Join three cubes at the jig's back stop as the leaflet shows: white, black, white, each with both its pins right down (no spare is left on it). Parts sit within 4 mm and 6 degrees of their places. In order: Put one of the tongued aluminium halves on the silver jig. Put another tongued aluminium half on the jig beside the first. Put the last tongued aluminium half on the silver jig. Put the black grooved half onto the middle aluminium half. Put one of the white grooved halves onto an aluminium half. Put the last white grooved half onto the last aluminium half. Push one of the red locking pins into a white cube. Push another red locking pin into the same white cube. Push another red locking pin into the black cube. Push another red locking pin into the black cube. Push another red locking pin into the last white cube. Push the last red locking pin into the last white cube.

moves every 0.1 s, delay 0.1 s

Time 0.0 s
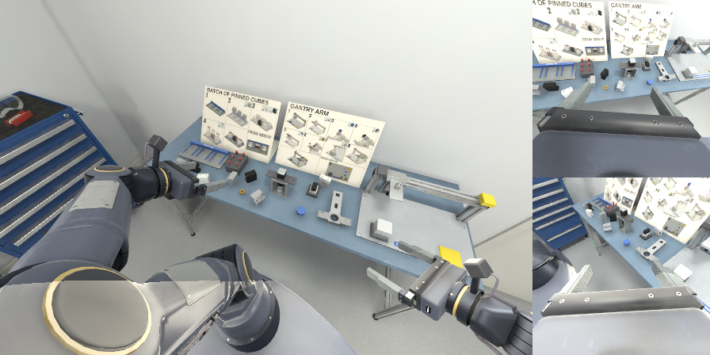C549 R574626292452550572584503554110e585538201 L463606342551556566580497441110e473539245

hold
B500502501
B499507502
B499515504
B498523507
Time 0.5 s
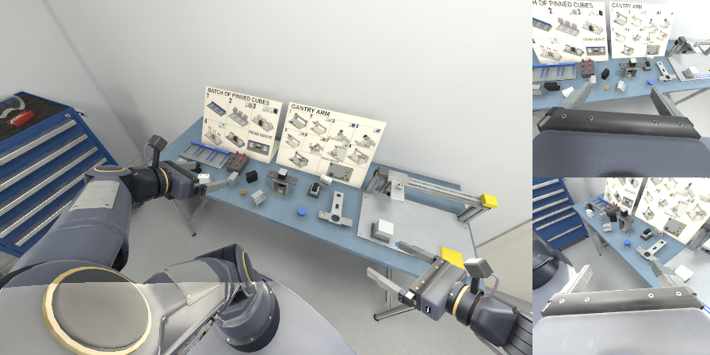C549 R574626292452550572584503554110e585538201 L463606342551556566581497441110e473539245

B497530510
B496538512
B495544513
B495550515
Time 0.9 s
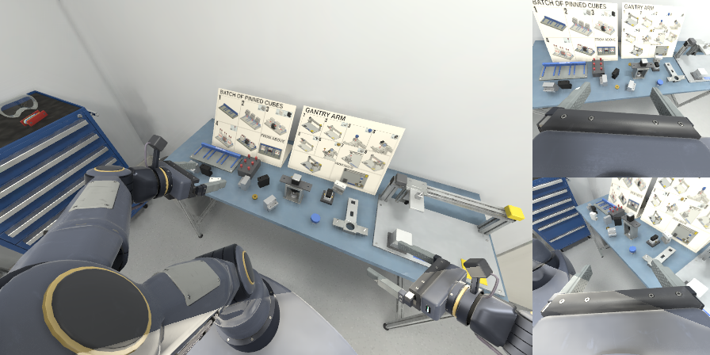C549 R574626292452550572584503554110e587538200 L463606342551556566581497441110e474539244

B494556517
B493561519
B493565520
B492570521
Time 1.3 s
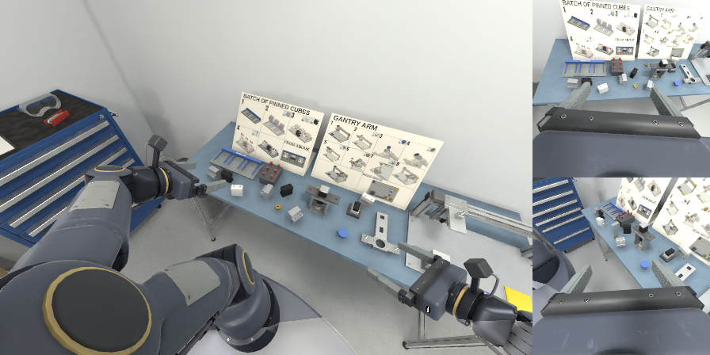C549 R574626292452550572584503554110e587538198 L463606342551556566581497441110e475539243

B492573522
L499500500 B492575523
B492575523
B492575523
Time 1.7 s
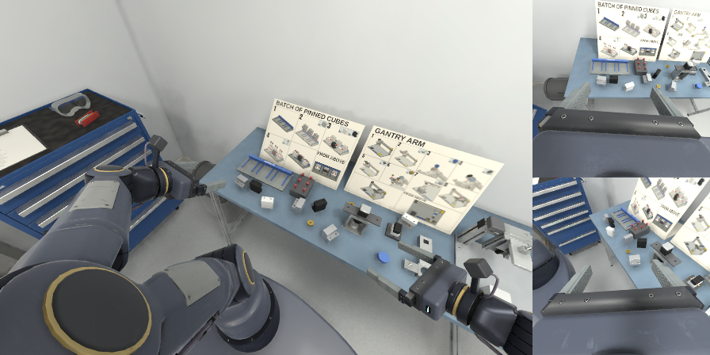C549 R574626292452550572584503554110e588538198 L463606342551556566581497441110e476539243

B492574523
B492573522
B492573522
B492568521
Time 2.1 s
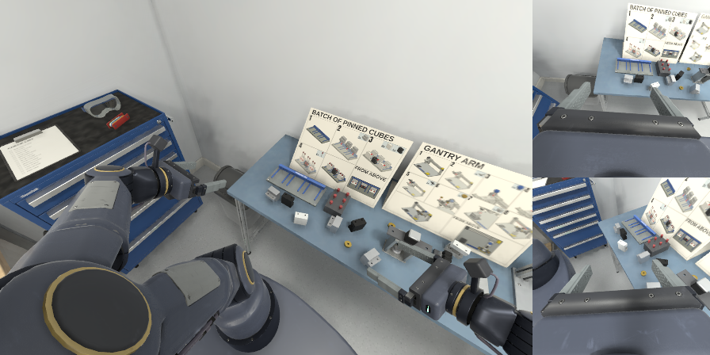C549 R575626292452550572584503554110e588538198 L463606342551556566581496441110e476539243

B492566520
R499499499 B493560518
B494555517
B495550516
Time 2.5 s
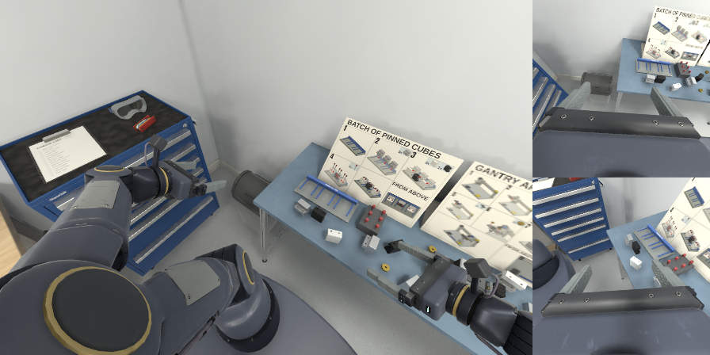C549 R574626292452550572584503554110e588538199 L463606342551556566580496441110e475539244

B496543513
B497536511
B497529509
B498522506
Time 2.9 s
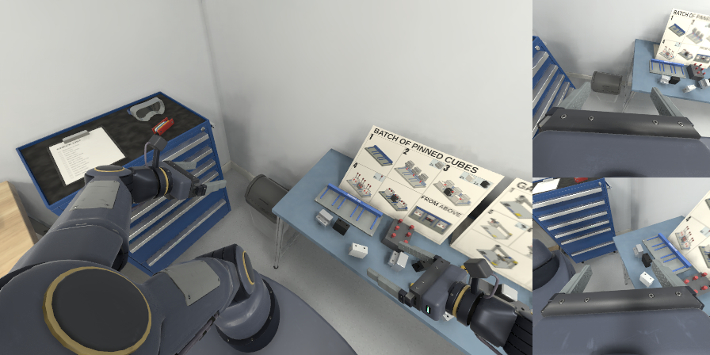C549 R575626292452550572584503554110e587538199 L463606342551556566580496441110e474539244

B498515504
hold
hold
hold
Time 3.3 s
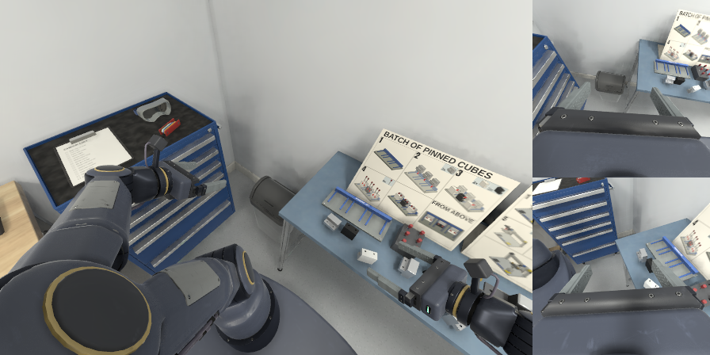C549 R575626292452550572584503554110e586538201 L463606342551556566580496441110e473539245

hold
hold
R506500495 L509505500500504500460
R516501488499501499500 L522512500499510501460
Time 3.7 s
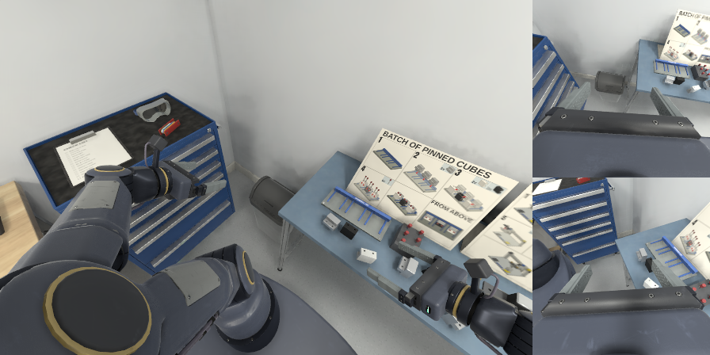C549 R574626292452550572584503554110e585538201 L463606342551556566580497441110e473539245

R532503477497502498500 L542522501498519503460
R544504468496503497500 L558531501497527504500
R552505462495504497500 L568537501497532505460
R553506461495504497500 L568538500498533505460
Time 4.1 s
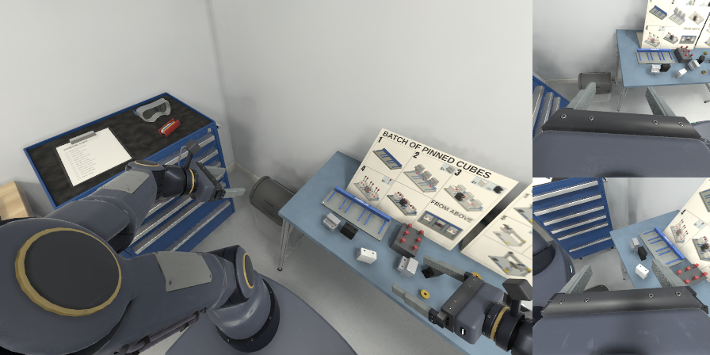C549 R589627282456554572586502551110e583538198 L482616342565560546559497420085e465538252

R555506460494504497500 L570539500498534506472
R555506460494504497500 L569538500499533506500
R555506459495504497500 L568538500500533506500
R556506458495504496500 L569539500501534506500
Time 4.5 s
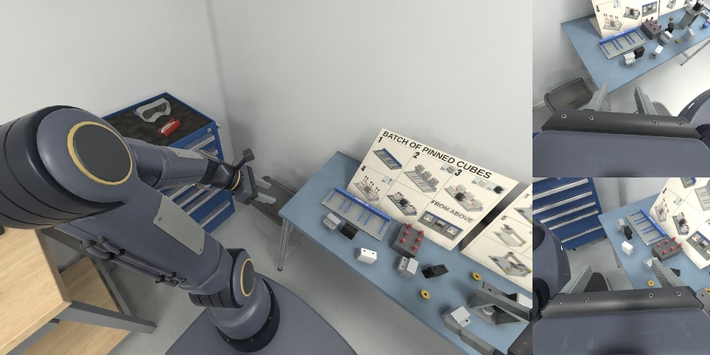C549 R611629265462561570589502546110e584538197 L510632343574567511516498401049e456536280

R556505459495504497500 L568540501502534507500
R555505460494503497500 L566539501502533507500
R555505459494503497500 L566538502503533506500
R556505458495504497500 L566539502504534506500
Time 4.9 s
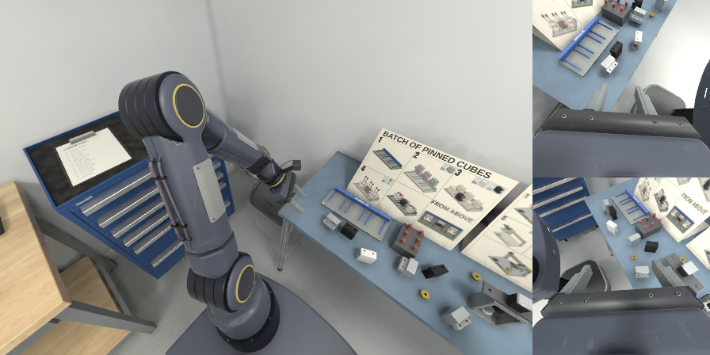C549 R634631249469567567591501541110e592541200 L538648343564574478469499405049e465542315

R556505458495504497500 L563538503504533505500
R553505459495504497500 L557534503504529505500
R551504460495504497500 L543526503504522503500
R548504463496504498500 L528517501503515502500
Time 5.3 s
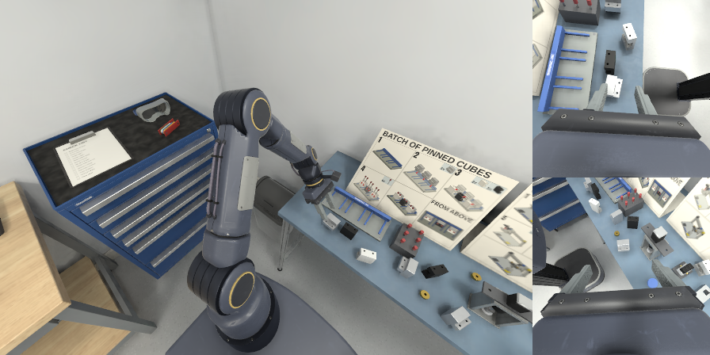C549 R656634231475573563593501536110e603548202 L563664344543580458431499428049e491557337

R535503473497503498500 L511507501
R523502482497502498500 L503502501501502500500
R509500492
R502499498
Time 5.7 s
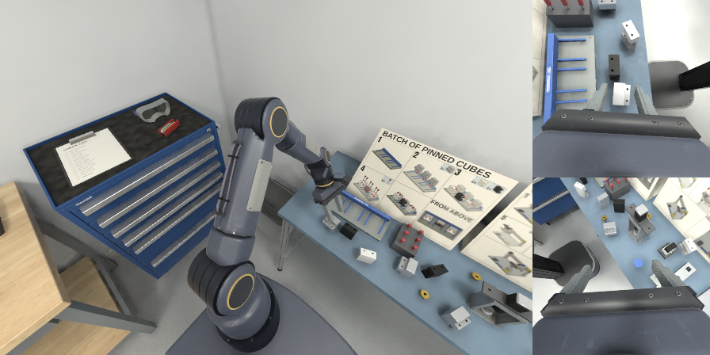C549 R670635222479577561594500533110e613556202 L568667344538581455424500435049e500563340

L499500500
hold
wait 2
R498498500 L498499500
R497498500 L498498500
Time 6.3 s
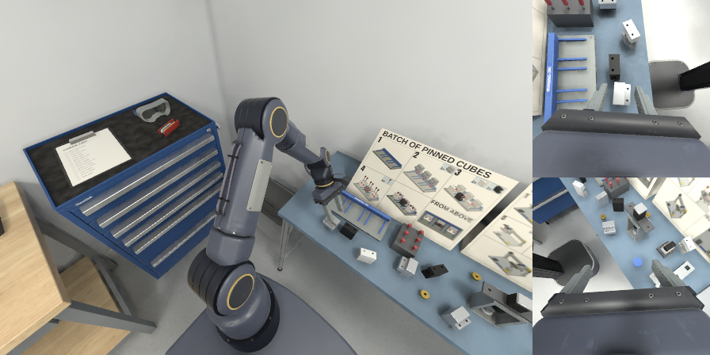C549 R670635221479577560594500533110e614556202 L568667344538581456424500435049e500563340

hold
hold
hold
L500506500
L501512500
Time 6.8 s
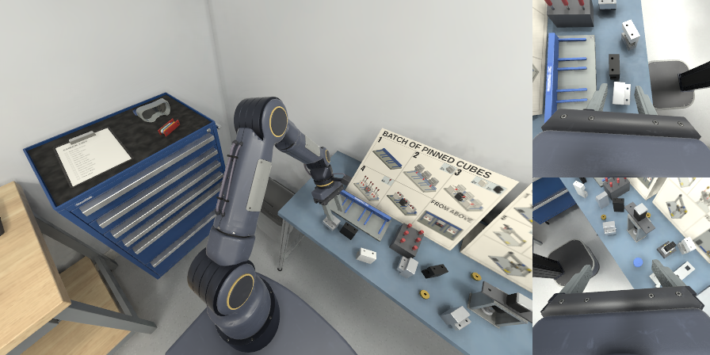C549 R670635222479577560594500533110e613556202 L568667345538581456424500435049e499563340

L501518500
L500519501
L499517500
L499511500500499500460
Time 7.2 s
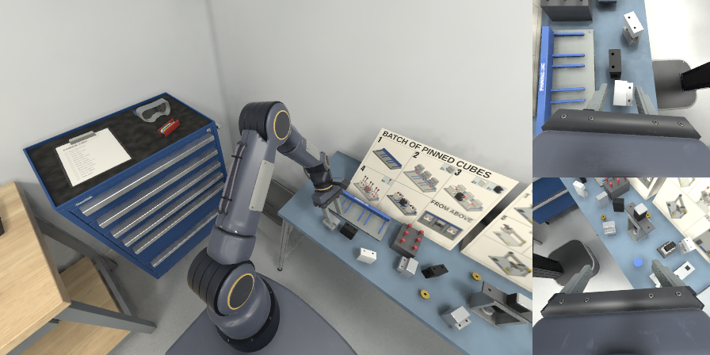C549 R670635222479577560594500533110e613556202 L568673345538581455424500435049e502567343

L499506499500500500460
L499501500500500500460
L499499500
L499499500500500500460
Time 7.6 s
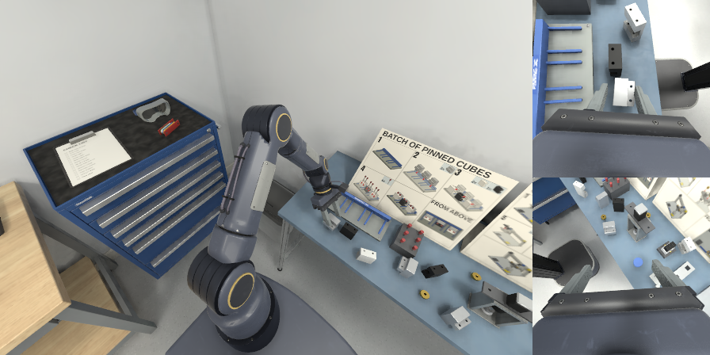C549 R670635221479577560594500533110e613556202 L568676345538581455424500434041e502569344

hold
L499499500
L499493500
L500485500
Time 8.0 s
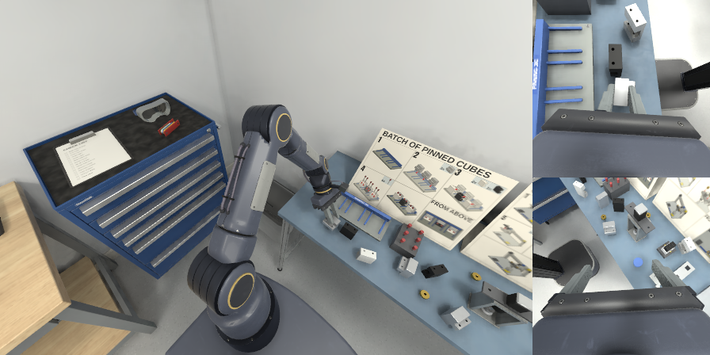C549 R670635222479577560594500533110e613556202 L568676345538581455424499434025e503569344

L507473504500499500500
L516466510500498500500
L532473520500496499500
L547485528500494499500
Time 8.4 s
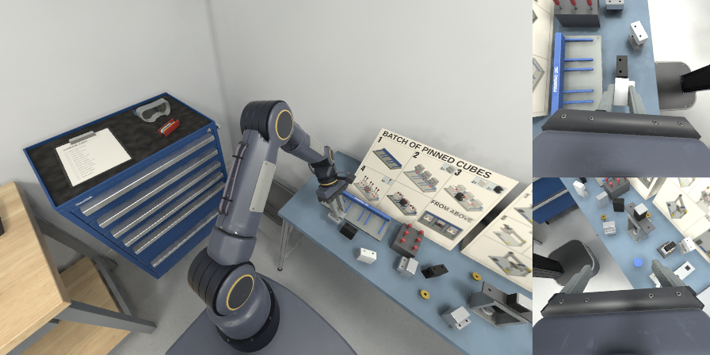C549 R670635222479577560594500533110e613556202 L573665348539581456426500433025e502565340

L554499532500493500500
L553506531500493500500
L540510523500495499500
L525510515500496499500
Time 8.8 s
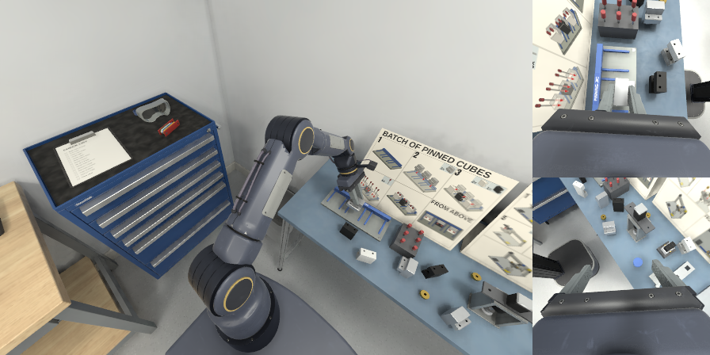C549 R670635221479577560594500533110e613556202 L594666360542581459432499427025e515575342

L511505508
L503501503
hold
hold
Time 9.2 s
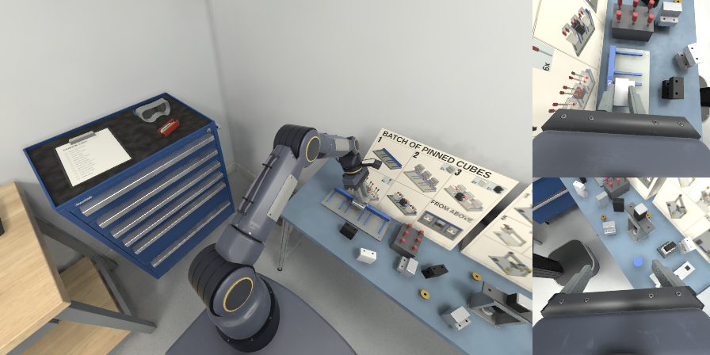C549 R670635221479577560594500533110e613556202 L599668363544581461434499425024e520582343

R499499500 L498504502495500494500
L498508504491500489500
L498510505493500491500
L499507502
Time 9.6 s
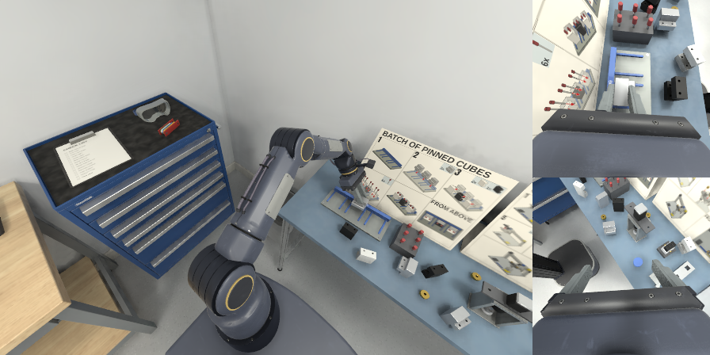C549 R670635221479577560594500533110e613556202 L599670364551573455434500425025e518586346

L499503501
L497502502
L498502502502500503500
L499503501505499506500
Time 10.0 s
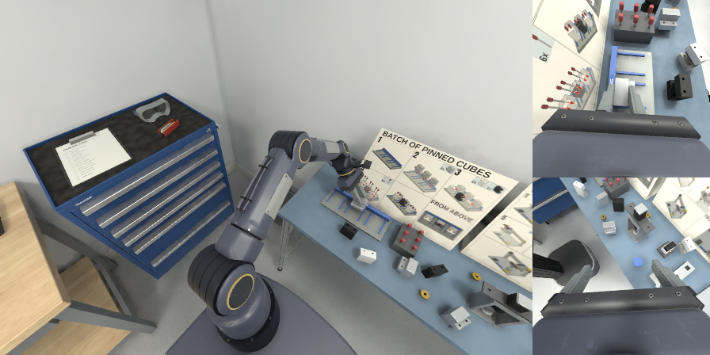C549 R670635221479577561594500533110e613556202 L599672365552572454434500425025e517589348

L501503500507500507500
L501502500506500506500
L500502501504500504500
hold
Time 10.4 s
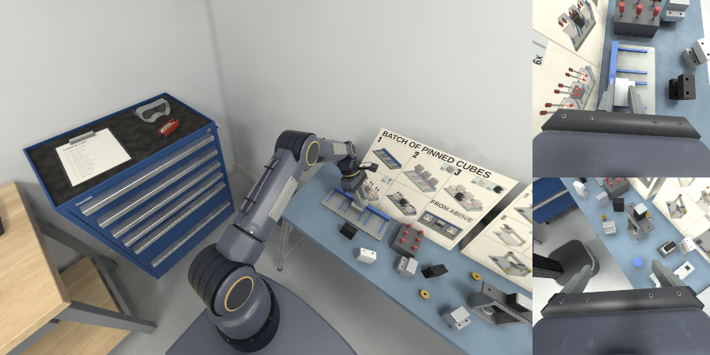C549 R670635221479577560594500533110e613556202 L600674364545580460434500425025e521587345

hold
L498501502501500500514
hold
hold
hold
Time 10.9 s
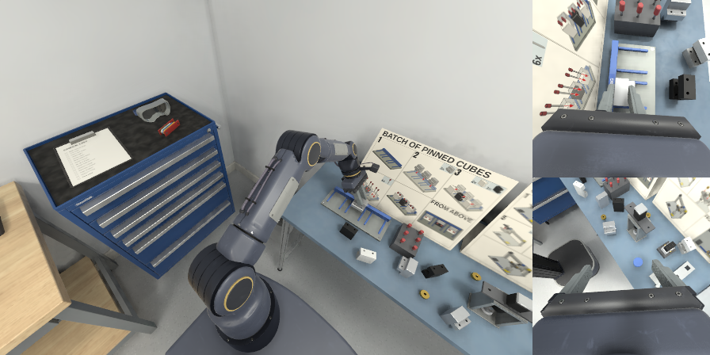C549 R670635222479577561594500533110e613556202 L601674364545580460434500425026e522587344

hold
hold
L499497499
L499487498
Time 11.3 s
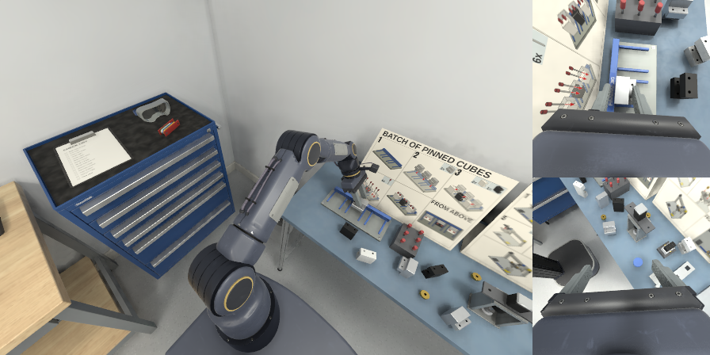C549 R670635221479577560594500533110e613556202 L600674365545581461434500425039e522587344

L499477496499500500500
L502478489
L506487479499500499525
L513493462499500498500
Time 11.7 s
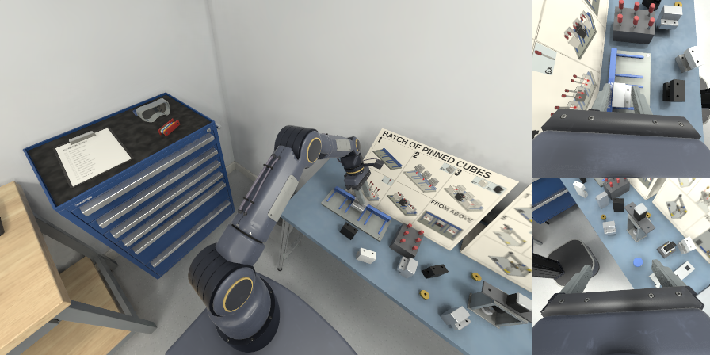C549 R670635221479577560594500533110e613556202 L601667362544580460434499425039e521582342

L519494446498499498500
L523495436498499498500
L524498432498499498500
L523499434498499497500
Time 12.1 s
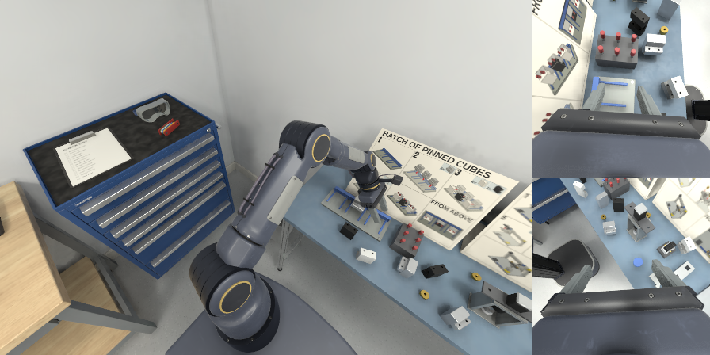C549 R670635221479577560594500533110e613556202 L610665339547578459435500424064e523575336

L522500434498499497500
L522502434
L522503437499499498500
L516503454499499498500
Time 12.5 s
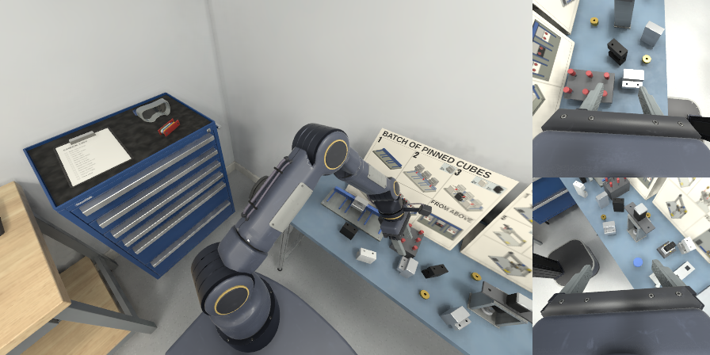C549 R670635222479577560594500533110e613556202 L620666313550576458436500423064e530571328

L510501469
L503500486
hold
L499499500
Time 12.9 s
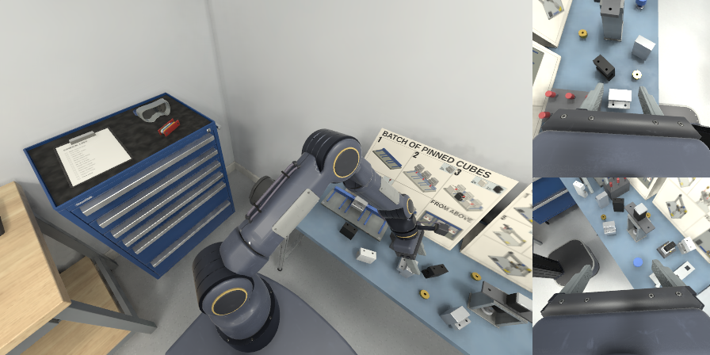C549 R670635222479577560594500533110e613556202 L624667302551575458436500423064e534571323

hold
L499500500
L499507500
L500515499
L500522499499500500500
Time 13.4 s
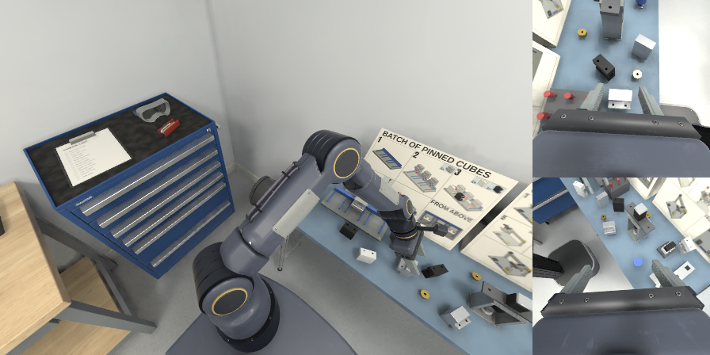C549 R670635222479577560594500533110e613556202 L624669302551575458436500423064e535572323

L500524499
L499521500
L499513500500500499460
L498506500500500499460
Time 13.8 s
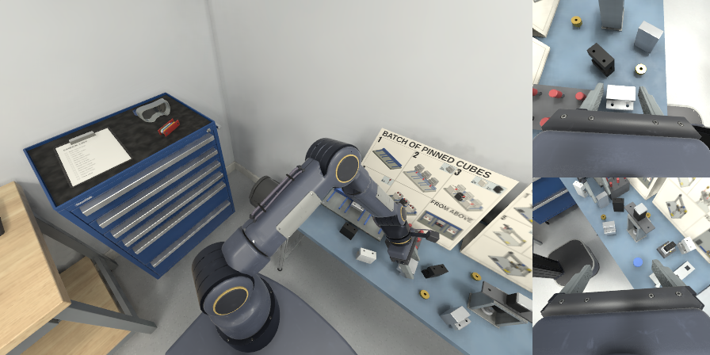C549 R670635222479577560594500533110e613556202 L624678301551574457436499423064e537579326

L498502500500500500460
L499500500500500500460
L499500500500500500490
L499500500500500500490
L499498500500500500490
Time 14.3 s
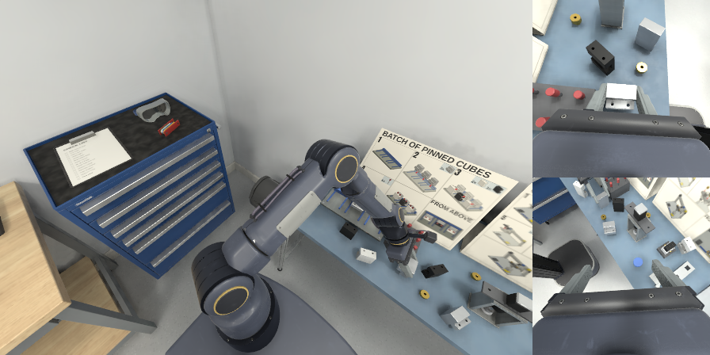C549 R670635222479577560594500533110e613556202 L624679301552574457436500423050e538581327

L499493500
L498485500500499500500
L491472502500496500500
L482463507500491500500
L468457515500482499500
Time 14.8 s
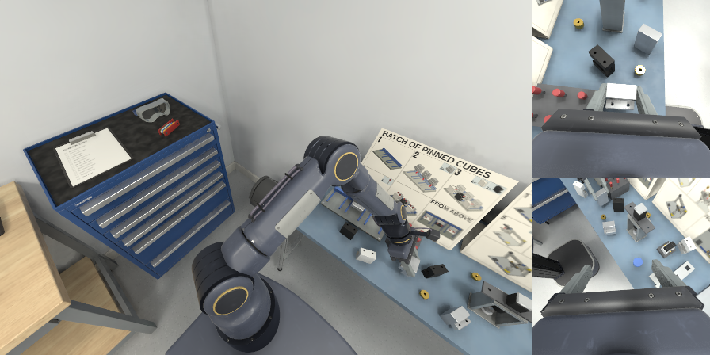C549 R670635222479577560594500533110e613556202 L623674301552574458438499422050e535576326

L457456522500474500500
L452464531500469500500
L454475538500467500500
L459489546500467501500
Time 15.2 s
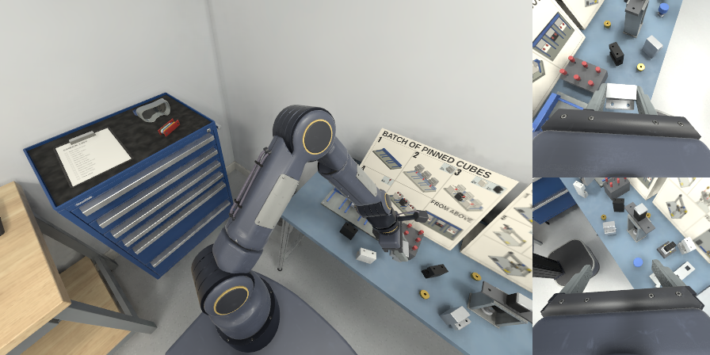C549 R670635222479577561594500533110e613556202 L608657310564574478467500406050e516557325

L463496552500467501500
L469504557500467500500e477502514
L473510563500467500500
L477518570500467500500
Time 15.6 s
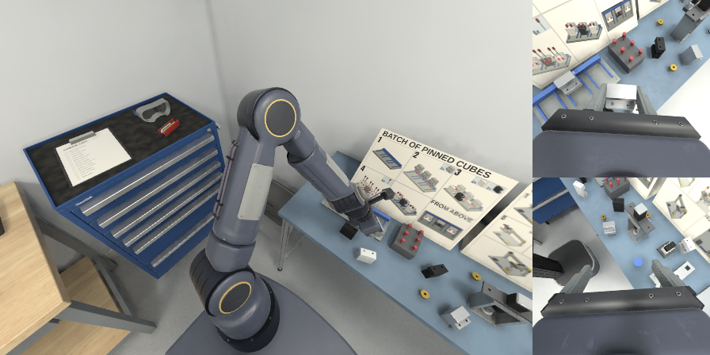C549 R670635222479577561594500533110e613556202 L593655331566574509514500401050e502553329

L481524577500466500500
L487528578500468500500
L491527576500470500500
L495521559501477500500
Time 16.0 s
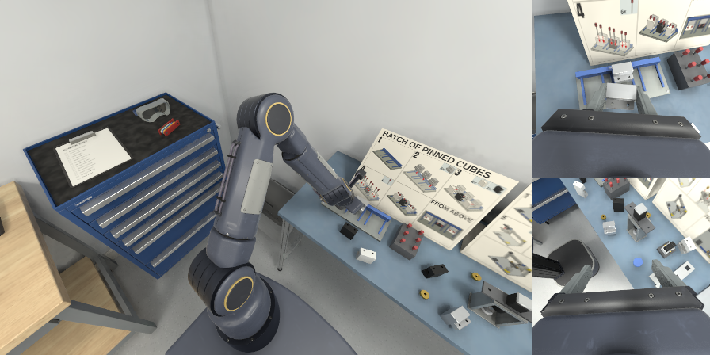C549 R670635222479577560594500533110e613556202 L586664361555575538557499418050e502561337

L497513539501485500500
L499505520
L499500506500498500500
L499499500
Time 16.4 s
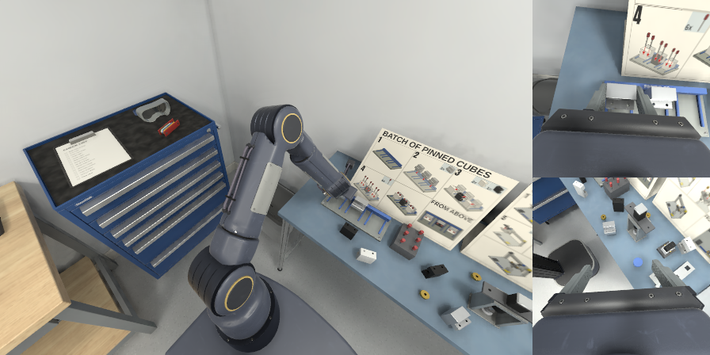C549 R670635221479577560594500533110e613556202 L584671379544575550575500434050e508568340

hold
L500500500500500498500
L500504500496500494500
L499509501492500490500
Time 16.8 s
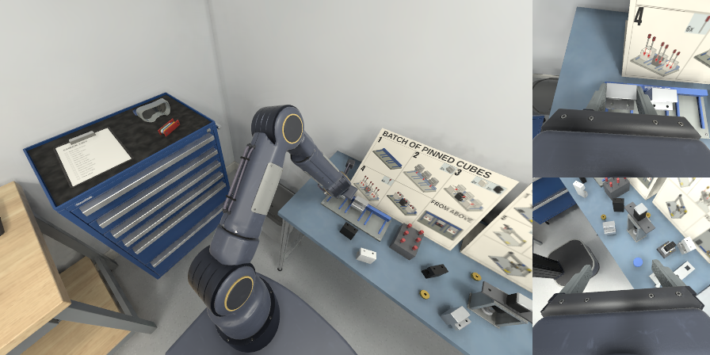C549 R670635221479577560594500533110e613556202 L584671380544574550575499434050e508568341

L499509501493500492500
L499507501497500496500
L499503501
L497501503501500500500
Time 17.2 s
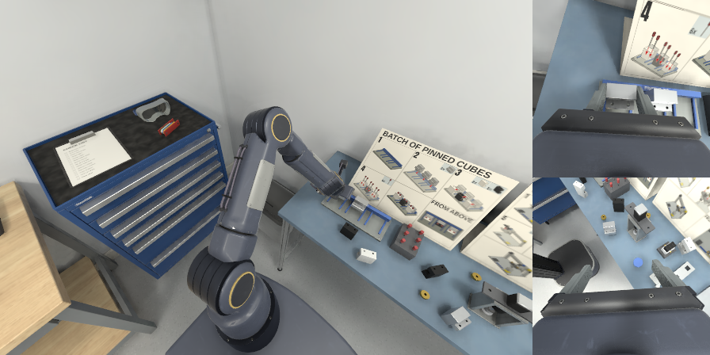C549 R670635221479577560594500533110e613556202 L585675380551574544575487435050e503573346

L498500502503500502500
L500502500505500505500
L501503500506500507500
L501503500506500507500e521497489
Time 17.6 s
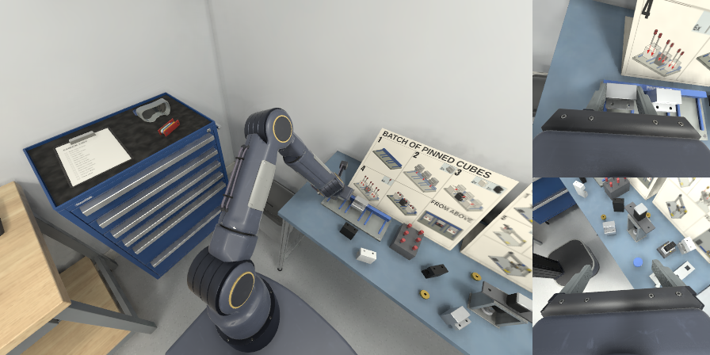C549 R670635221479577560594500533110e613556202 L585676380549574547575491435050e505574346

hold
hold
hold
L499501501500500500514
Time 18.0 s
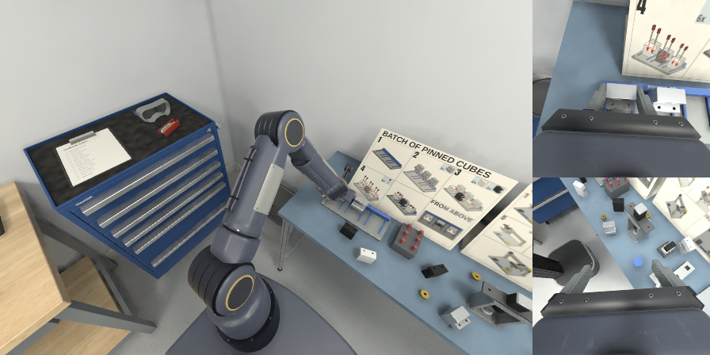C549 R670635222479577560594500533110e613556202 L585677380545574550575499434050e510572343

hold
hold
hold
hold
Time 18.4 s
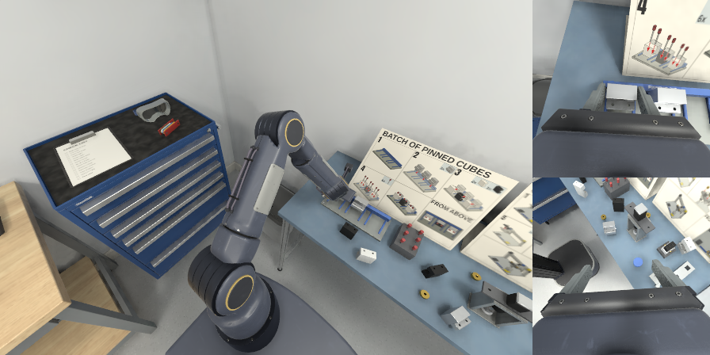C549 R670635222479577560594500533110e613556202 L585677381544574550575500434063e510573343

hold
L499496499
L499482499
L499469497
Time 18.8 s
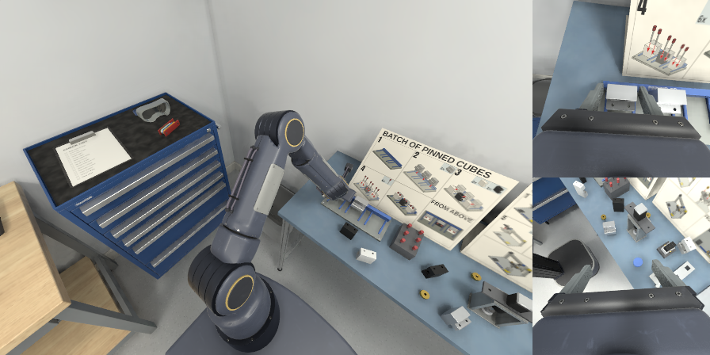C549 R670635221479577560594500533110e613556202 L585676381544574550575500434064e510572343

L503473490500501499500
L508489481500502500485
L518498465500504500500
L526498451501506500500
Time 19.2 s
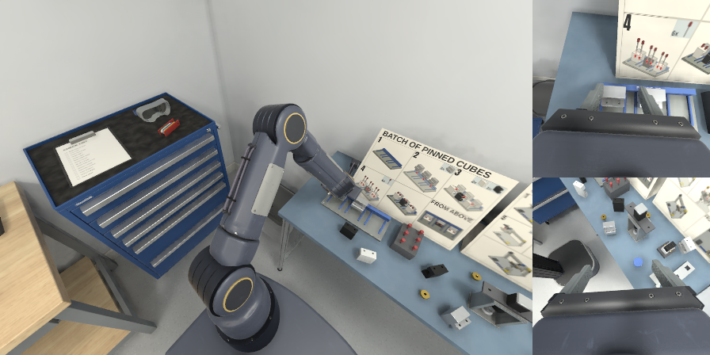C549 R670635221479577560594500533110e613556202 L588668375546574549574500433064e509566338

L529498442501507499500
L531498436500508499500
L531498437500508499500
L532498437501508499500e531502477
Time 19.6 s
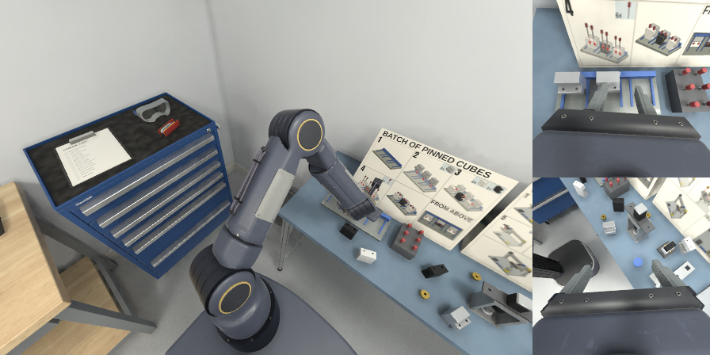C549 R670635222479577560594500533110e613556202 L601667351551573545567499425049e517566333

L532498438501507499500
L532498436501507499500
L531499437500508500500
L531499437500508499500
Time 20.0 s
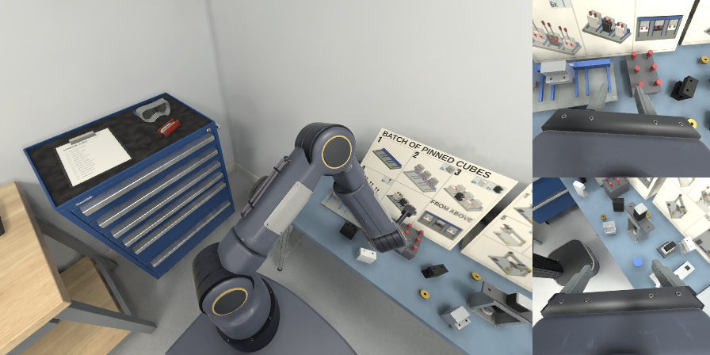C549 R670635222479577560594500533110e613556202 L614667325556572540558500419049e530567324

L531499437500508499500
L531499436501508499500
L532499437500508499500
L531499439500507499500
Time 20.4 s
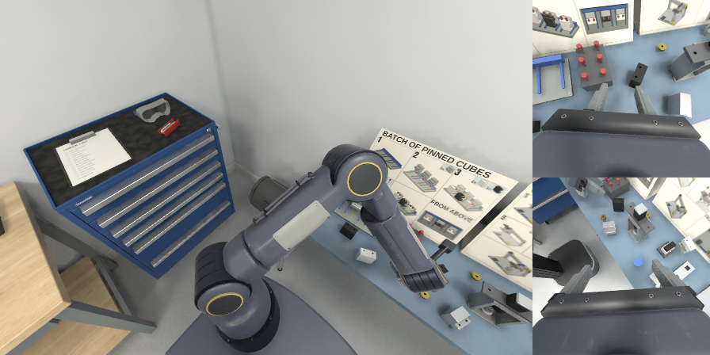C549 R670635222479577560594500533110e613556202 L627667299561572534549500413049e541571311

L530498438500507499500
L527498444501507499500
L520499457500506499500
L513499472500504499500
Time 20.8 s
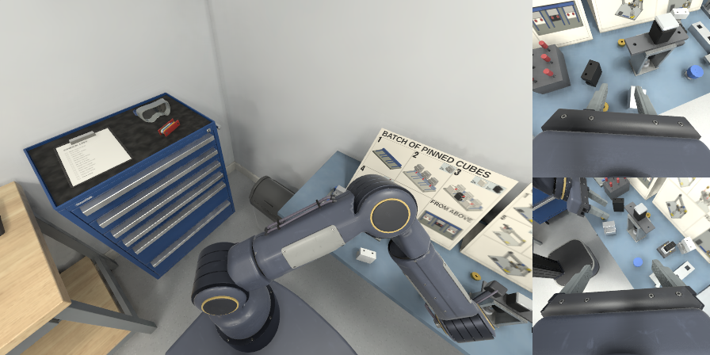C549 R670635222479577560594500533110e613556202 L640667275564571529540500408049e551577298

L506498487
L501499495
hold
hold
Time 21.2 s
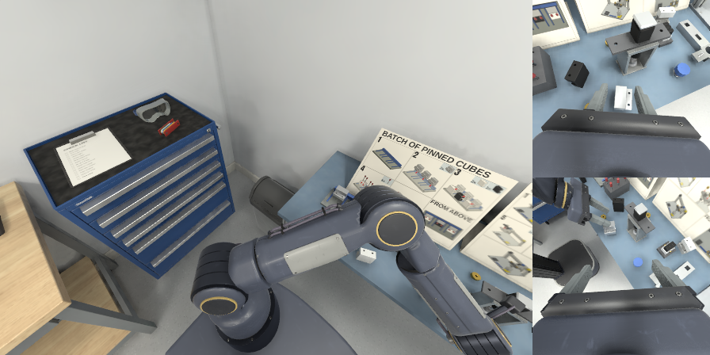C549 R670635222479577560594500533110e613556202 L643667270565571527538500408049e553580293

L499504500
L499511500
L499517499
L499519499
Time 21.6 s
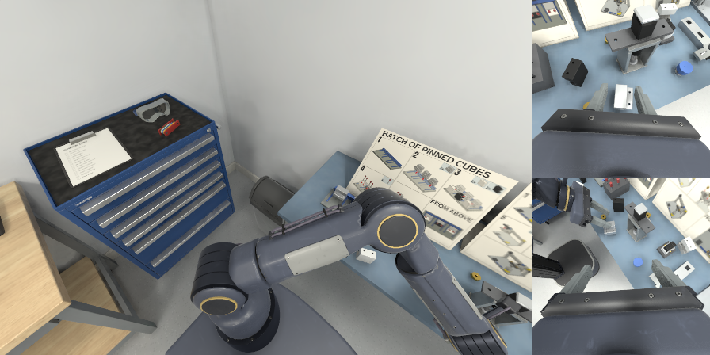C549 R670635222479577560594500533110e613556202 L643670270565571527538500408049e554581293

L499516499
L498511500500500500460
L498505500500500500460
L498501500500500500460
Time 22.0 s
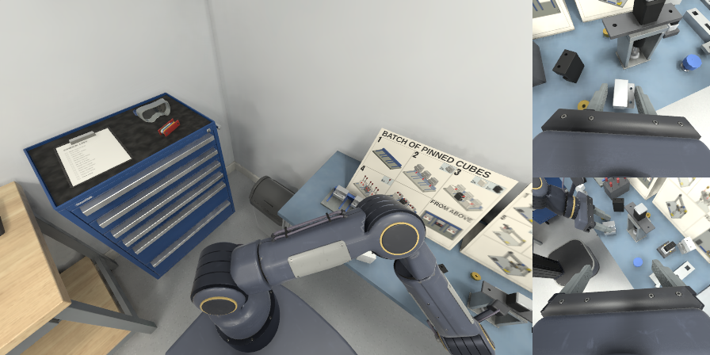C549 R670635222479577560594500533110e613556202 L643676270565571527538500408049e556585292

hold
hold
L499499500500500500465
hold
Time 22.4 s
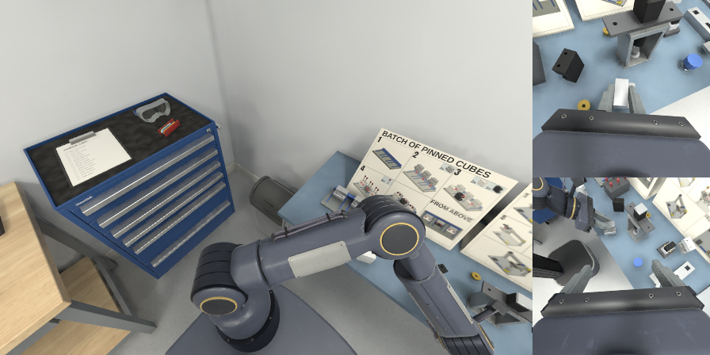C549 R670635222479577560594500533110e613556202 L643676270565571527538500408025e556585292

hold
L499498500
L499492500
L499483502500501499500
L497468508501503498500
L494456518501507496500
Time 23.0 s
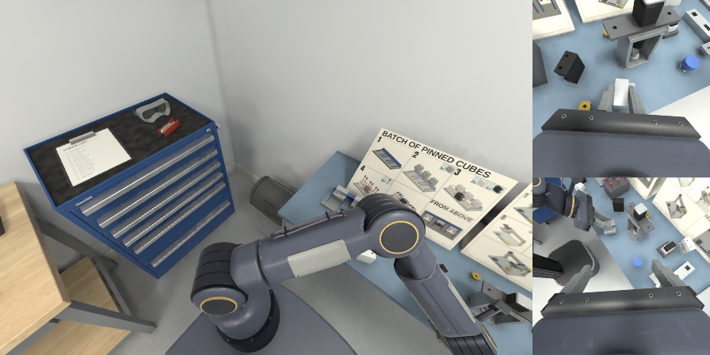C549 R670635222479577560594500533110e613556202 L643674270566571527538500407024e555584293

L490446533502513493500
L486444547502518491500
L483451557502522491500
L482464560501524492500
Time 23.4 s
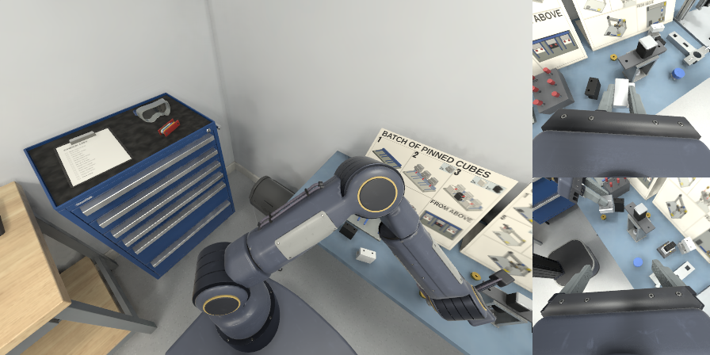C549 R670635222479577561594500533110e613556202 L639654282575564517522500402024e542569306

L480481559500524494500
L479492560500524496500
L479503559500524499500
L479512559500524501500
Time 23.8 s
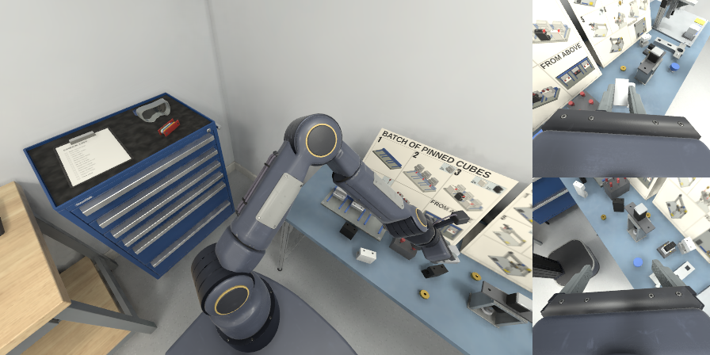C549 R670635222479577560594500533110e613556202 L632644306581557490488500401024e522566330

L478525560501524504500
L476536561503524506500
L476542559505524508500
L478540553505521508500
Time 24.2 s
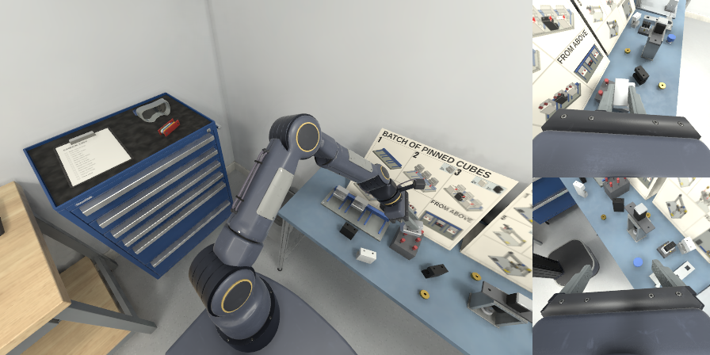C549 R670635222479577560594500533110e613556202 L624654331570562465455500411024e518573339

L483530540504516506500
L488520527503511504500
L493508512
L497501503
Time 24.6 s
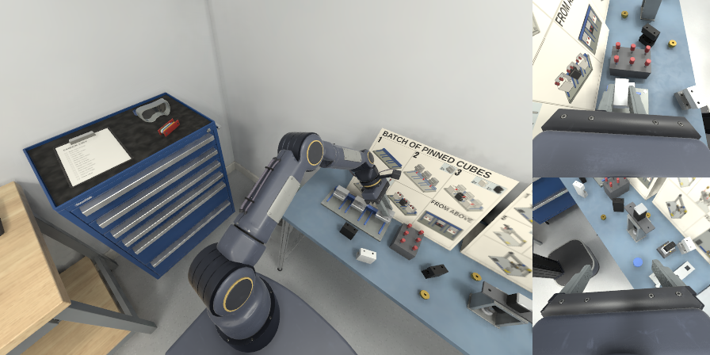C549 R670635221479577560594500533110e613556202 L616667348554570453435500424024e524588343

L499499500500500500500
hold
L499499499
L499499499499500499500
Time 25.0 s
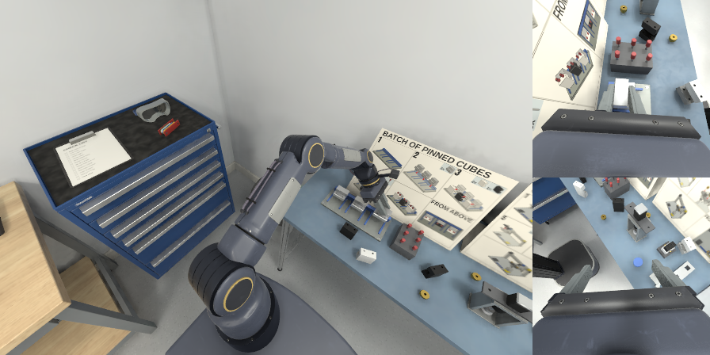C549 R670635221479577561594500533110e613556202 L616668349553571453434500425024e524589343

L498503500495500494500
L496508502492500490500
L496509503494499492500
L498507502
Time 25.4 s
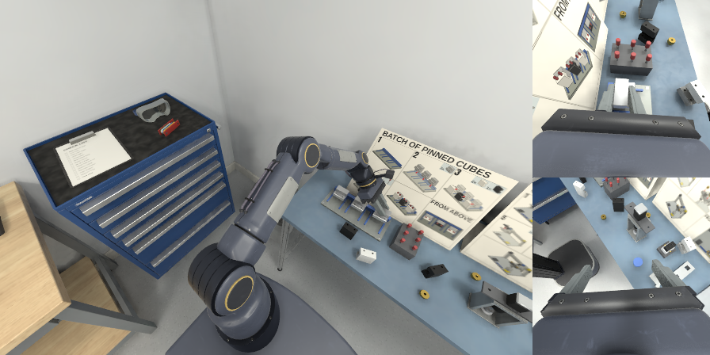C549 R670635221479577560594500533110e613556202 L616670350558564449434500425024e522593347

L499503501499500499500
L497501503500500500500
L498500502502500503500
L500501500505500506500
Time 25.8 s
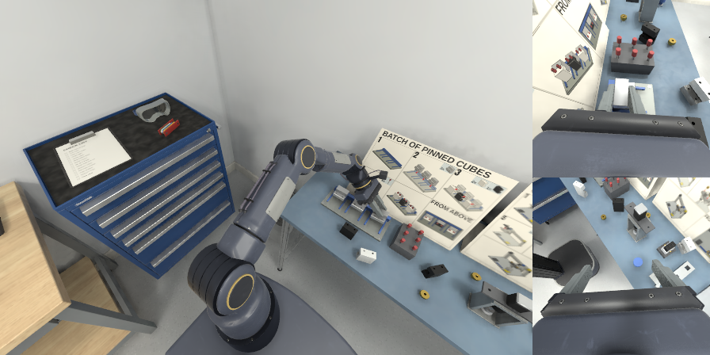C549 R670635221479577560594500533110e613556202 L615673351560561448434500425024e521596348

L502503499506500507500
L502503499506500506500
L501502499
hold
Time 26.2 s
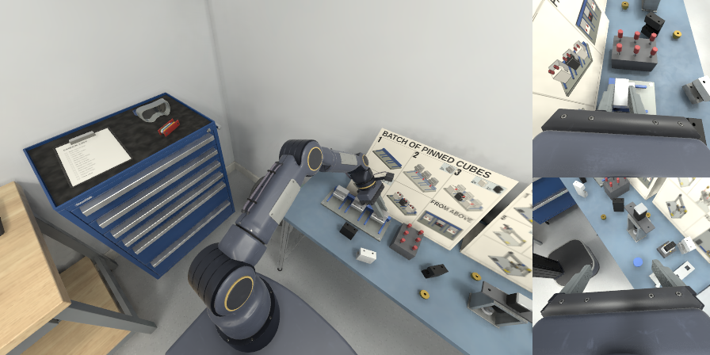C549 R670635221479577560594500533110e613556202 L616674350554569452434500425024e525594345

hold
L499500501500500500515
hold
hold
hold
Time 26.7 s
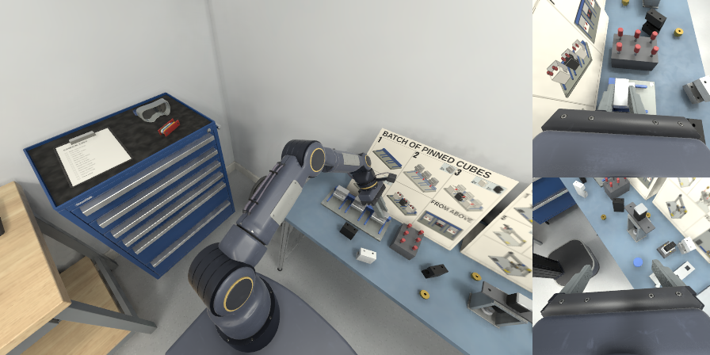C549 R670635222479577560594500533110e613556202 L617674350553571453434499425024e526593344

hold
hold
L498497499
L498487499
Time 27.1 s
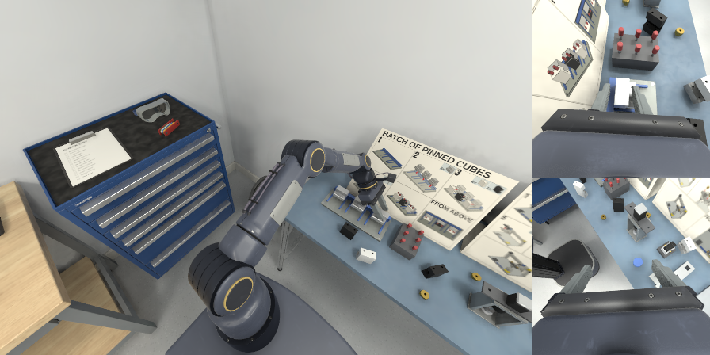C549 R670635221479577560594500533110e613556202 L617674350553571453434500425039e526594344

L498478498500499500500
L495480497501494500500e488479500
L490489495501486501535e482473500
L482495492501476501500e475462496
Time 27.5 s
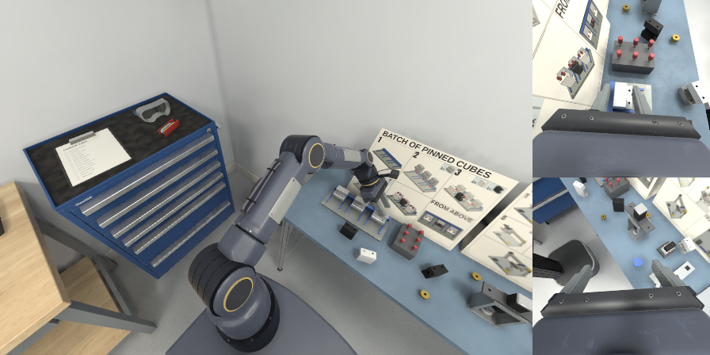C549 R670635221479577561594500533110e613556202 L616668350554571455437500423039e523588344

L476496490501468502500e474456490
L470497487501462503500e475455485
L466499487501457504500e480460482
L462501486500454505500
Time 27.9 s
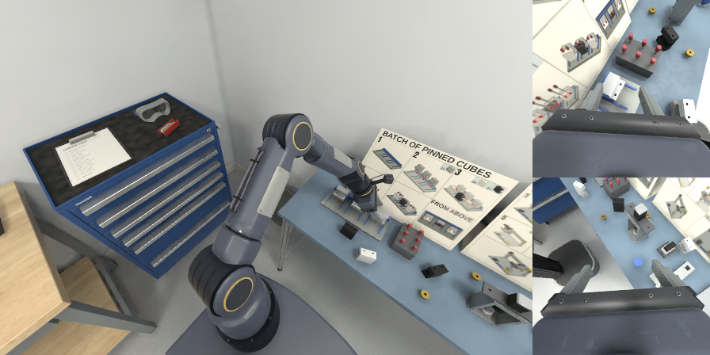C549 R670635221479577560594500533110e613556202 L608666346566573482474500403072e513571340

L459501485499452505500
L459501485499454505500e507478473
L459502486499455505500e515482471
L465501488499462504500
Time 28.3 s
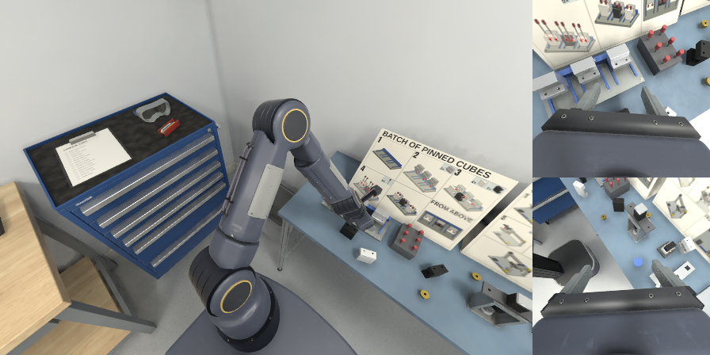C549 R670635222479577560594500533110e613556202 L592667340559577524539499408074e510559332

L474501491499473503500
L485501495500485501500
hold
hold
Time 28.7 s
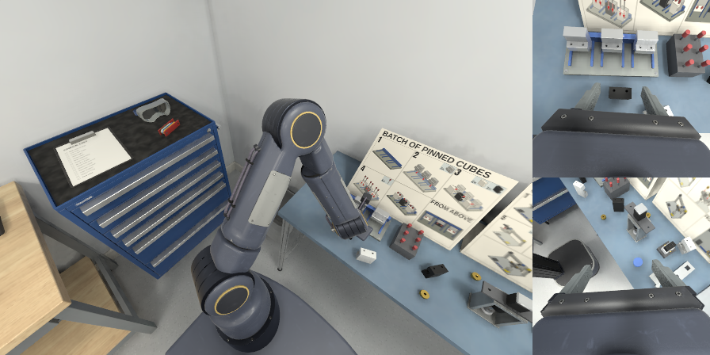C549 R670635222479577560594500533110e613556202 L581667336542580544572500431074e514556325

L500499500
hold
L500503500
L500510500499499500500
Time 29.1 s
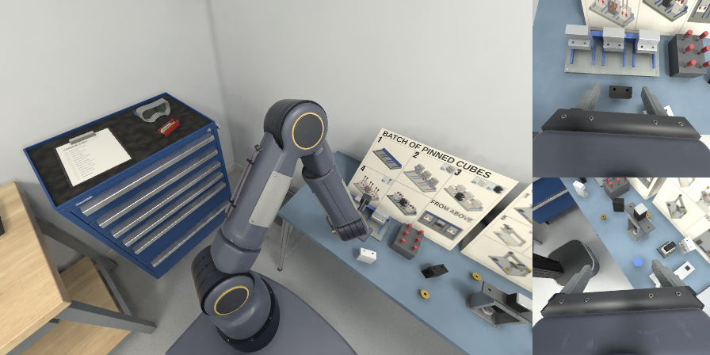C549 R670635222479577560594500533110e613556202 L581667336542580544573500431074e515556324

L500516501
L500520501500500500500
L499519500
L499514499
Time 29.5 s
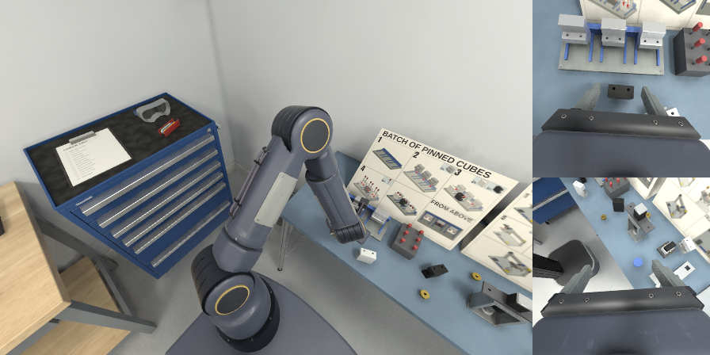C549 R670635222479577560594500533110e613556202 L582674336541580544573500432074e518560327

L499508500
hold
hold
L499499499500500500460
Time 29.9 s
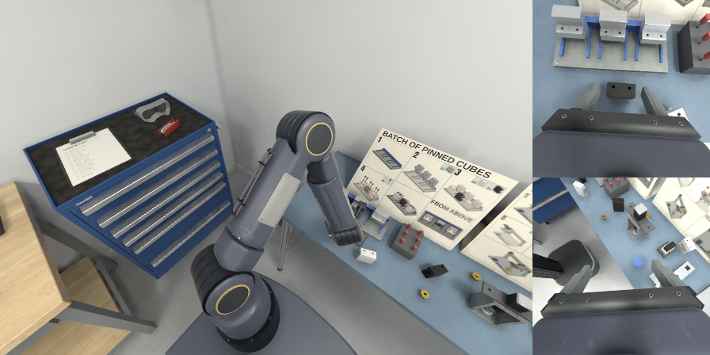C549 R670635222479577560594500533110e613556202 L582678336541580544573500432074e521564329

L498499499500500500460
L498499500500500500460
hold
hold
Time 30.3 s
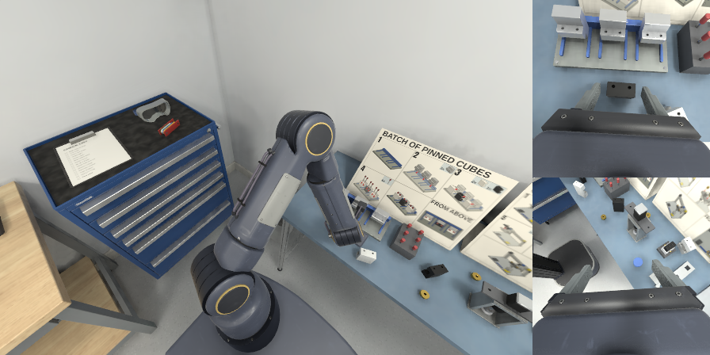C549 R670635222479577560594500533110e613556202 L581677336541580544573500432071e521563329

L499499500500500500460
L499499500500500500460
L499499500500500499490
L499500500500500499490
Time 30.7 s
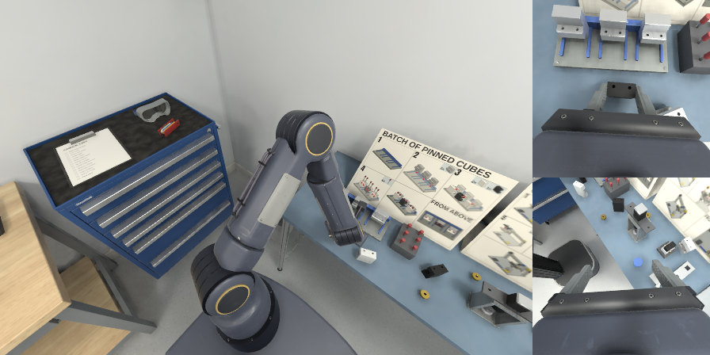C549 R670635222479577560594500533110e613556202 L581677336541580544573500432049e521563328

L499496500500500500490
L499489499
L502483505
L505482513
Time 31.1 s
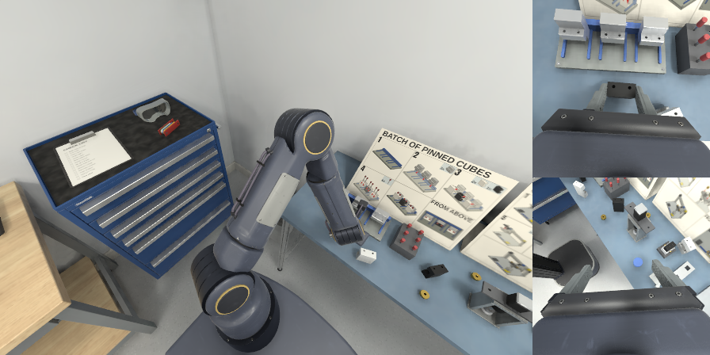C549 R670635222479577560594500533110e613556202 L582675336541580544573500432049e520562328

L513487527500499500500
L520493540500498500500
L521498542500498500500
L515499533
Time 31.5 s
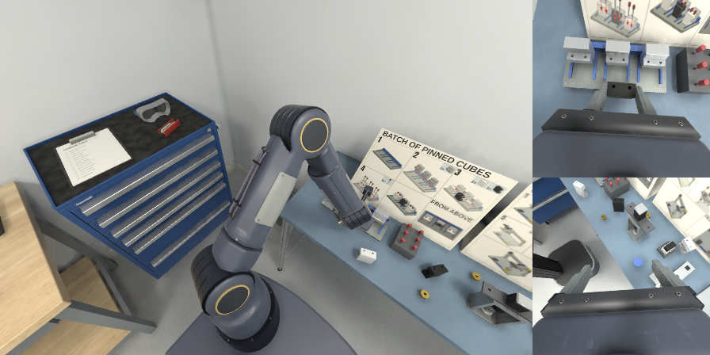C549 R670635222479577560594500533110e613556202 L588671349540580544574500433049e518560327

L508499519501499499500
hold
hold
hold
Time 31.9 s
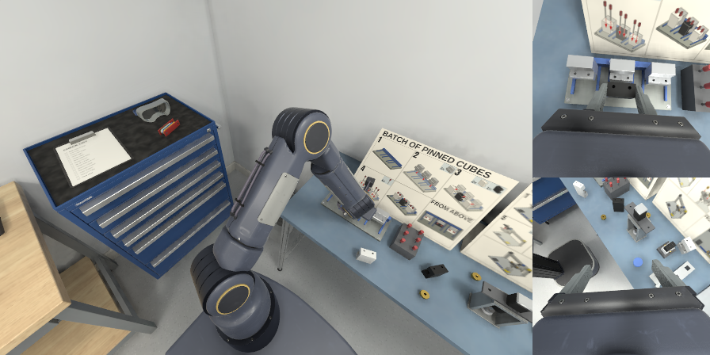C549 R670635222479577560594500533110e613556202 L591671355540580545575500434049e519562329

L499499500499500499500
L500501503495500494500
L500503505491500490500
L499506504492500492500
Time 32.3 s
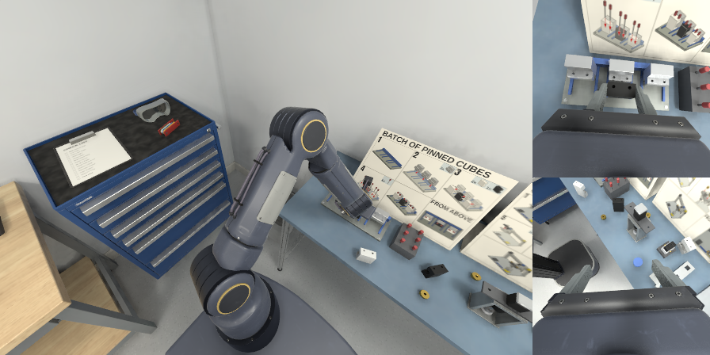C549 R670635222479577561594500533110e613556202 L592671356544580542575494434049e518563330

L499506502
L498504501
L497501503501501501500
L498501502503501503500
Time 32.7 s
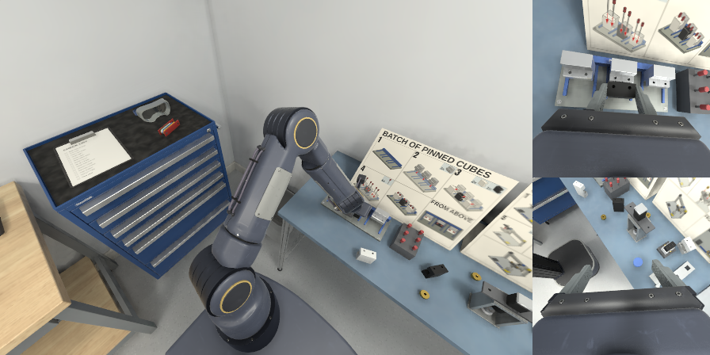C549 R670635222479577560594500533110e613556202 L592673357548579538574487435049e515565335

L501502500506500506500
L502503500506499507500
L503503501505500506500
L505501504503500503500
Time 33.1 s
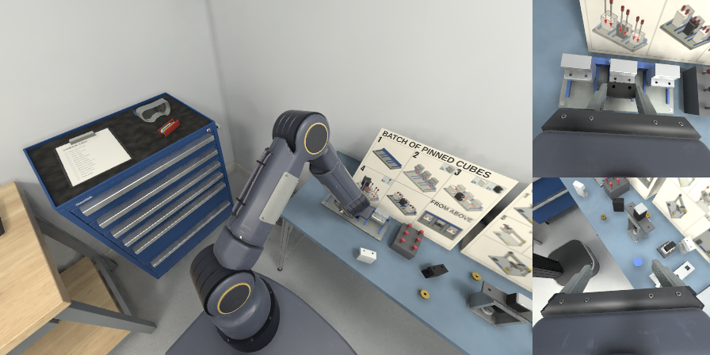C549 R670635222479577560594500533110e613556202 L593675358541580543575497434049e519565332

L506500507
L507500509
L506499508
L503499505
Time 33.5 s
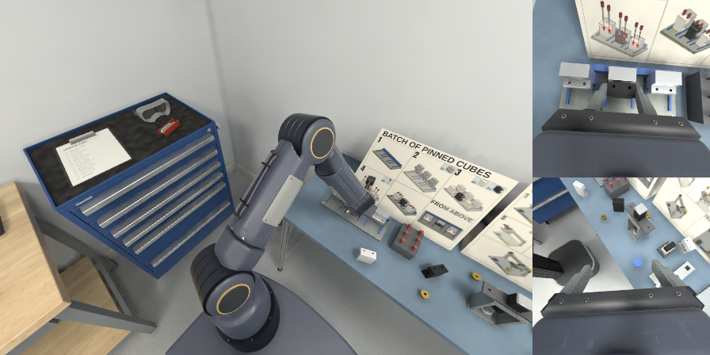C549 R670635222479577560594500533110e613556202 L596675361540580545575500434049e522567331

hold
hold
L501500502501500499515
hold
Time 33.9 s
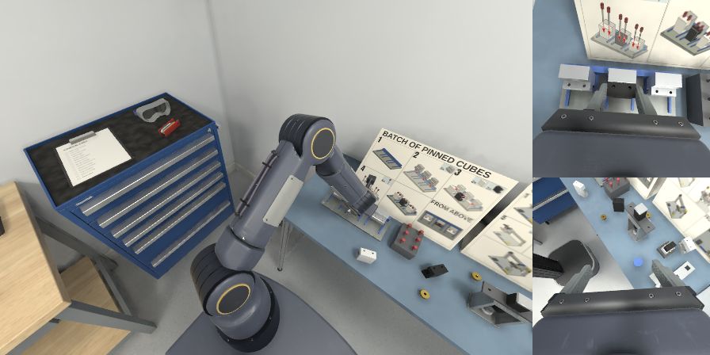C549 R670635222479577561594500533110e613556202 L596675361539580544575500434049e523567331

hold
hold
hold
hold
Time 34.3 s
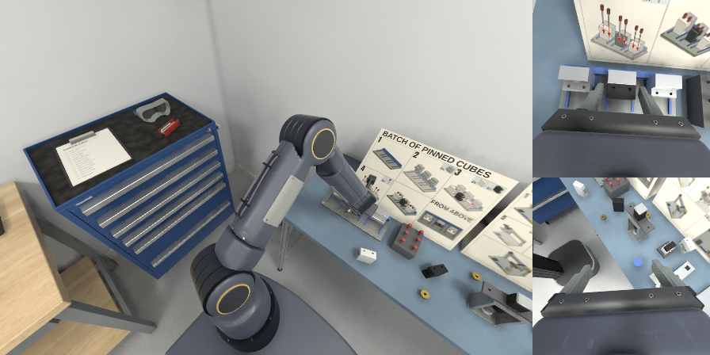C549 R670635222479577560594500533110e613556202 L596675361540580545575500434064e523567331

L498496499
L497486498499500500500
L497475497
L496473492499499500500
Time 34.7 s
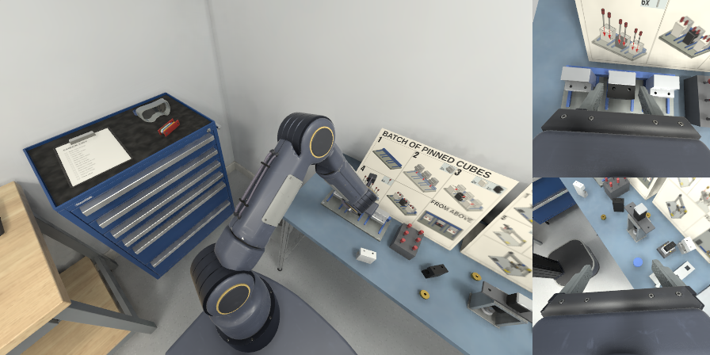C549 R670635222479577560594500533110e613556202 L596672361540580544575499434064e522566330

L493478484500497501500
L488482469500495501500
L483484455500492500500
L480489447500491500500
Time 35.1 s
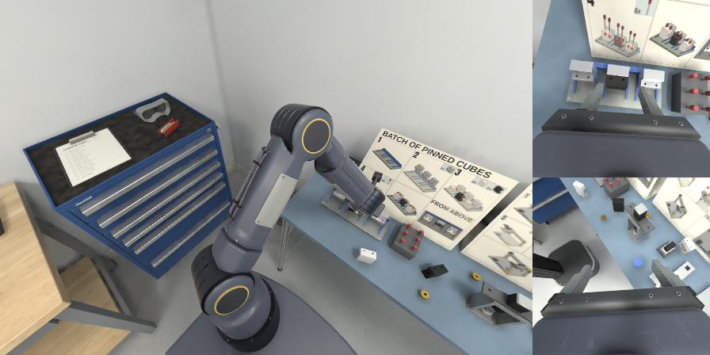C549 R670635222479577560594500533110e613556202 L593663352537581546578500438064e518559326

L479494442499490501500
L478498442499489501500
L478500442499489500500e513491470
L477500441500489500500
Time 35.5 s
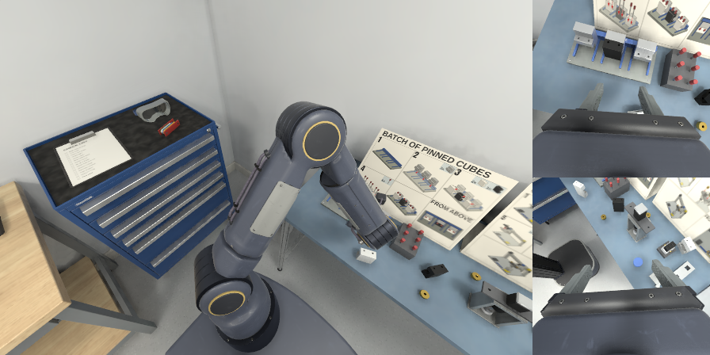C549 R670635222479577560594500533110e613556202 L585661329530581550587499450064e519552315

L478500441500489501500
L479500444499490501500
L481500449499491501500
L485500462499493501500
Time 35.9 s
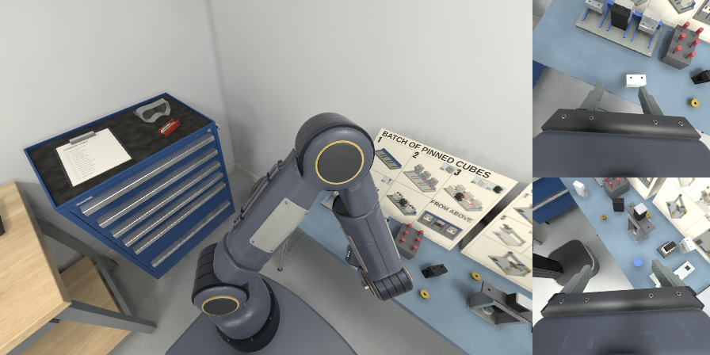C549 R670635222479577560594500533110e613556202 L577661306522582553593499463064e525550303

L490500475499495500500
L495500489
L497500496
hold
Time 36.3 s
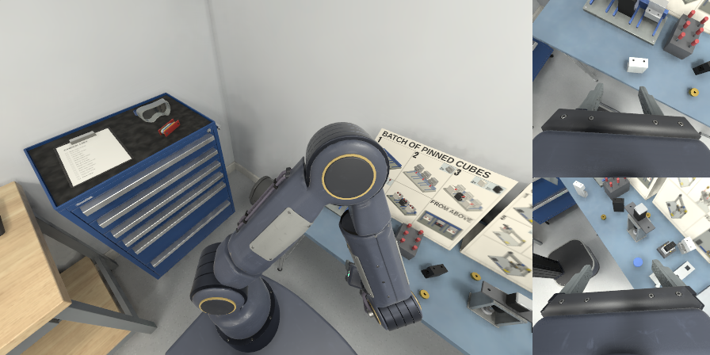C549 R670635222479577560594500533110e613556202 L573661297519582554595499468064e527550296

hold
B501500500
B510500500
B525499499
B540498499
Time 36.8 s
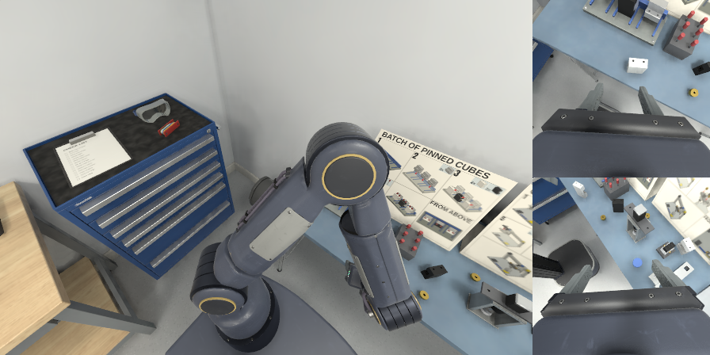C549 R670635222479577561594500533110e613556203 L574661297519582554595499468064e528550297

L502501503500500501500 B548497499
B545497499
B535498499
B517499500
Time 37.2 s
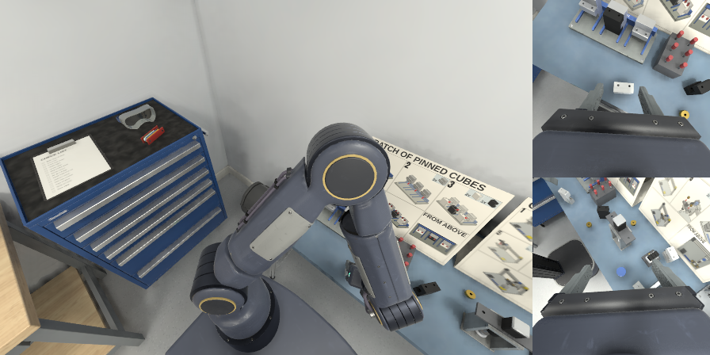C549 R670635222479577560594500533110e611556200 L573661296518582554595500468064e525550294

hold
hold
hold
hold
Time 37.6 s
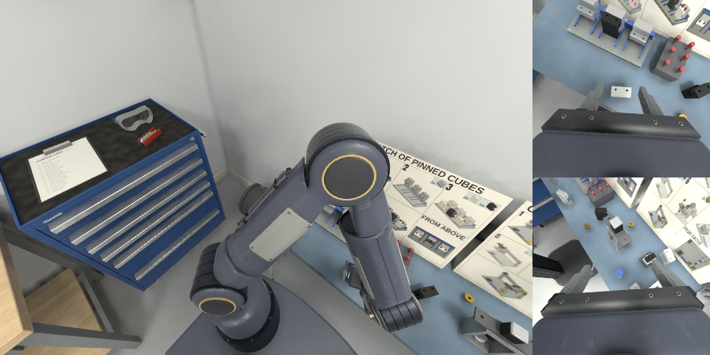C549 R670635222479577561594500533110e613556203 L573661296518582554595500468064e528550297

hold
hold
hold
R504504504497505499464 L499505500500500500510
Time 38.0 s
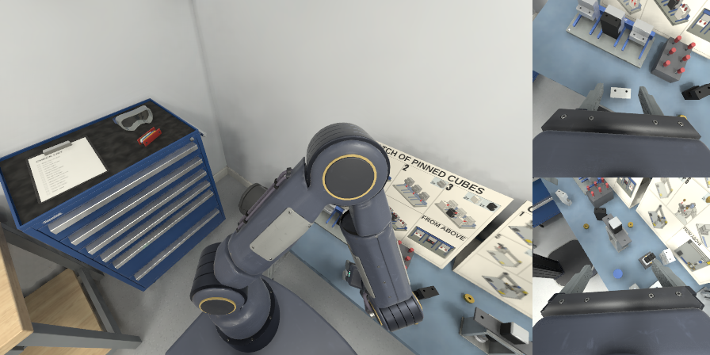C549 R670635222479577560594500533110e613556202 L573661297518582554595500468064e528550296

R512510511494512498500 L499512500500499499500
R524520520488522498500 L500515500
R533528526483531498500 L499514499
R539534531480537500500 L500509499
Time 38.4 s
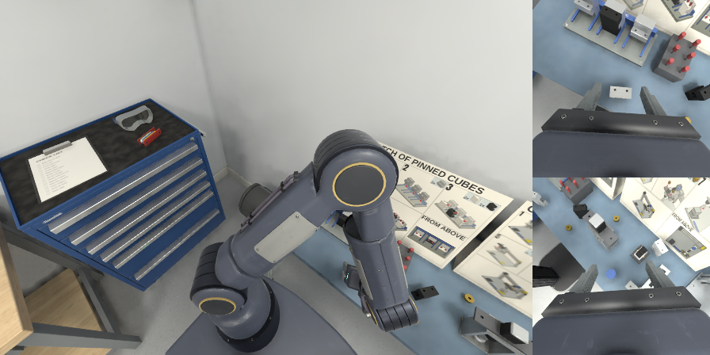C549 R677641228493584554599501511080e613555206 L574666297518582554595499469074e531552296

R540535530479539502500
R540536531478541505500
R539535531479541507500
R534531529483537508500
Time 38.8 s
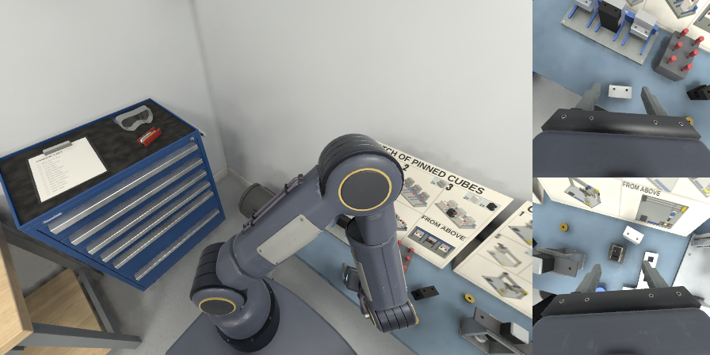C549 R694656240510596525590502457074e617561224 L574667296518582554595499469074e533554295

R530528527485534510500
R522522521489527509500
R514517515492519507500
R507510509496511504500
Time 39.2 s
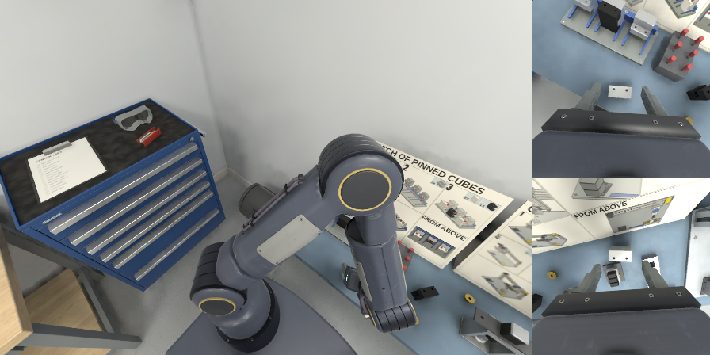C549 R705667249502600503564501423074e627584242 L574667296518582554595499469074e532554294

R502504504498505501500 L498499500
R499499501
hold
hold
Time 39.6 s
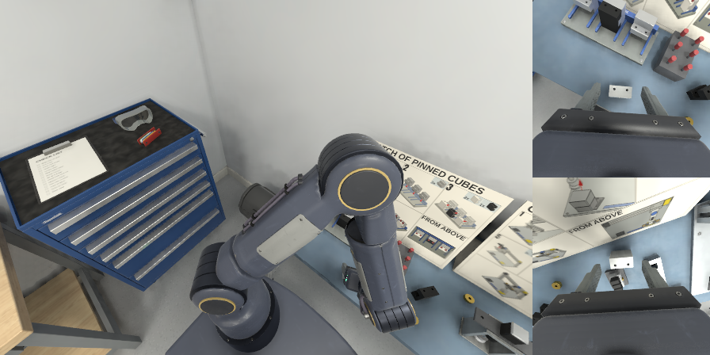C549 R707669251500600500558499418074e630593243 L574667296518582554595499469074e532553295

L499504500
L498510500
L498516500
L498520499
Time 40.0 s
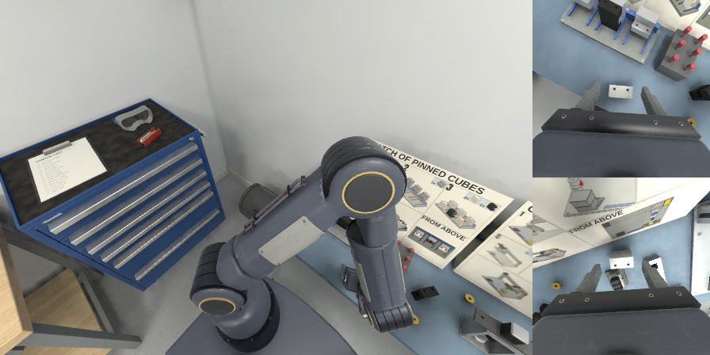C549 R707669251500600500558499419074e630593243 L573670296518582554595499469074e534555294

L499519499500501500500
L499514500500501500460
L499508500500500500460
L499503500500500500460
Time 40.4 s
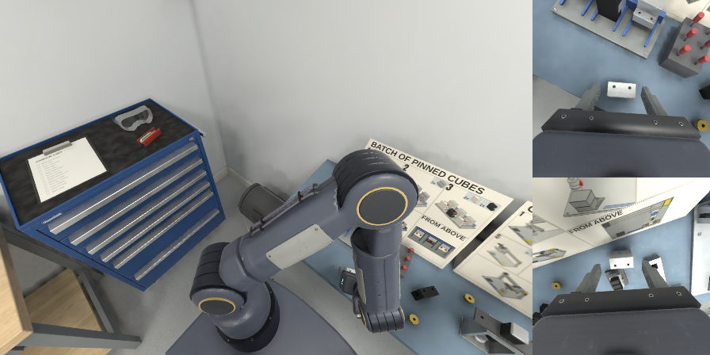C549 R707669251500600500558499419074e630593243 L573677296518582554595500468072e539559293

L499500500500500500460
L499499500500500500460
L499499500500500500490
L499499500500500500490
L499495500500500500490
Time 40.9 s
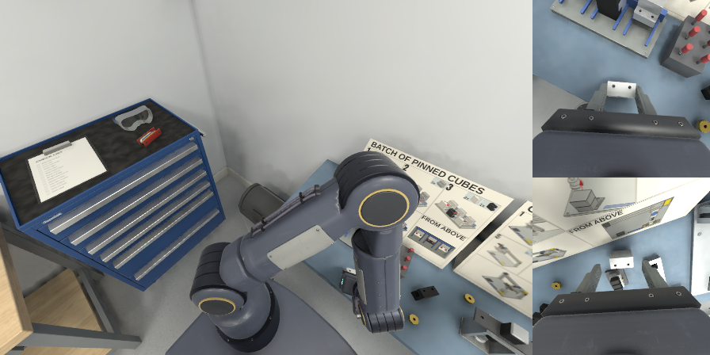C549 R707669251500600500558499419074e630592243 L573678296518582554595500469049e540560293

L499488500
L497485504500501499500
L495487512500502499500
L491490527500505500500
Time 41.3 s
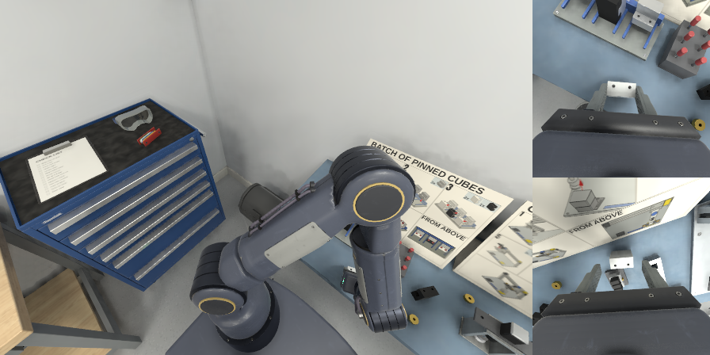C549 R707669251500600500558500419074e630593243 L573674297518582554595500468049e537557294

L488492543500508500500
L484495556500511500500
L483498560500512500500
L482499561500512500500
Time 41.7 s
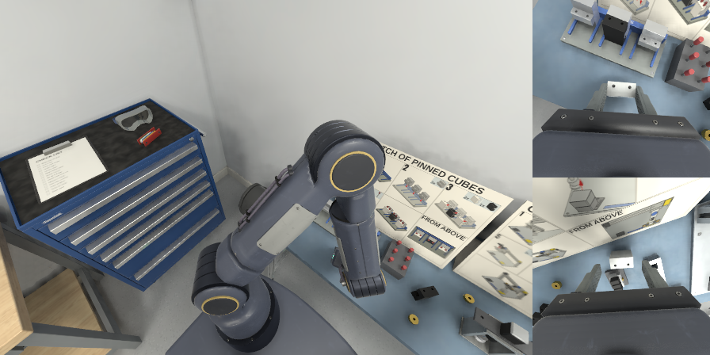C549 R707669251500600500558499419074e630593243 L569671313524582552591500458049e527553304

L482499562500512500500
L483499559500512499500
L484499557501511499500
L486499546501509500500
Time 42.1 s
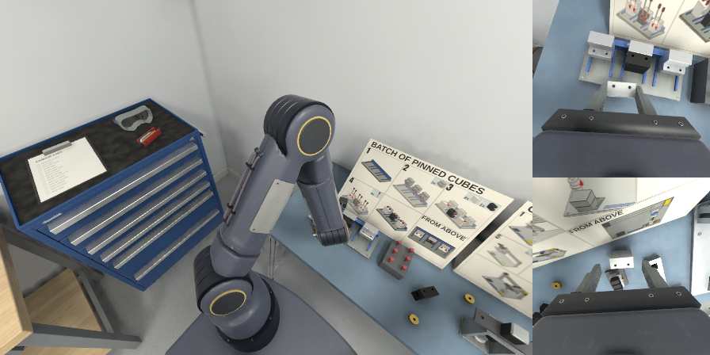C549 R707669251500600500558499419074e630593242 L563671338533582546582500443049e513551319

L490499533501506500500
L494499517500504500500
hold
L499498501
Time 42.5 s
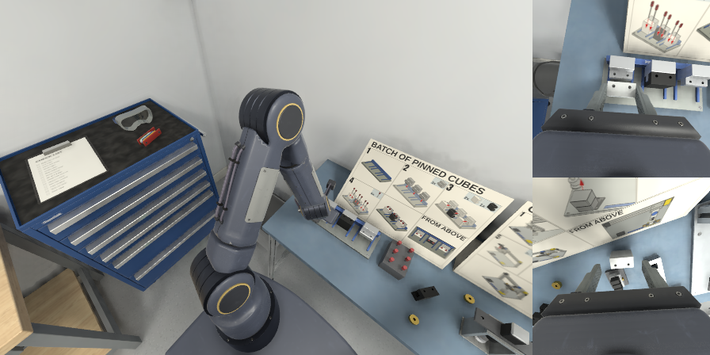C549 R707669251500600500558499419074e630593242 L559671352537582544576500435049e504552325

hold
hold
L500502501497500496500
L501504503492501491500
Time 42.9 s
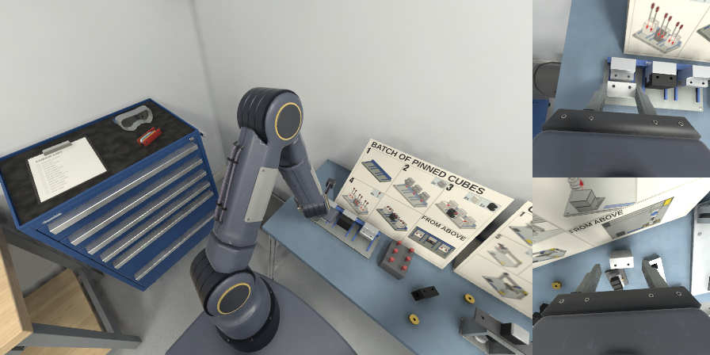C549 R707669251500600500558499419074e630593242 L559671353537582543576500435049e504551325

L500506505492502490500
L499505503
L499504501499500498500
L498502502
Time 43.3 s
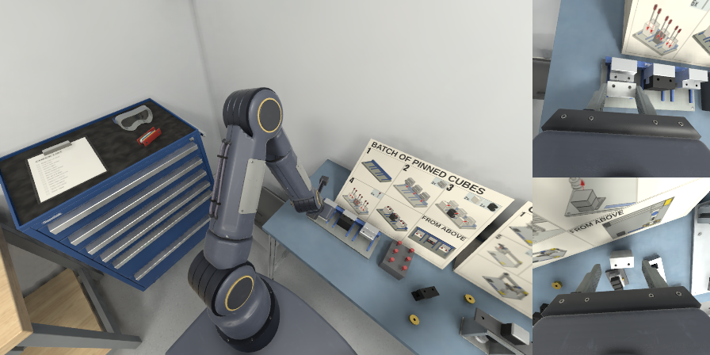C549 R707669251500600500558499419074e630593242 L559673354546581536574487434049e496556334

L498501503501500502500
L500502501504500505500
L502503501507500507500
L502503501507500507500
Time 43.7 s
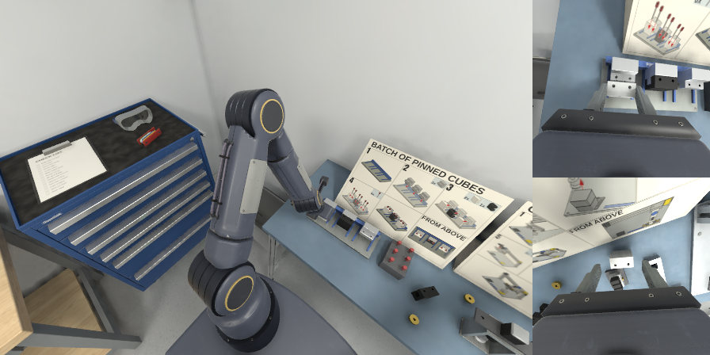C549 R707669251500600500558499419074e630593242 L559674354544582537574490434049e498556334

L504502503504500505500
L506501507502500502500
L507500509
L506500509
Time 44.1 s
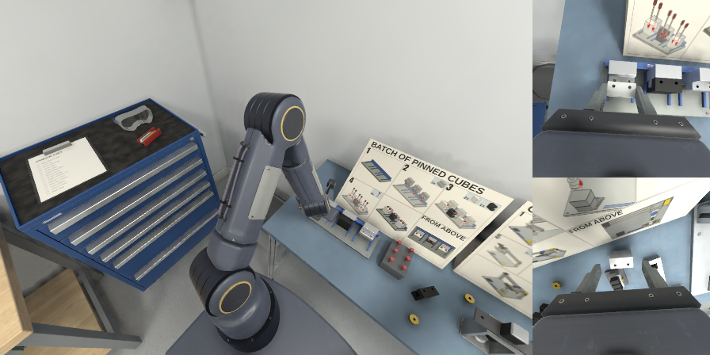C549 R707669251500600500558499419074e630593242 L561675356538582543575500434049e506556330

L504500507
hold
L500500502
hold
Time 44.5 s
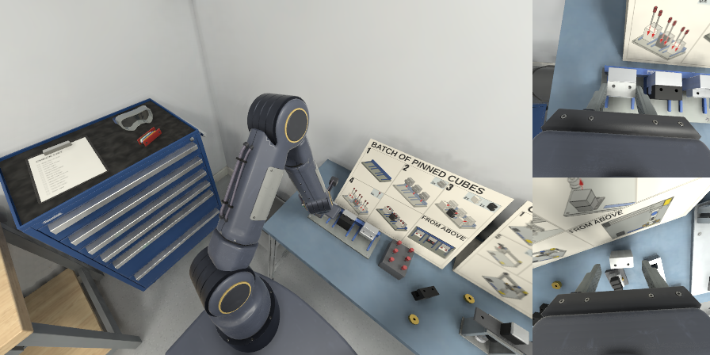C549 R707669251500600500558499419074e630593242 L563675358538582542575500434049e508556329

hold
R499503500
R498508499
R497514499
R497518499
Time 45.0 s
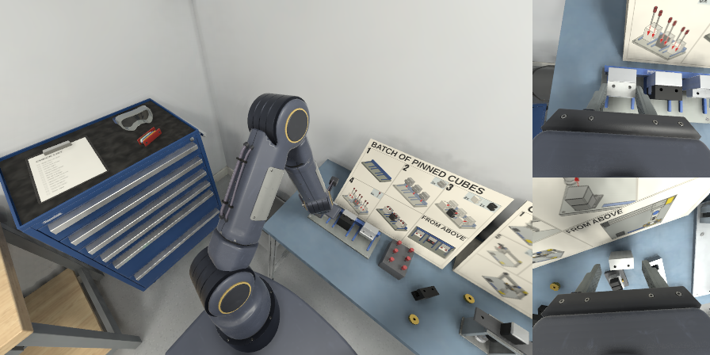C549 R707671251500600500558500419074e631593243 L563675358538582542575500434049e508556329

R498518499
R499513499500500500460 L500500502500500499515
R499507500500500501460
R499502500500500500460
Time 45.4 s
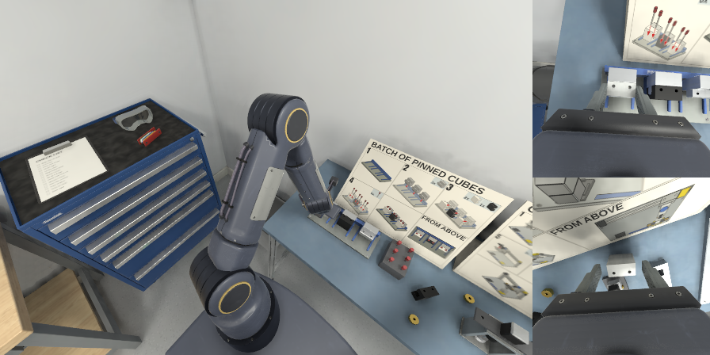C549 R706678251500600500558500419074e631596243 L563675358538582542575499434049e508556329

R499499500500500500460
R499498500500500500460
R499498500500501500490
R498498499500500499490 L499499499
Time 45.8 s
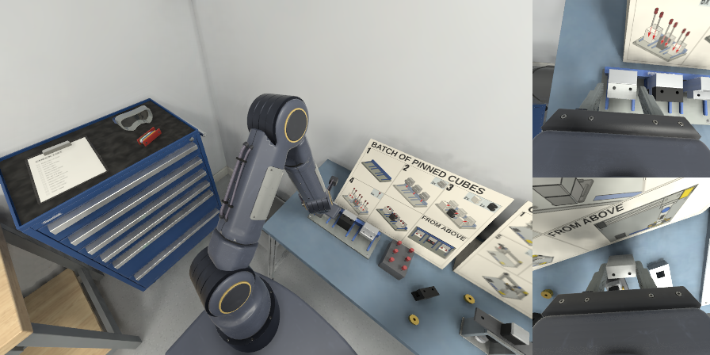C549 R706679251499600500558500419049e632598242 L564675358538582542575499434064e507556329

R498494500500500499490 L498492499
R499487500 L497480498
R495482502500496500500 L492467500500499500500e491474469
R487481506500490500500 L486458505500498500500e487469460
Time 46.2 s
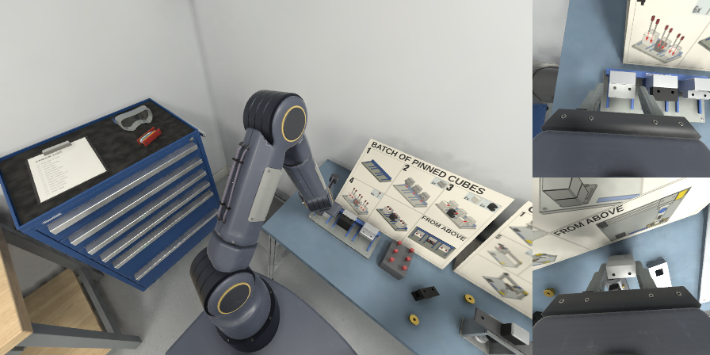C549 R706676251500600500558500418049e631596242 L563670358539582542575499434064e506553327

R474480515500480500500 L472458515501496499500e477471464
R461478525500469500500 L457466524501494499500e468479478
R451477532500461500500 L445479530502492499500e461489494
R445476534500456501500 L441490534502490498500e457497508
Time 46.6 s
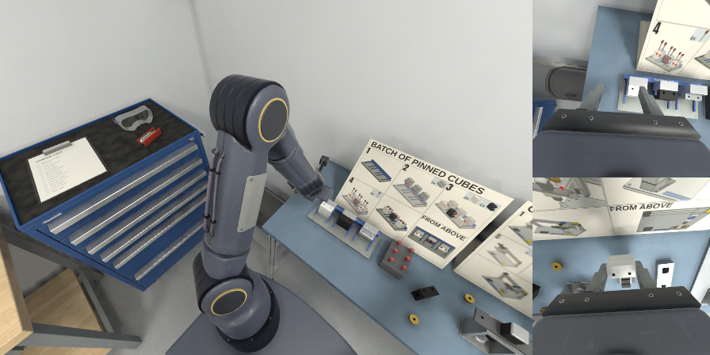C549 R695668258501600500582500442049e624583247 L550655365536581546579499439064e496542314

R443477534500454501500 L438498534503490498500e456503514
R445477534500455500500 L439500534503491499500e459505512
R445480535500454500500 L439500533503491499500e462505509
R445483534499455501500 L442499531502491499500e466506507
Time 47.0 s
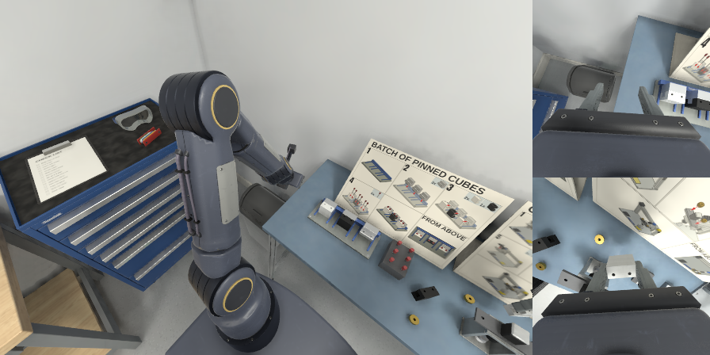C549 R672659272501600500600499503049e609563250 L525653379531579553587499450064e478542317

R446489533499456501500 L454499525502492499500e474505505
R445495534500455501500 L467500517502495500500
R447498533500455500500 L483500509501497500500
R446499534500455500500 L493499503
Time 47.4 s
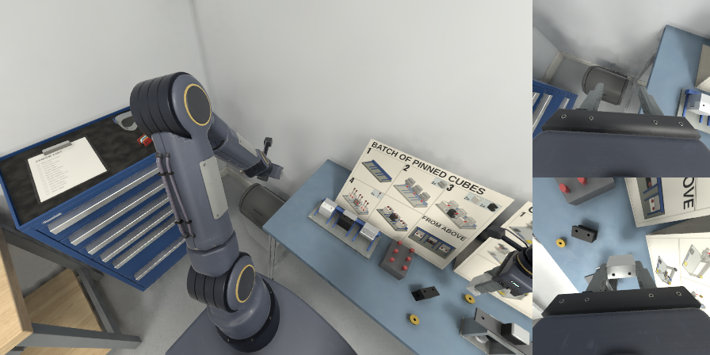C549 R650655286500600500578500563049e598554249 L509654388527577558591500458064e467544318

R445499534500455501500
R445499534500455501500
R446499533500455501500
R445499534501455500500
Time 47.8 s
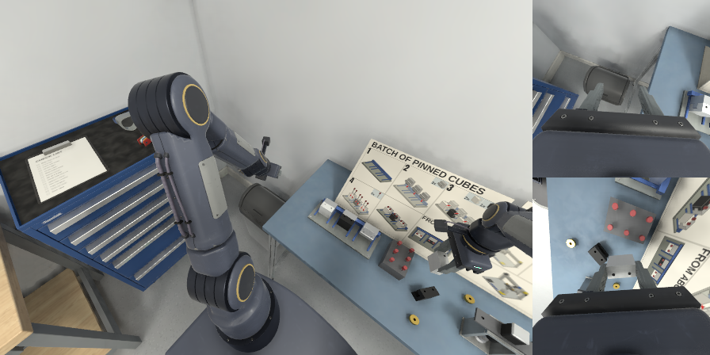C549 R628655301500600499523501597049e591550250 L508654389527577558591499459064e466544318

R446499533501455500500
R446499533500456500500
R448503532500457501500
R451507531500459501500
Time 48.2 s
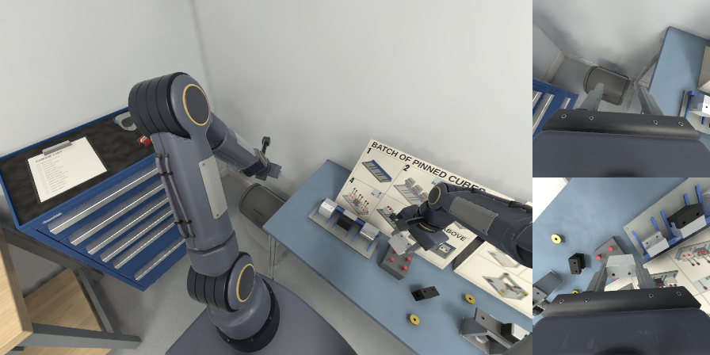C549 R606655315500600500461500592049e586550254 L508654389527577558591499459064e466544318

R460518524500467500500
R473532515501479500500
R486537507501489500500
R496530502
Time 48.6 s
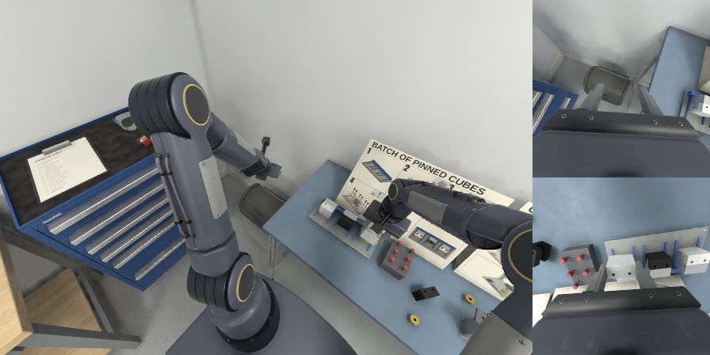C549 R591665324500600500427500568049e583555263 L508654389527577558591499459064e466544318

R500517499
hold
R501500498500500500500
hold
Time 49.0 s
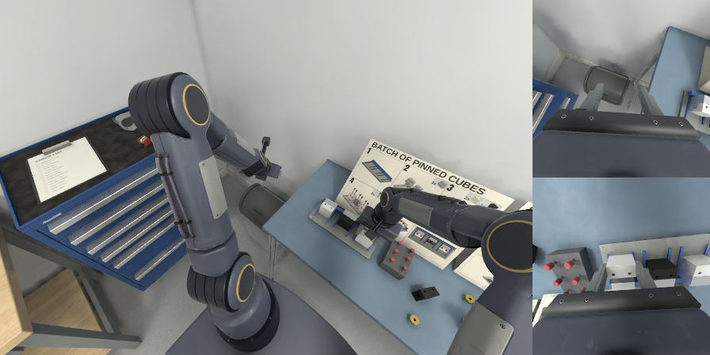C549 R591672324500600500426500567049e584559267 L508654389527577558591499459064e466544318

hold
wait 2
R501499498 L501499498
L501499497
hold
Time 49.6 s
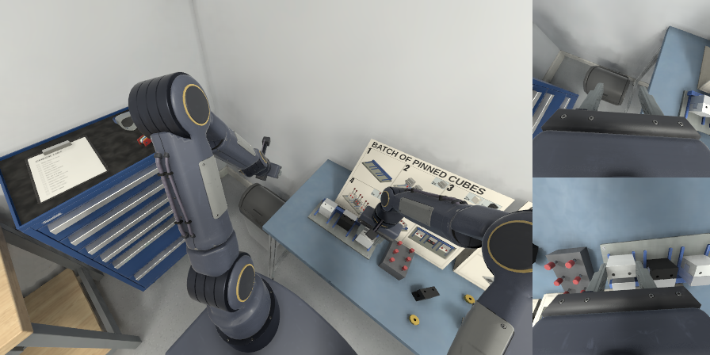C549 R591671324500600500426500567049e584559267 L508654389527577558591499459064e466544318

hold
L500499499
R500500499499500499500
R500503500495499495500
R499505501492499491500
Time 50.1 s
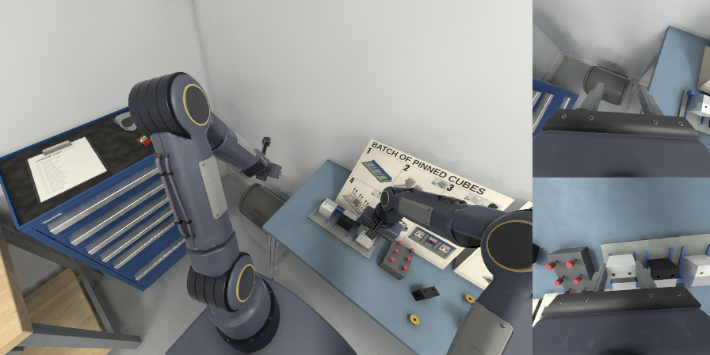C549 R591672324501600499426502567049e584559267 L508654389527577558591499459064e466544318

R498506501493499492500
R500505500
R500504500
R499501501501500501500
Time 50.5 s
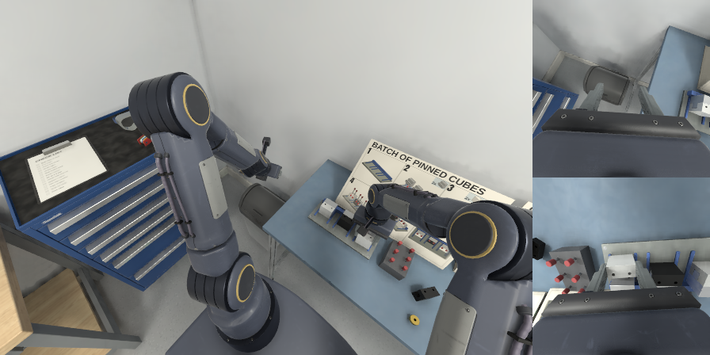C549 R591674324510599491425513565049e578562273 L508654388527577558591499459064e467544318

R499501501503500503500
R502502500506500506500
R504503499507500507500
R505502500506500506500
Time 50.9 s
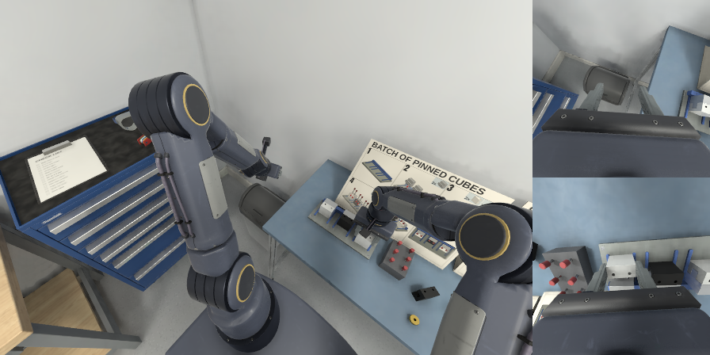C549 R591675325504600496425506566049e580563272 L508654389527577558591499459064e466544318

R506501503
R508500506501500502500
R508499507
R507499506500500500500
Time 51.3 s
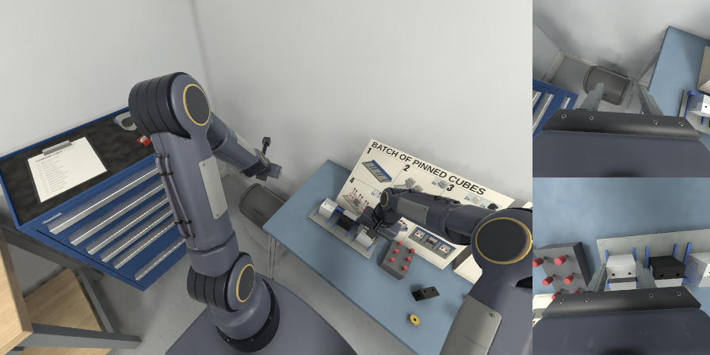C549 R594676327499600500425499566049e586564270 L508654389527577558591499459064e466544318

R504499503
R502499501
hold
hold
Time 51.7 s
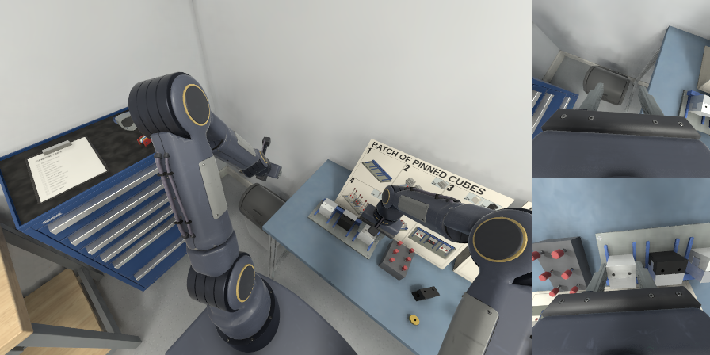C549 R595676329499600500425500566049e587565271 L508654389527577558591499459064e466544318

R501499499500500500515
hold
hold
hold
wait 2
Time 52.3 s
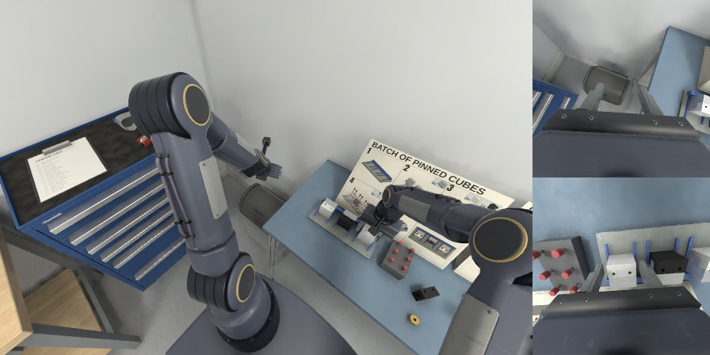C549 R595676329499600499425500566064e587565271 L508654389527577558591499459064e466544318

R499493498
R499482498
R500479497500503500500
R500486496499509501500
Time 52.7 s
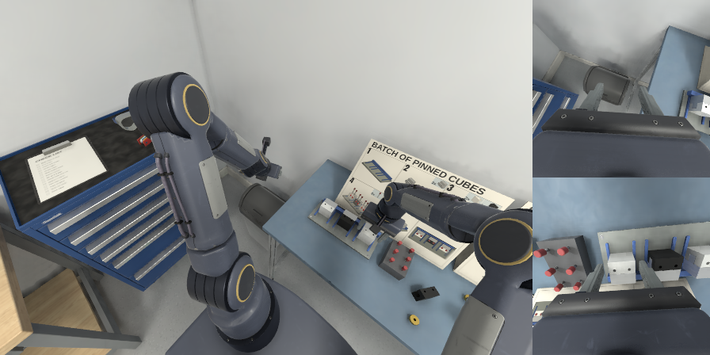C549 R595672329499600500425500566064e586563270 L508654389527577558591499459064e466544318

R501494492497519504462
R502497489495530506500
R503496486495539508500
R502495486496543510500
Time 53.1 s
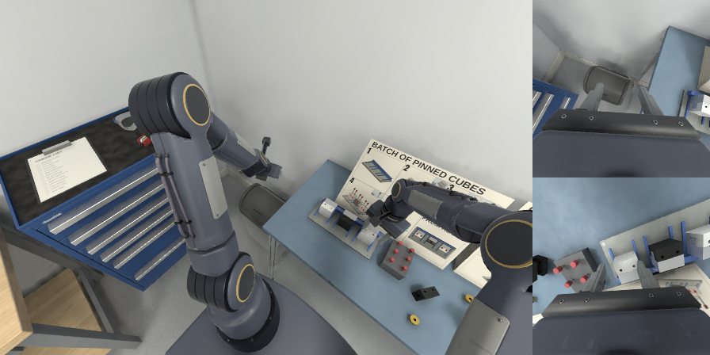C549 R596669325493600496450500586049e586562268 L508654389527577558591499459064e466544318

R502495486498545511500
R502496487499545511500
R502497488501545511500
R503498489503544511500
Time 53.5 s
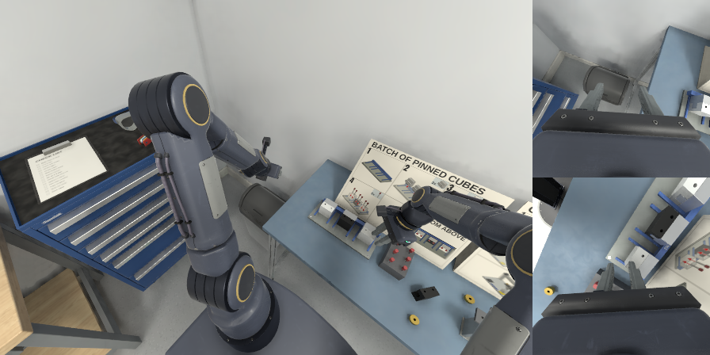C549 R596667321477597503511500599026e589559264 L508654389527577558591499459064e466544318

R504498489504545510500
R504498490506545509500
R505498491508545508500
R507498491509544507500
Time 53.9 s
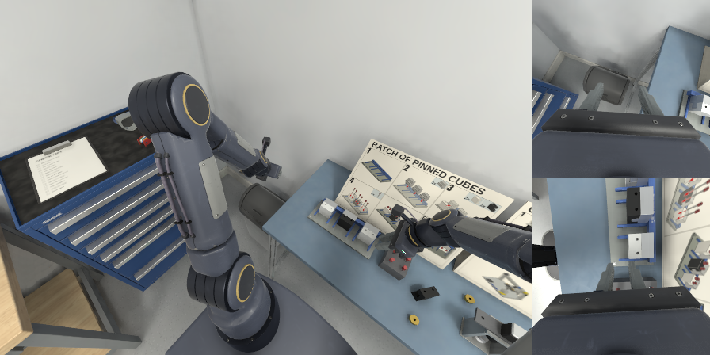C549 R598667317473593526569500573026e593554255 L508654389527577558591499459064e466544318

R508498491510545506500
R508498491510544504500
R509498489510543502500
R510499488509539500500e538513465
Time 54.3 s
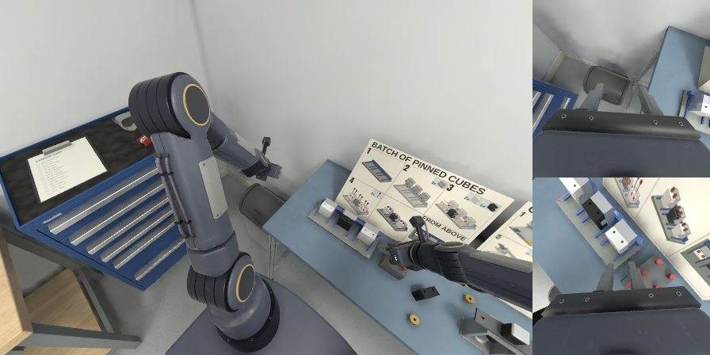C549 R601667314491586551599500517026e598550243 L508654389527577558591499459064e466544318

R511498488508537499500
R511496490510538498500
R510496489510539497500
R508497490508531497500
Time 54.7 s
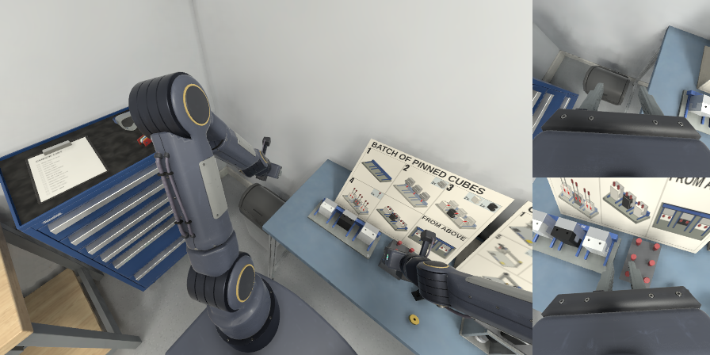C549 R605666309523579557593500462026e611556233 L508653389527577558591499459064e466544319

R506498493504520497500
R503499496502510498500
hold
hold
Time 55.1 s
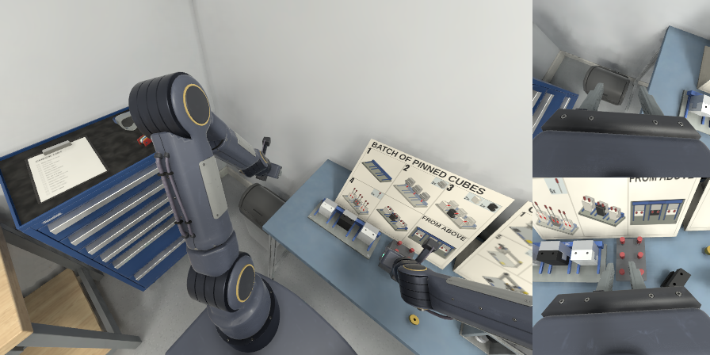C549 R607666307540574554580500440026e614560237 L508654389527577558591499459064e466544318

hold
R501508500
R501515501
R501517501
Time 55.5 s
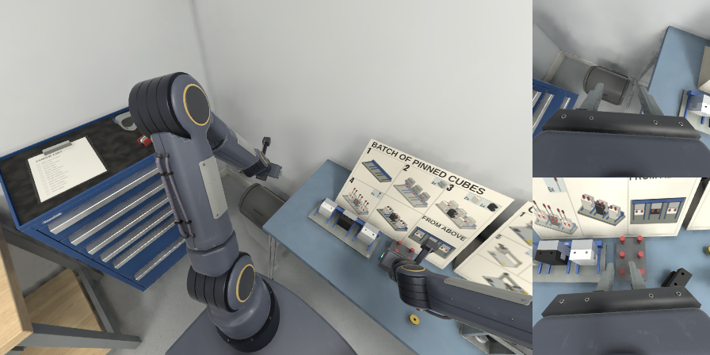C549 R608668307540574554580500440026e614561238 L508653389527577558591499459064e467544319

R500513500500500500482
R500507499
hold
hold
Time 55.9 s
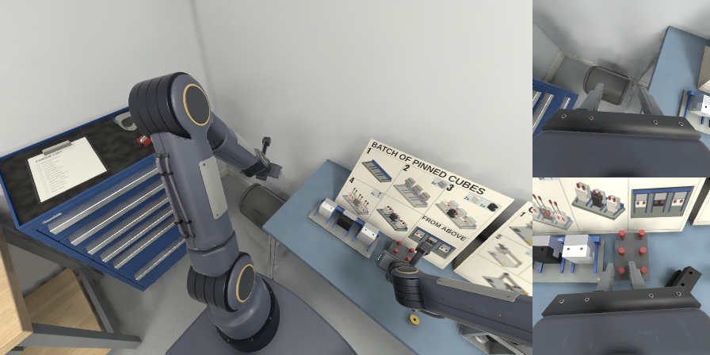C549 R608672307540575554580500440026e617567241 L508654389527577558591499459064e466544318

hold
hold
hold
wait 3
R499498499
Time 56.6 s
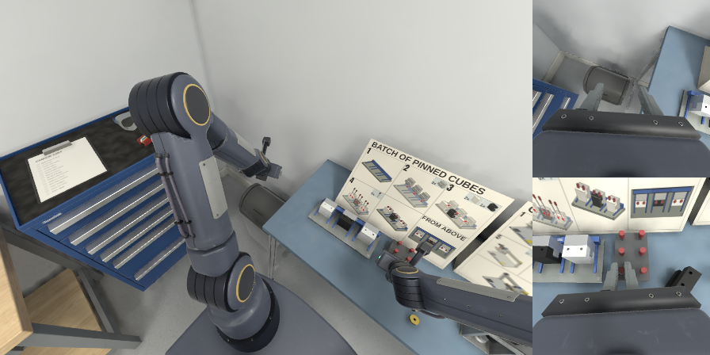C549 R608672307540575554580500440011e617567241 L508654389527577558591499459064e466544318

R500491499
R500482499
R499471499
R498465500
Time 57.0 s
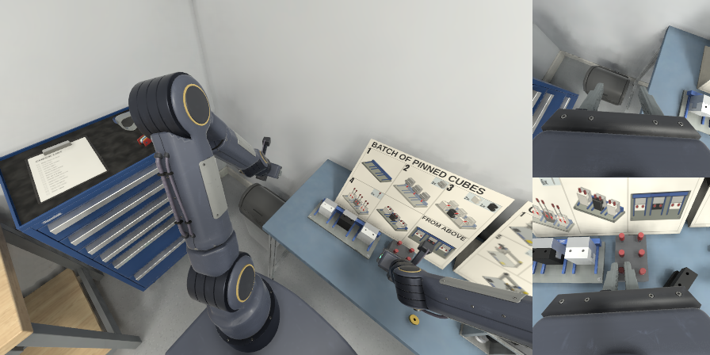C549 R608669307540575554580500440011e616564239 L508654389527577558591499459064e466544318

R494471505
R489481513
R479488525
R470489536
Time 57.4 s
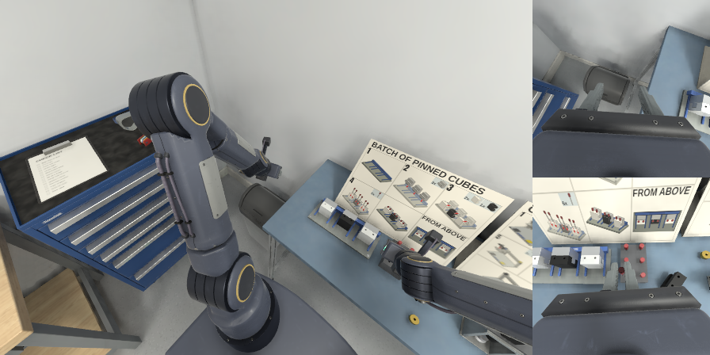C549 R605658310540574554580500440011e609555235 L508653389527577558591499459064e466544319

R463492543
R460496546
R459499547
R458499548
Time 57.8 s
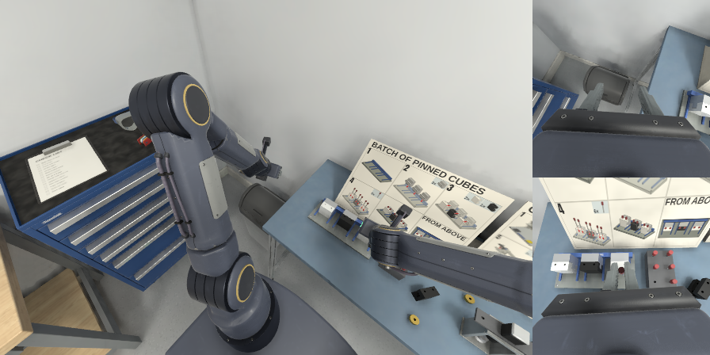C549 R592655326540575553580500440011e602557250 L508654389527577558591499459064e467544318

R460500546
R459502547
R461503545
R465503541
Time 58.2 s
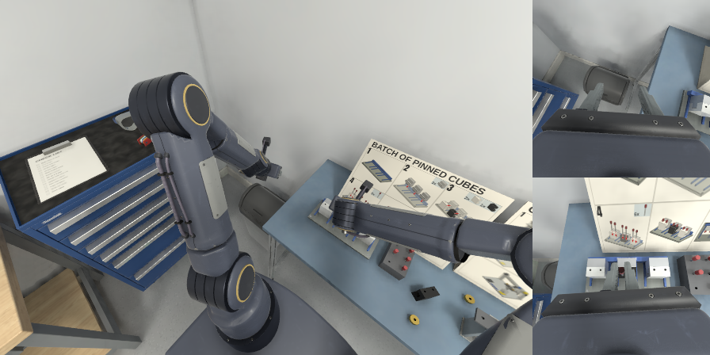C549 R575655346540575553580500440011e592565268 L508654389527577558591499459064e467544318

R474502531
R484501519
R493499507
hold
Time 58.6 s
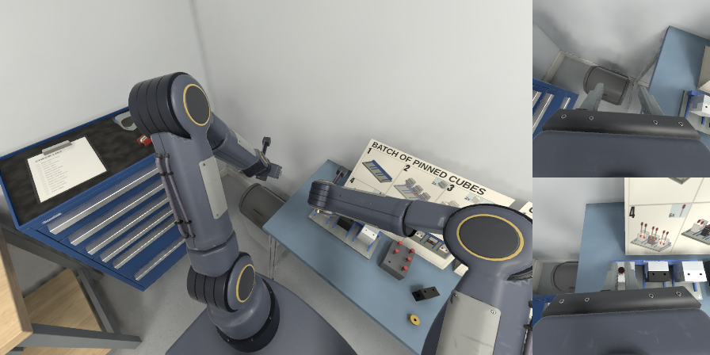C549 R564657360540575553580500440011e583571278 L508654388527577558591499459064e467544318

R500499499
hold
hold
R501499500
R501499501
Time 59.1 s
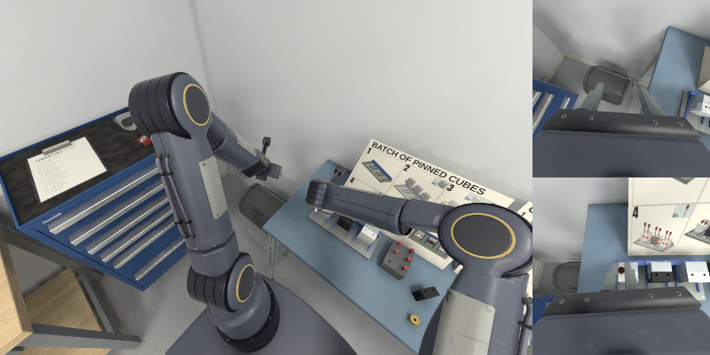C549 R563657361540574554580500440011e582572278 L508654388527577558591499459064e467544318

R501500501
R500502499
R500503499
R500502499
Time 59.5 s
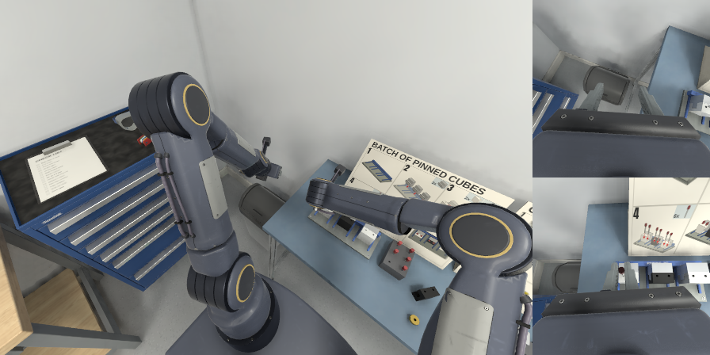C549 R563657361540574554580500440011e582572279 L508654388527577558591499459064e467544318

R500502499
R500502498
R500503498
R500502499
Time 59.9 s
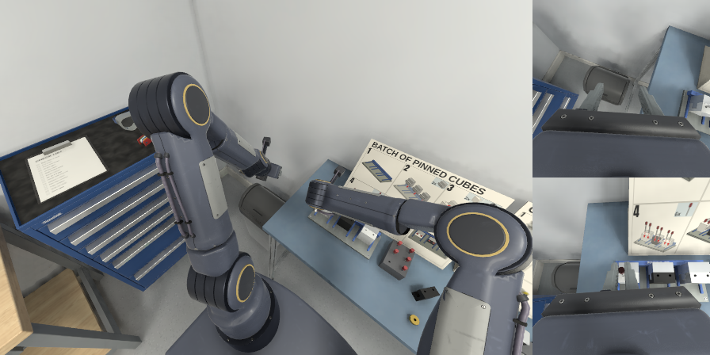C549 R563659361540574554580500440011e582573279 L508654388527577558591499459064e467544318

R500501499
R500500499
hold
hold
R500506499
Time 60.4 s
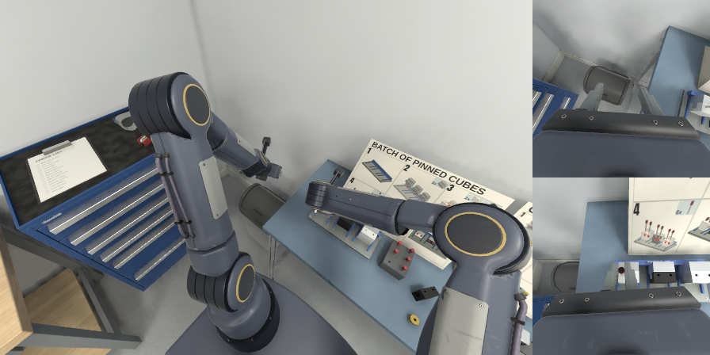C549 R563660361540575554580500440011e582574279 L508654388527577558591499459064e467544318

R500514499
R500520499
R500520499
R500516499
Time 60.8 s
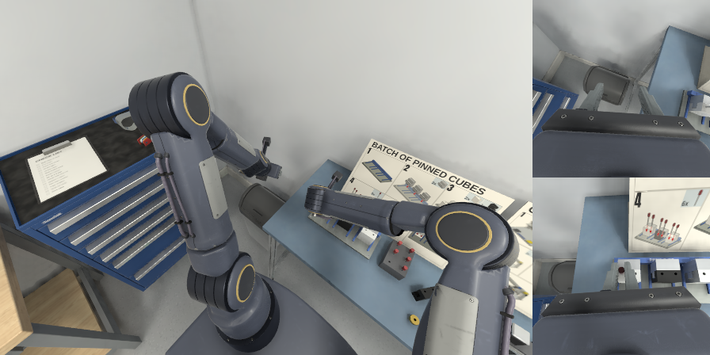C549 R563666361540575553580500440011e582576281 L508654388527577558591499459064e467544318

R500512498500500500509
R500506499
hold
hold
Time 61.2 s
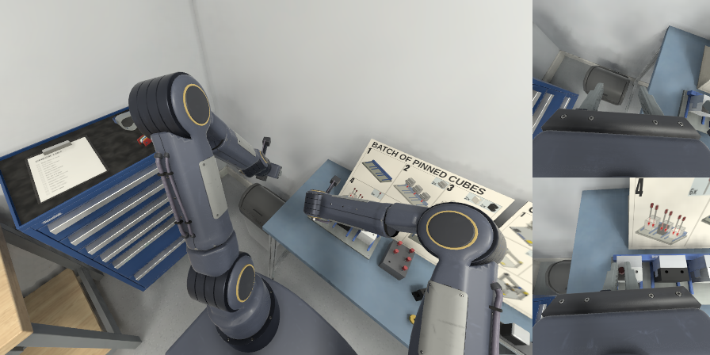C549 R563670362540574553580500440015e581579283 L508654388527577558591499459064e467544318

R500494498
R501469499
R502445498
R506455494
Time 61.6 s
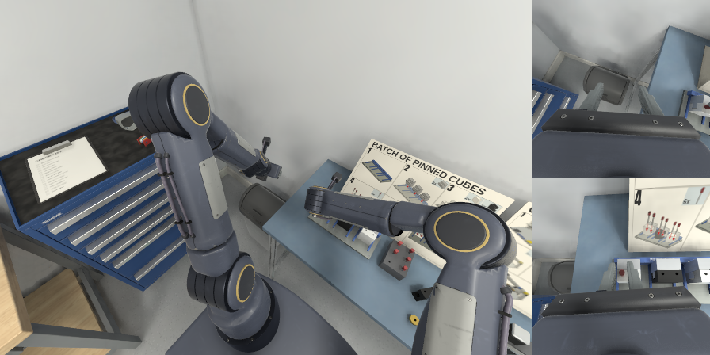C549 R563662362540574554580500440020e582577281 L508654388527577558591499459064e467544318

R512483487500500500506
R525504477e521494486
R536508467
R543509460
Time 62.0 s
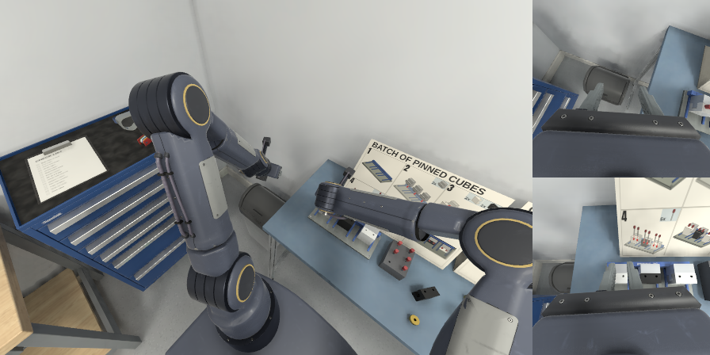C549 R570656355540574553580500440020e587569274 L508654388527577558591499459064e467544318

R545510458
R547510456
R547511456
R547510456
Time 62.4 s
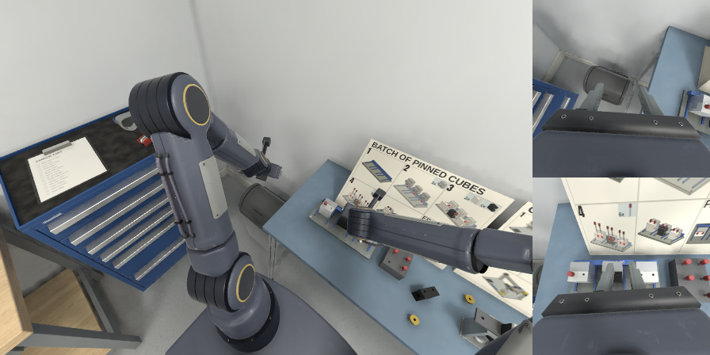C549 R589660338540574554580500441026e599564262 L508654389527577558591499459064e466544318

R547510457500500500500
R544509459
R539509463
R530506472
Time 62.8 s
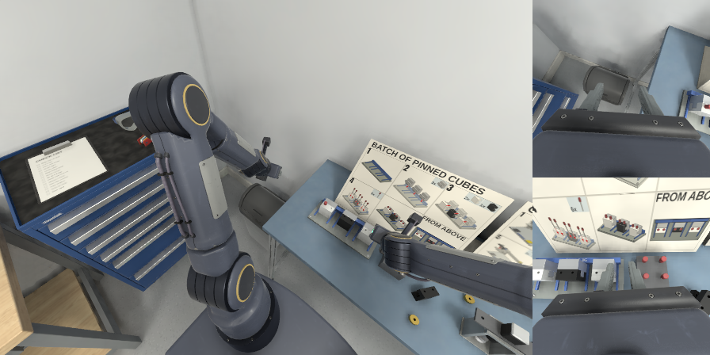C549 R607664322540574554580500441026e609562248 L508654389527577558591499459064e466544319

R519504481
R509501491
R503500496
hold
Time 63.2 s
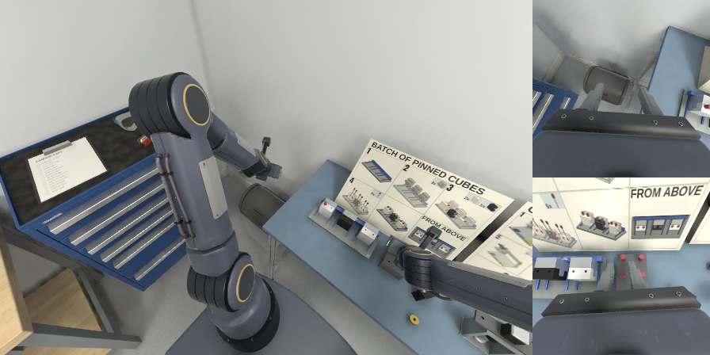C549 R614666315540574554580500441026e613561240 L508654389527577558591499459064e466544319

hold
R499507497
R498514496
R499516496
R499513498500500500482
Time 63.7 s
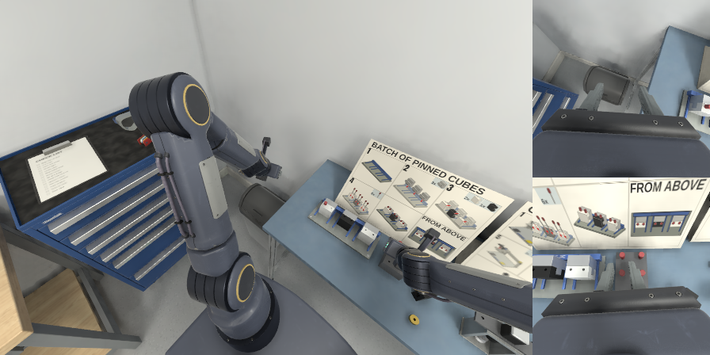C549 R614669315540575554580500440026e615564241 L508654389527577558591499459064e466544319

hold
R500502499
hold
hold
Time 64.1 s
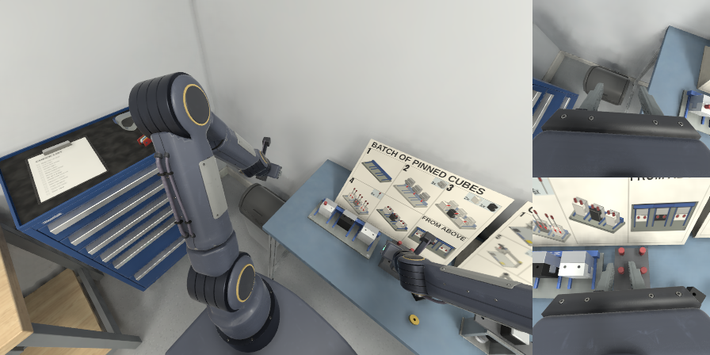C549 R614672314540575554580500441025e617567243 L508654389527577558591499459064e466544319

hold
R499498499
R499491499
R500482499
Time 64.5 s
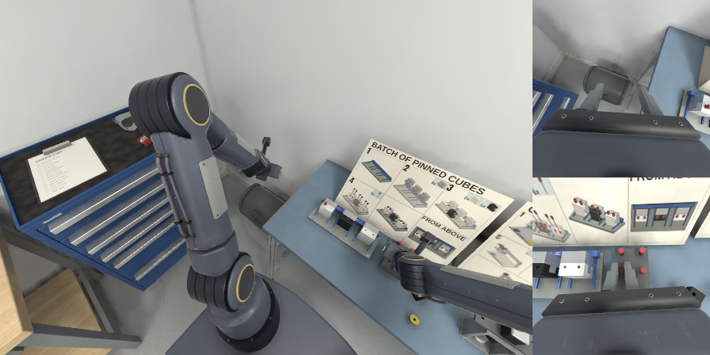C549 R614672314540575553580500440011e616567242 L508654389527577558591499459064e466544319

R500471500
R498465501
R493469505
R485479512
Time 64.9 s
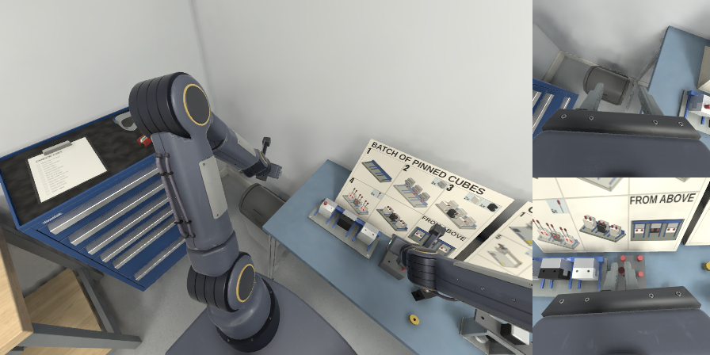C549 R614660315540574554580500440011e611558237 L508654389527577558591499459064e466544319

R473486525
R461489536
R453494543
R450497544e482515545
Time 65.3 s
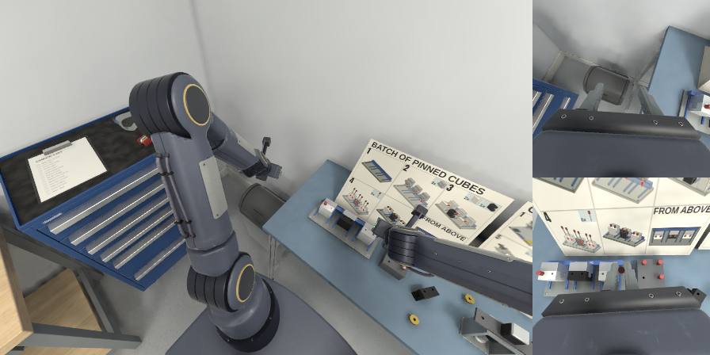C549 R601655326540575554580500441011e605555244 L508654389527577558591499459064e466544319

R450500544
R450501544
R451503544
R455504540501499500500
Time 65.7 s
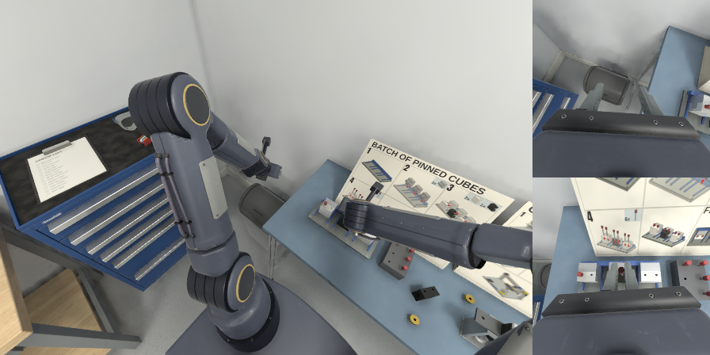C549 R581655345540575553580500440011e596562262 L508653389527577558591499459064e466544318

R466503529
R478501519
R490500508
hold
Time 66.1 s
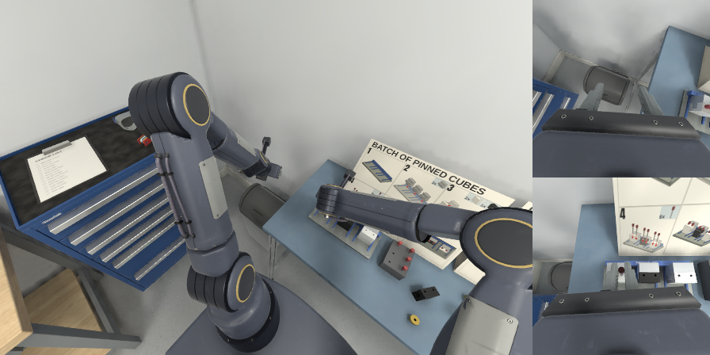C549 R568657356540574554581500441011e586568274 L508654388527577558591499459064e467544318

hold
hold
R501500499
R502502499500500500500
hold
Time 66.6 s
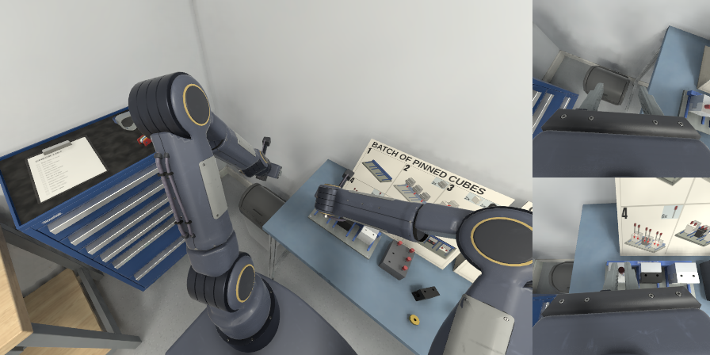C549 R568657357539574554581500441011e585569275 L508653389527577558591499459064e467544318

R501502499
R500502499
R500502499
R500502499
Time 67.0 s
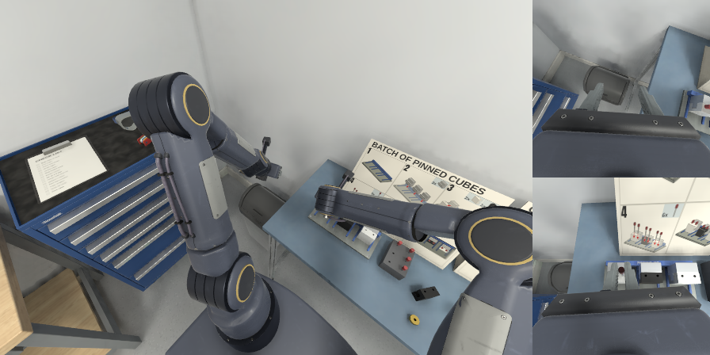C549 R568658357539574554581500441011e586569275 L508653389527577558591499459064e467544318

R500503498
R500502498
hold
hold
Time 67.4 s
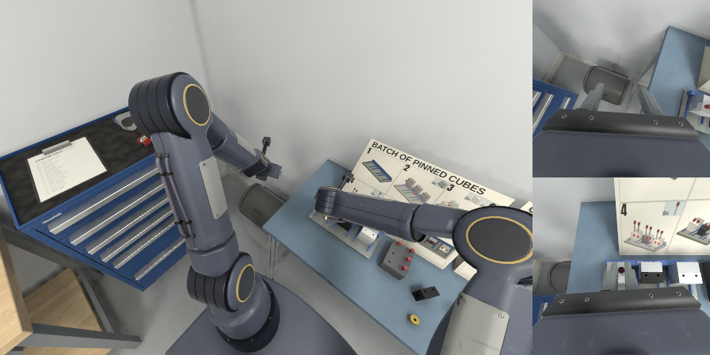C549 R568659357539574554581500441011e585570276 L508654389527577558591499459064e467544318

R499507499
R499514499
R500519499
R500519499
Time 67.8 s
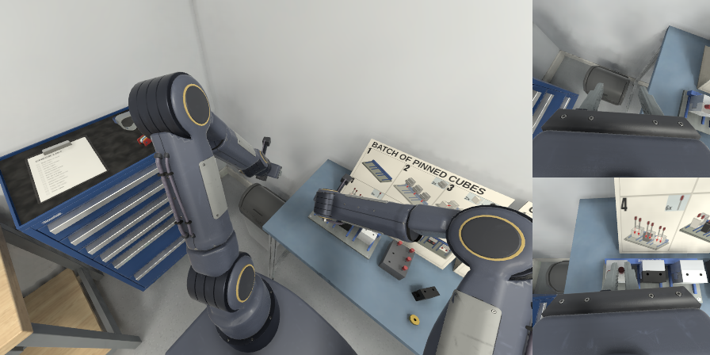C549 R568663357539574554581500441011e585572277 L508653389527577558591499459064e467544318

R500517499
R500513499500500500509
hold
R500501498
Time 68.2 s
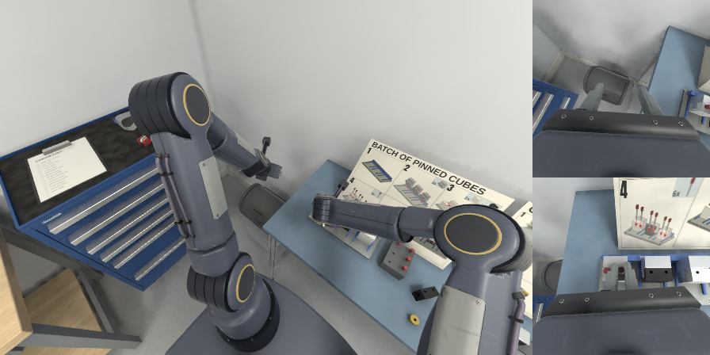C549 R568670357540575554581500441011e584576280 L508653388527577558591499459064e467544318

hold
hold
hold
R500494499
R501468499
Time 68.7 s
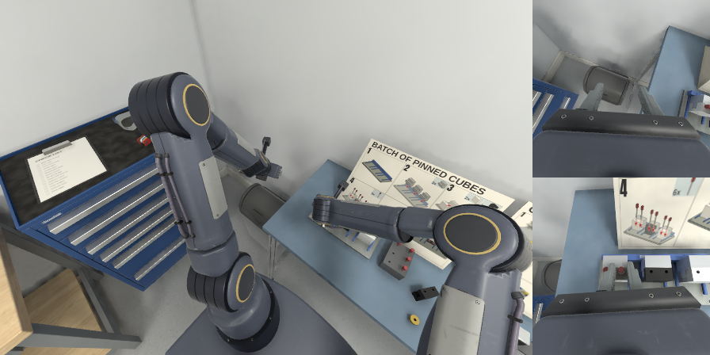C549 R568670357539575554581500441020e584576280 L508653388527577558591499459064e467544318

R502445498
R508455494
R517484487500500500506
R532506478
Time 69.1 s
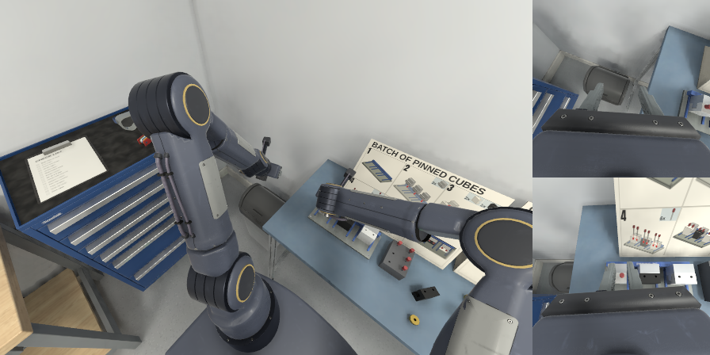C549 R569655356539574554581500441020e586567273 L508653389527577558591499459064e467544318

R545510469
R553511463
R556512460e534495467
R556512460
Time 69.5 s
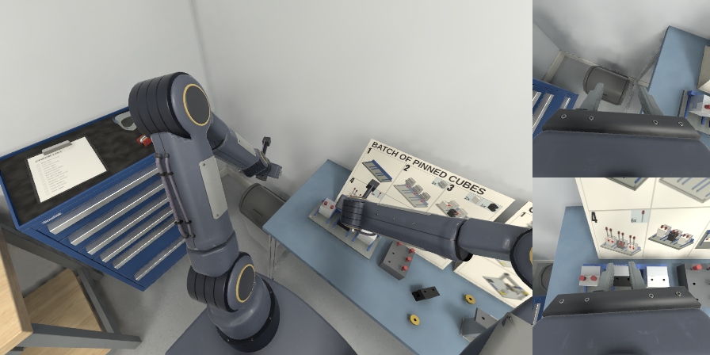C549 R586658345539574554581500441026e596564264 L508654389527577558591499459064e467544318

R556512460500501500500
R554511462
R551511463
R538508472
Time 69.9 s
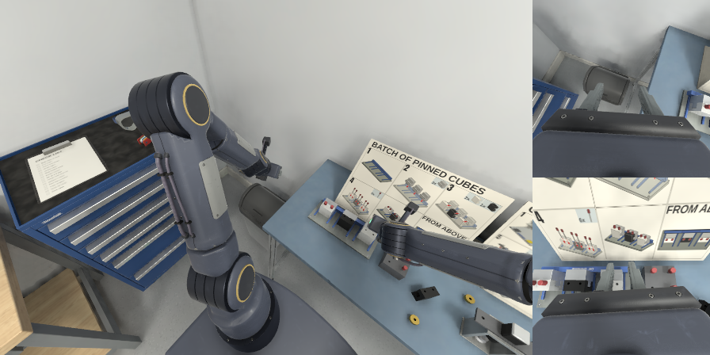C549 R609663329540574554580500441026e608562249 L508653389527577558591499459064e466544318

R525505481
R511502491
hold
hold
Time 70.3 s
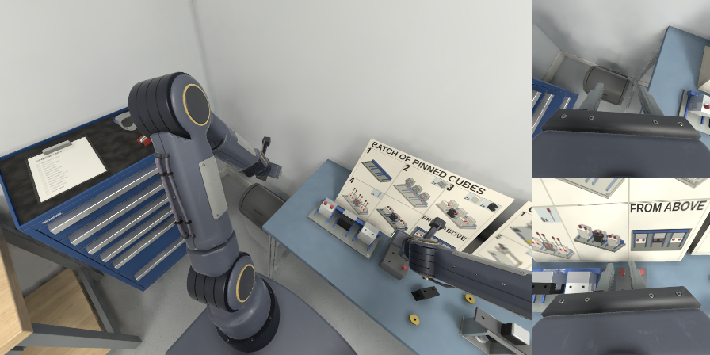C549 R620666321540574554580500441026e613562241 L508653389527577558591499459064e466544318

hold
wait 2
R499499500
hold
hold
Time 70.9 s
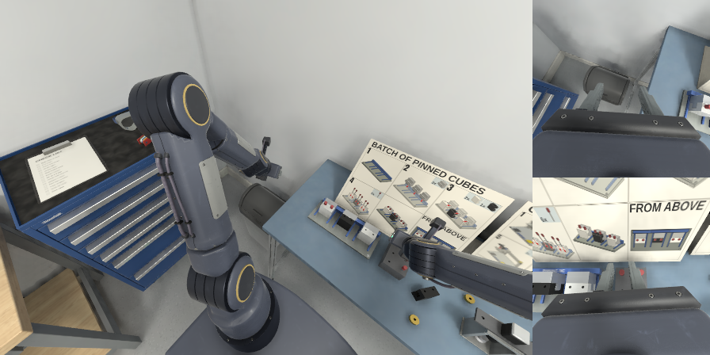C549 R620666321540574554580500440026e613562242 L508653389527577558591499459064e466544318

hold
R500507500
R500514500
R499517500
R499512499500500500482
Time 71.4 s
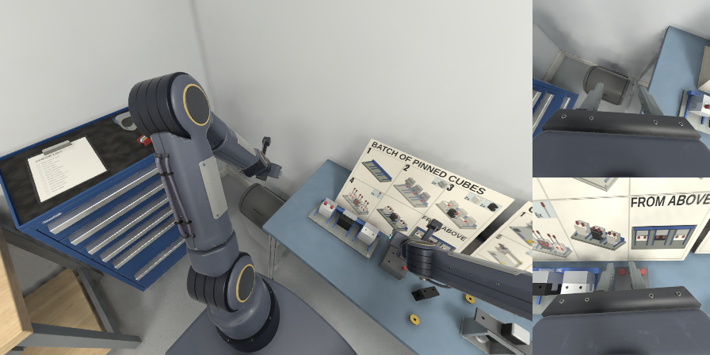C549 R620670322540575554580500440026e615565243 L508653389527577558591499459064e466544318

R500506499
R500502499
hold
hold
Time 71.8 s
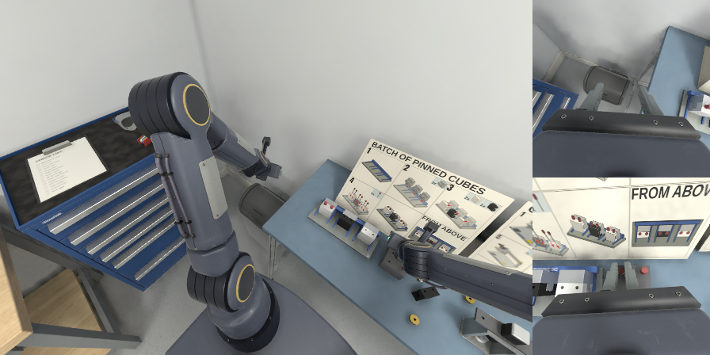C549 R620672322540575554580500440011e616568245 L508653389527577558591499459064e466544318

hold
R500498499
R500491499
R500481499
R499471499
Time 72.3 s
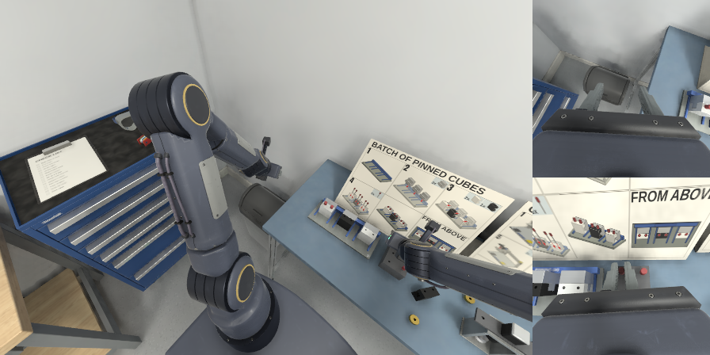C549 R620670322540575554580500441011e616567244 L508653389527577558591499459064e466544318

R498465499
R492468504
R483476510
R468485520
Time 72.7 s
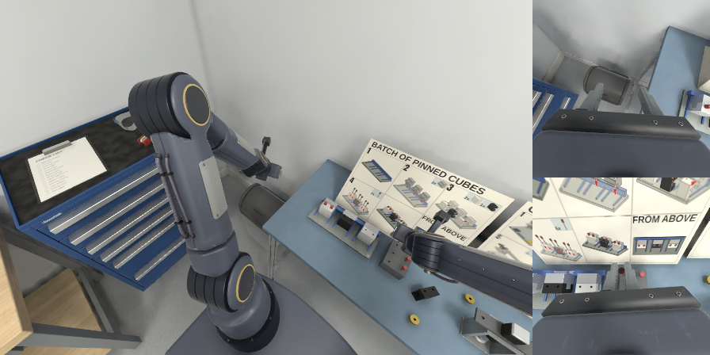C549 R618658323539575554580500440011e609557240 L508653389527577558591499459064e466544318

R455491528
R446497533
R443500534
R443502534
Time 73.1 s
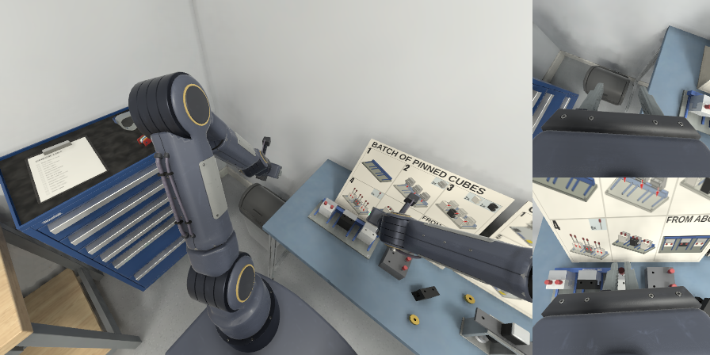C549 R599655335540575553580500440011e602557249 L508653389527577558591499459064e466544318

R448503532
R461504524
R474503515501499500500
R489501506
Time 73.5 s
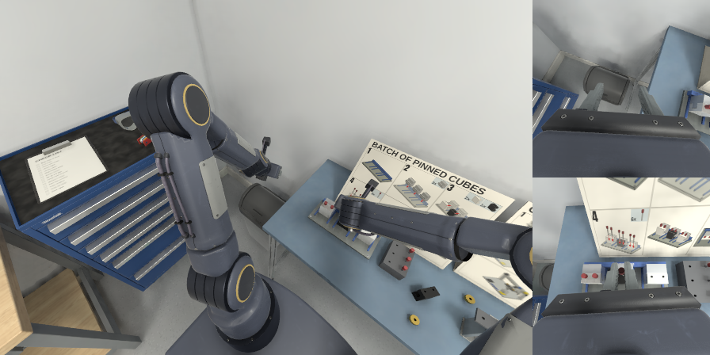C549 R581656346540575553580500440011e593562265 L508654388527577558591499459064e467544318

hold
R500499499
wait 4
R501499498
hold
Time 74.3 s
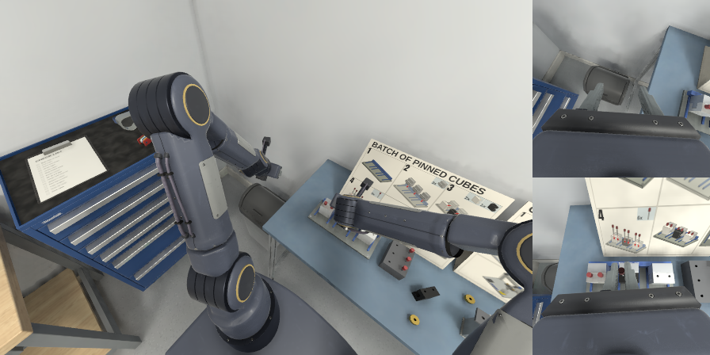C549 R579657348539574554581500441011e591563267 L508653389527577558591499459064e467544318

hold
hold
R500501499
R500502499
R500503498499500500500
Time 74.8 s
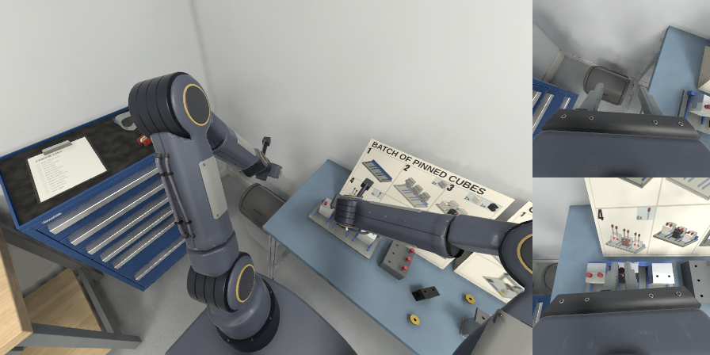C549 R579657348539574554581500441011e591563267 L508653389527577558591499459064e467544318

R500502498
R500502499500500500500
R501502499
R500503499
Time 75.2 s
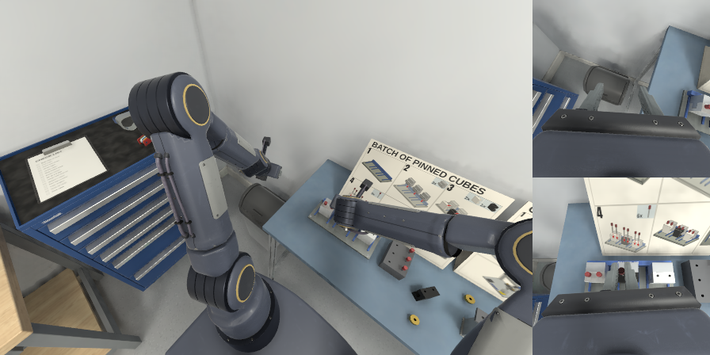C549 R579658348539575554581500441011e591564268 L508653389527577558591499459064e467544318

R500504498
hold
hold
hold
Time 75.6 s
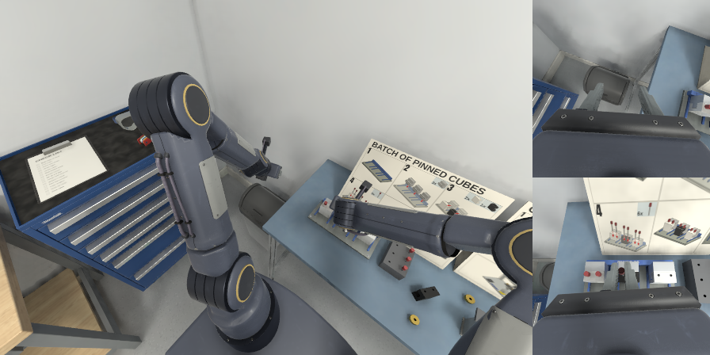C549 R579660347539575554581500441011e591565268 L508654389527577558591499459064e467544318

hold
hold
R501506499
R501514499
R501520499
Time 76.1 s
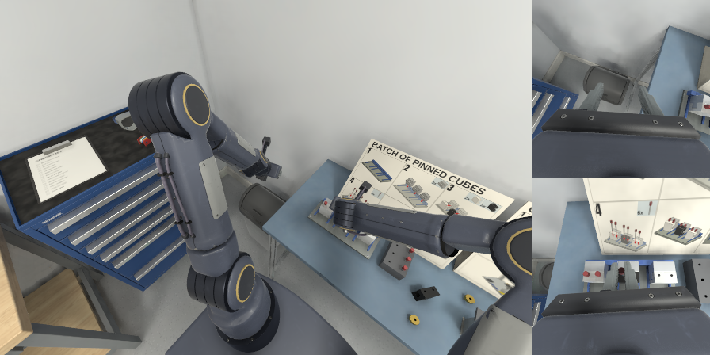C549 R579661348539575554581500441011e591565269 L508653389527577558591499459064e467544318

R500520499
R500516499
R500512499500500500515
R500506499500500500509
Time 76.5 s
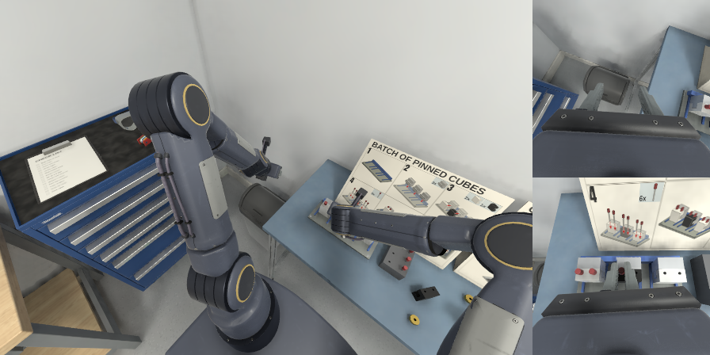C549 R579669348539575554581500441011e591570272 L508653389527577558591499459064e467544318

hold
hold
R500494498
R500468498
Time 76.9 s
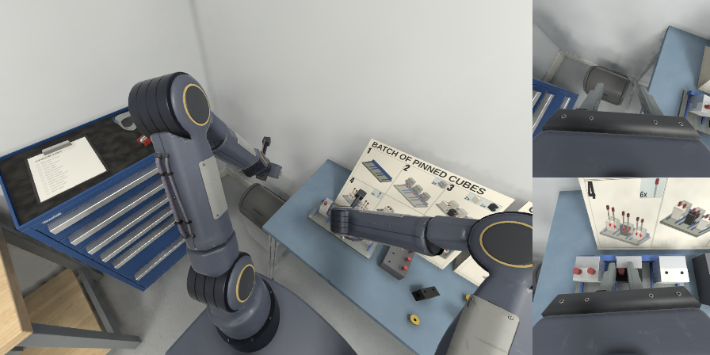C549 R579670348539575553581500441020e591571273 L508653389527577558591499459064e467544318

R500445497
R504457492
R511484484500500500506
R522505471
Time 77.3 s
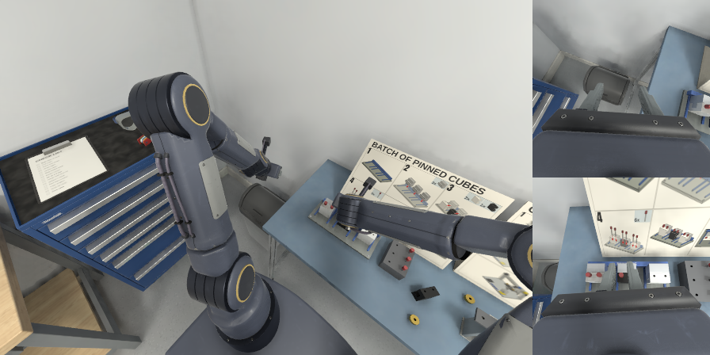C549 R580654346539575554581500441020e591561265 L508653389527577558591499459064e467544318

R532510459e522493474
R537511451e525493469
R539512448
R540512446
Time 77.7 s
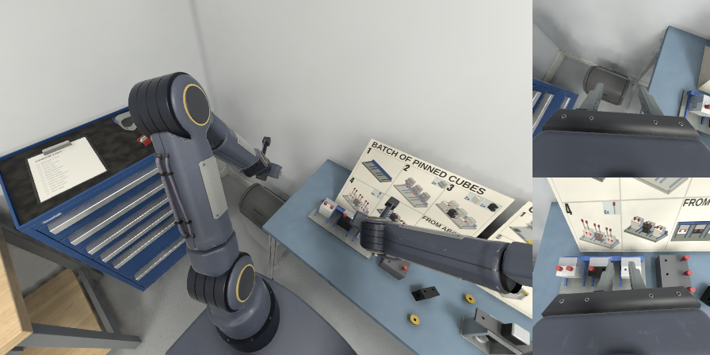C549 R593658329540574554581500441026e599558255 L508653389527577558591499459064e466544318

R540513446500501500500
R538512449
R535511453
R526508464
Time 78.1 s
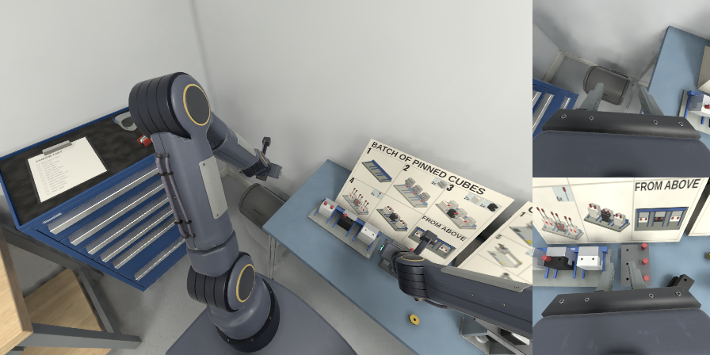C549 R609664308540574554580500440026e608557240 L508654389527577558591499459064e466544319

R517505476
R508502488
R503500496
hold
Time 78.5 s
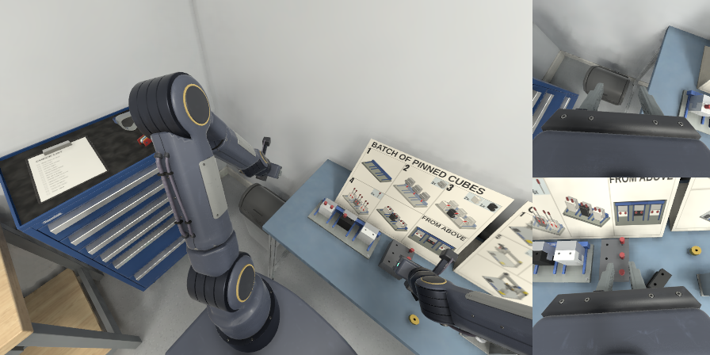C549 R615666300540575554580500440026e612557231 L508654389527577558591499459064e466544319

hold
hold
R500507500
R500515501
R499518500
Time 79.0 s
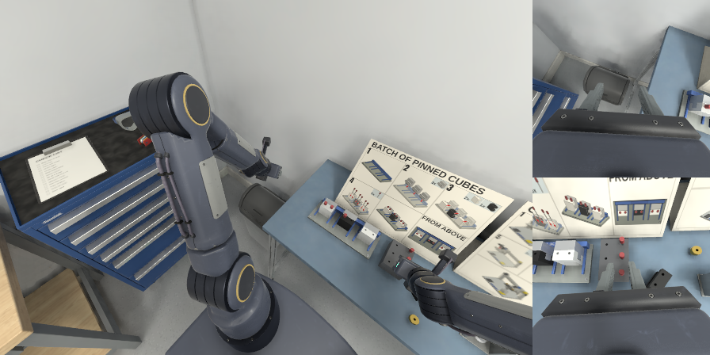C549 R615668300540575553580500440026e613557231 L508654389527577558591499459064e467544319

R499513500501500500482
R499507499
hold
hold
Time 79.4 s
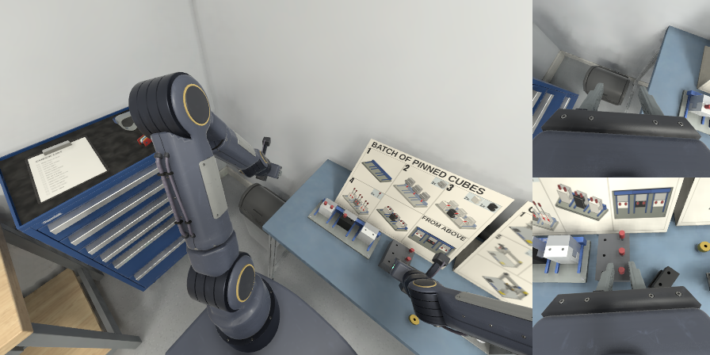C549 R615673301540574554580500440026e617563235 L508654389527577558591499459064e466544319

hold
hold
R500498499
R500491499
R500481499
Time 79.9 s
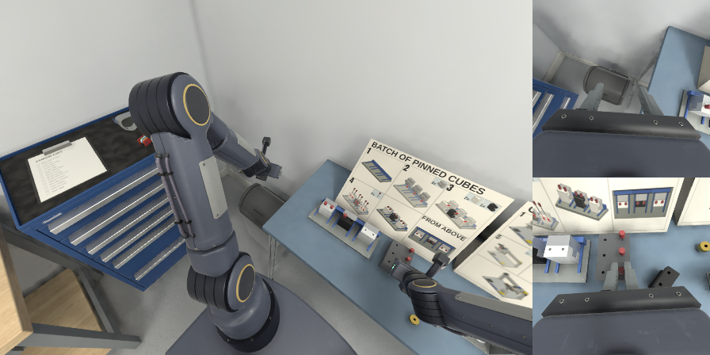C549 R615672301540574554580500440011e617563235 L508654389527577558591499459064e466544319

R499471499
R498465500
R494468507
R487476517
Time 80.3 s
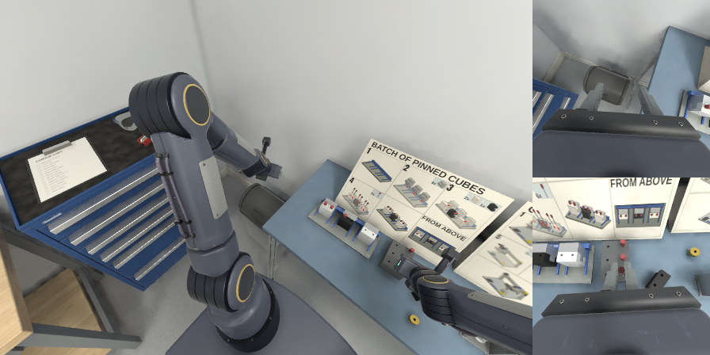C549 R615662301540574554580500440011e610554229 L508654389527577558591499459064e466544319

R476485533
R466491546
R459496555
R457499557
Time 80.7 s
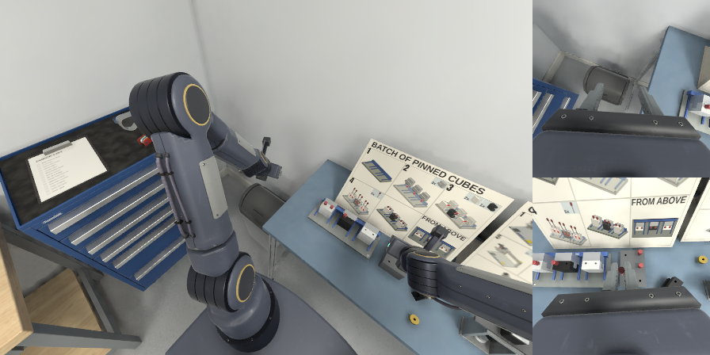C549 R606655313540574554580500440011e603551236 L508654389527577558591499459064e466544319

R457502556
R461504550
R469504539
R480502525
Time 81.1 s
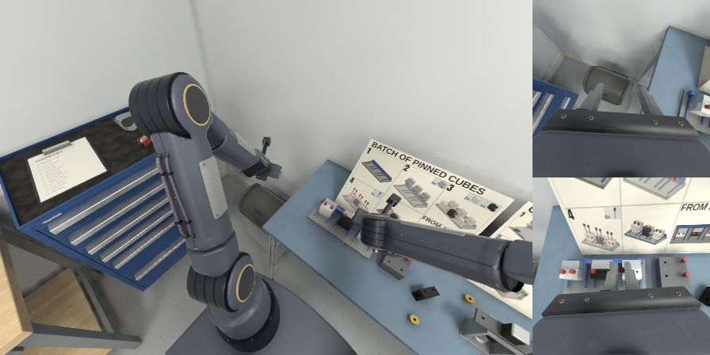C549 R589656336540574554580500440011e596557257 L508654389527577558591499459064e466544318

R492500511
hold
hold
hold
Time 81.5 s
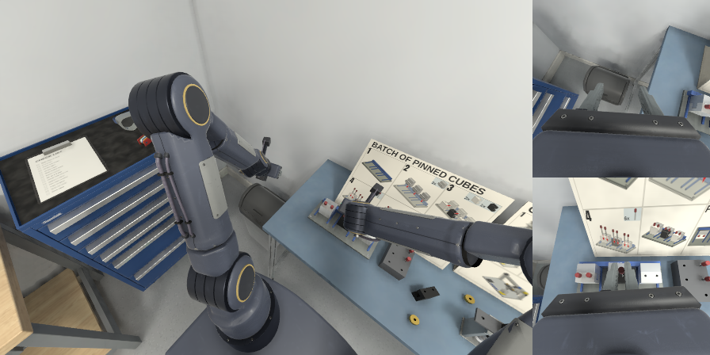C549 R584657343540574554580500440011e593560263 L508654389527577558591499459064e467544318

R500501498
R499503498
R500504499
R500502499
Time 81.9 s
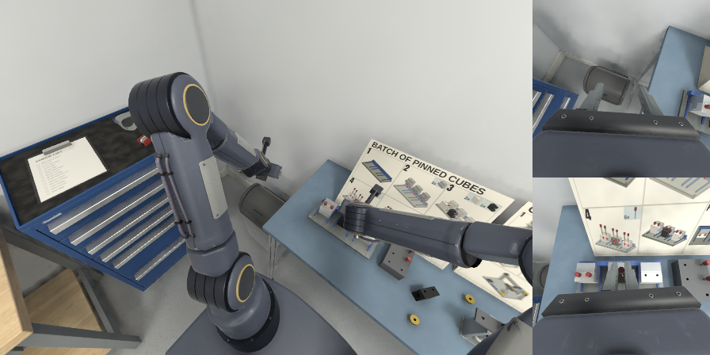C549 R584658343540574554580500440011e593561263 L508654389527577558591499459064e466544318

R500501499
R500502498
R500503499
R500503499
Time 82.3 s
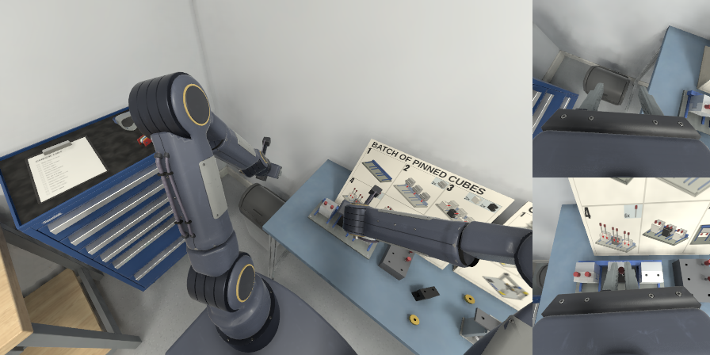C549 R584659343540574554580500440011e593561264 L508654389527577558591499459064e466544318

hold
hold
hold
R500507498
R501514499
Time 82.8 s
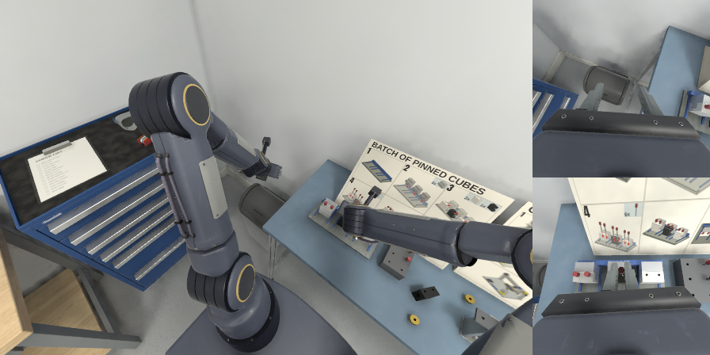C549 R584660343540574554580500440011e593562264 L508654389527577558591499459064e466544318

R501520499
R501519499
R500517498
R500512498500500500509
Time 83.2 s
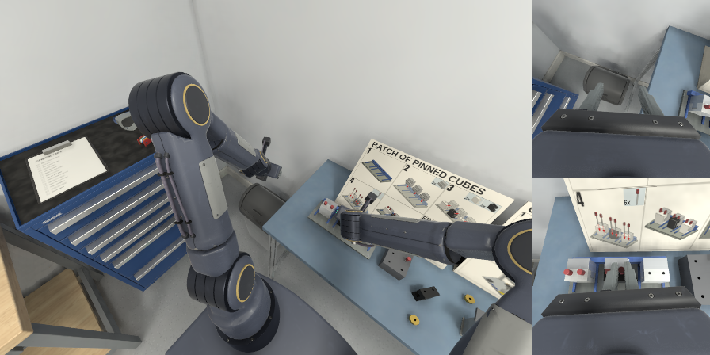C549 R584668343540574554580500440011e593566268 L508654389527577558591499459064e466544318

R500506499
hold
hold
hold
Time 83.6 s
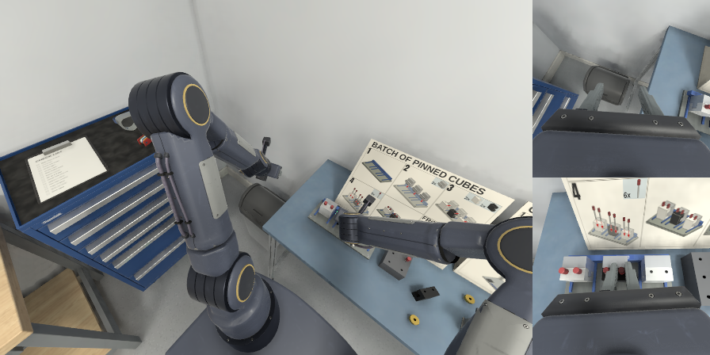C549 R584670343540574554580500440020e593568270 L508654389527577558591499459064e466544318

hold
R500494498
R500469498
R501446498
R506455493
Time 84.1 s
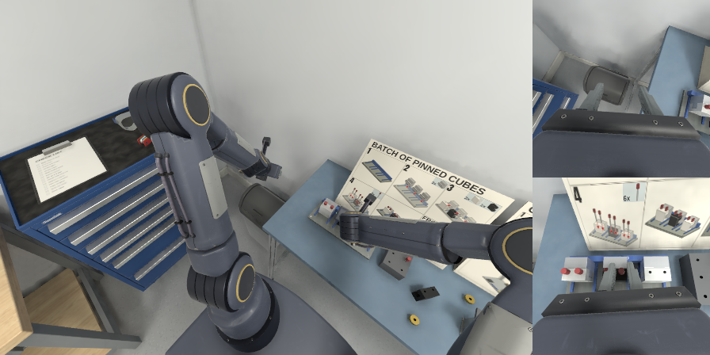C549 R584666343540574554580500440020e593566268 L508654388527577558591499459064e466544318

R515486484500500500506
R530507471
R542513460
R548514453
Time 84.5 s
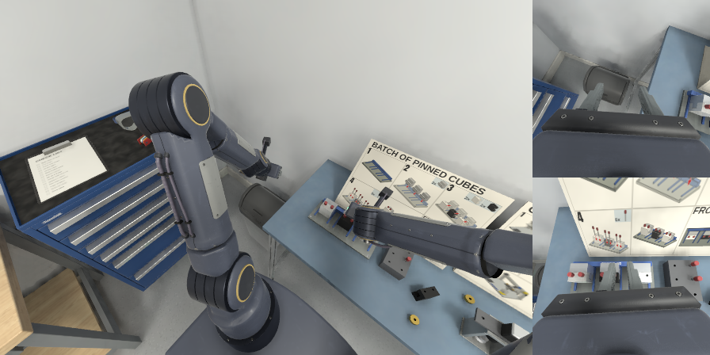C549 R590656337540574554580500440020e596558257 L508654389527577558591499459064e467544318

R550515451
R551516451
R546515455499500500500
R536511465
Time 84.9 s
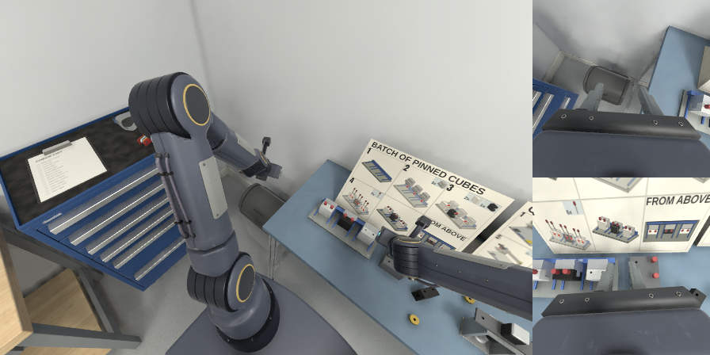C549 R610662318540574554580500440026e607557243 L508654389527577558591499459064e466544318

R524506477
R510503489
hold
R500499499
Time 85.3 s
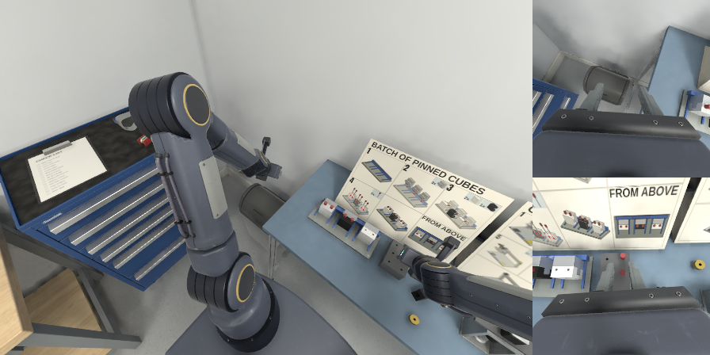C549 R621666308540575553580500441026e612558234 L508654389527577558591499459064e466544319

hold
R500500499
R500507500
R500514500501500500500
R500516499
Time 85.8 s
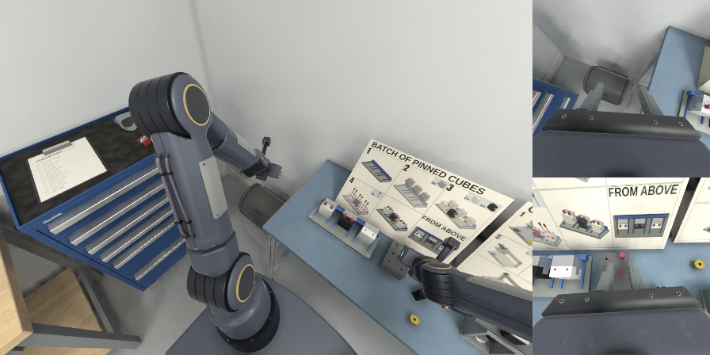C549 R621667308540575553580500440026e613559235 L508654389527577558591499459064e466544319

R499512499500500500482
R499507499
hold
hold
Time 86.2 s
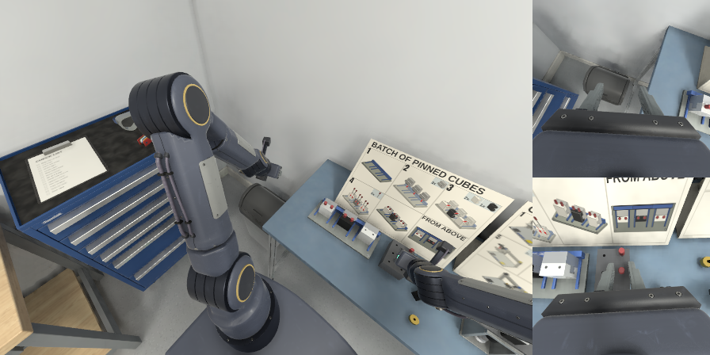C549 R621672308540575554580500440018e616563237 L508654389527577558591499459064e466544318

hold
hold
R500497499
R500490499
R500481499
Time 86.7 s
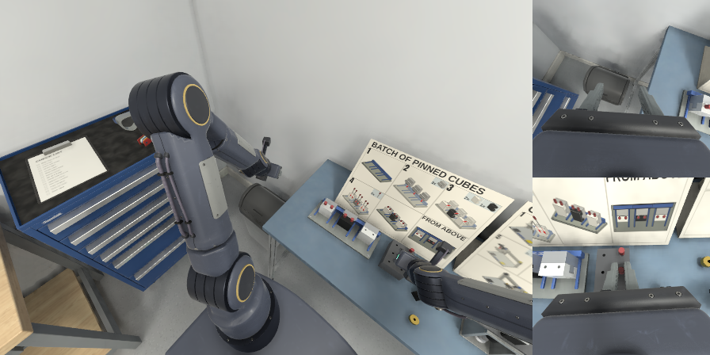C549 R621672308540575553580500440011e616563237 L508654389527577558591499459064e466544318

R499472499
R498466500
R492467506
R484472514
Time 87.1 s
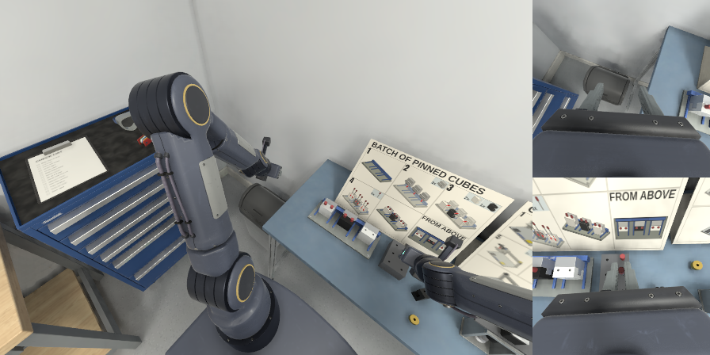C549 R621662308540575554580500440011e610555232 L508654389527577558591499459064e466544319

R471484528
R460493539
R453500545
R453503544
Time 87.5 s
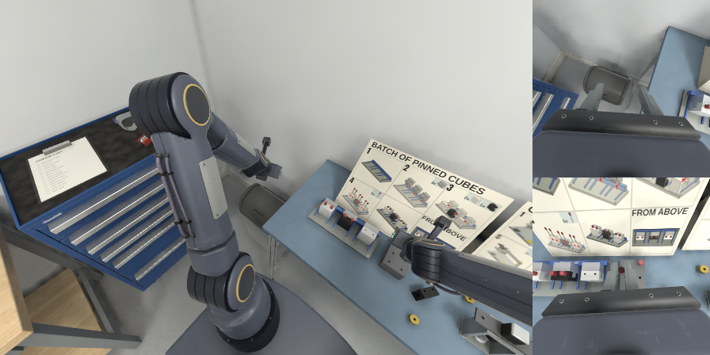C549 R611655318540575554580500440011e602551239 L508654389527577558591499459064e466544319

R464504533
R476504521
R489502509
hold
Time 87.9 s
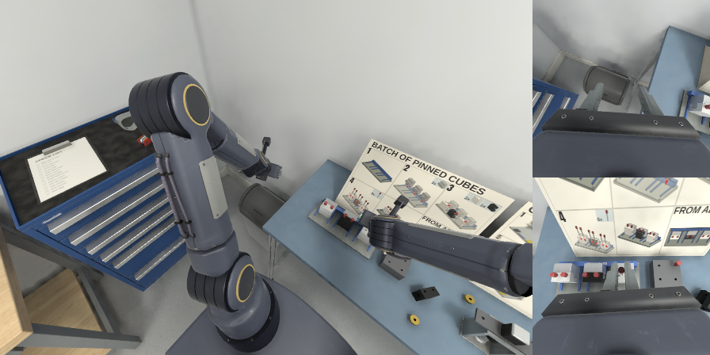C549 R596656333540575553580500440011e596555253 L508654389527577558591499459064e467544318

hold
hold
R500501499
R500503499
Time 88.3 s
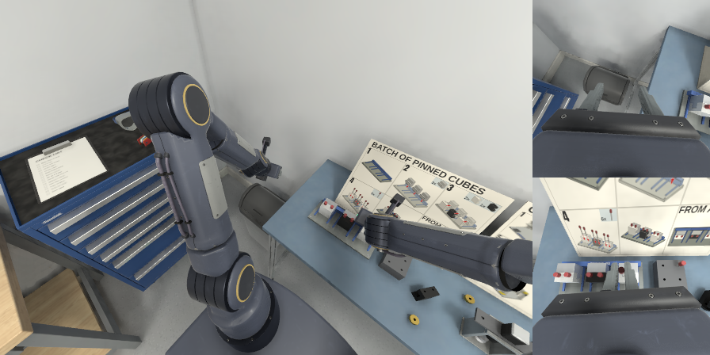C549 R595657334540575553580500440011e596556255 L508654389527577558591499459064e466544318

R500503499
R501502498
R500502498
R500503498
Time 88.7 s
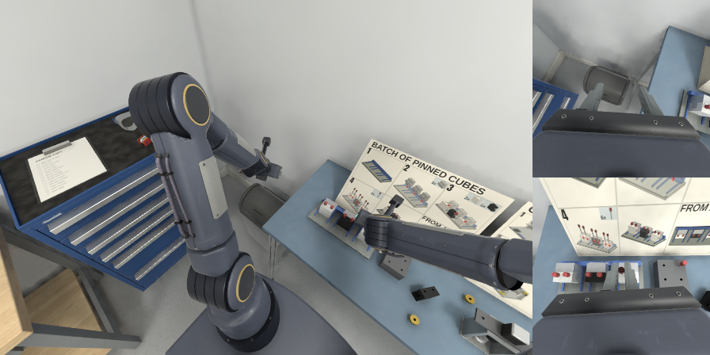C549 R595658334540575553580500440011e596557255 L508654389527577558591499459064e466544318

R500503499
R500503499
hold
hold
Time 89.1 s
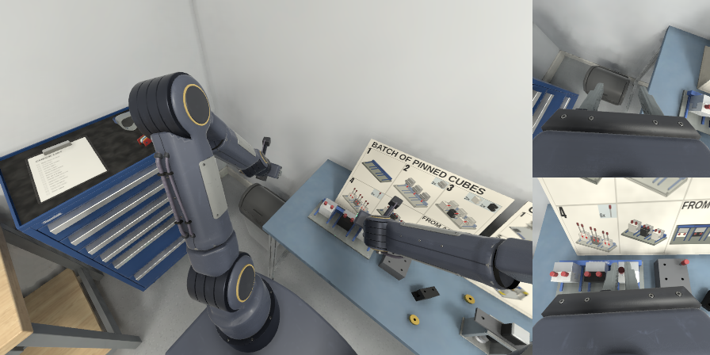C549 R595660334540575553580500440011e596557256 L508654389527577558591499459064e466544318

hold
R500507499
R500515499
R501520499
R500519499
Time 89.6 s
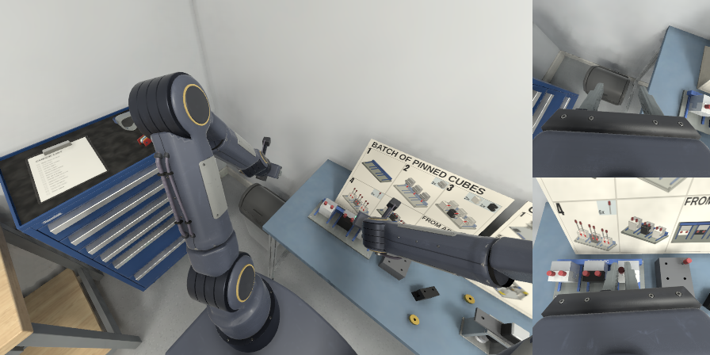C549 R595663334540575553580500440011e597559258 L508654389527577558591499459064e466544318

R500517499
R500512499500500500509
R500506499
hold
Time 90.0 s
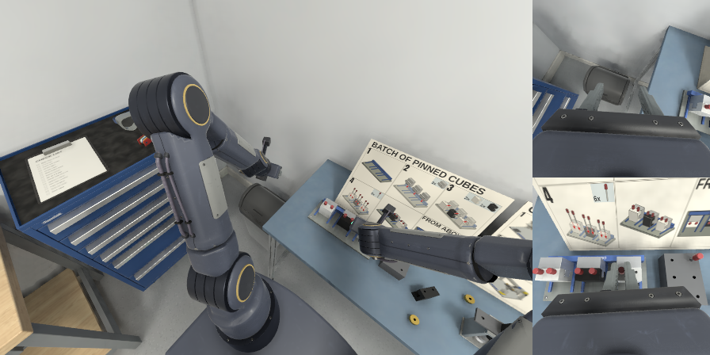C549 R595670334540575553580500440011e598564262 L508654389527577558591499459064e466544318

hold
R500494499
R500468498
R501445497
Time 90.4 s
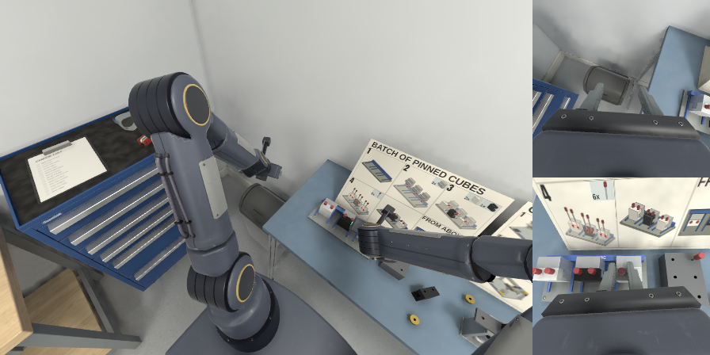C549 R595670334540575553580500440020e598564262 L508654389527577558591499459064e466544318

R507457493
R519488488500500500506
R537512479
R552518471
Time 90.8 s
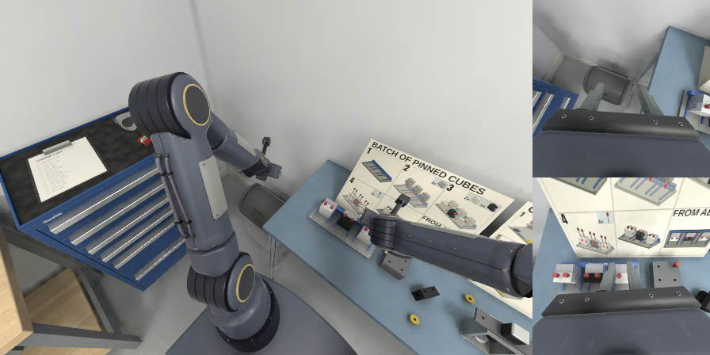C549 R598655332540575554580500441020e597554252 L508654389527577558591499459064e467544319

R559520464
R556519465501500500500
R544516472
R527510483
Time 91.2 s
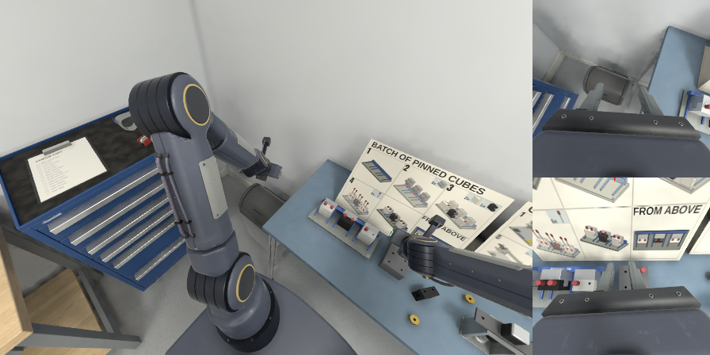C549 R620663319540574554580500440026e608557241 L508654389527577558591499459064e466544318

R513504492
hold
R500499499
hold
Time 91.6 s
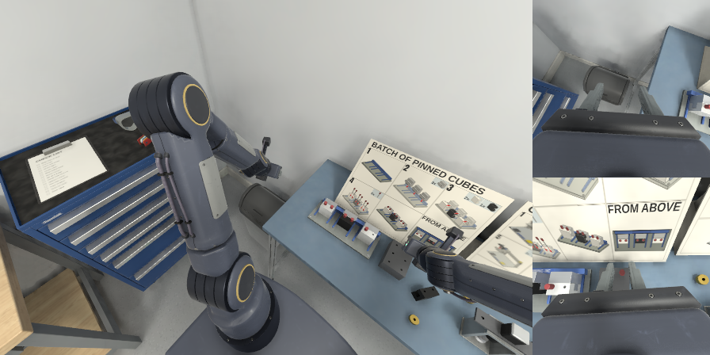C549 R628666315540574554580500441026e612559237 L508654389527577558591499459064e466544318

R500501499
R500507499
R500514499
R500515499
R499512500500499500500
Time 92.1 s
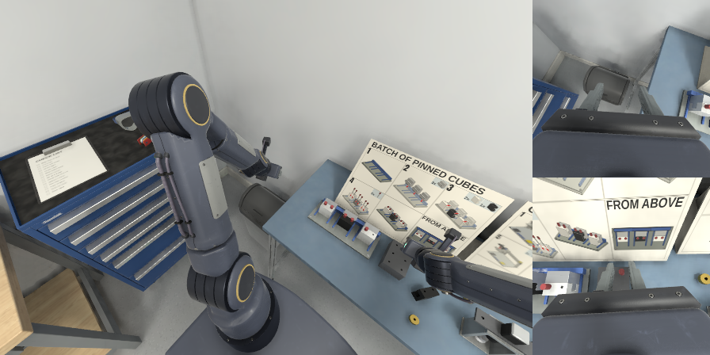C549 R628669315540574554580500440026e614562239 L508654389527577558591499459064e466544318

R499507499
hold
hold
R500499500500500500482
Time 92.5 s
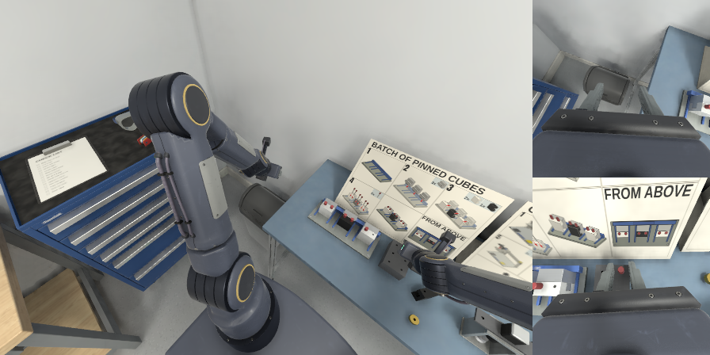C549 R628673315539574554581500441026e616565240 L508654389527577558591499459064e466544318

hold
hold
hold
hold
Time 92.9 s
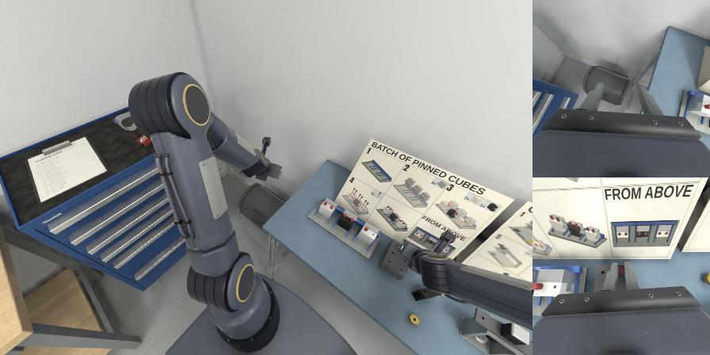C549 R628673315539574554581500441011e616565240 L508654389527577558591499459064e466544318

hold
R499498499
R499490499
R500481499
R500471499
R498467499
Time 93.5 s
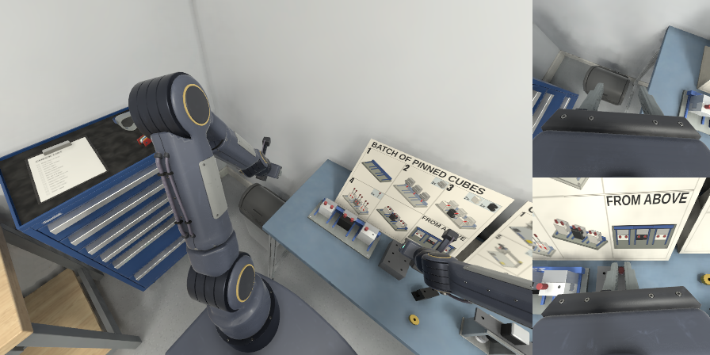C549 R628669315539574554581500441011e614562238 L508654389527577558591499459064e466544318

R492470502
R484480507
R471490515
R457495522
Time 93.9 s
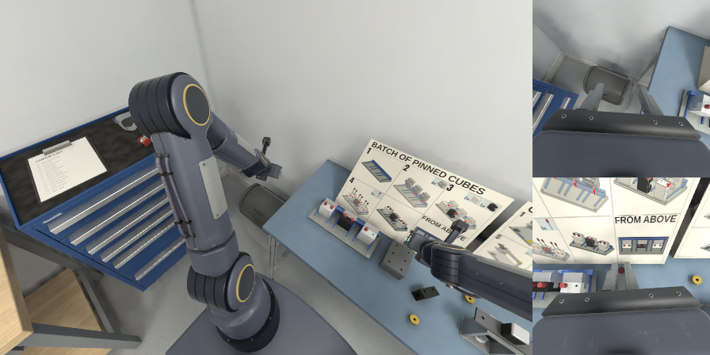C549 R625658316539574554581500441011e606553236 L508654389527577558591499459064e466544319

R449499525
R451499523
R463499518
R476499511
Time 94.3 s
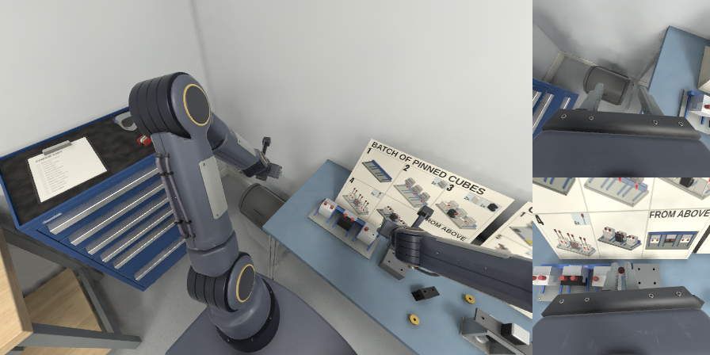C549 R606657326540574554581500441011e600553246 L508654389527577558591499459064e466544318

R489500504
hold
hold
R500501499
R500502500
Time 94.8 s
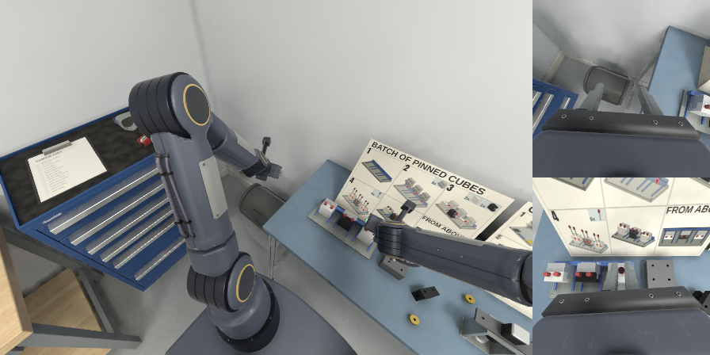C549 R600657329539574554581500441011e597554250 L508654389527577558591499459064e466544318

R500503500
R500502499
R500502498
R500502498
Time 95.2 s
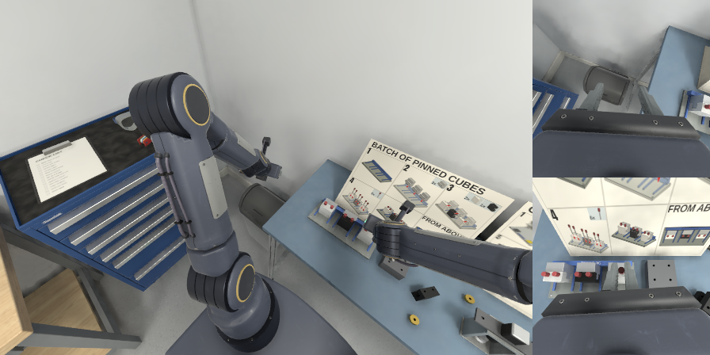C549 R600658329539574554581500441011e598555251 L508654389527577558591499459064e466544318

R500503499
R500503499
hold
hold
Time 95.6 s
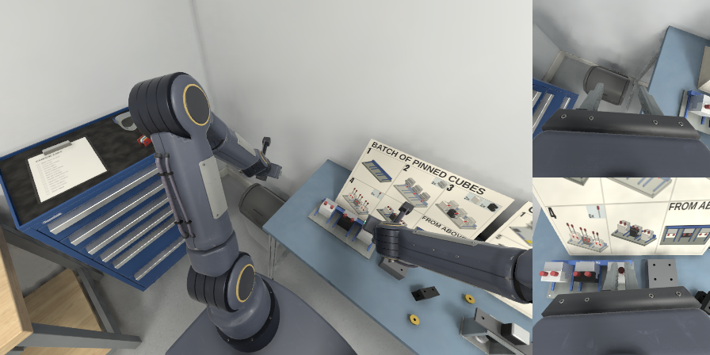C549 R600659329540574554581500441011e598556252 L508654389527577558591499459064e466544318

hold
R500507499
R500515499
R501520499
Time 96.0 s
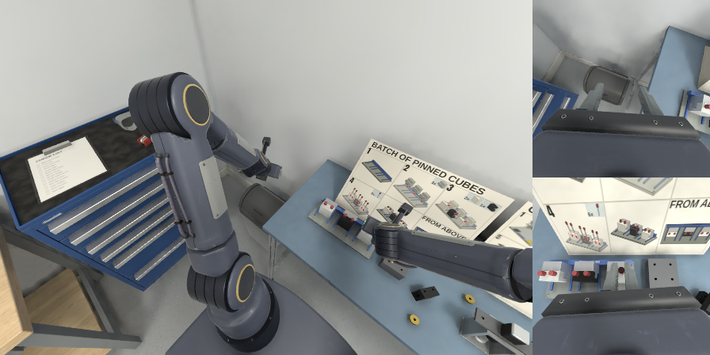C549 R600662329539574554581500441011e598556253 L508654389527577558591499459064e466544318

R500519499
R500517499
R500512499500500500514
R500506499500500500509
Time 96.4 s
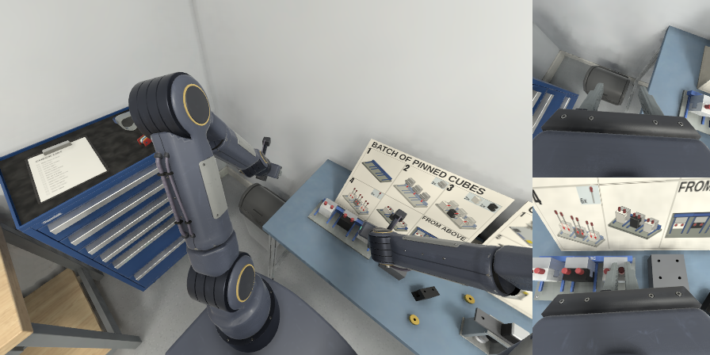C549 R600669329540574554581500441011e601562258 L508654389527577558591499459064e466544318

hold
hold
hold
hold
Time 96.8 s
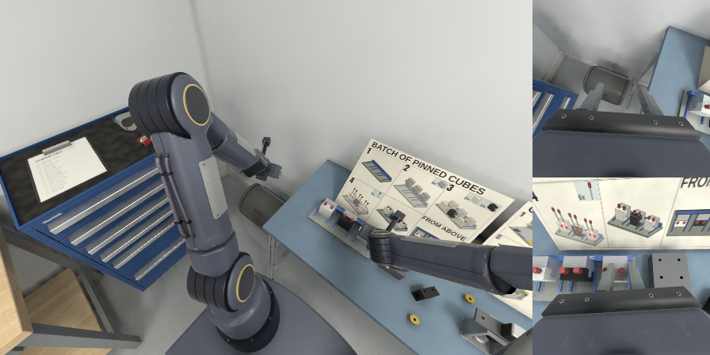C549 R600670329540574554581500441022e601563259 L508654389527577558591499459064e466544318

R500494498
R500468499
R498441498
R492432492
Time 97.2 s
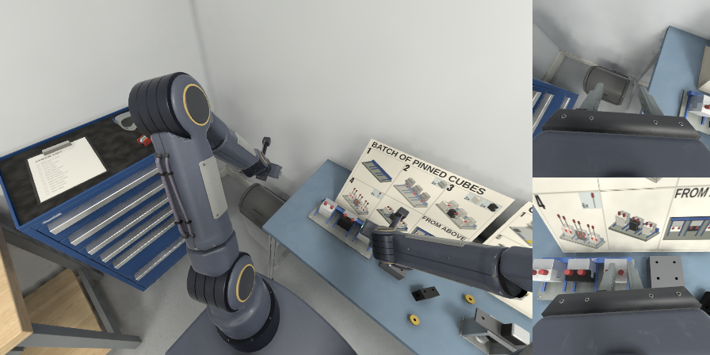C549 R600662329540574554581500441020e600560256 L508654389527577558591499459064e466544318

R485440483500500500540
R475448470
R468454462
R470468464
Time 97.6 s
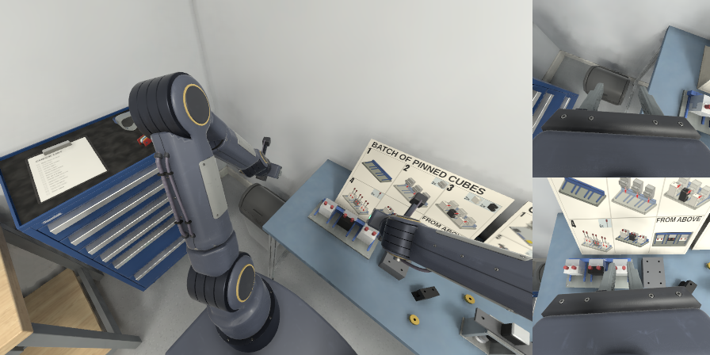C549 R592638321540574554581500441020e591544237 L508654389527577558591499459064e466544318

R479484474
R490496487
hold
hold
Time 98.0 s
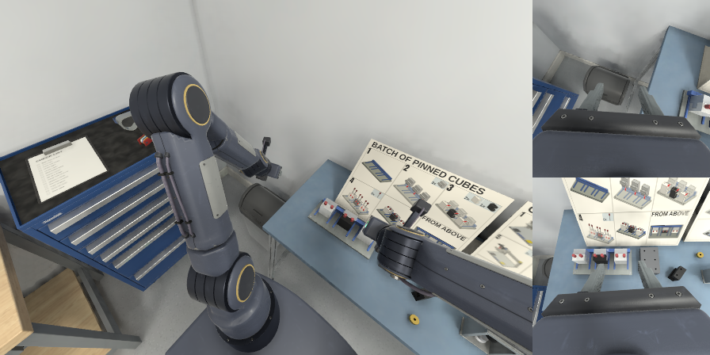C549 R585632312540574554581500441060e586539225 L508654389527577558591499459064e467544319

hold
hold
hold
hold
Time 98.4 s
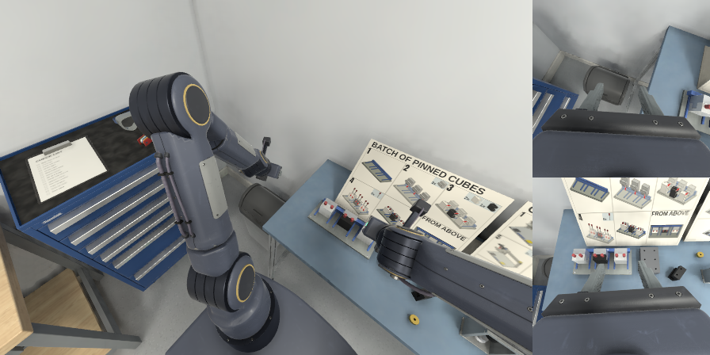C549 R585632312540574554581500441060e586539225 L508654389527577558591499459064e467544319

hold
hold
hold
hold
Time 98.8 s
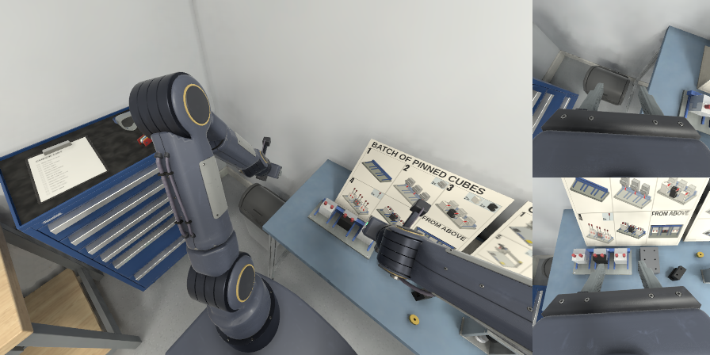C549 R585632312540574554581500441060e586539225 L508654389527577558591499459064e467544319

done
